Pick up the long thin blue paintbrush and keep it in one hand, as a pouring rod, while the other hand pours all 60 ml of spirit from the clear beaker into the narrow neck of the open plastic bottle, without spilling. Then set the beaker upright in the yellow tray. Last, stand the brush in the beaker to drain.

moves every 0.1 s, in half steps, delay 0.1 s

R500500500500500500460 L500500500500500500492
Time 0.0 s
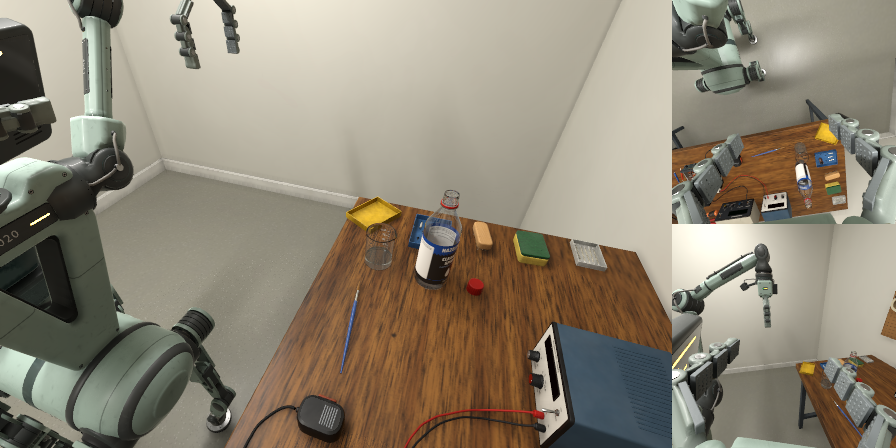C540 R415529341550507586584522450116e397595241 L442541424500600500533500594116e374520457

R505504502498500501460 L499502503499502498500
R511508503496500502460 L497506504500504496500e501512518
R523518505495500503500 L496514509501506493500e501528536
R539530508490498503500 L493522517499510487500e500544555
R558542514485498506460 L491532525498516480500e491560567
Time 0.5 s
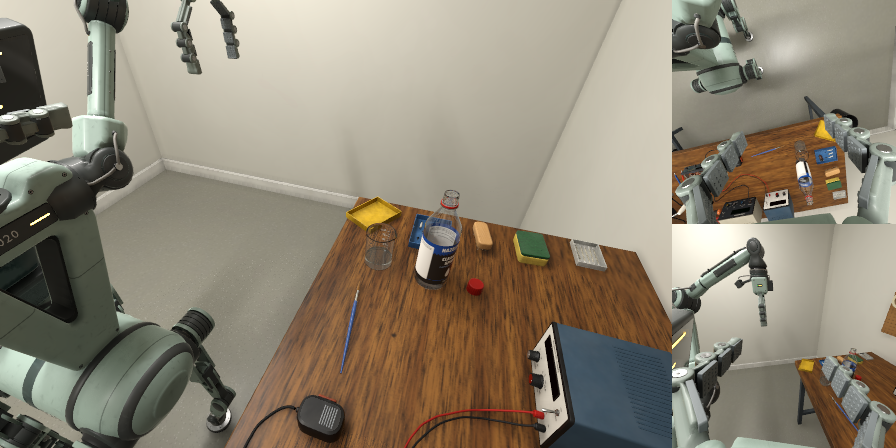C540 R420533342549512586584521450100e398596242 L441544426507600500538498593108e374526465

R571552518481498508460 L488538532498520476500
R579560519478498510460 L486544533497522474500
R581562519478498510461 L486546533499522473500e465580560
R583564518478498510500 L489546534499522473500e448576547
R582566517478498510500 L490544531499524473500e441578539
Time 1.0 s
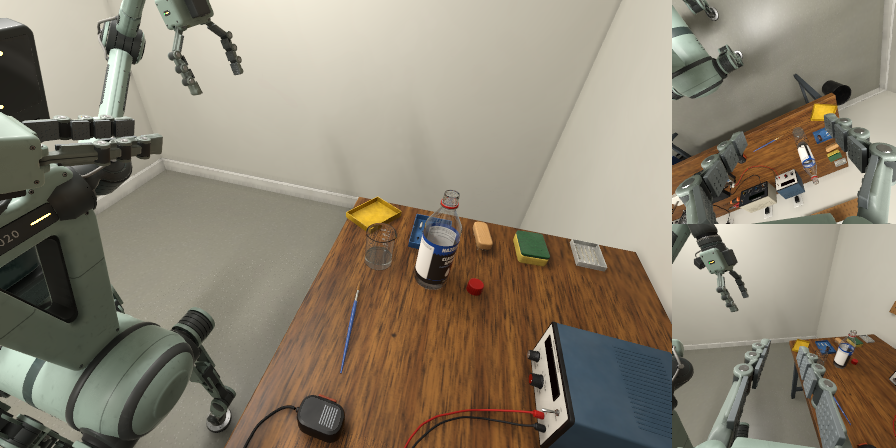C540 R442549347544533583584518448033e404599248 L437556435531595494554487583108e365548483

R582566517477498508500 L491546530501524472500e454588537
R580566518477498508500 L493548529502524474500e451592531
R580566518477498508500 L497550527502524474500e456596524
R579566516477498508500 L498550526502524474500e463604520
R579568516477500508500 L502552524502524474500
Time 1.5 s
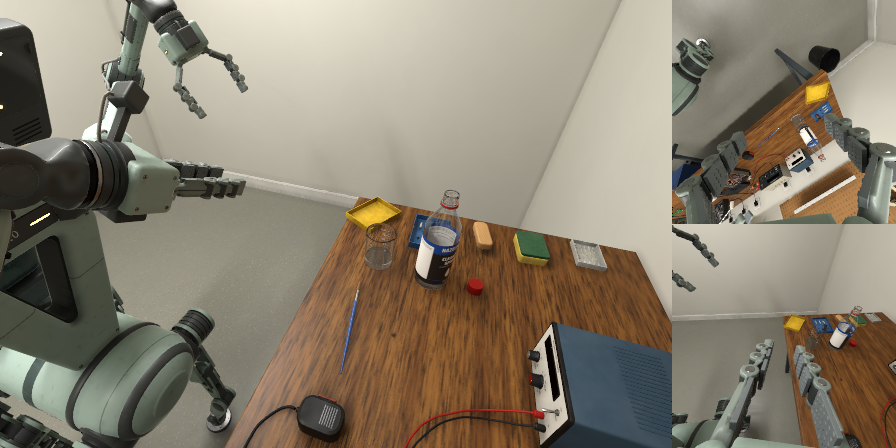C540 R464568352538554575584514448032e410598257 L436570442553583484567471568108e353575491

R577568515479500507500 L505554522502524474500
R576570513477498508500 L511556519503524473500
R574570514477498508500 L516558516504522475500e471602489
R572572515477498508500 L523562513505524477500
R571574513477500508500 L529564507505524477500
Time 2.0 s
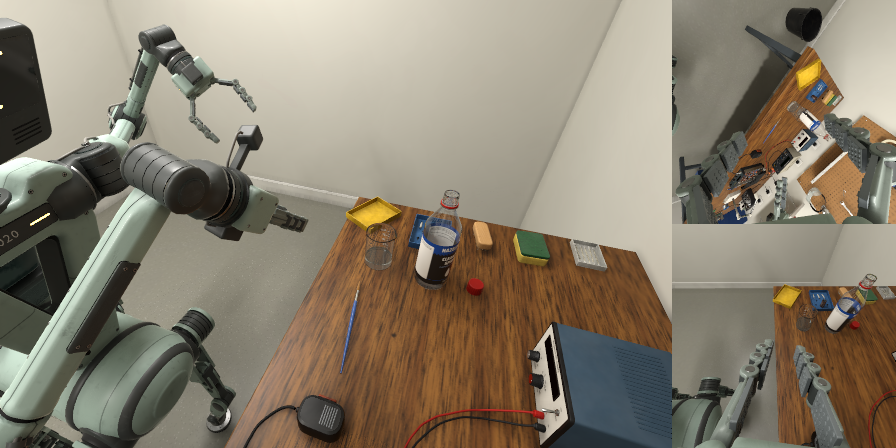C540 R485588356530572563585510448032e418594269 L440586447567568472571451550108e344604489

R568578513476500506500 L535566501508524477500
R566580512474498507500 L544566497510524476500
R563582511474498507500 L554568491511524478500
R558586509473498508500 L562568484514522479500
R547588506471498509500 L568566474515520478500
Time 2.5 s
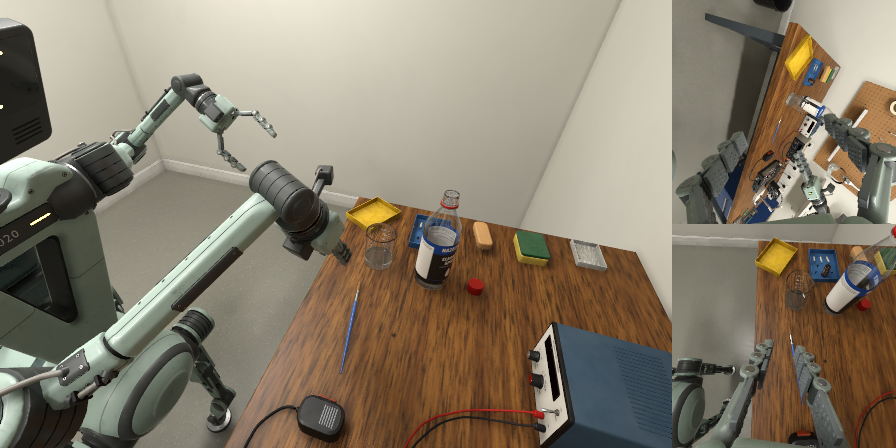C540 R501608359523586546585505448032e423591283 L452603446573557461568434531108e340618485

R538590507471498509500 L571564468516518480500
R527582503474498507500 L572558461518514483500
R519568501479498507500 L573552455522512486500
R511550499482498505500 L566544455521510488500
R503532501488498502500 L554534461518508490500
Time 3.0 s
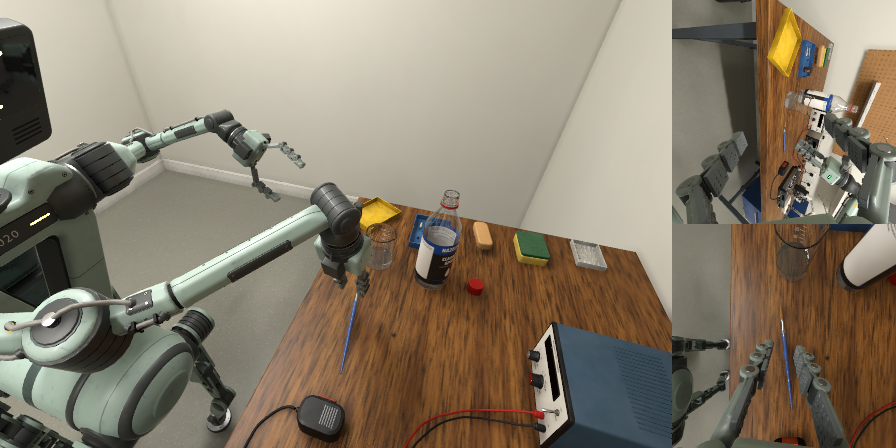C540 R509632360512596524587501450032e426588309 L473620434576551459558419505108e352616489

R500516500494500501500 L538522470512504493500e549480514
L525514479510502497500e535488510
L513508491e521492505
hold
hold
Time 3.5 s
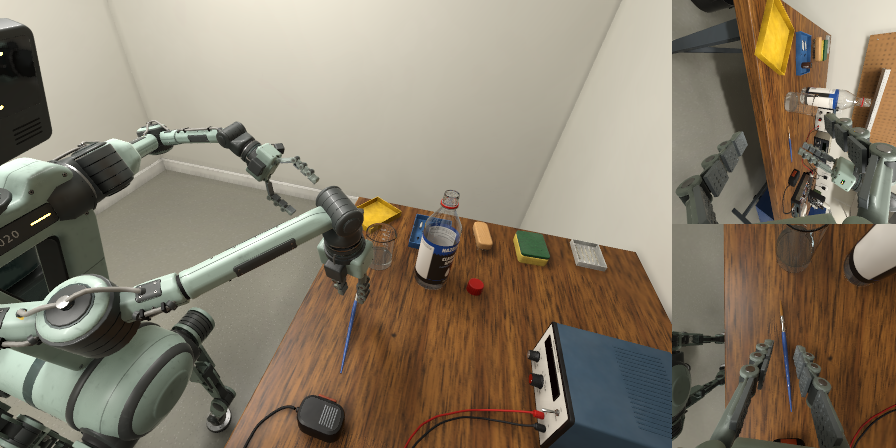C540 R509633360512597521587500451032e426588311 L480624429576551461555416498108e360613492

hold
R501508502
R503518501
R502532499
R502542499
R502542499
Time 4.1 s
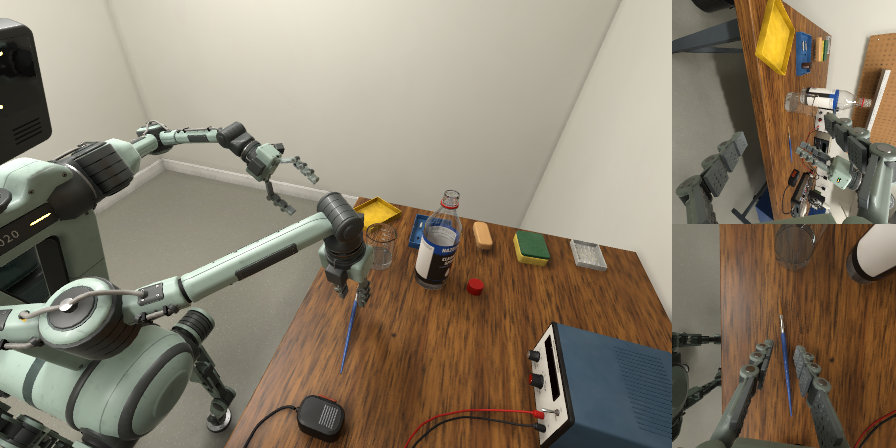C540 R509639360512597521587500451032e426592310 L479624429576551461555417498108e360613492

R502536499
R502526499
R502518499
R501510502
R500504500
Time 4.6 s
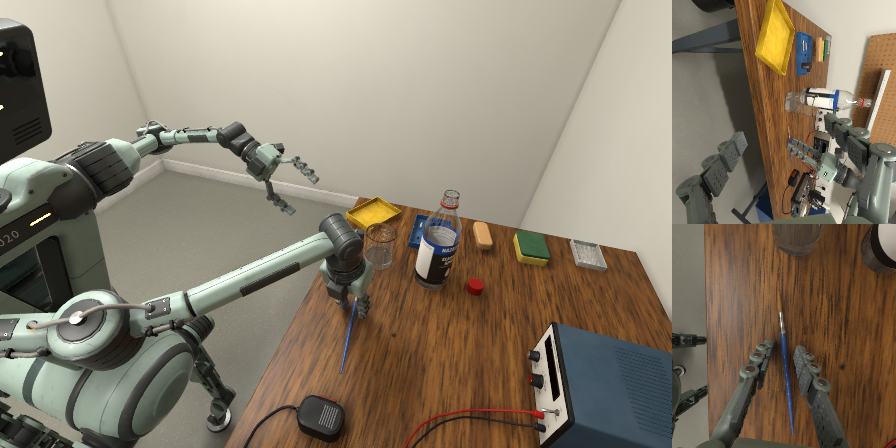C540 R510647359512597521587500450032e426595310 L479624429576551461555417498108e360613492

hold
hold
R500502500500500500468
hold
hold
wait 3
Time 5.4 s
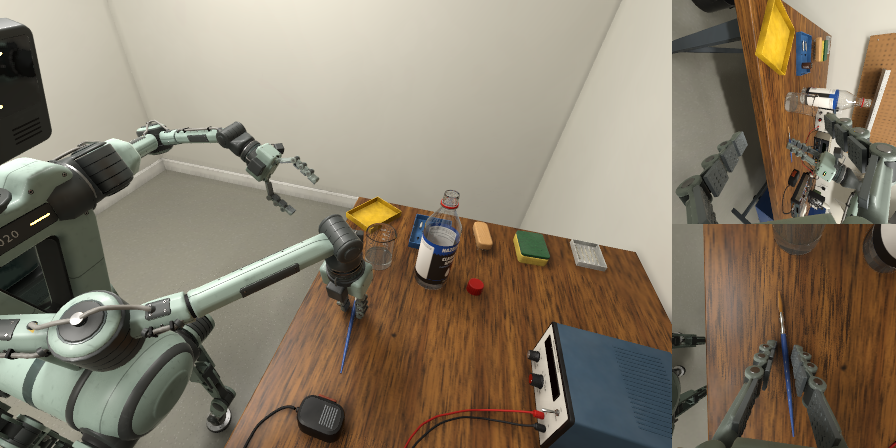C540 R509647359512597521587500451012e426595310 L479624429576551461555417498108e360613492

hold
hold
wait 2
R500494500 L508502493502500499500
R500486500502502499500 L516502487504500495500
R501472502505502497500 L527504474508498493500
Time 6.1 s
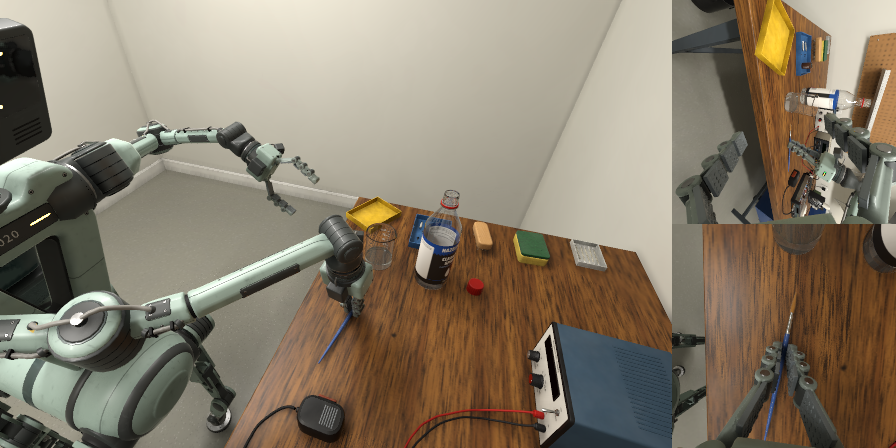C540 R510646359512597521587500450008e426595309 L481624428577551461555416497108e362612492

R504454503510504492500 L537504459511498492500e562484509
R509434504515504490500 L549502444518496490500e594472510
R515418506519506485500 L557498433524496489500e621458504
R521410509523508480500e498492455 L557494425528496489500
R527406512527510478500e498496462 L553492426530494493500
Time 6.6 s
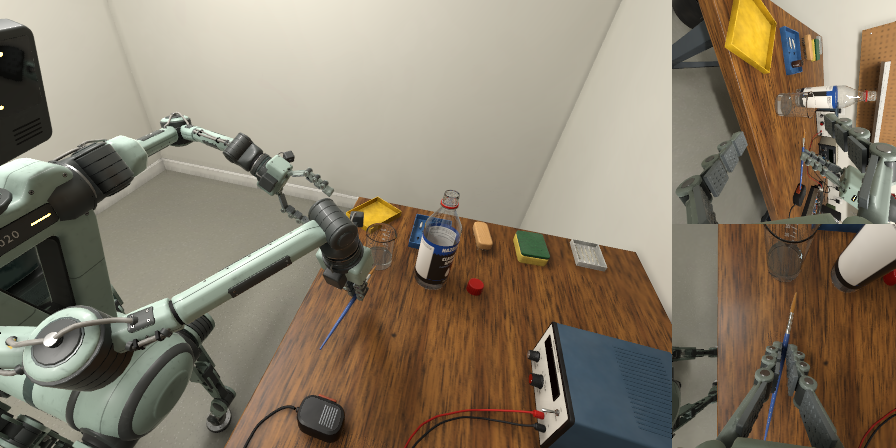C540 R511632360521593531585498447008e426592301 L491625415581550470548413486108e382606494

R534410516529510477500 L544494430533494498500
R537412518528510476500 L538496436537494500500
R539414517528510476500 L531502444535496501500
R540416519526510477500 L526502452535496501500
R540418519525512475500 L521504459536494503500
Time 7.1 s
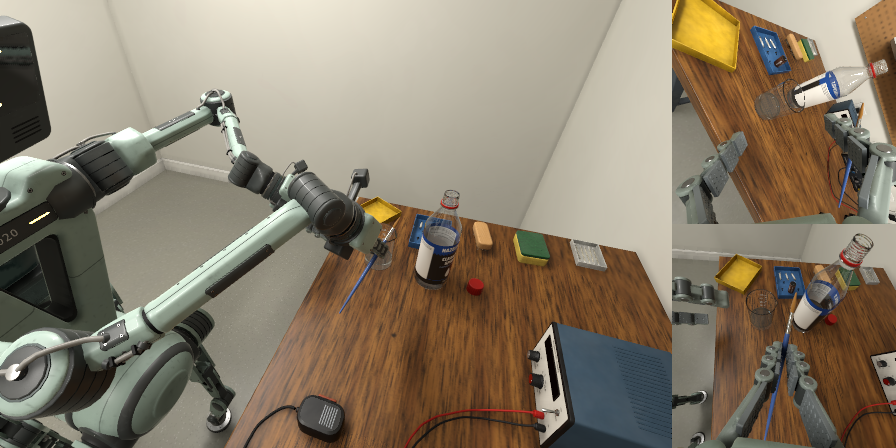C540 R522604365546573551578495437008e425589294 L504624396583555492548422459108e425581478

R539420517527512474500 L517508464536494503500
R538422516527510474500 L513510470535496501500
R536424517525510475500 L512510475535496501500e555462422
R536426517525512475500 L512512480535494501500
R535428513525510475500 L510512485537494500500
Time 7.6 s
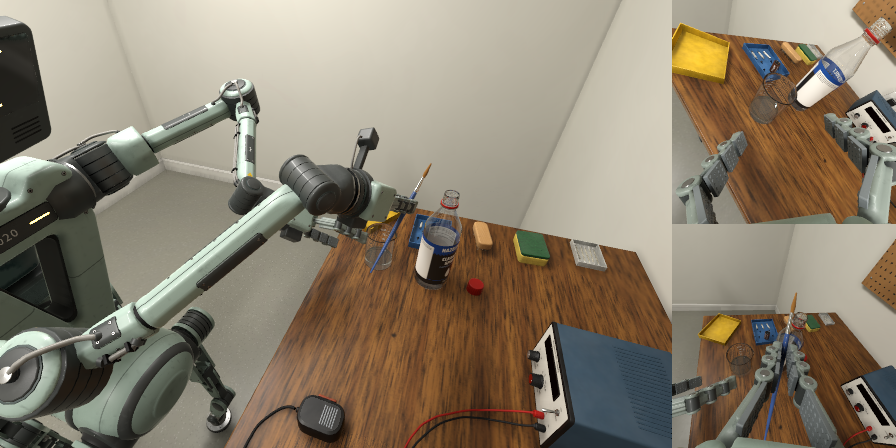C540 R532582370566547559569494428008e425589295 L508626387582555516552441438108e443570456

R531430515525510475500 L508514489537494500500
R530436513524510473500 L507516492535494501500
R527438512526510472500 L508516493533492502500
R526442511527510474500 L508516493535490501500
R524446510525510475500 L505516497535490501500
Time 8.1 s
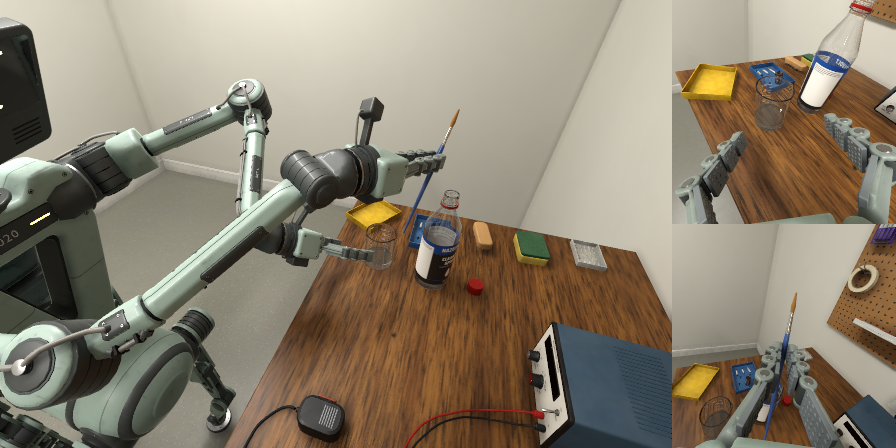C540 R541564373579514560561496421008e425591299 L511630384580546539557465426108e453568436

R523452508525508475500 L507514501534490504500e520498432
R521460509525508475500 L508510502531488506500
R517470507525508475500 L505508502529486507500
R513480507525508475500 L504506503524488507500
R514492504525508475500 L503504505521490505500
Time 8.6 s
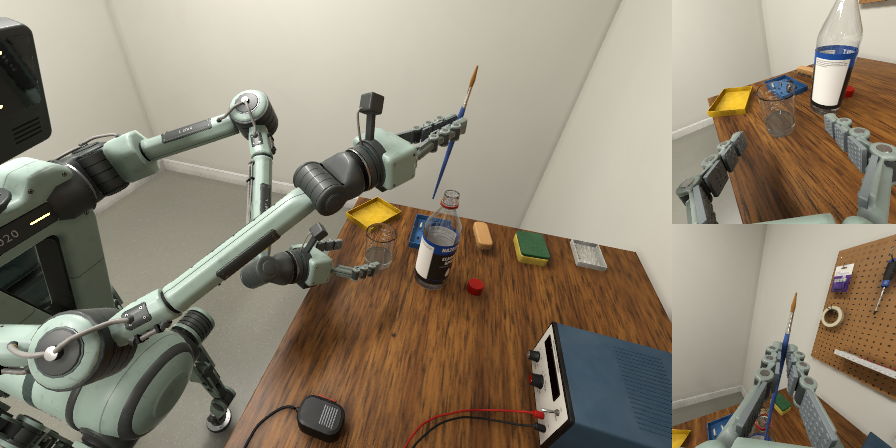C540 R546552376583481553554502416008e426596306 L512633384572535560567492426108e457569419

R509500504520506478500 L503502505514492504500
R505506502516506484500 L501502502506496503500
R502506504512504489500 L500500500503498501500
R501504502507502492500
hold
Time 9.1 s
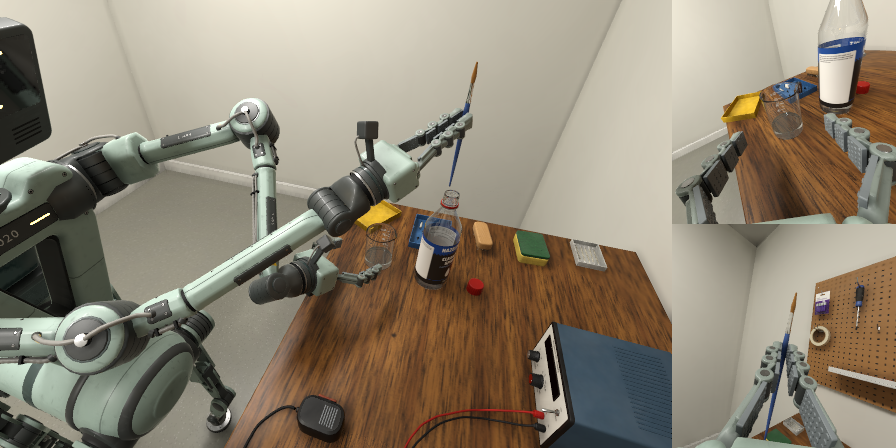C540 R548553377580460544551507414008e425599312 L513634385567531567570500429108e458570416

hold
hold
hold
L508504507
L516506516
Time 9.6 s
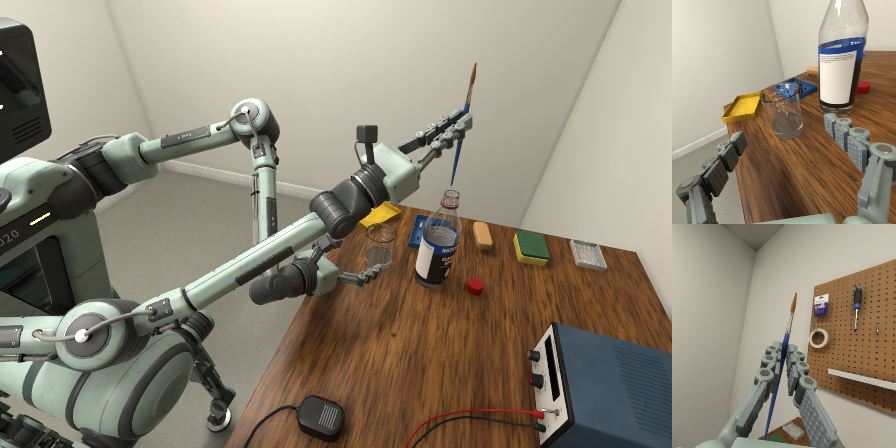C540 R548553376580459544551507414008e425598312 L514634386568531567570500429108e458571416

L527512529
L538518536
L543520540
L539518538
L532514533e498500513
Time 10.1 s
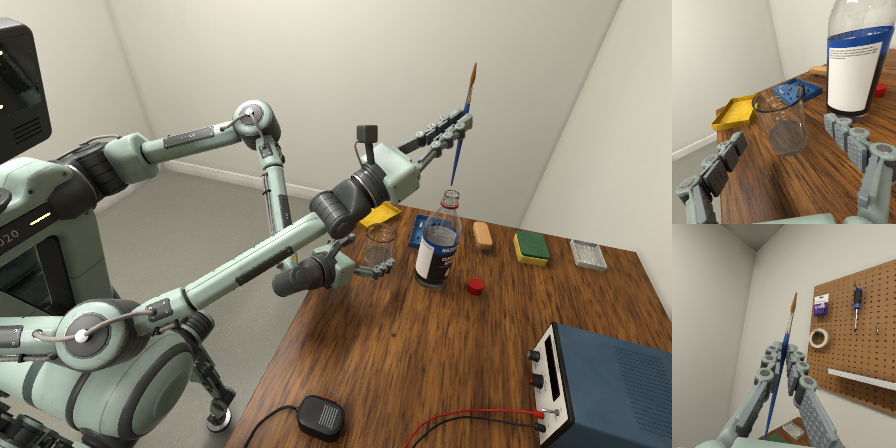C540 R548553376580459544551507414008e425598312 L523638395567531567571500429108e458573422

L525512525e499502510
L517506514e499504507
L509504509
hold
hold
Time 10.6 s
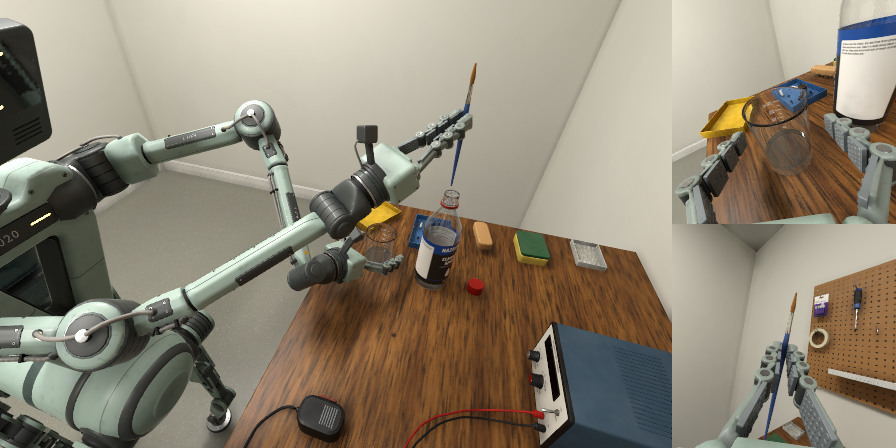C540 R548553376580459544551507414008e425598312 L528640399568531567570500429108e458574423

hold
L500500500500500500460
L500500500500500500460
L500500500500500500460
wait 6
L500500500500500500460
L500500500500500500469
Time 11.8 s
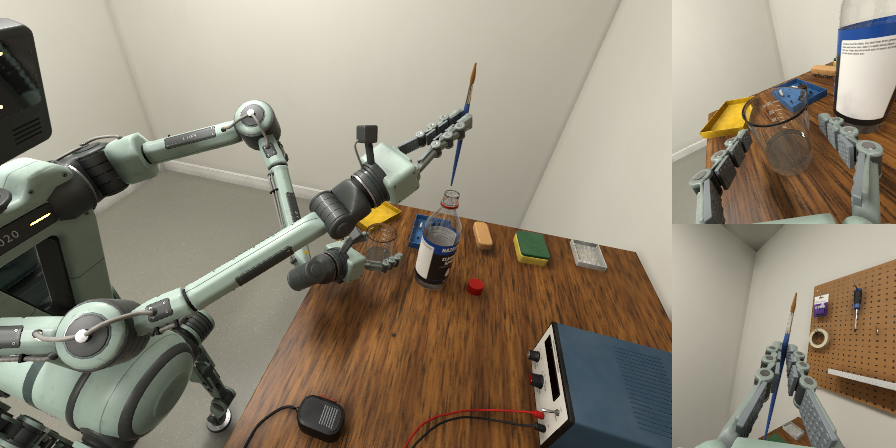C540 R548553376580459544551507414008e425598312 L527640399568531567570500429083e458574423

hold
hold
hold
hold
hold
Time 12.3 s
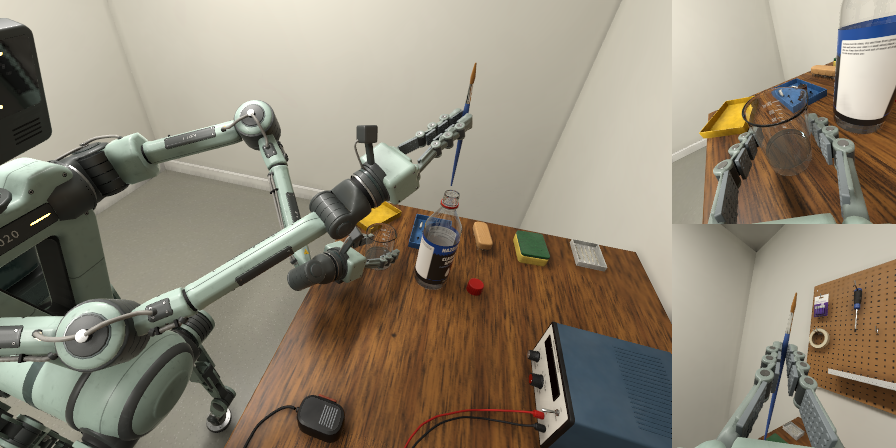C540 R548553376580459544551507414008e425598312 L527640399568531567570500429068e458574423

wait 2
L500496500
L500492500500502500500
L501482502496506502500
L504474503492508502500e489488538
L507464505489514504500e484496561
L513462511486520503500e475500580
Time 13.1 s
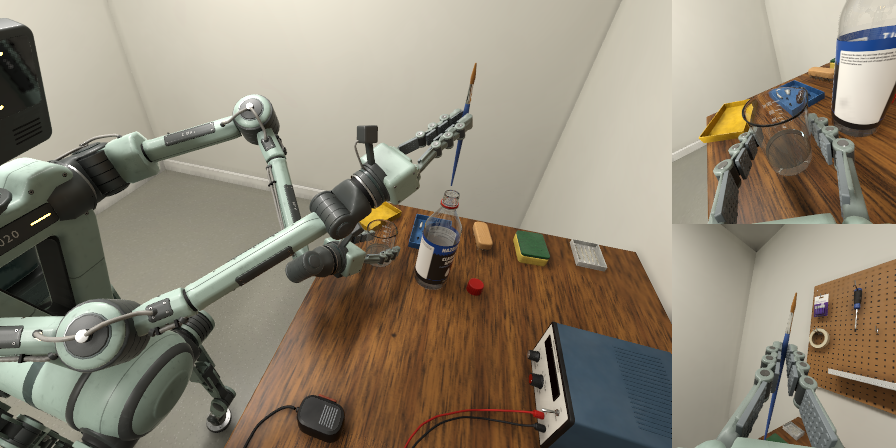C540 R548553376580459544551507414008e425598312 L528636400570535562567498426068e455572432

L523460522485524501500e466510596
L534460529484528500500e458522603
L543464538485530497500e453520597
L549466539490532494500
L554470536492532490500
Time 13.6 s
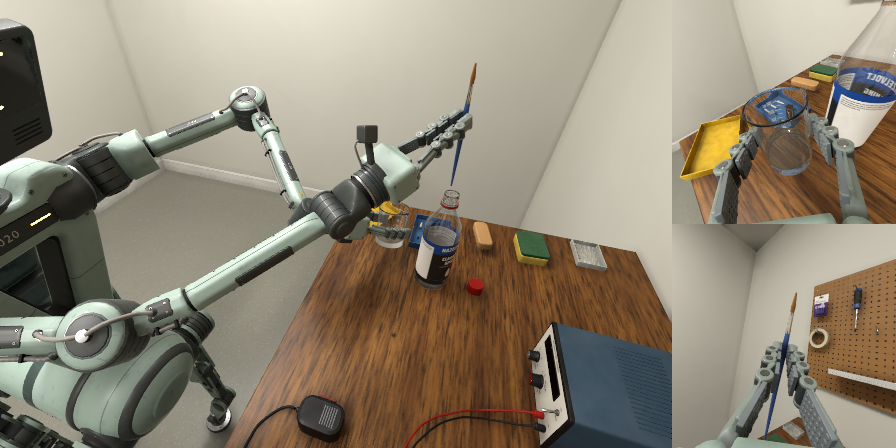C540 R548553376580459544551507414008e425598312 L537626407583542537546487412068e444575457

L558476532495532487500
L558480527499532485500
L555482522503532485500
L553484514507530483500
R500500500 L549486507508530482500
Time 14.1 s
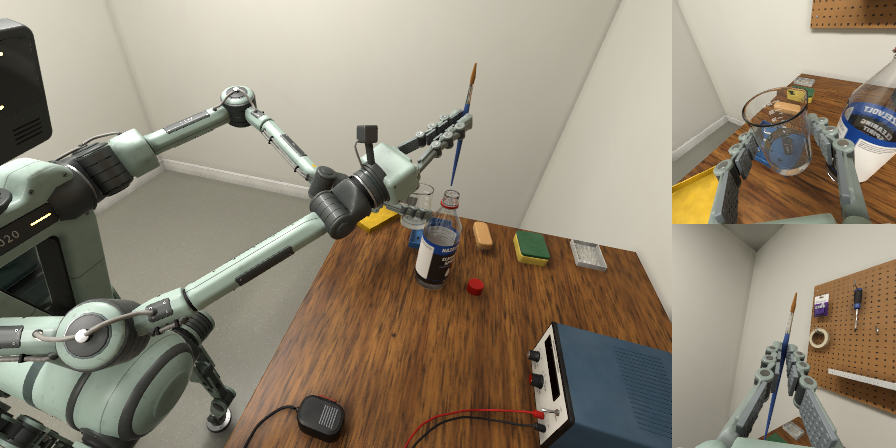C540 R548553376580459544551507414008e425598312 L552619415595531509515482403068e436580468

L545486503511530483500
L541484500513528486500
L539484497516528487500
L536482494517528486500
L532482492518528488500
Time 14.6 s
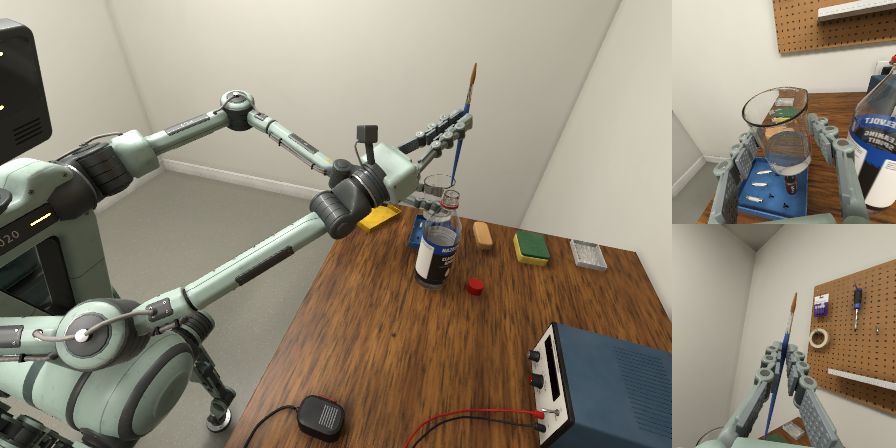C540 R548553377580459544551507414008e425598312 L564614415597518485486494401068e435584469

L531478490521528488500
L527476487524526489500
L523474488525524491500
L519468485524524494500
L516466484526524493500
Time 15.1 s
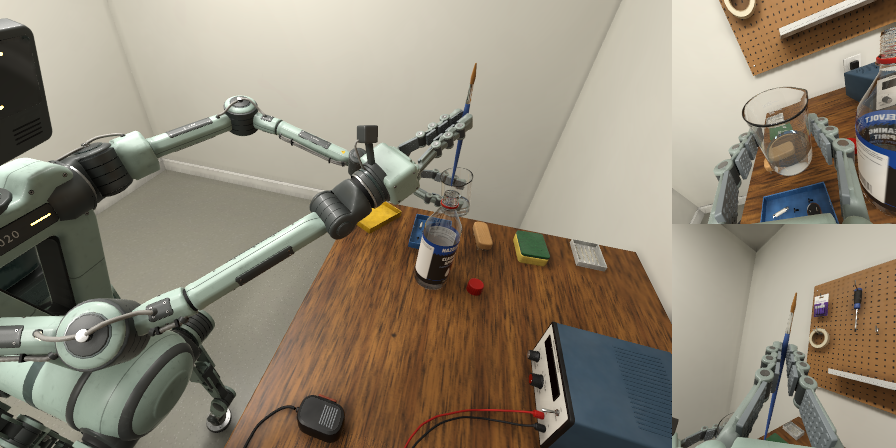C540 R548553377580459544551507414008e425598312 L572608412592514464462517409068e438585466

L514464483526522493500
L512466484526522493500
L510460481527520492500
L507462480529520491500e518496479
L502462478527520492500e516494480
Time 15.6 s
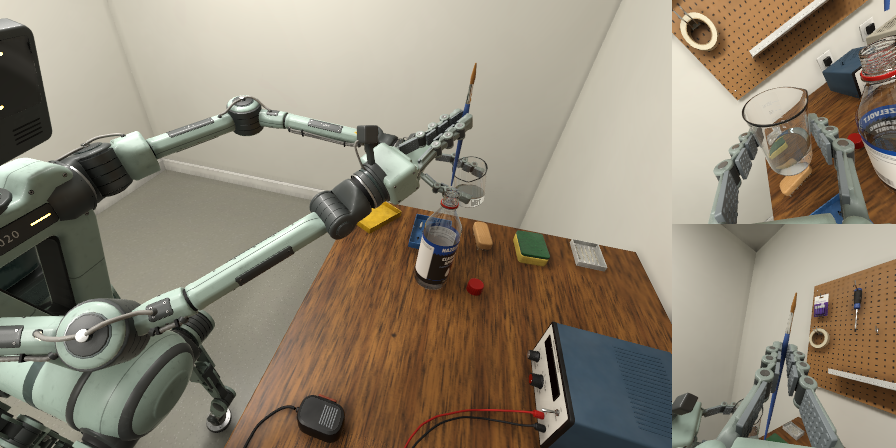C540 R548553377580459544551507414008e425598312 L575598407584519449446542427068e443583461

L501466481527520492500e517488477
L500466479526520490500e516482475
L498468480527520492500
L495472482529518491500
L495476482529518491500
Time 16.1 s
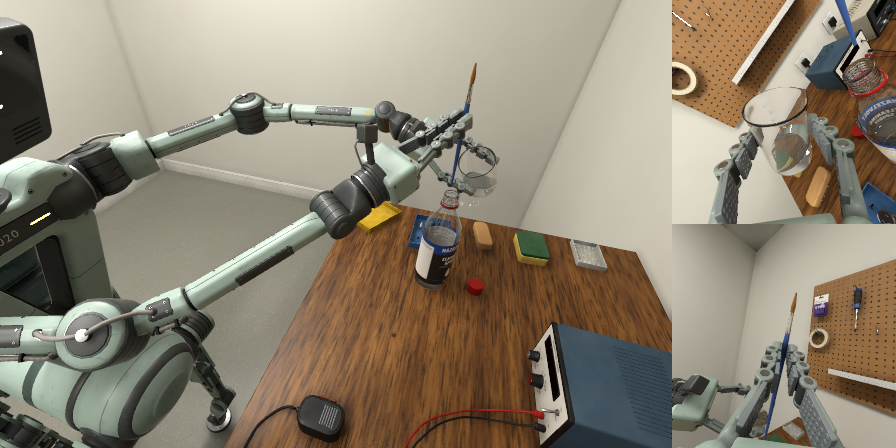C540 R548553377580459544551507414008e425598312 L575589402574529440438563453068e447578454

L494482485527518492500
L492488486527518495500
L492494489524516494500
L493496492518512495500
L495500496512508498500
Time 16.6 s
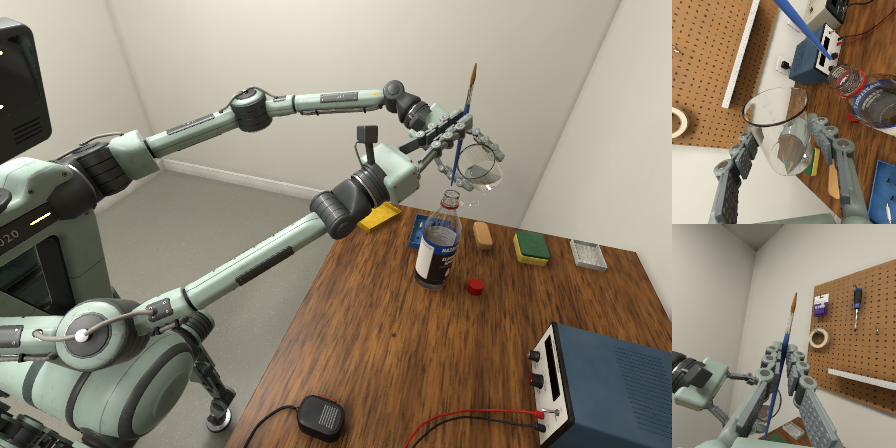C540 R548553377580459544551507414008e425598312 L573586398566539436437575481068e449574448

L496500497508506498500
hold
hold
hold
hold
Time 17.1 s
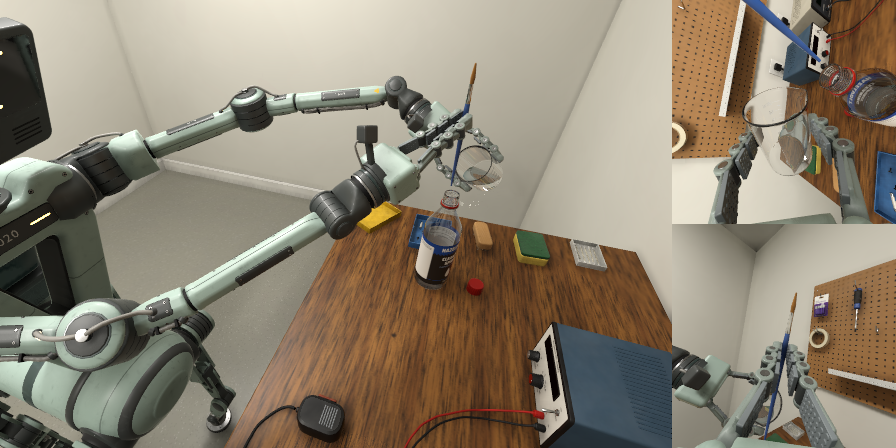C540 R548553377580459544551507414008e425598312 L573586398565542436437577487068e450574447

hold
hold
hold
hold
hold
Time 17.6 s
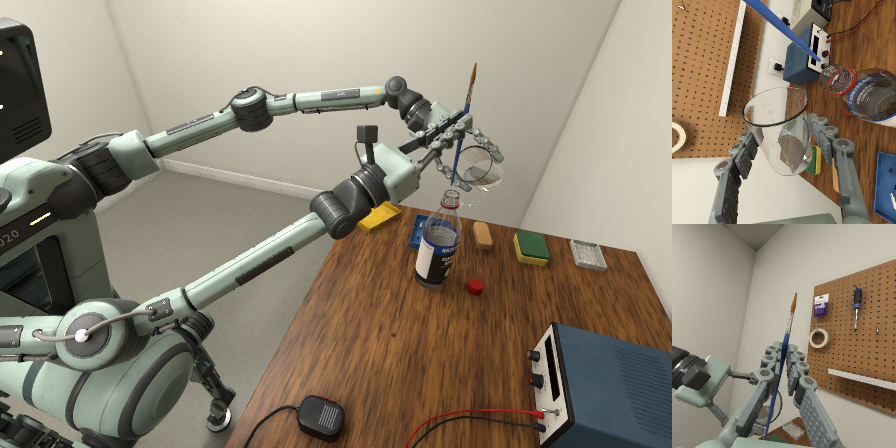C540 R548553377580459544551507414008e425598312 L573586398565542436437577487068e450574447

hold
hold
hold
R500502500 L497500499502500499500
R501508502502502499500 L496500497505500497500
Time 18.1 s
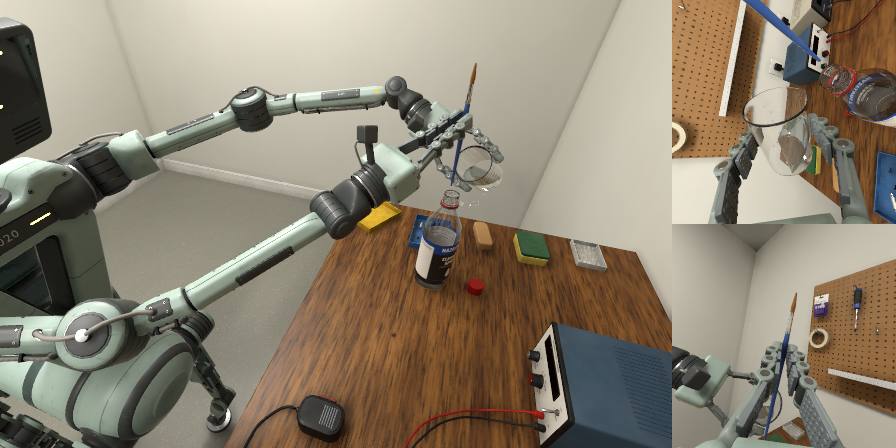C540 R548553377580459544551507414008e425598312 L573586398565542436438577487068e450574448

R504514503503504496500 L493502495508500493500
R504522503503506496500 L491502491510500492500
R504524503503506496500 L490502494508500493500
R501522506 L489504492504500495500
R503522505 L493504495
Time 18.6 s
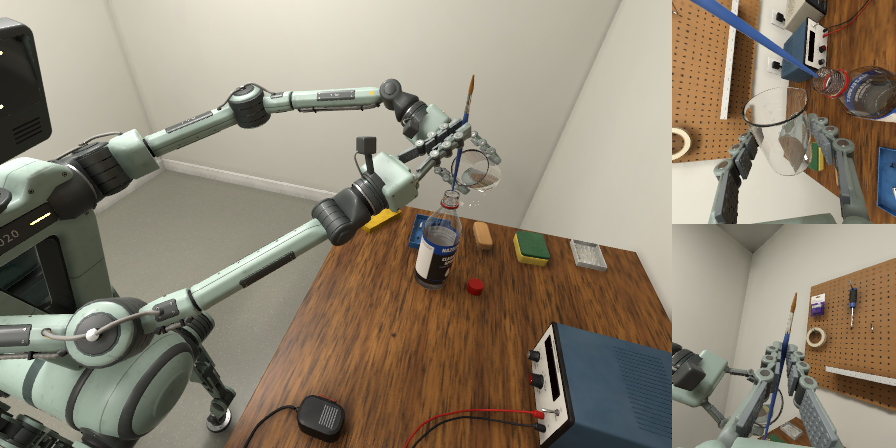C540 R549558377580456540548507412008e425602316 L571587396567543439442581492068e447573452

R504522503 L493502495
R501514502
R501508502 L496500497
hold
R500500500
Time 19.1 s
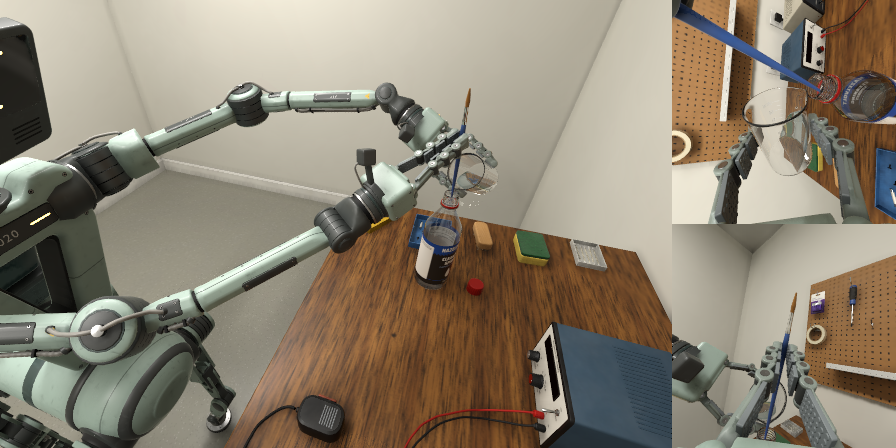C540 R549562378580456540548507412008e425602316 L569587395567542439442581492068e446573453

hold
hold
hold
hold
R500500500
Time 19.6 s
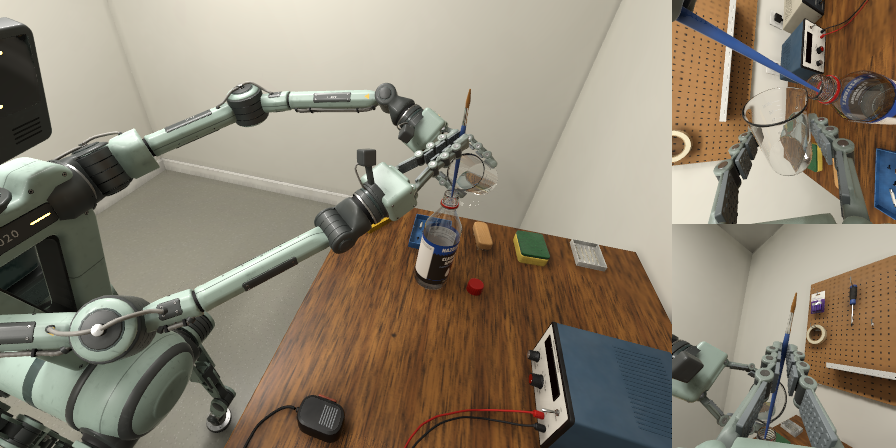C540 R549562378580456540548507412008e425602316 L569588395567542439442581492068e446573453

hold
hold
hold
hold
hold
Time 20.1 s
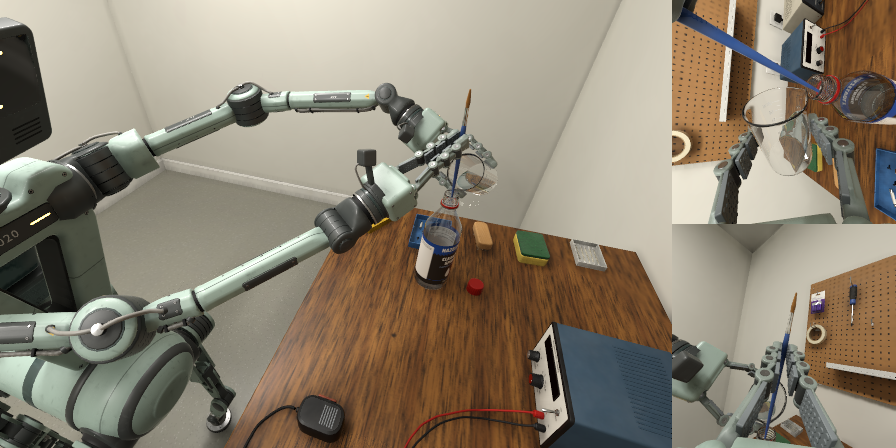C540 R549562378580456540548507412008e425602316 L569588395567542439442581492068e446573453

hold
hold
L499498498505500497500
L499496498510502497500
L497494499509502495500
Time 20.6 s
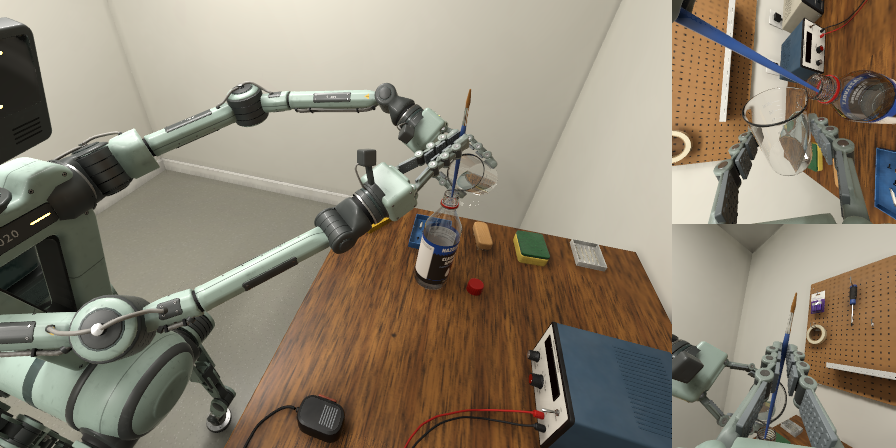C540 R549562378580456540548507412008e425602316 L569588395568543440443582495068e446572453

L497494499506500494500
L499496498505500493500
L500496500504500495500
L500498500503500496500
hold
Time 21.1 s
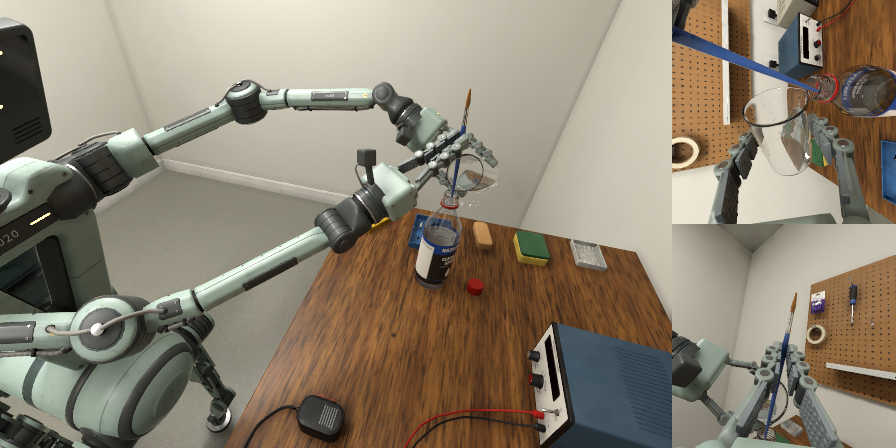C540 R549562378580456540548507412008e425602316 L569586395569543442447585500068e445572454

L498498501502500499500
L498498501504500498500
hold
L500498500501500497500
L500498500501500497500
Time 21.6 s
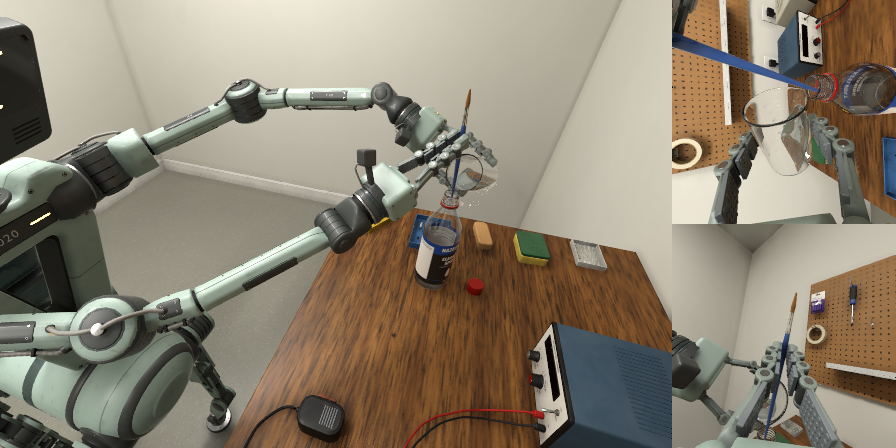C540 R549562378580456540548507412008e425602316 L569586394570543443449586501068e445571454

L500498500501500497500
L500498500501500497500
L499498498504500498500
hold
L499498498501500497500
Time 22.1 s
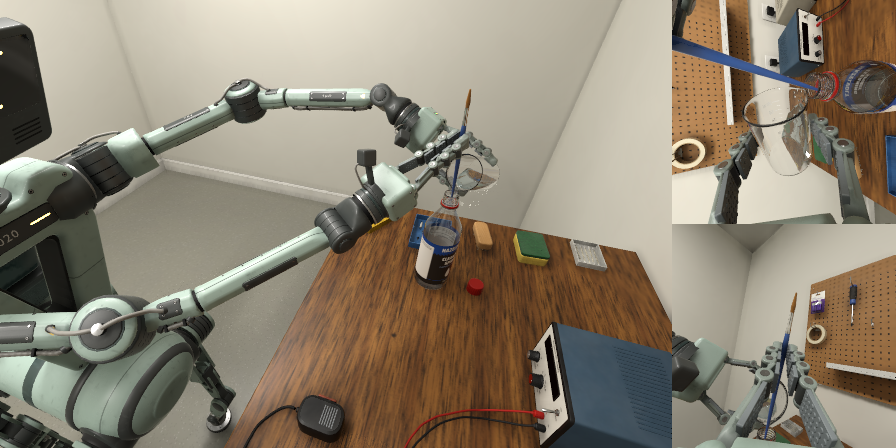C540 R549562378580456540548507412008e425602316 L569586394571542444450587503068e445571454

L498498501501500497500
hold
L500498500502500499500
L499498498503500496500
L499496498
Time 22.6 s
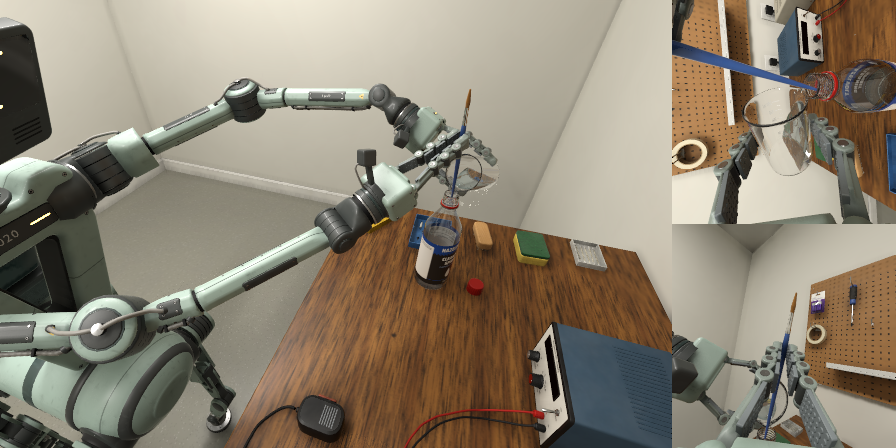C540 R549562378580456540548507412008e425602316 L569586394572542445452588504068e444571455

L500498500502500499500
L500498500502500499500
L499498498503500496500
hold
L498498501
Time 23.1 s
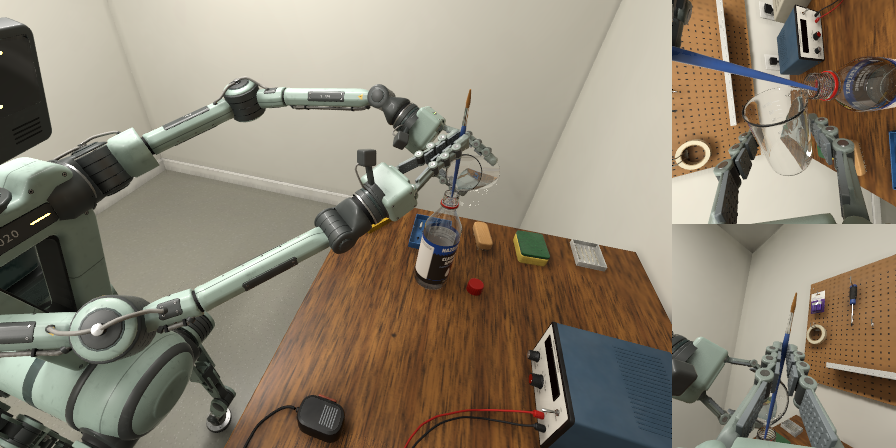C540 R549562378580456540548507412008e425602316 L569585394573541445454589505068e444571455

L500498500502500499500
L500498500503500496500
hold
L498498501501500497500
hold
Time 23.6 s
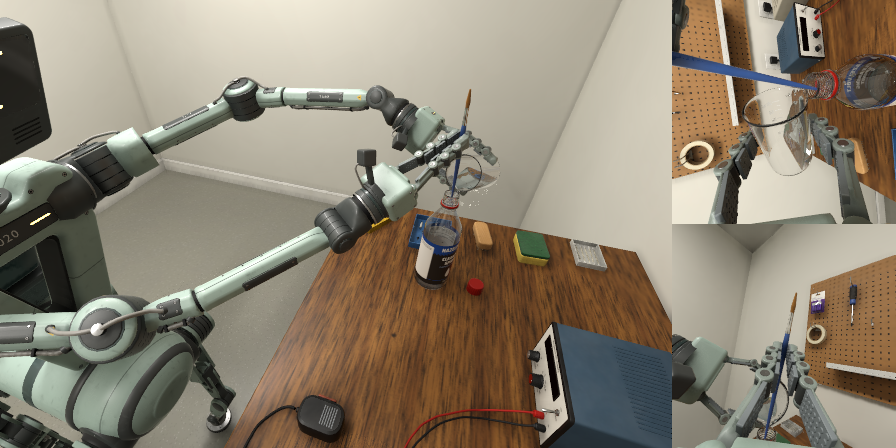C540 R549562378580456540548507412008e425602316 L569585394574540446456589507068e444571456

L500498500502500499500
L500498500504500498500
hold
L499498498501500497500
L500498500501500497500
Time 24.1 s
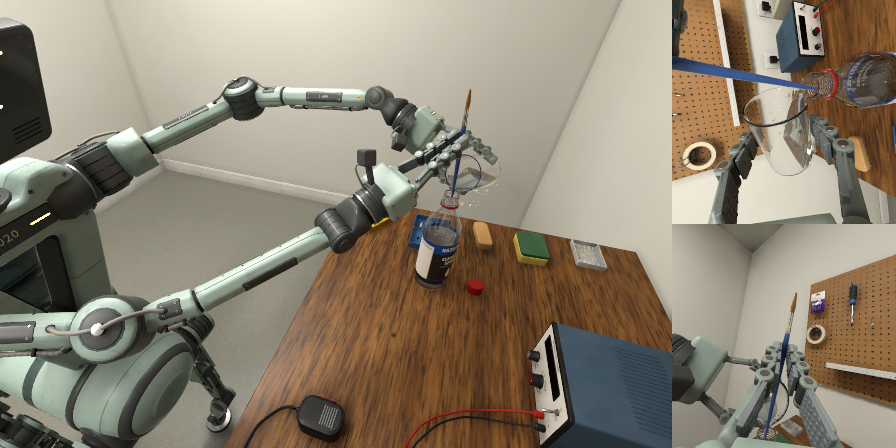C540 R549562378580456540548507412008e425602316 L568585394574540447457590508068e444570456

hold
L498498501502500499500
L497498499503500496500
L499498498
L500498500502500499500
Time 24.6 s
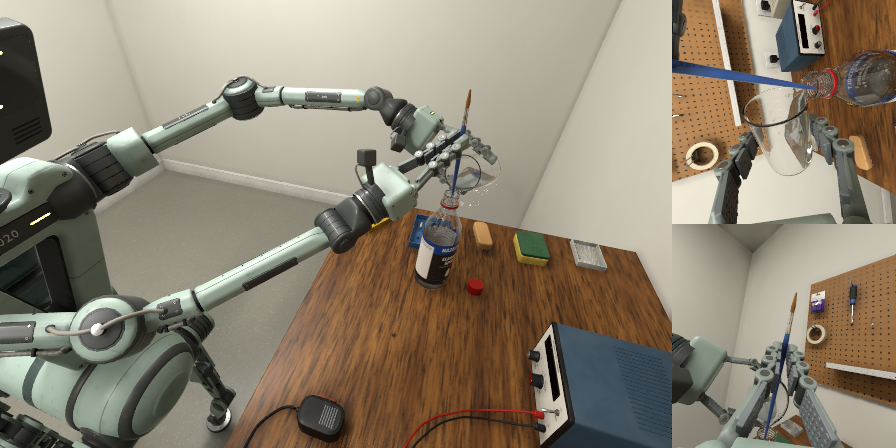C540 R549562378580456540548507412008e425602316 L568585394575539447459591509068e443570456

L500498500502500499500
L500498500503500496500
hold
L498498501502500499500
L500498500502500499500
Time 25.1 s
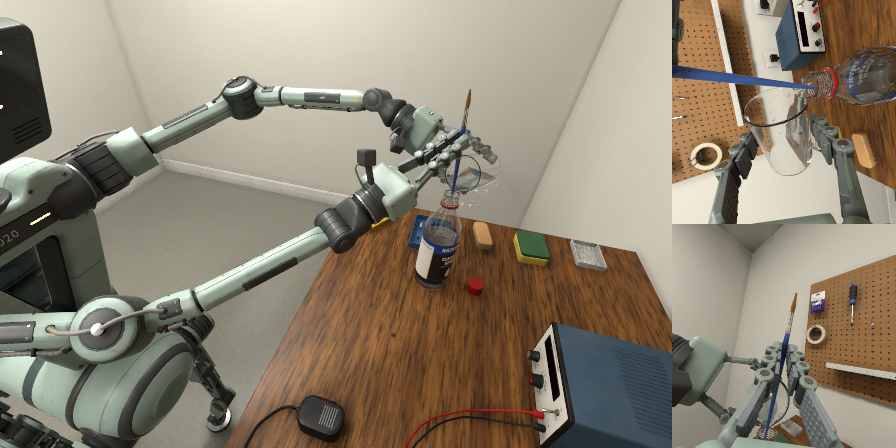C540 R549562378580456540548507412008e425602316 L568584394576539448461591511068e443570457

L499498498501500497500
L499498498503500496500
hold
L500498500502500499500
L499498498501500497500
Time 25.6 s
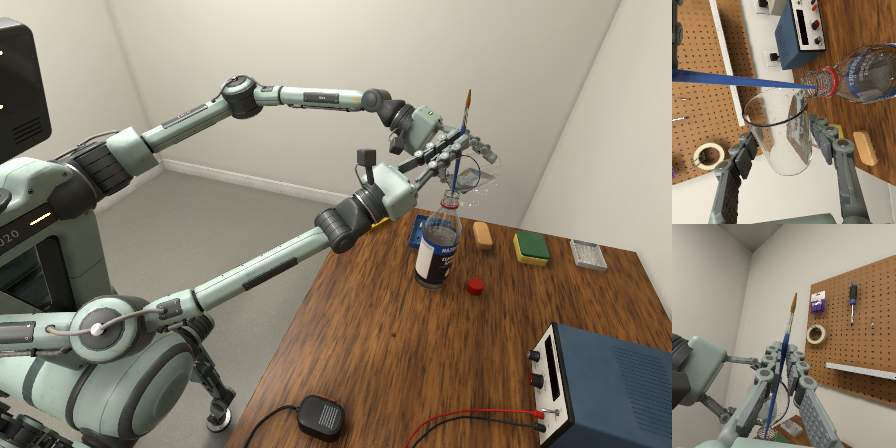C540 R549562378580456540548507412008e425602316 L568584394577538449462592513068e443570457

L497498499501500497500
L498498501502500499500
L500498500504500498500e496488497
Le499494498
L497498499501500497500
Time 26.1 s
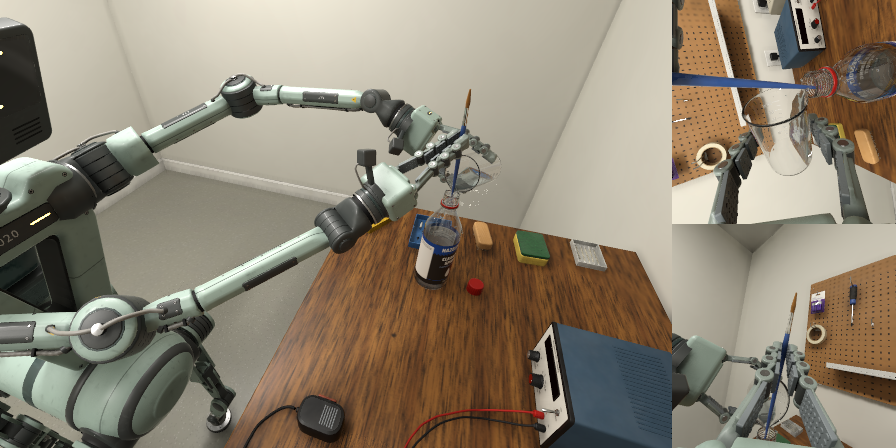C540 R549562378580456540548507412008e425602316 L568584394577538449464592514068e442569457

L498500501501500497500
hold
L499498498504500498500
hold
L499498498501500497500
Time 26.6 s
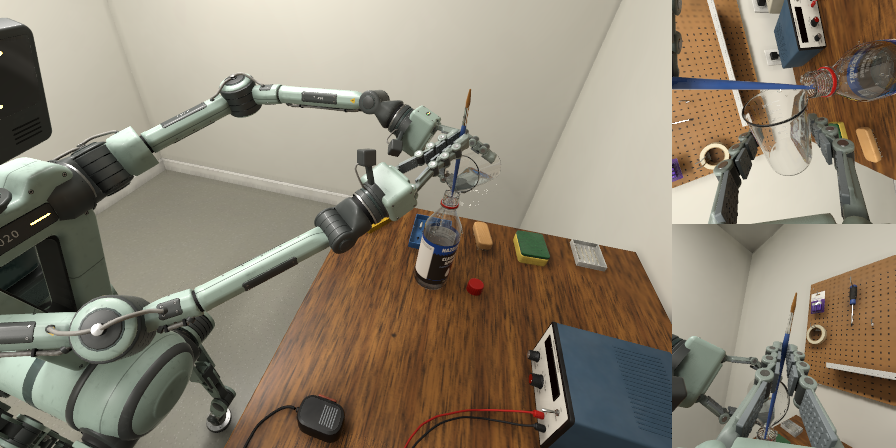C540 R549562378580456540548507412008e425602316 L568583393578537450466593516068e442568457

L500498500501500497500
hold
L500498500502500499500
L498498501504500498500
L497498499
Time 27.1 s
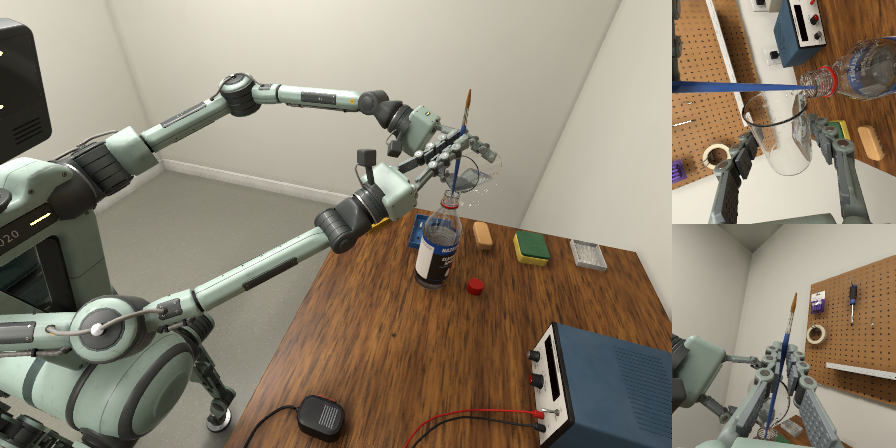C540 R549562378580456540548507412008e425602316 L568583393579537450468593517068e442568458

L500496500501500497500
L500496500501500497500
L499498498501500497500
L499498498501500497500
L500498500502500499500
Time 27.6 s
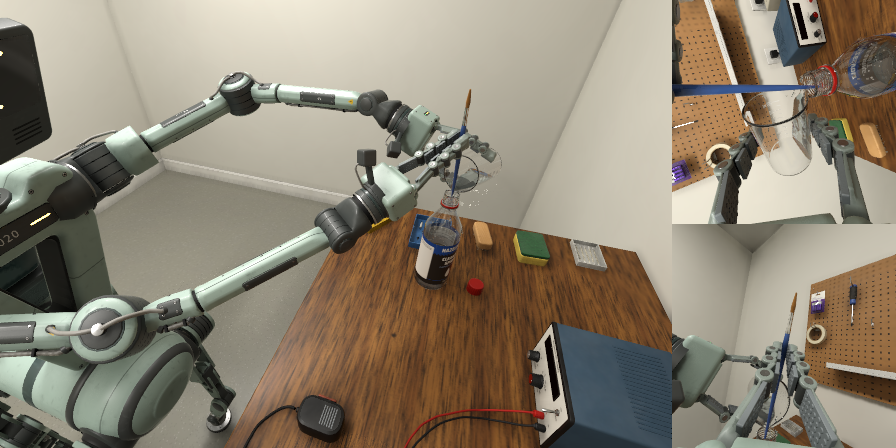C540 R549562378580456540548507412008e425602316 L568583393580535451470594518068e441568458

L498500501
hold
hold
L500498500
hold
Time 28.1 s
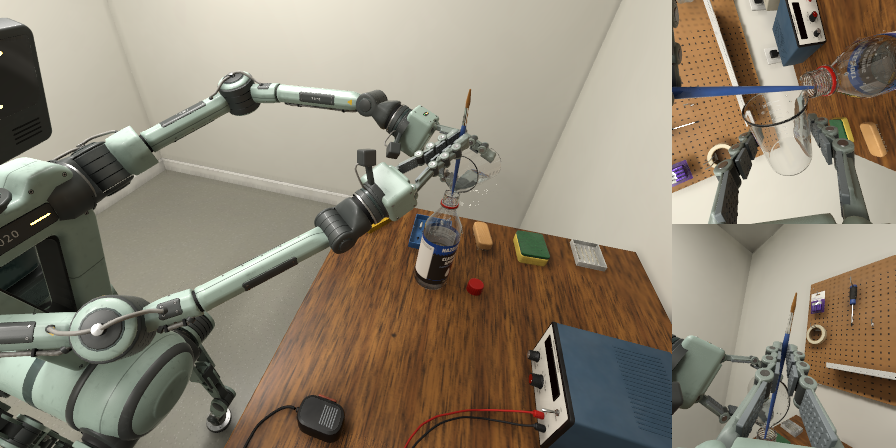C540 R549562378580456540548507412008e425602316 L567583393580536451470593519068e441568458

hold
hold
L499498498501500497500
L499498498503500496500
hold
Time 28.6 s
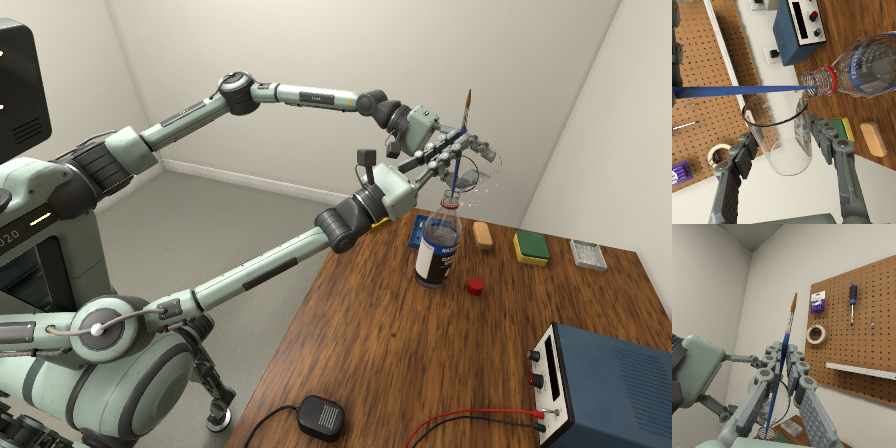C540 R549562378580456540548507412008e425602316 L567583393580535451471594519068e441568458

L500498500502500499500
hold
L498498501501500497500
L498498501503500496500
hold
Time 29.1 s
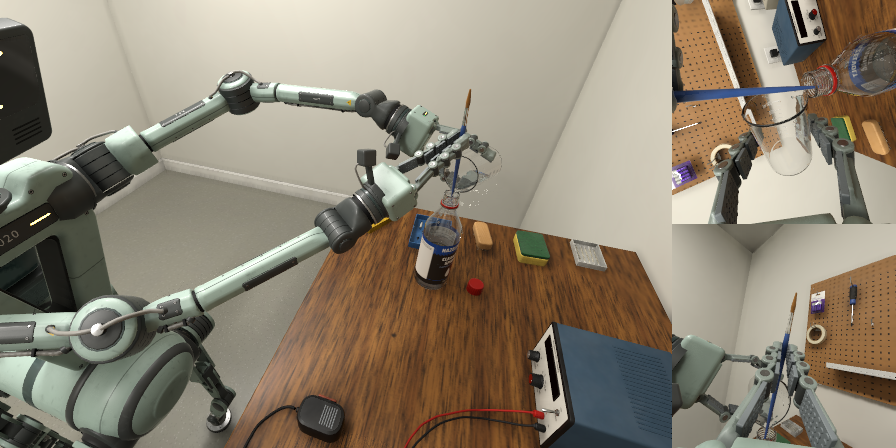C540 R549562378580456540548507412008e425602316 L567582393581534452473594521068e441567458

L499498498502500499500
L499498498
L499498498501500497500
L499498498503500496500
hold
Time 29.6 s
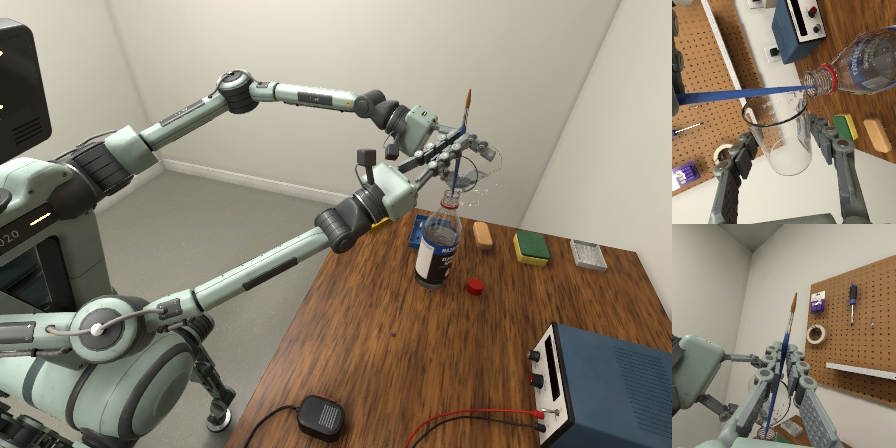C540 R549562378580456540548507412008e425602316 L567582393581534452474594522068e440567458

L500498500502500499500
L498498501
L498498501501500497500
L500498500501500497500
L499498498502500499500
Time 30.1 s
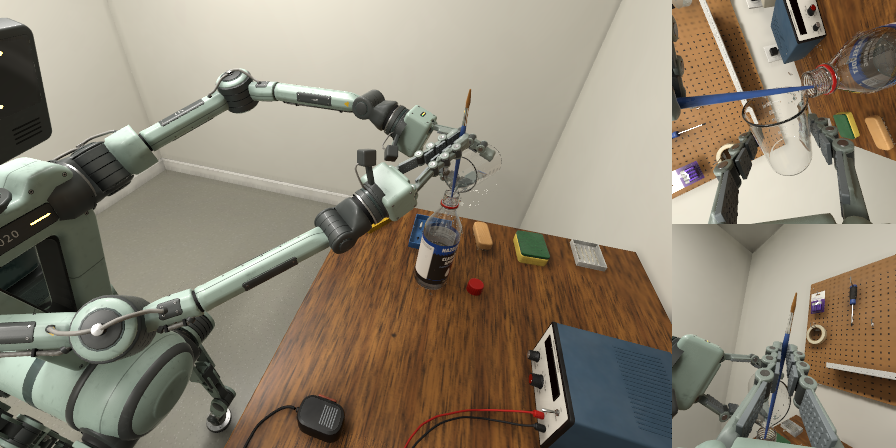C540 R549562378580456540548507412008e425602316 L567582393582533453476594524068e440566459

L499498498504500498500
hold
L500500500501500497500
L499500498501500497500
L497498499503500496500
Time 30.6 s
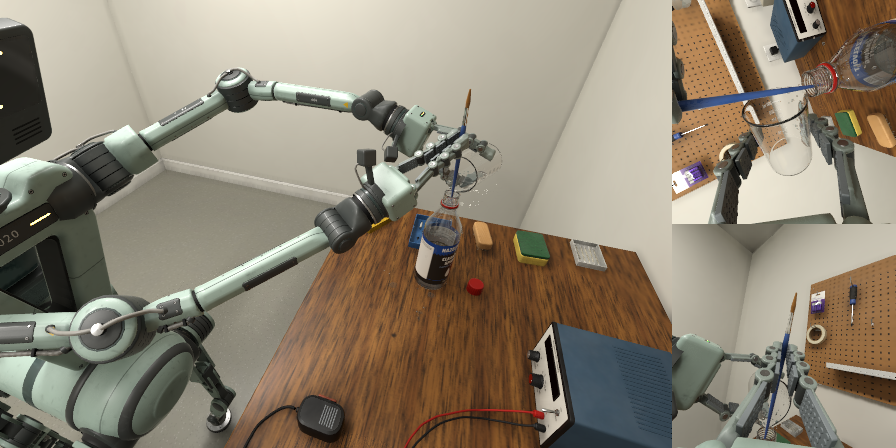C540 R549562378580456540548507412008e425602316 L567581393583532454478594525068e440566459

L497496499504500495500
hold
L499496498503500496500
L499496498504500495500
L497496499504500495500e499504503
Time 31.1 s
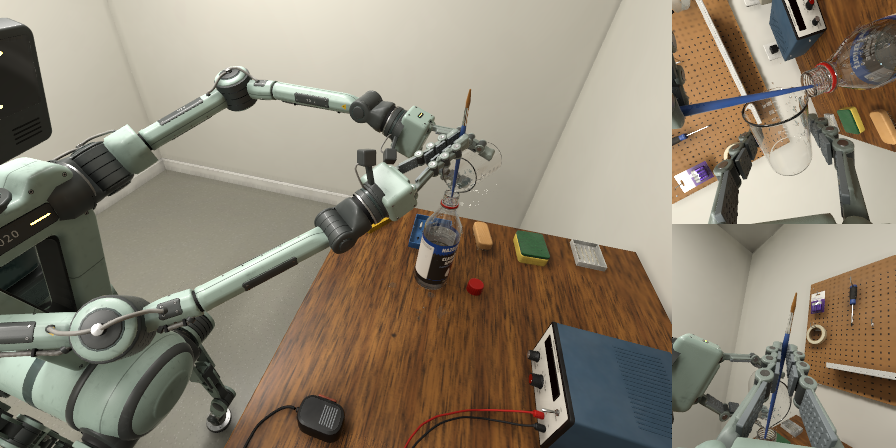C540 R549562378580456540548507412008e425602316 L566581392584530455481594528068e439565459

L497498499503500496500
R500500500 L499500498503500496500
L499498498504500495500
L497496499504500495500e500508504
L497496499503500496500e501512506
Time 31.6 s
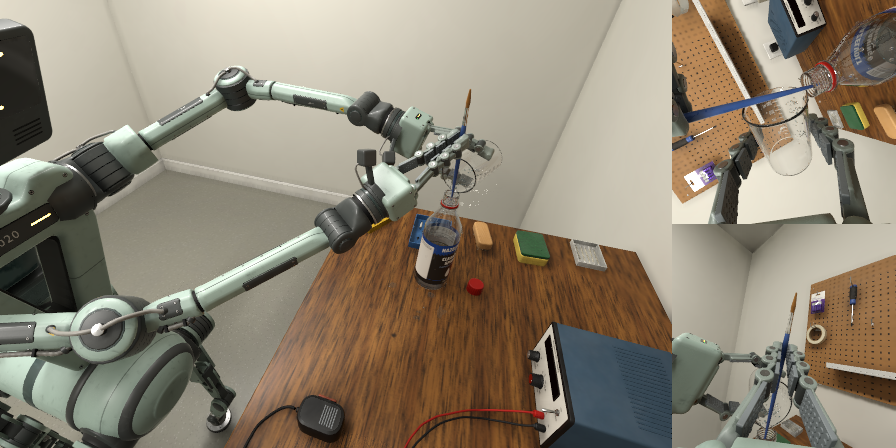C540 R549562378580456540548507412008e425602316 L566580392585529456485594532068e439566460

L497500499504500498500
L499498498504500495500
L499496498504500495500
L497496499503500496500
L497496499503500496500
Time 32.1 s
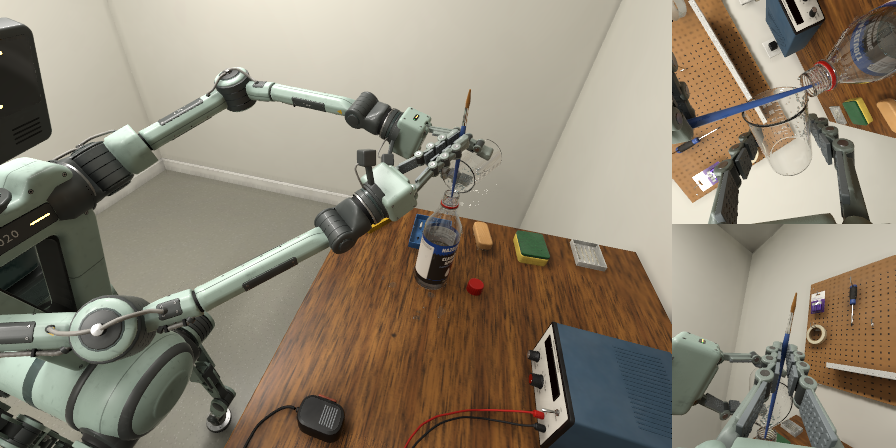C540 R549562378580456540548507412008e425602316 L566580392586527457488593535068e439566460

L498498501503500496500
L499500498e501508502
L500500500502500499500
L500500500
hold
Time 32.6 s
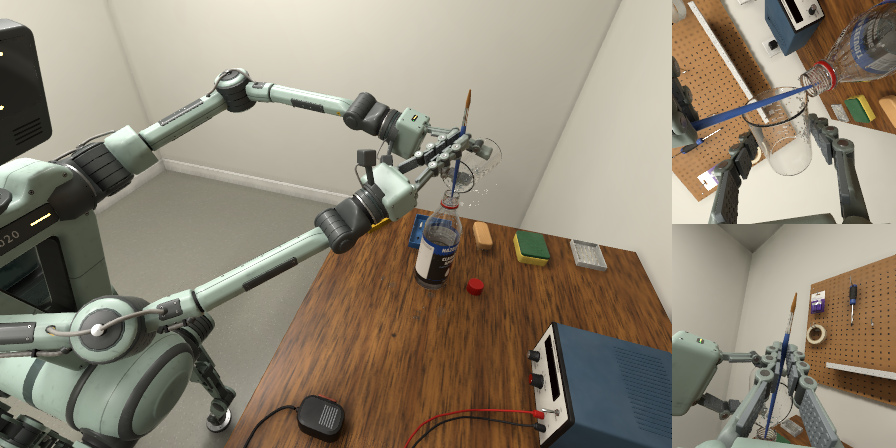C540 R549562378580456540548507412008e425602316 L565579392586526457490592537068e439567460

hold
hold
hold
hold
hold
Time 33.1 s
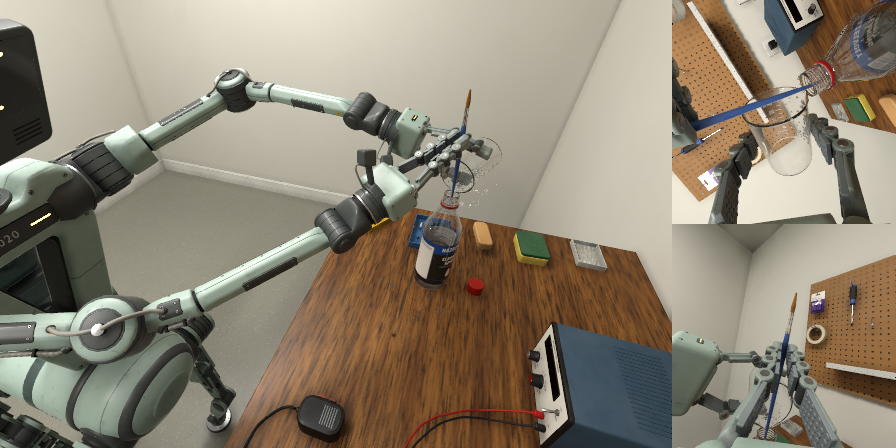C540 R549562378580456540548507412008e425602316 L565579392586526457490592537068e439567460

hold
L500500500498500501500
L501502502496500505500
L504504503491500509500
L505506504489500513500
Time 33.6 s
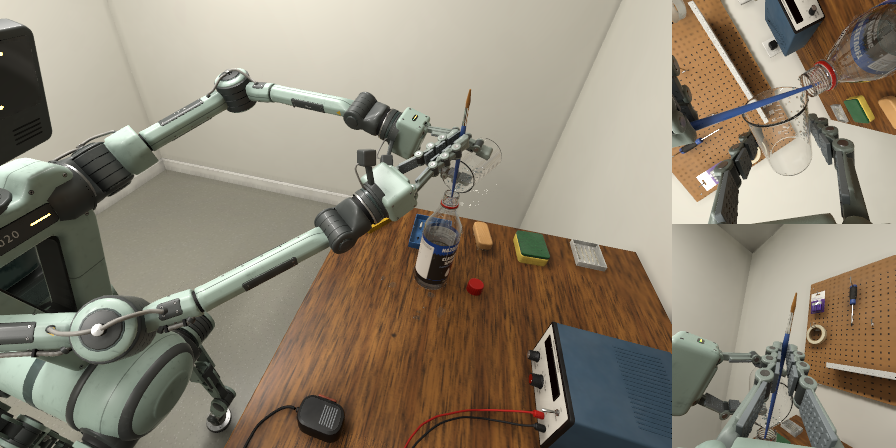C540 R549562378580456540548507412008e425602316 L565580392586528456488593535068e439567460

L507510508485500518500
L508512507480500522500
L508514507479500525500
L508512507479500525500
L509510509477500524500
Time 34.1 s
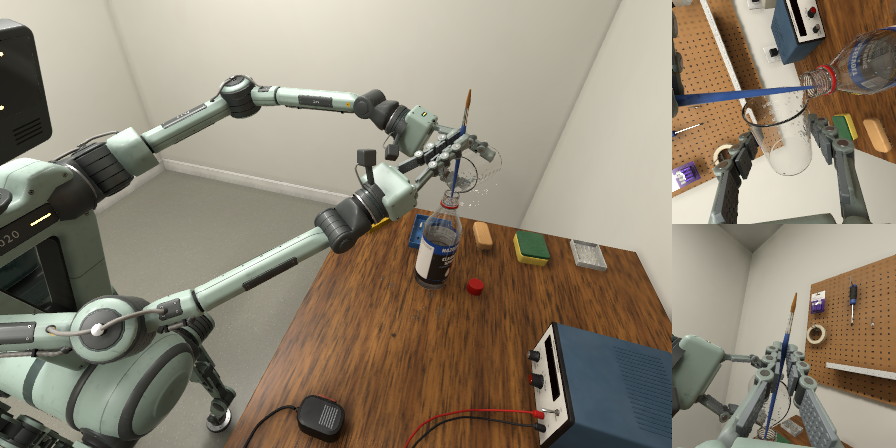C540 R549562378580456540548507412008e425602316 L567583393579536451469593519068e442571458

L509510509477500524500
L512510509476500527500
L513508511476498527500
L515506515476498527500
L514504517477496524500
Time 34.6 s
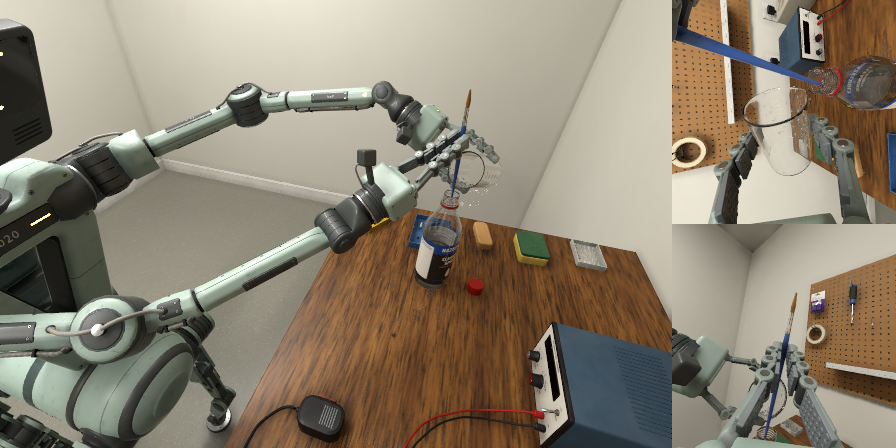C540 R549562378580456540548507412008e425602316 L571586396569543442446584498068e448575451

L507506521475494521500
L499510528474490519500
L487516539473488517500
L474524548473488517500
L462532560473488517500e460520568
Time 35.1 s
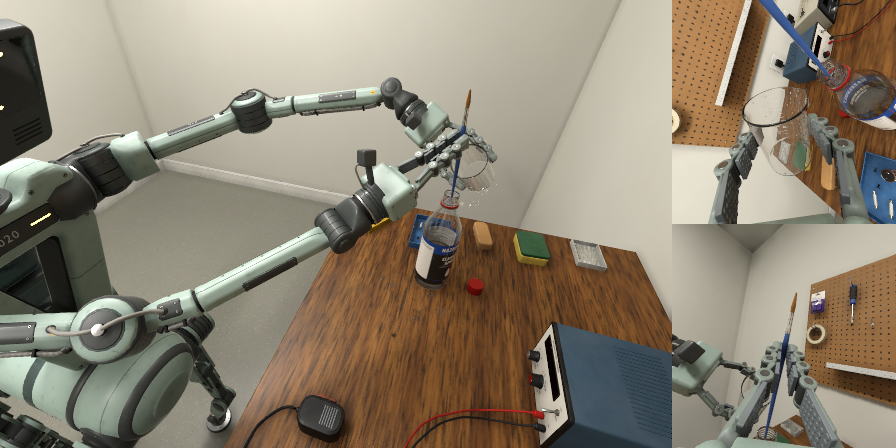C540 R549562378580456540548507412008e425602316 L570589404566541437432569474068e446579456

L452538563475490516500e446522573
L446544564476490515500e439524572
L442548564476490515500
L439550563477490517500
L437550560477490517500
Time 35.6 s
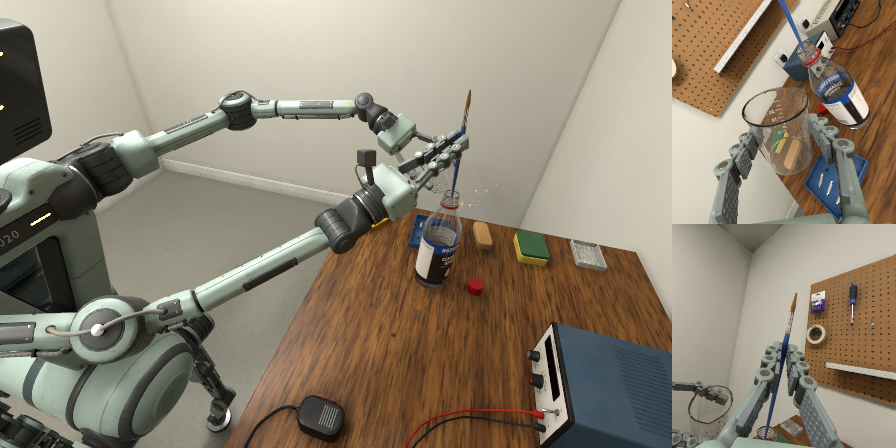C540 R549562378580456540548507412008e425602316 L556601422567535435428549451068e429586476

L436550558479490516500
L437552555479488516500
L436554553478488519500
L438554550478488519500
L444554544478486519500
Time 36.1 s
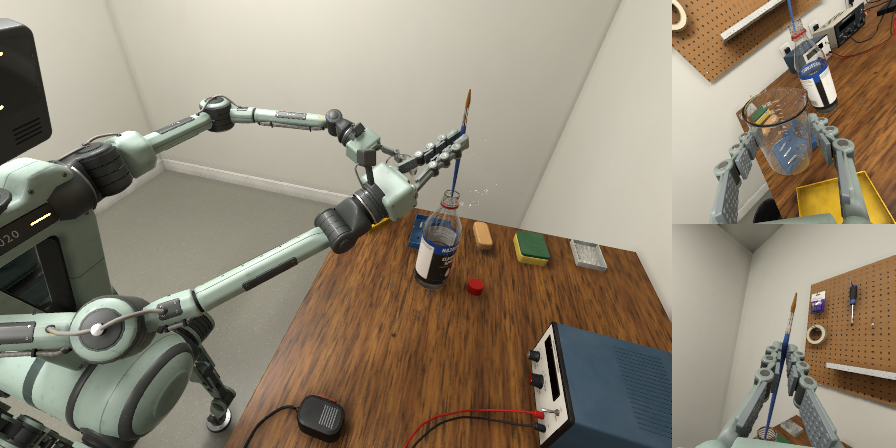C540 R549562378580456540548507412008e425602316 L538615437570532436429525434068e409593488

L454554537480484518500
L468546524483488514500
L479536516486490512500
L489526508491492509500
L495514503494496506500
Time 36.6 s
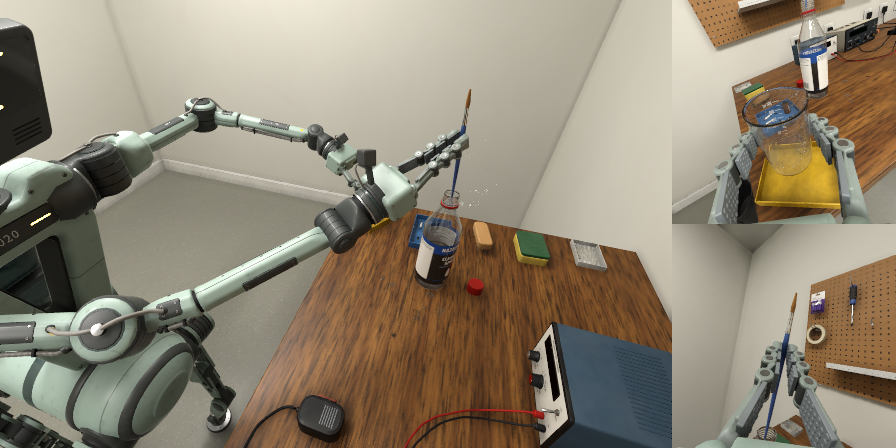C540 R549562378580456540548507412008e425602316 L528628445573532440436503423068e400594491

hold
L500502500
hold
hold
L500506500501500502500
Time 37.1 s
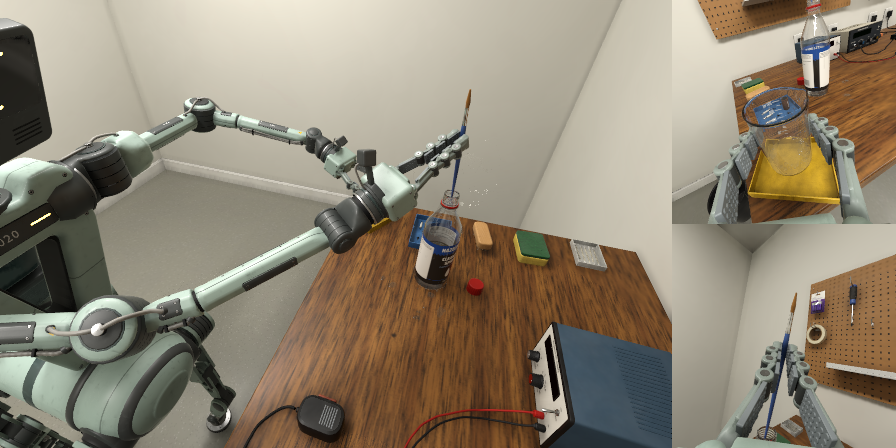C540 R549562378580456540548507412008e425602316 L528629445573532440436501423068e400594491

L500514500
L498524501501500502500
L498532501501500502500
L498534501501500502500
L500532500
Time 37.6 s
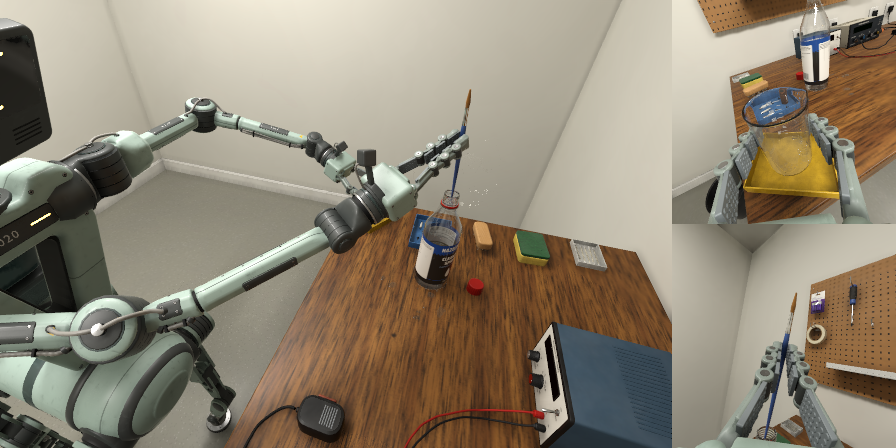C540 R549562378580456540548507412008e425602316 L528635445573534440436500423068e401594491

L500522500
L500514500
L500508500
L500506500
L500506500501500502500
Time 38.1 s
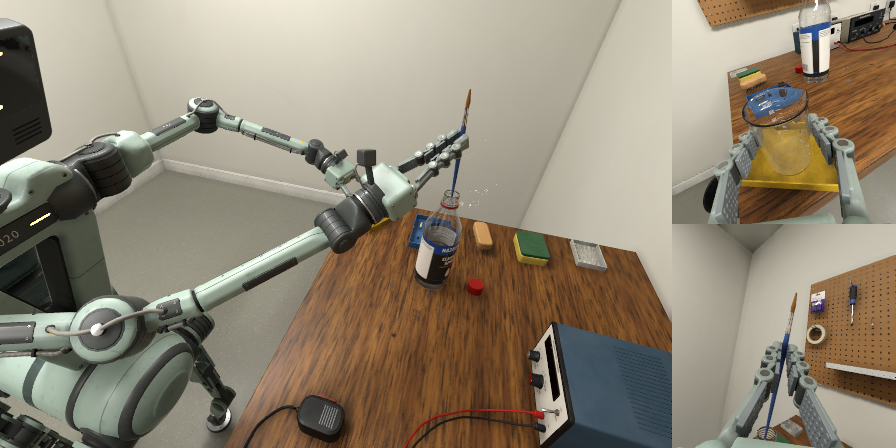C540 R549562378580456540548507412008e425602316 L528639445573534440436500423068e402594491

L500506500501500502530
hold
hold
hold
hold
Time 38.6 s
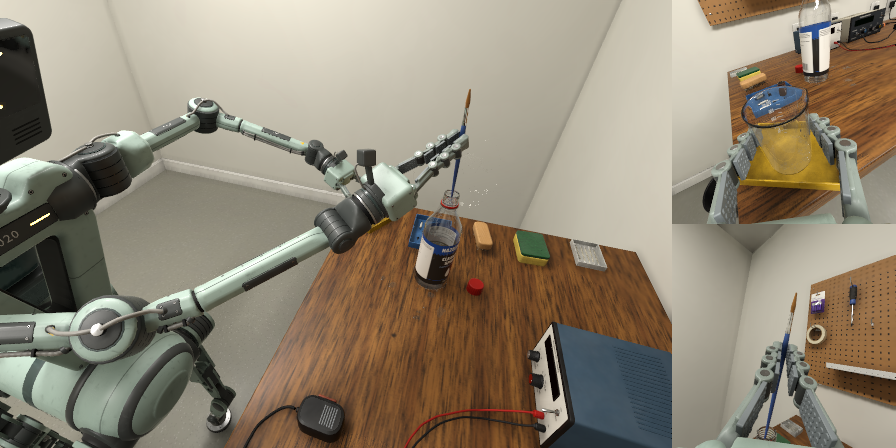C540 R549562378580456540548507412008e425602316 L528640445572534440436500423081e402594490

hold
hold
hold
hold
hold
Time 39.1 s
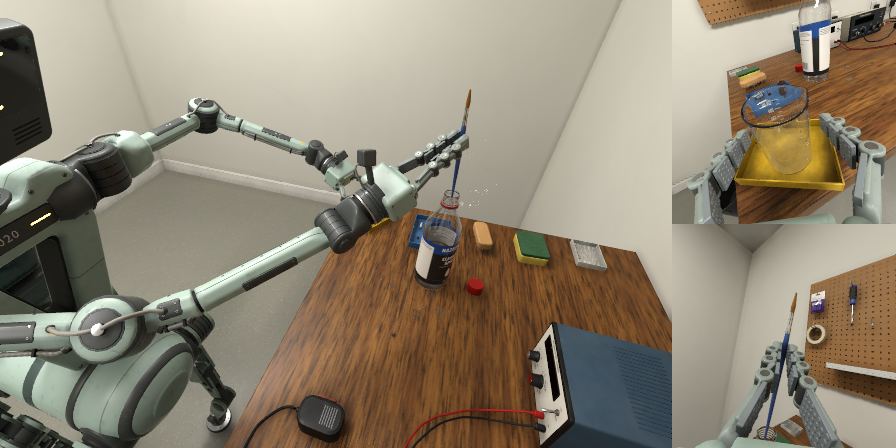C540 R549562378580456540548507412008e425602316 L528640445572534440436500423098e402594490

R500496500 L496498502
R499492498 L490496508
R496484497 L481492515
R495478496 L473486522
R491476500503498501500 L464474531
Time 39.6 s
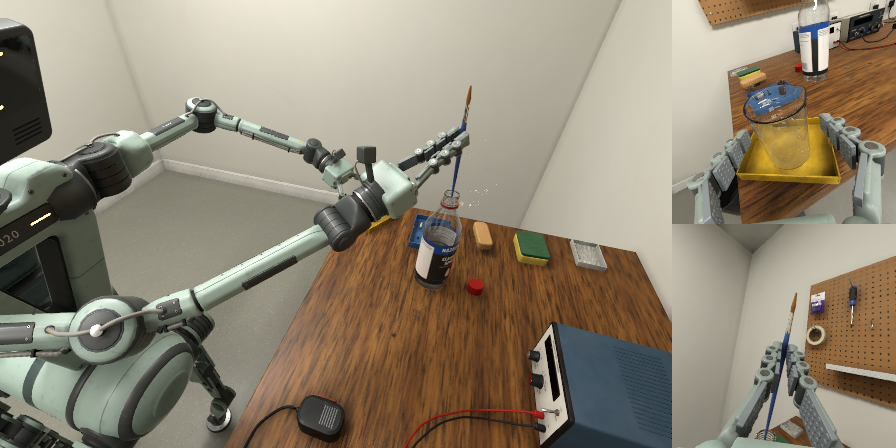C540 R549560378580456540548507412008e425602316 L525639448572534440436500423098e398594492

R483476507504496503500 L459462534501500502500e447504511
R472486515506492503500 L461446528504500503500e449502512
R463496520509490504500 L468434517505500502460
R466510521509492504500e486556512 L480440504506500503460
R470516524507494505500e489542506 L490450494504500503460
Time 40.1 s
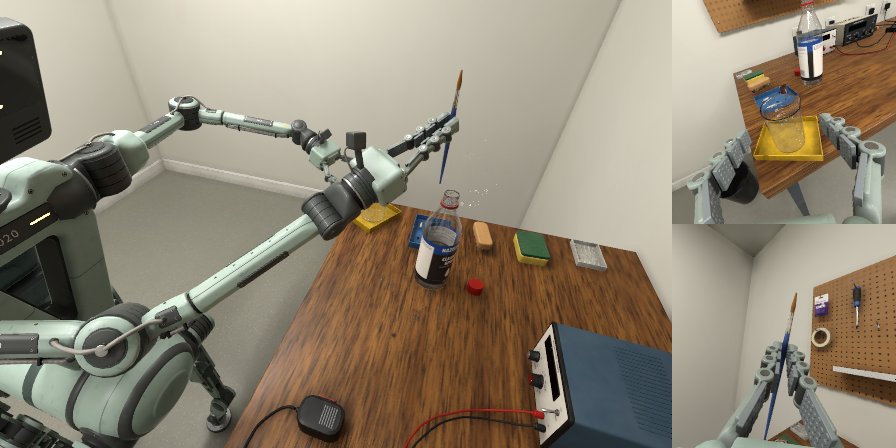C540 R542556381579457543553514416008e423612317 L515625455572537442437502422098e386593494

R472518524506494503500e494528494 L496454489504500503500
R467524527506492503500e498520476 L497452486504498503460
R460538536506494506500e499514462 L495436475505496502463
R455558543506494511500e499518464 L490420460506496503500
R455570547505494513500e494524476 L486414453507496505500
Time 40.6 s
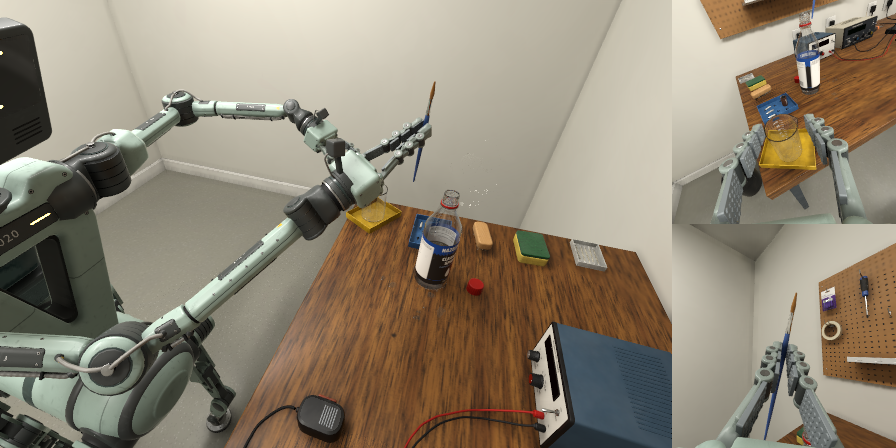C540 R533564389579458544556522420008e422618311 L513610450572542445438504421058e385590495

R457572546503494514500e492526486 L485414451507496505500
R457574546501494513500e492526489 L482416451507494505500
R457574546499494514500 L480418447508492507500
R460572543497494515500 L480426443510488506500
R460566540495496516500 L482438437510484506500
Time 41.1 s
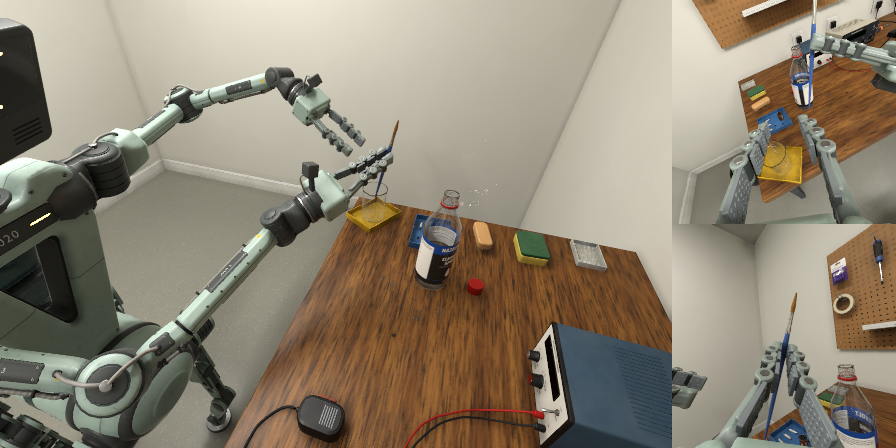C540 R521585402582468547557531423008e419625308 L508586436573551454443507418044e392588493

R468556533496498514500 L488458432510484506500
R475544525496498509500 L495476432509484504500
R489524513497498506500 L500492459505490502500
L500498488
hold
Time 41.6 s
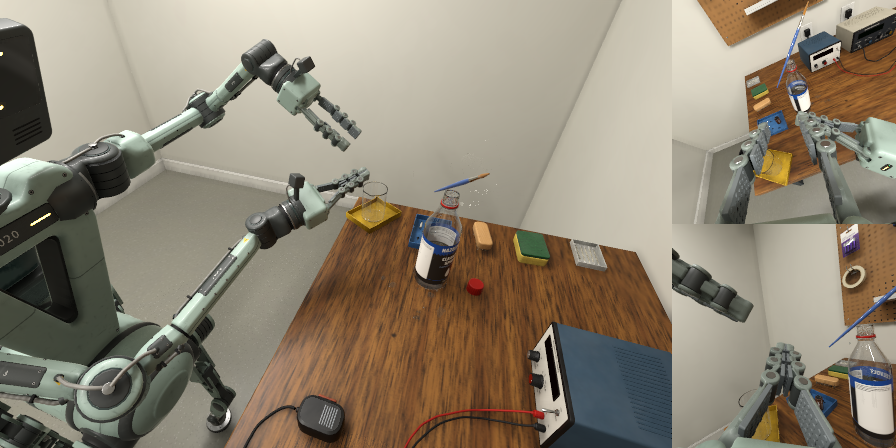C540 R514596409584477550555534423000e419627307 L506578421576557468454513412044e406590489

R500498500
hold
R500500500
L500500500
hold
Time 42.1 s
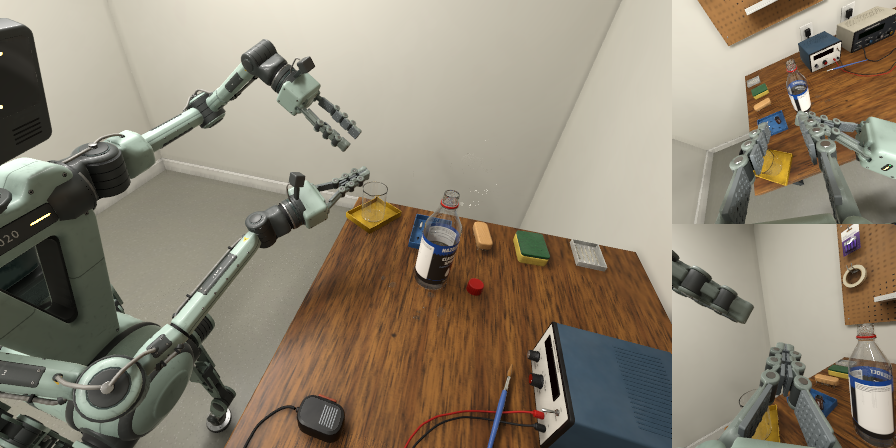C540 R514596409584477550555533423000e419626307 L506578421576556468453512412044e406590489

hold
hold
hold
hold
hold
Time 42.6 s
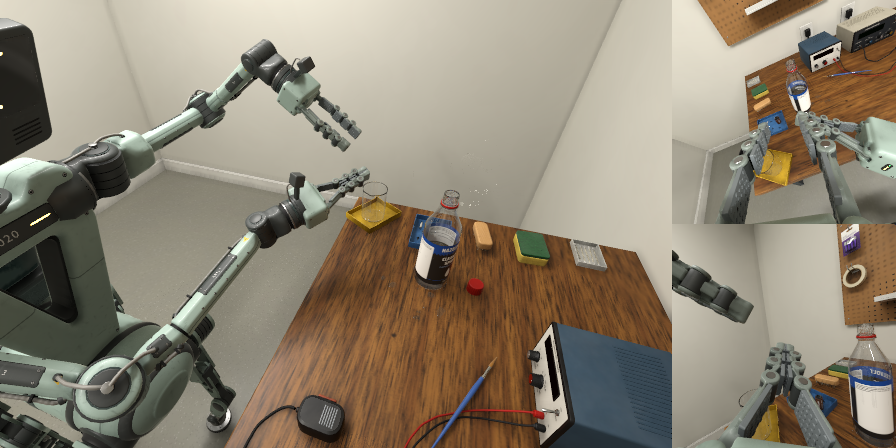C540 R514596409584477550555533423000e419626307 L506578421576556468453512412044e406590489

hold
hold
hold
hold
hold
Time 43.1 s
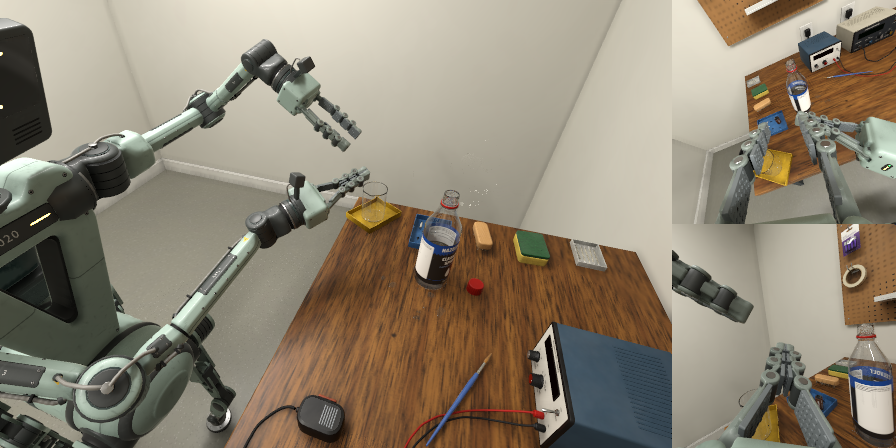C540 R514596409584477550555533423000e419626307 L506578421576556467453512412044e406590489

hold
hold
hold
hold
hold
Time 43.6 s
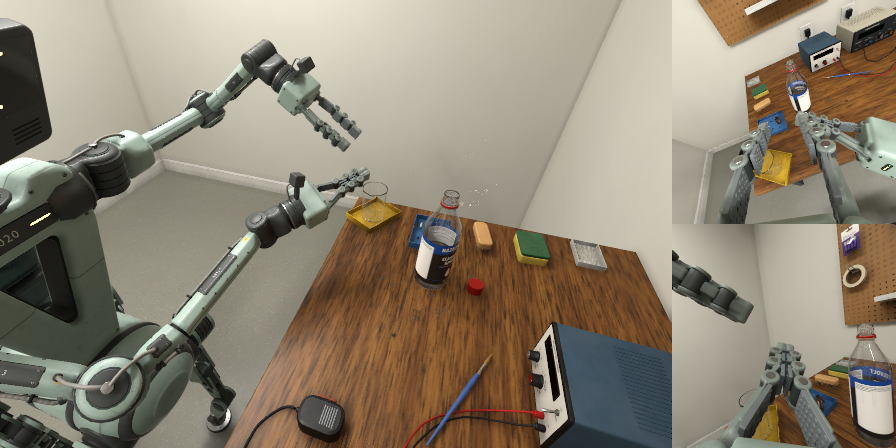C540 R514596409584477550555533423000e419626307 L506578421576556468453512412044e406590489

R503502494500500500528
R506504485498500501500
R513510470496500502500
R519516455495498503500
R527522437491498505500
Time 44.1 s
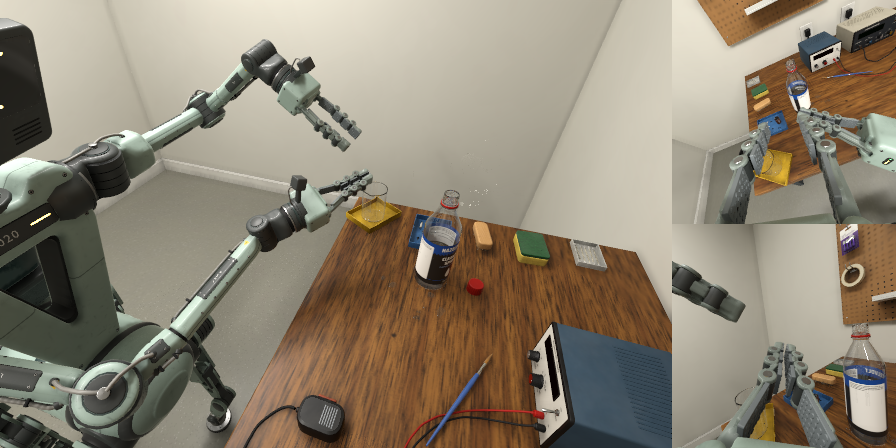C540 R516597404584479550555533423015e419626302 L506578421576556467453512412044e406590489

R532526425489498506500
R535530419489498506500
R536530416489498506500
R539530413488500507500
R539530413486500508500
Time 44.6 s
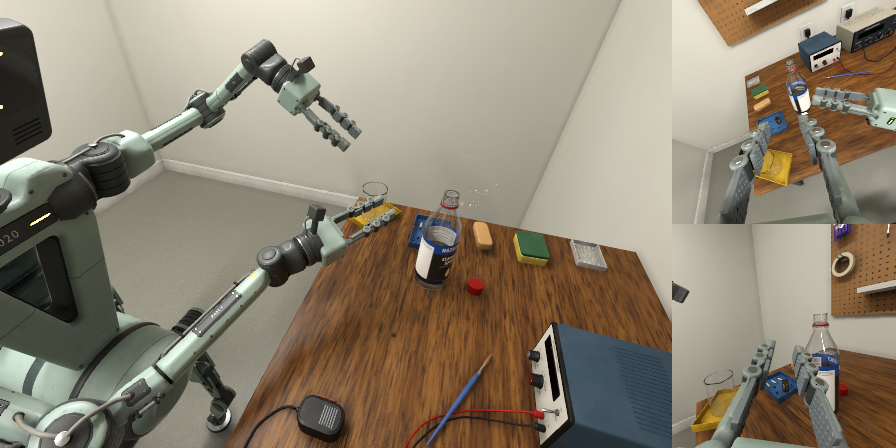C540 R525605382584488554554528421028e419619284 L506578421576556467453512412044e406590489

R540530414486500508500
R541530413487502509500
R540530414485502510500
R540530414485502510500
R540532414486504512500
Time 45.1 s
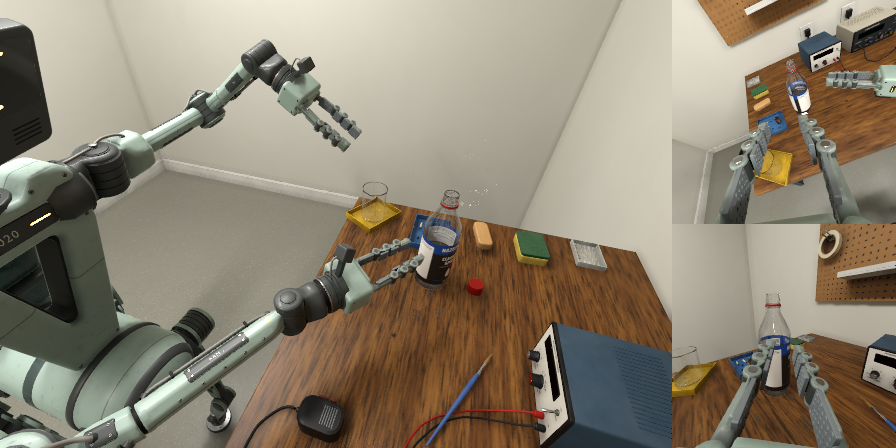C540 R536613359584502553552521417028e418607272 L506578421576556467453512412044e406590489

R540532414484506513500
R539532417483506514500
R539534417483506514500
R537538418481508515500
R537540423479510516500
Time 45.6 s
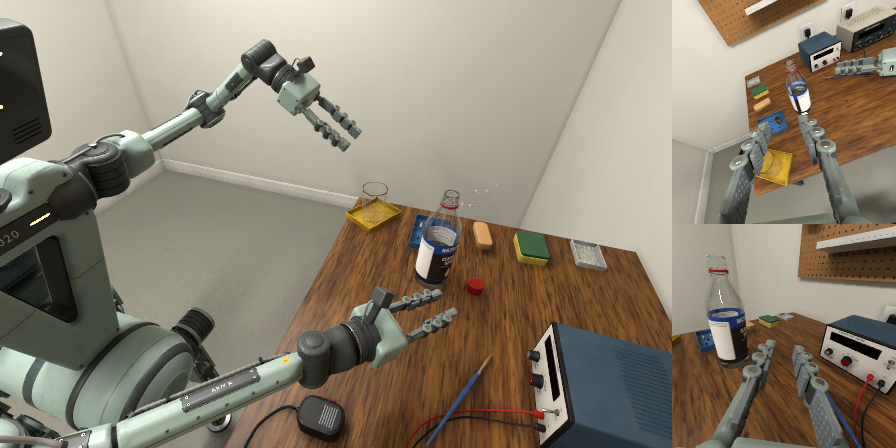C540 R547623335586521548545515412028e419593272 L506578421576556468453512412044e406590489

R534540433479510516500
R528542443479512516500
R524538460480510513500 L500500500
R518528474483508511500
R509522488489506508500
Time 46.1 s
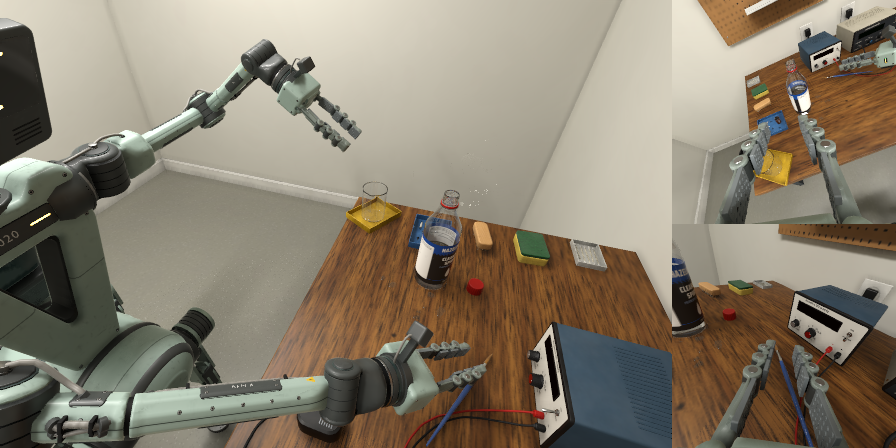C540 R555634319585540535537503407028e423586285 L506578421576557468453512412044e406590489

R504512495493504504500
R502508499
hold
hold
R500500500
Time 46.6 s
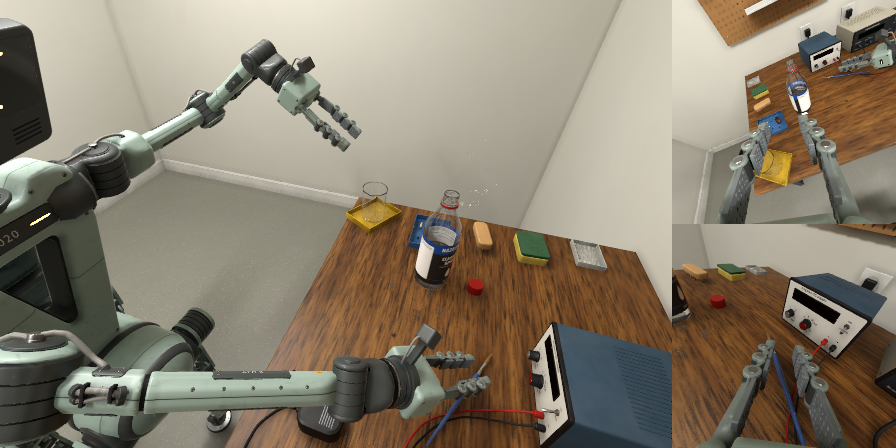C540 R556636318585544531534500406028e424586288 L506578421576556468453512412044e406590489

R500500500
R500506500
R500516500
R501528502
R503536501
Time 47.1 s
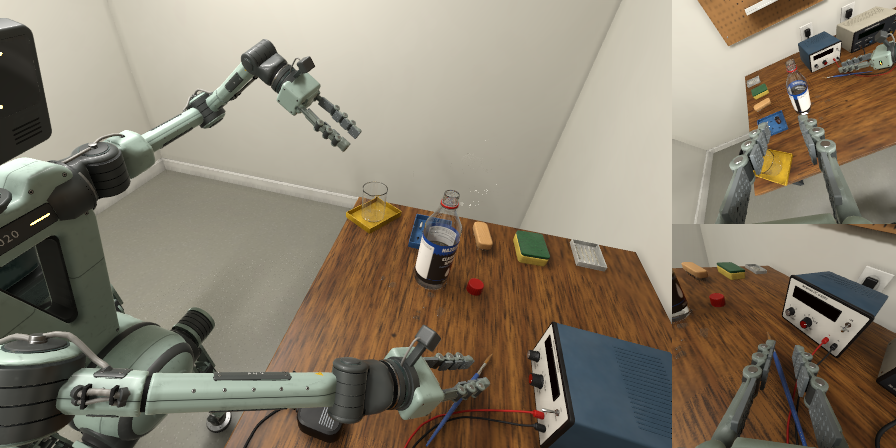C540 R556638318585544531534500406028e424588288 L506578421576556468453512412044e406590489

R501538502
R501532502500502500500
R501522502
R500516500
R500510500
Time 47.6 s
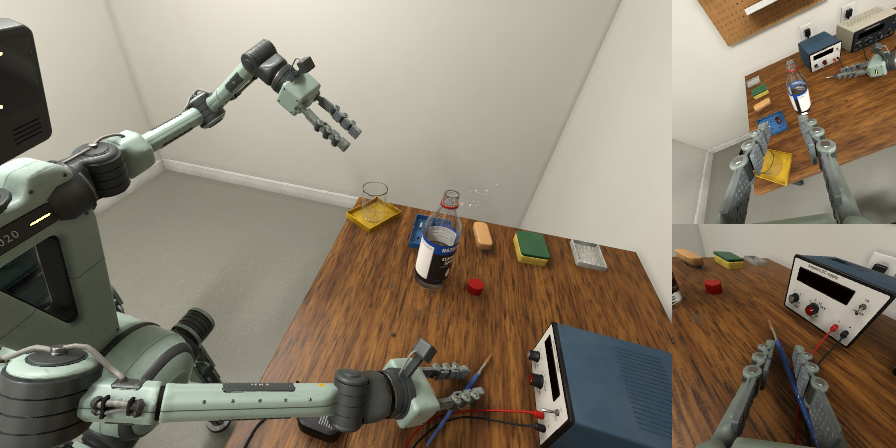C540 R557647319585544530534500406028e424595290 L506578421576556468453512412044e406590489

hold
hold
R500502500500500500472
hold
hold
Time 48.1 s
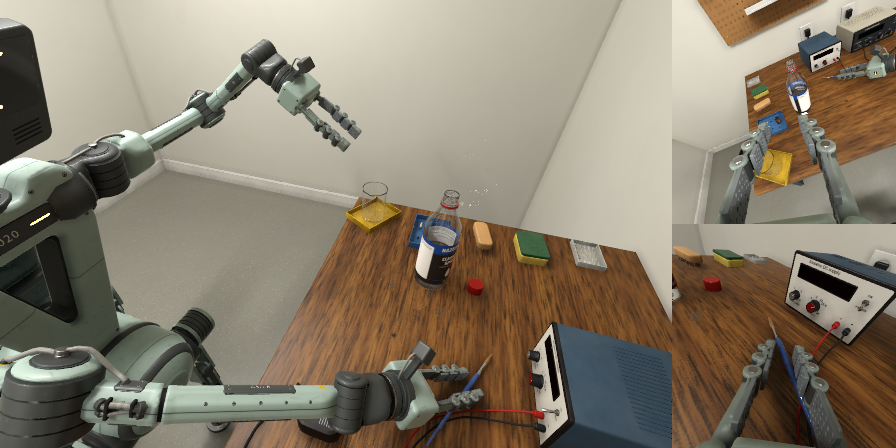C540 R557647319585543530534500406028e424595290 L506578421576556467453512412044e406590489

hold
hold
hold
hold
hold
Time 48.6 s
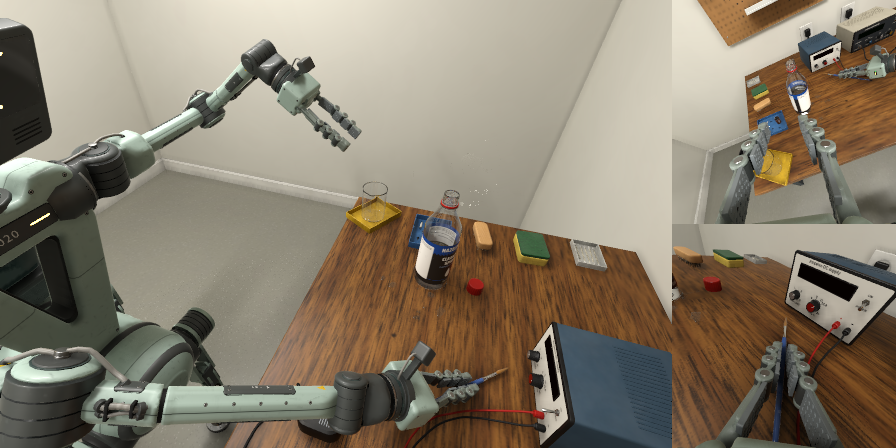C540 R557648319585543530534500406008e424596290 L506578421576556467453512412044e406590489

R500496500
R500490500
R496478502
R491468505500498500500
R481458511503498501500
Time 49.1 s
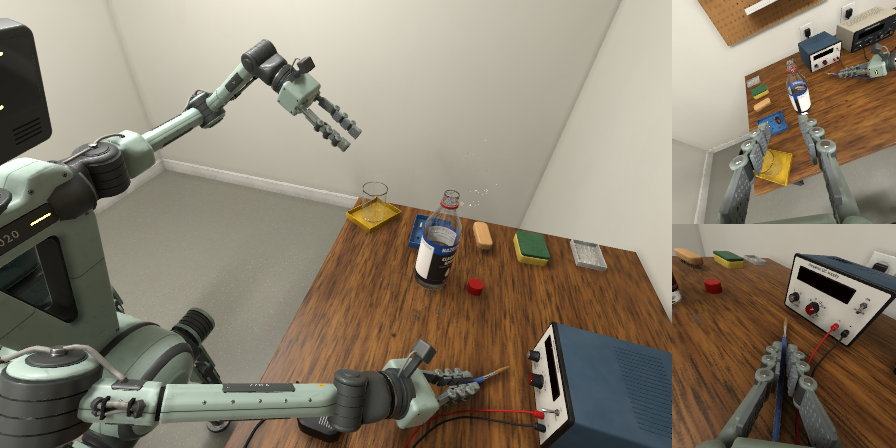C540 R556644319585543530534500406008e424591288 L506578421576557468453512412044e406590489

R468454517506496499500
R454452528510494497500
R444450535515490494500 L500500500500500500488
R439450543519486492500 L500500496498498501500
R438450545522484490500 L501502490496496502500
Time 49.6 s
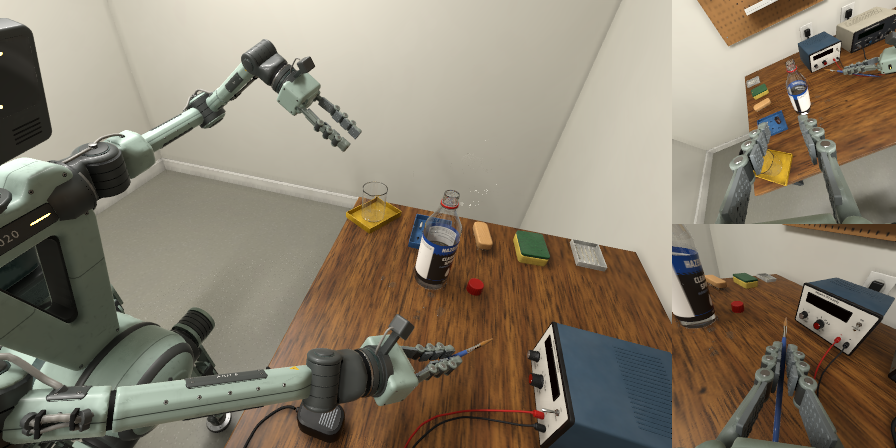C540 R544632326584538539539507408008e417579271 L506578421576556467453512412044e406590489

R441452546526484488500 L503502480491494505500
R444452547527482487500 L505504472487492509500
R449454548527482487500 L507506462483488511500
R455456547527482487500 L508508452479484512500
R460460547527482487500 L509508445475482513500
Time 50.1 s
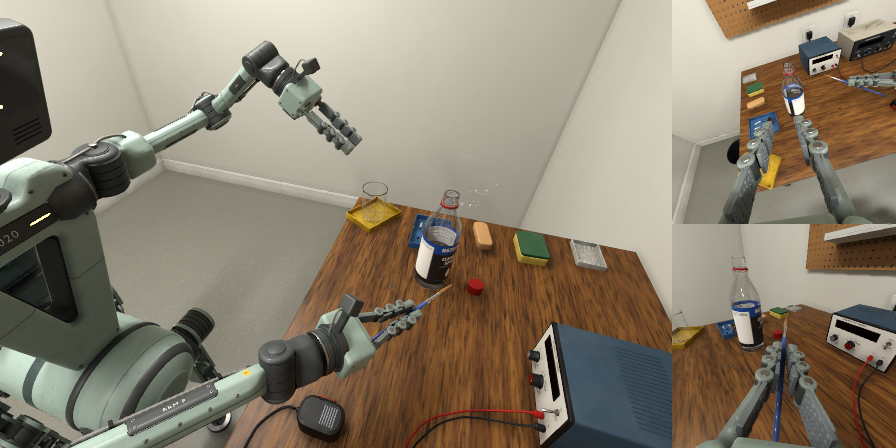C540 R529618339580518558553523419008e410594256 L507579414574558467461498408032e415591485

R462462548527482487500 L509508442474482514500
R467466548529482486500 L509508445474484514500
R472468549529482486500 L509508445475484516500
R479472548528484489500 L509508445475482516500
R483474548528484489500 L509508442474482514500
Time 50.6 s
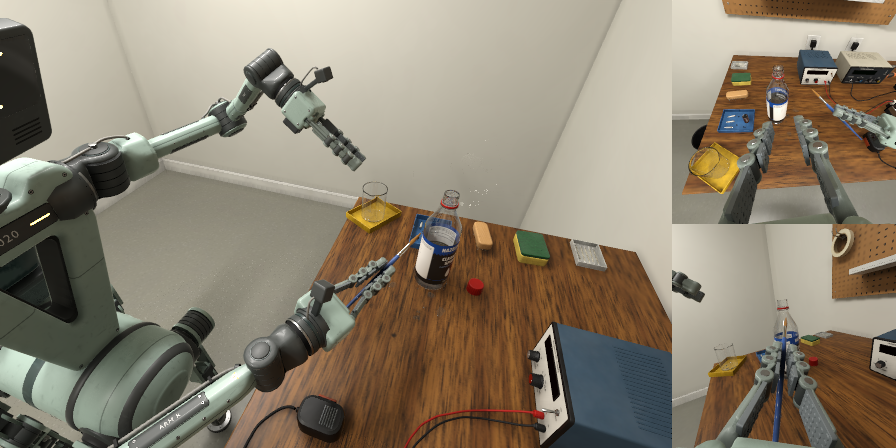C540 R519608353569493572569535437008e408619260 L510581398571561465479470407032e428593477

R486476549527484487500e503578564 L509508445475484513500
R490478549526484488500 L509508450477484512500
R494482542522486490500 L506506458479486512500
R496488534519490492500 L505506468484490509500
R498492522513494495500 L504504477489494506500
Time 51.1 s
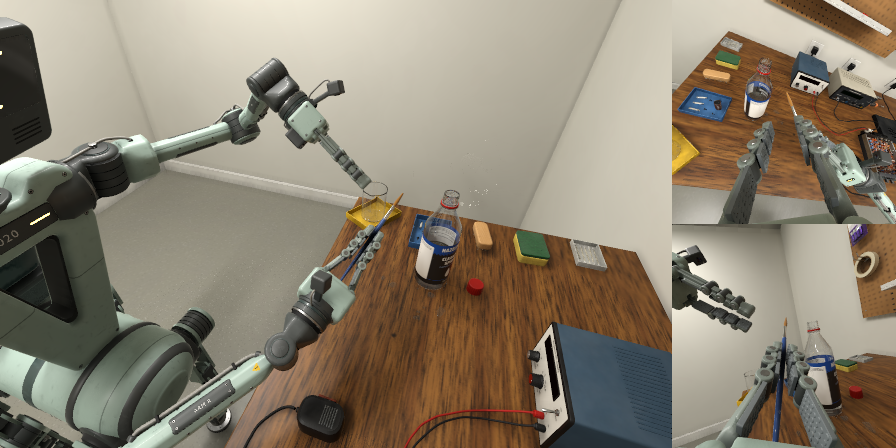C540 R516601365557469576581540456008e409634277 L512584384569561462497450414032e436594469

R499494514508496498500 L501502486493496504500
L501500493
hold
hold
L504502498
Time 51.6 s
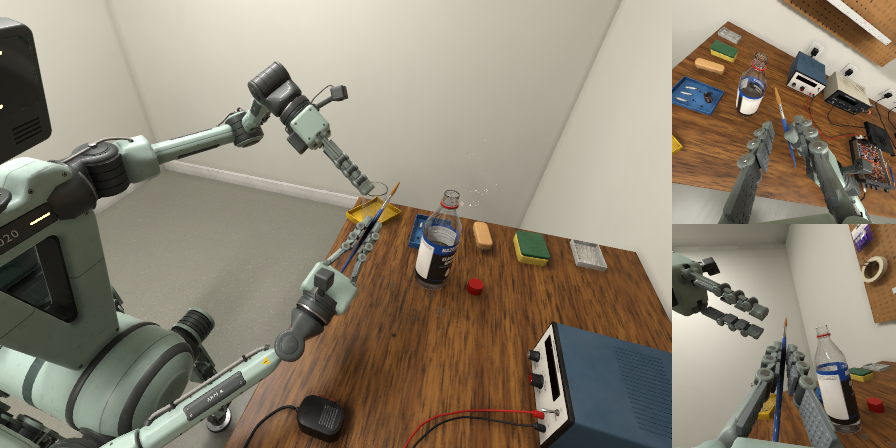C540 R516600368554464576582540460008e410636280 L512584382569561461501446416032e438595468

L507508496
L515516490502500499500
L522522486503500501500
L524524485503500501500
L525522487
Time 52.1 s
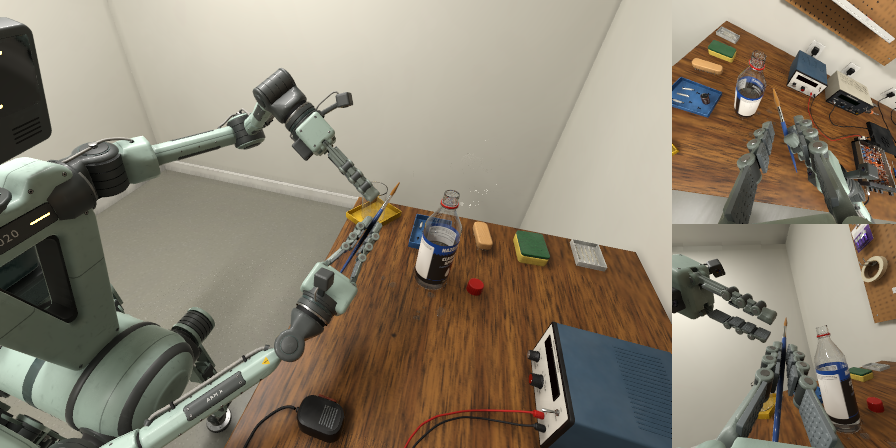C540 R516600368554464576582540460008e409636280 L516588379569562462501447415032e440596465

L519518489502500499500
L514514492
L508508493
L505506497
hold
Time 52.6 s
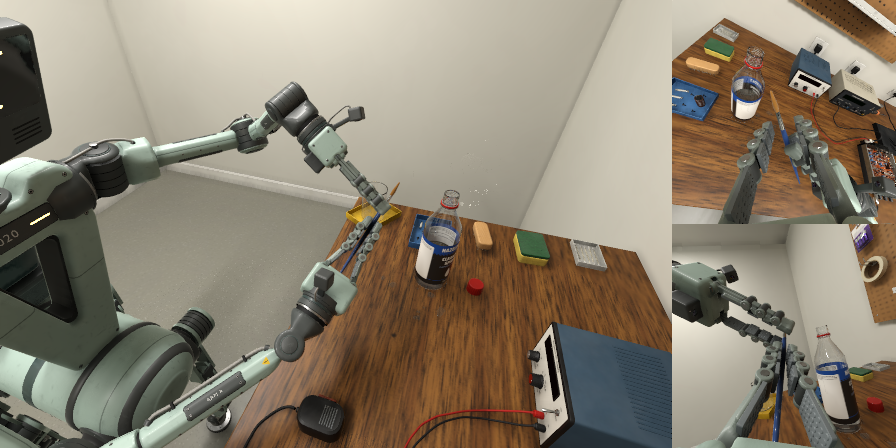C540 R516600368554464576582540460008e409636280 L520592377569562463501448415032e442597463

hold
L500498500500500500468
hold
hold
hold
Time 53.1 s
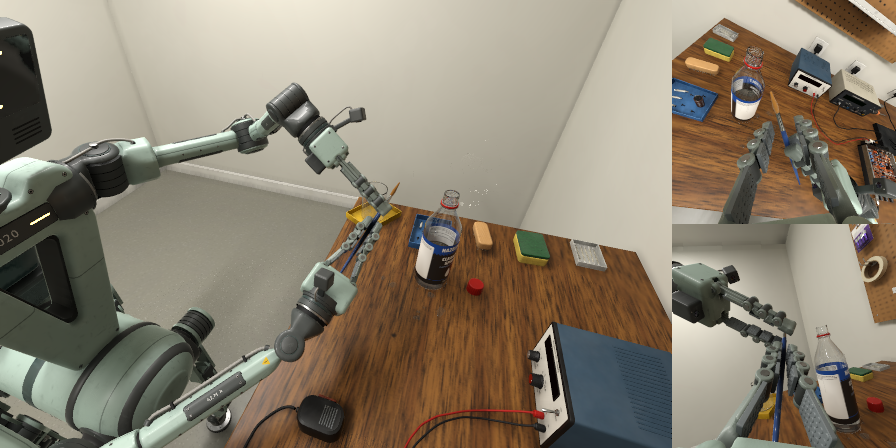C540 R516600368554464576582540460008e409636280 L520592377569562463501448415032e442597463

hold
hold
hold
hold
hold
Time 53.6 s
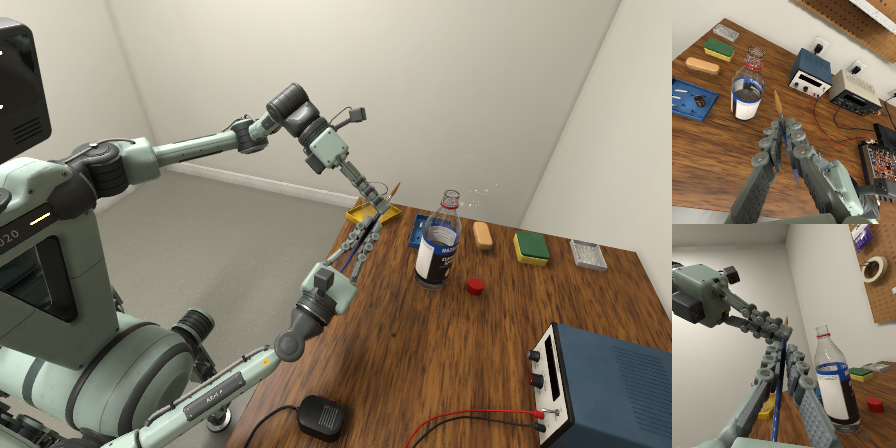C540 R516600368554464576582540460008e409636280 L521592377569562463501448414007e442597463

hold
R501502502500500500526
hold
hold
hold
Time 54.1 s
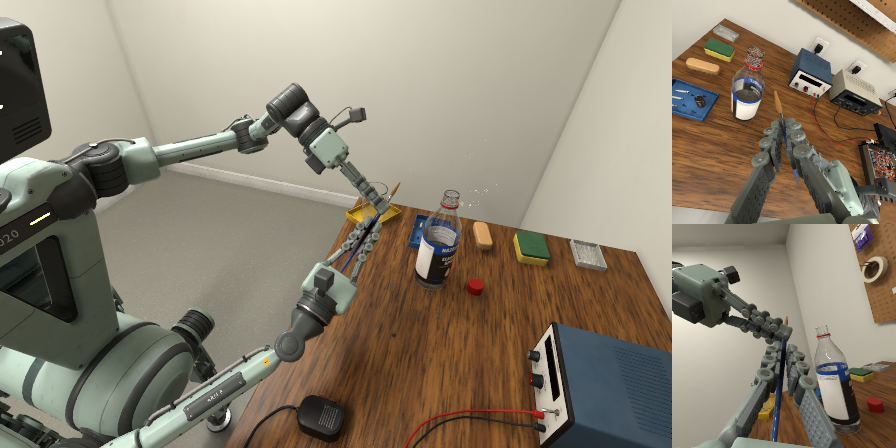C540 R516600368554464576583540460008e409636280 L521592377569562463501448414006e442597463

L500500500
hold
hold
hold
hold
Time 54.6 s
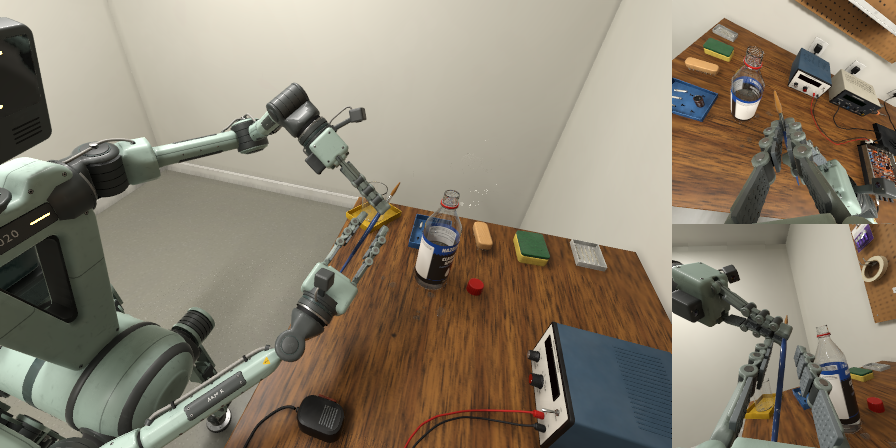C540 R516601368554464576582540460034e410636280 L520592377569562463501448415006e442597463

hold
R497500495
R493500488
R486504474 L501498506e495492507
R477506462 L501494515502500499500
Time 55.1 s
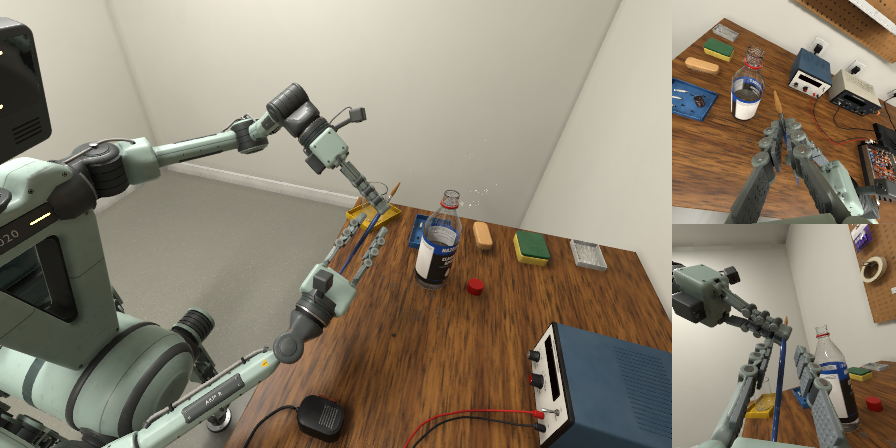C540 R515600366554464576582540460034e408637277 L521592377569562463501448415006e441597463

R470504450 L501486531506502499500
R465500444 L504484548509502500500
R466498446 L507478567511504499500
R471498455 L511474578512504498500
R480498468 L516474587515504499500
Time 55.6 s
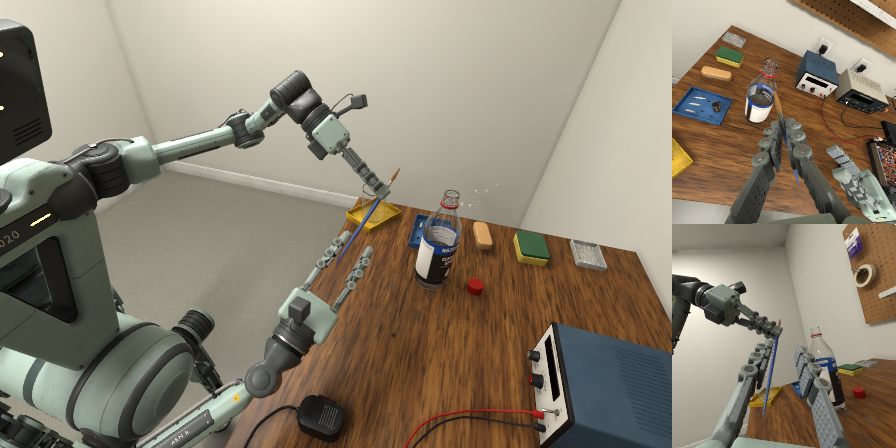C540 R506601352555464576582540460034e399639264 L522587390569564466498454411006e436594469

R487498480 L519478588515506499500
R494498489 L523482588515506499500
L528484589517504498500
L536490587517504498500
L540494585517506498500
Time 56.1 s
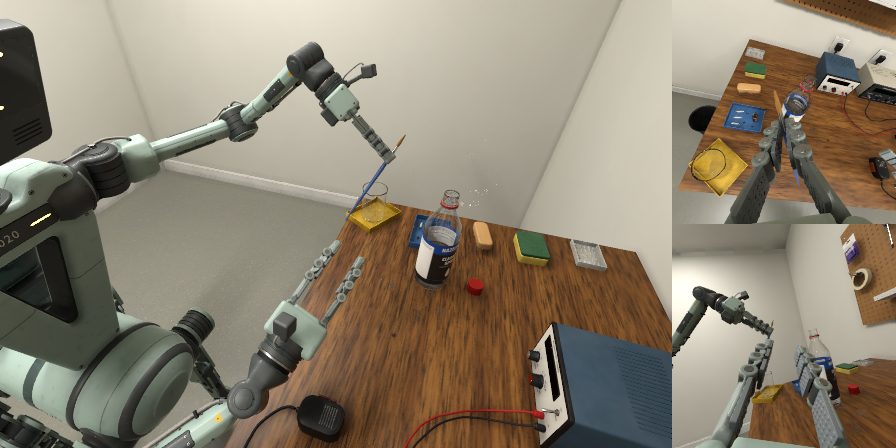C540 R504601348554464576582540460034e397639261 L528582414568568472492468406006e433592473

L543498583516506496500
L547502581516504496500
L551506577515504499500
L553508571515504499500
L546508559514504497500
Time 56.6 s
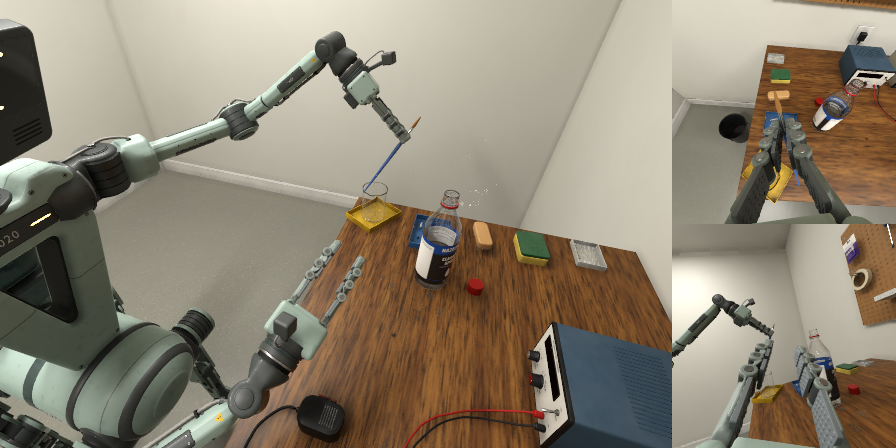C540 R504601348554464576582540460034e397639261 L541582437567570477486482403006e436590470

L537508546511502496500
L528506530
L517504518504500498500
L508502507
hold
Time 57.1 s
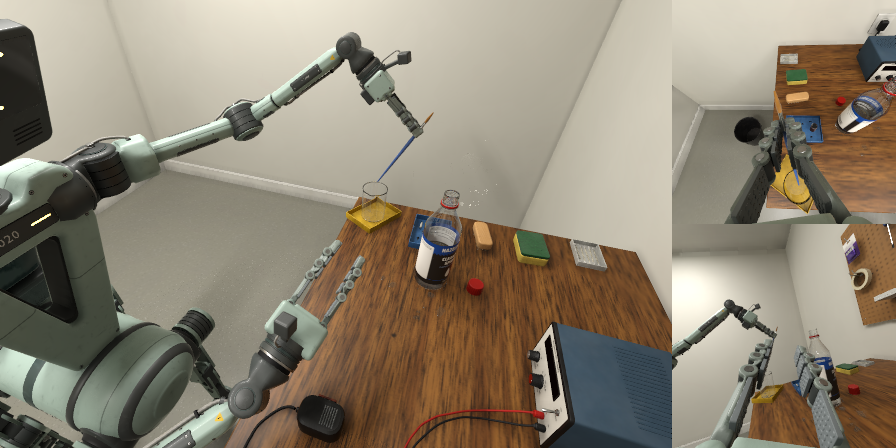C540 R504601348554464576582540460034e397639261 L549584447568571481484489402006e438589467

hold
hold
L496508500
L494518501
L491536500
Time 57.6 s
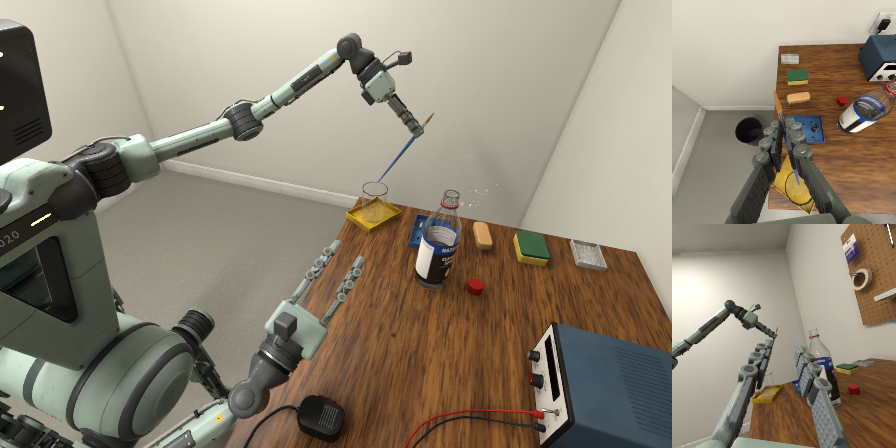C540 R504601348554464576582540460034e397639261 L549586447568571481484489402006e437590468

L487552501
L484562500e464516534
L481564499499500503500
L482560501
L485556501
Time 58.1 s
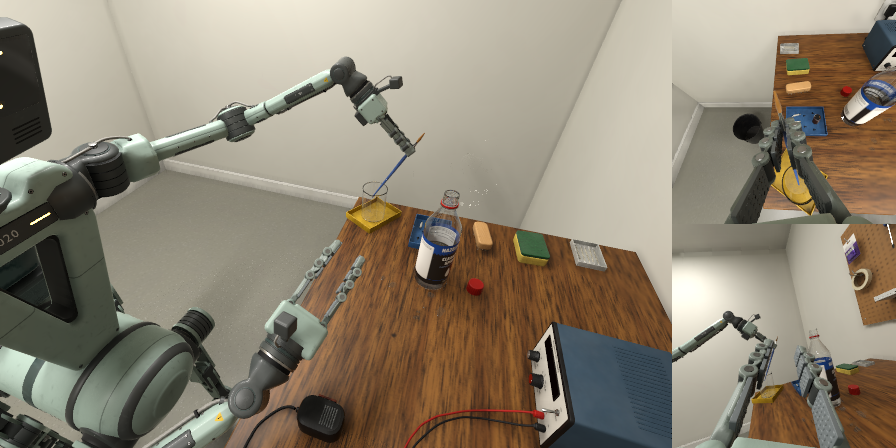C540 R504601348554464576583540460034e397639262 L545601446568571481485489402006e428595477

L488544500498500501500
L490534499
L493524499
L494518501
L497512499
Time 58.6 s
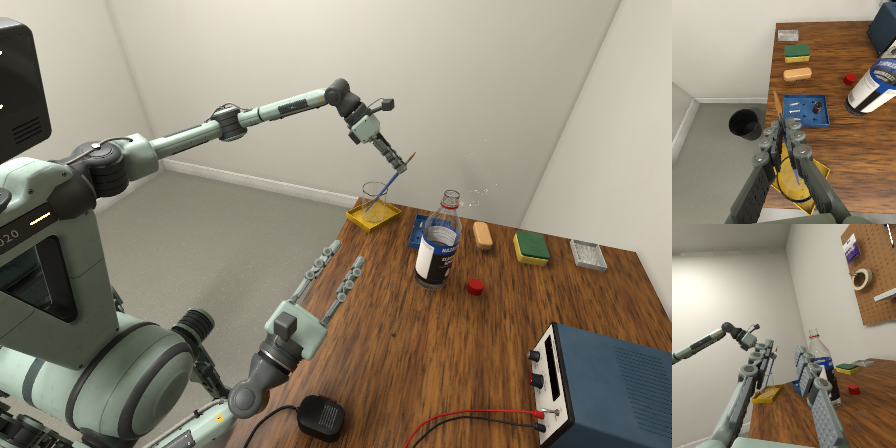C540 R504601348554464576582540460034e397639262 L542611446568571481485488402006e423596480

L500508500
L500504500
L500500500500500500531
L500500500
hold
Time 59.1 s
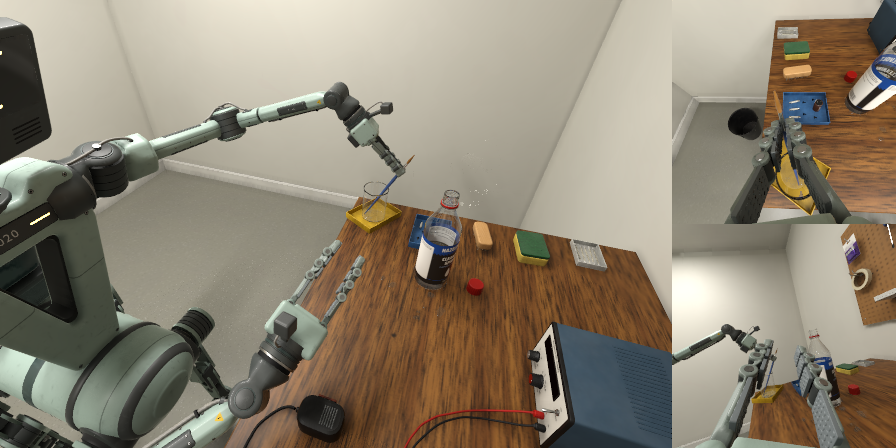C540 R504601348554464576582540460034e397639262 L542612446568571481485488402006e423596480

hold
hold
hold
hold
hold
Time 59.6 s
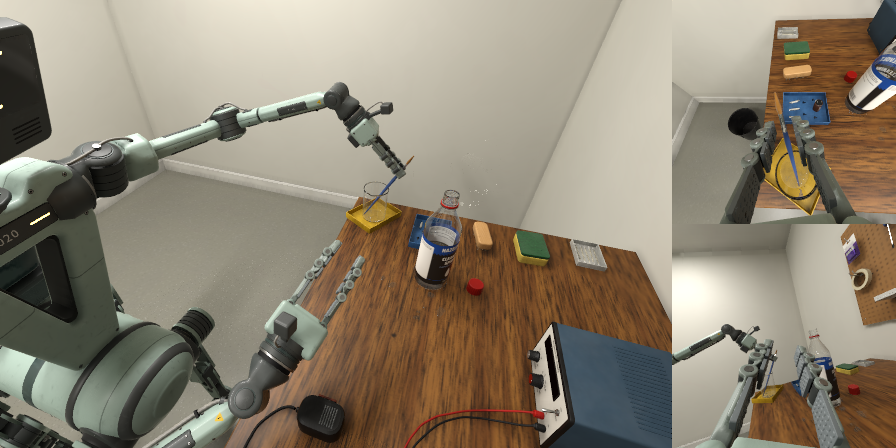C540 R504601348554464576582540460034e397639262 L542612446568571481485488402037e423596480

hold
hold
L496496500
L490490503
L482480505
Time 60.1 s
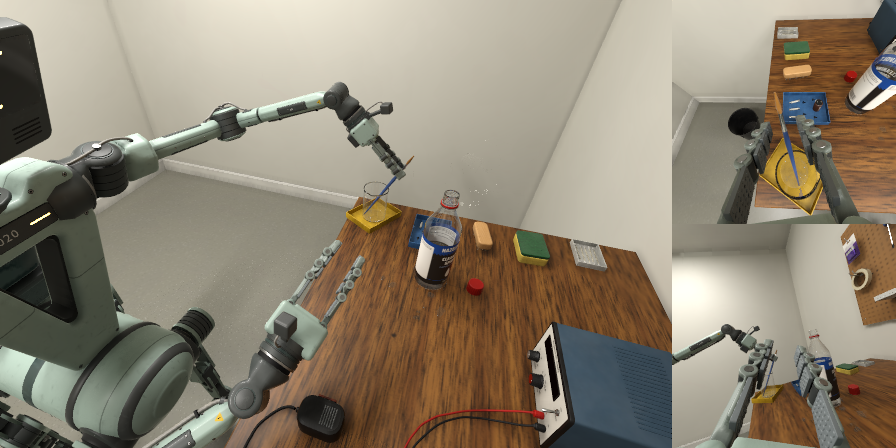C540 R504601348554464576582540460034e397639262 L541612446568571481485488402038e422596481

L474472507
L465458510
L457444512
L452432513
L450428514
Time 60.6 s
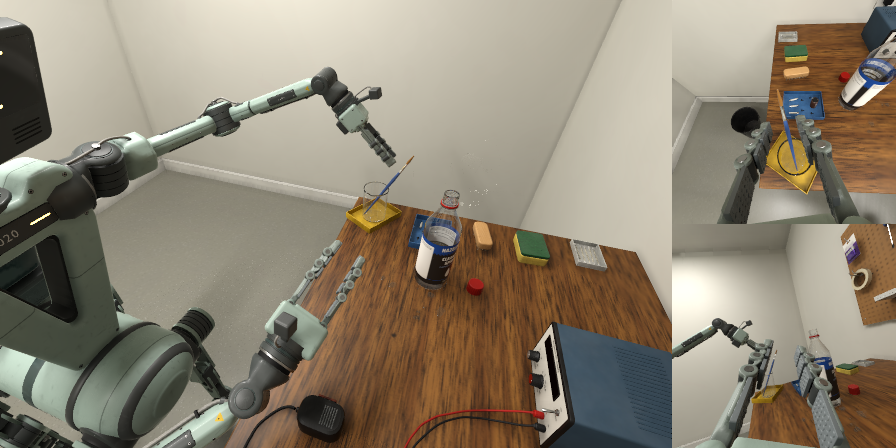C540 R504601348554464576583540460034e397639262 L532600449568571481485488402038e416593484

L455434513
L463444511
L476462506
L486476503
hold
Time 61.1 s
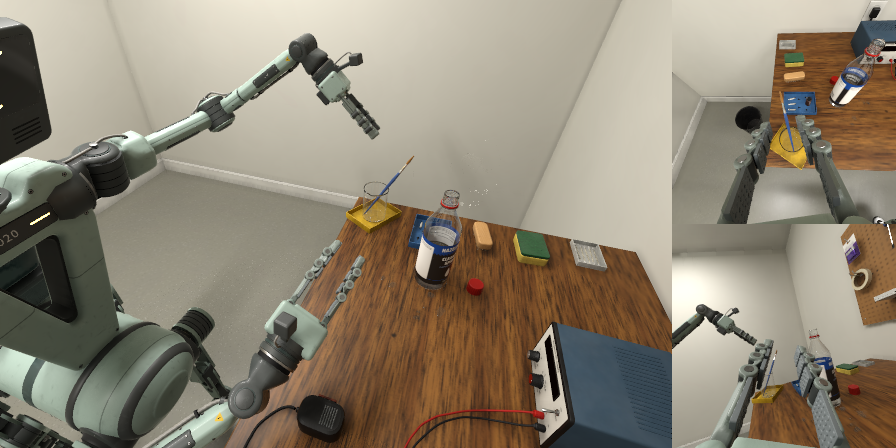C540 R504601348554464576582540460034e397639262 L522585452568571481485488402038e414591486

hold
R500500500 L500500500
hold
hold
hold
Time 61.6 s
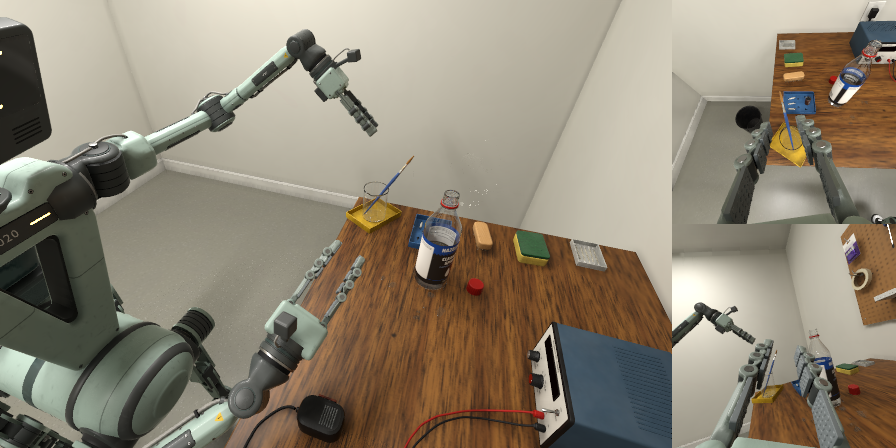C540 R504601348554464576582540460034e397639262 L521585452568571481485488402038e414591486

hold
hold
hold
hold
hold
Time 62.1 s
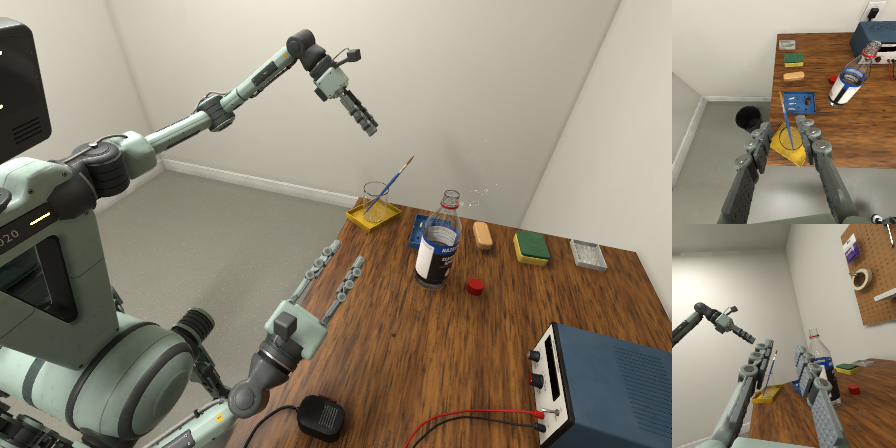C540 R504601348554464576582540460034e397639262 L521584452568571481485488402038e414591486

hold
hold
hold
hold
hold
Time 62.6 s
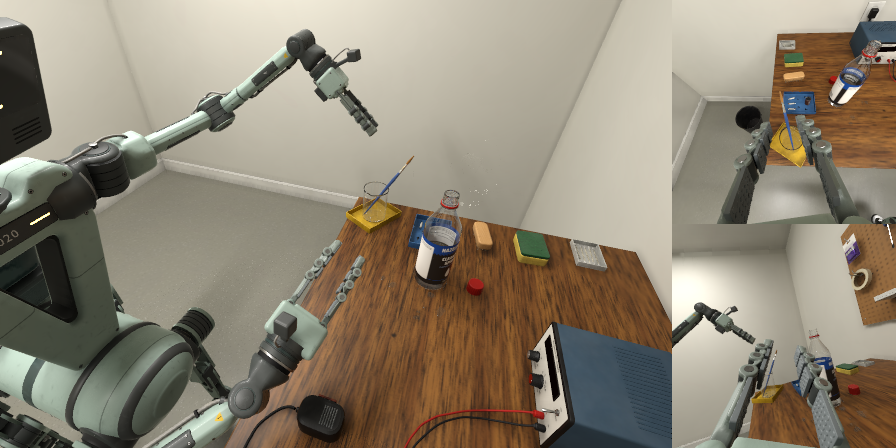C540 R504601348554464576582540460034e397639262 L521584452568571481485488402038e414591486

hold
hold
hold
hold
hold
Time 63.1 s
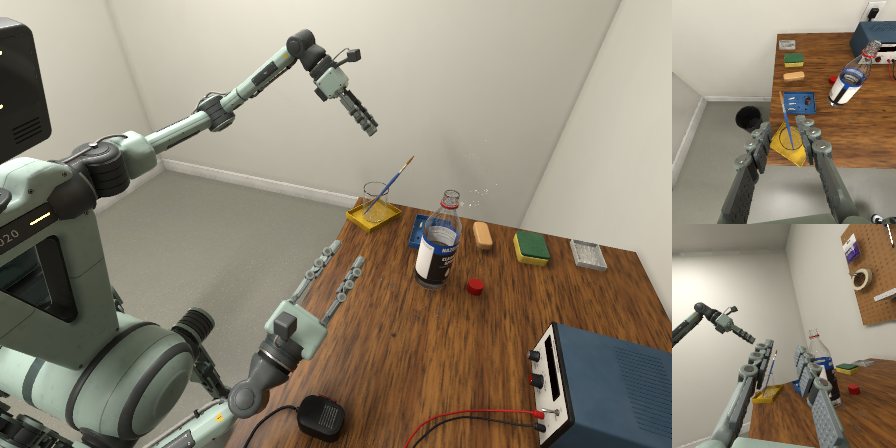C540 R504601348554464576582540460034e397639262 L521585452568571481485488402038e414591486

done
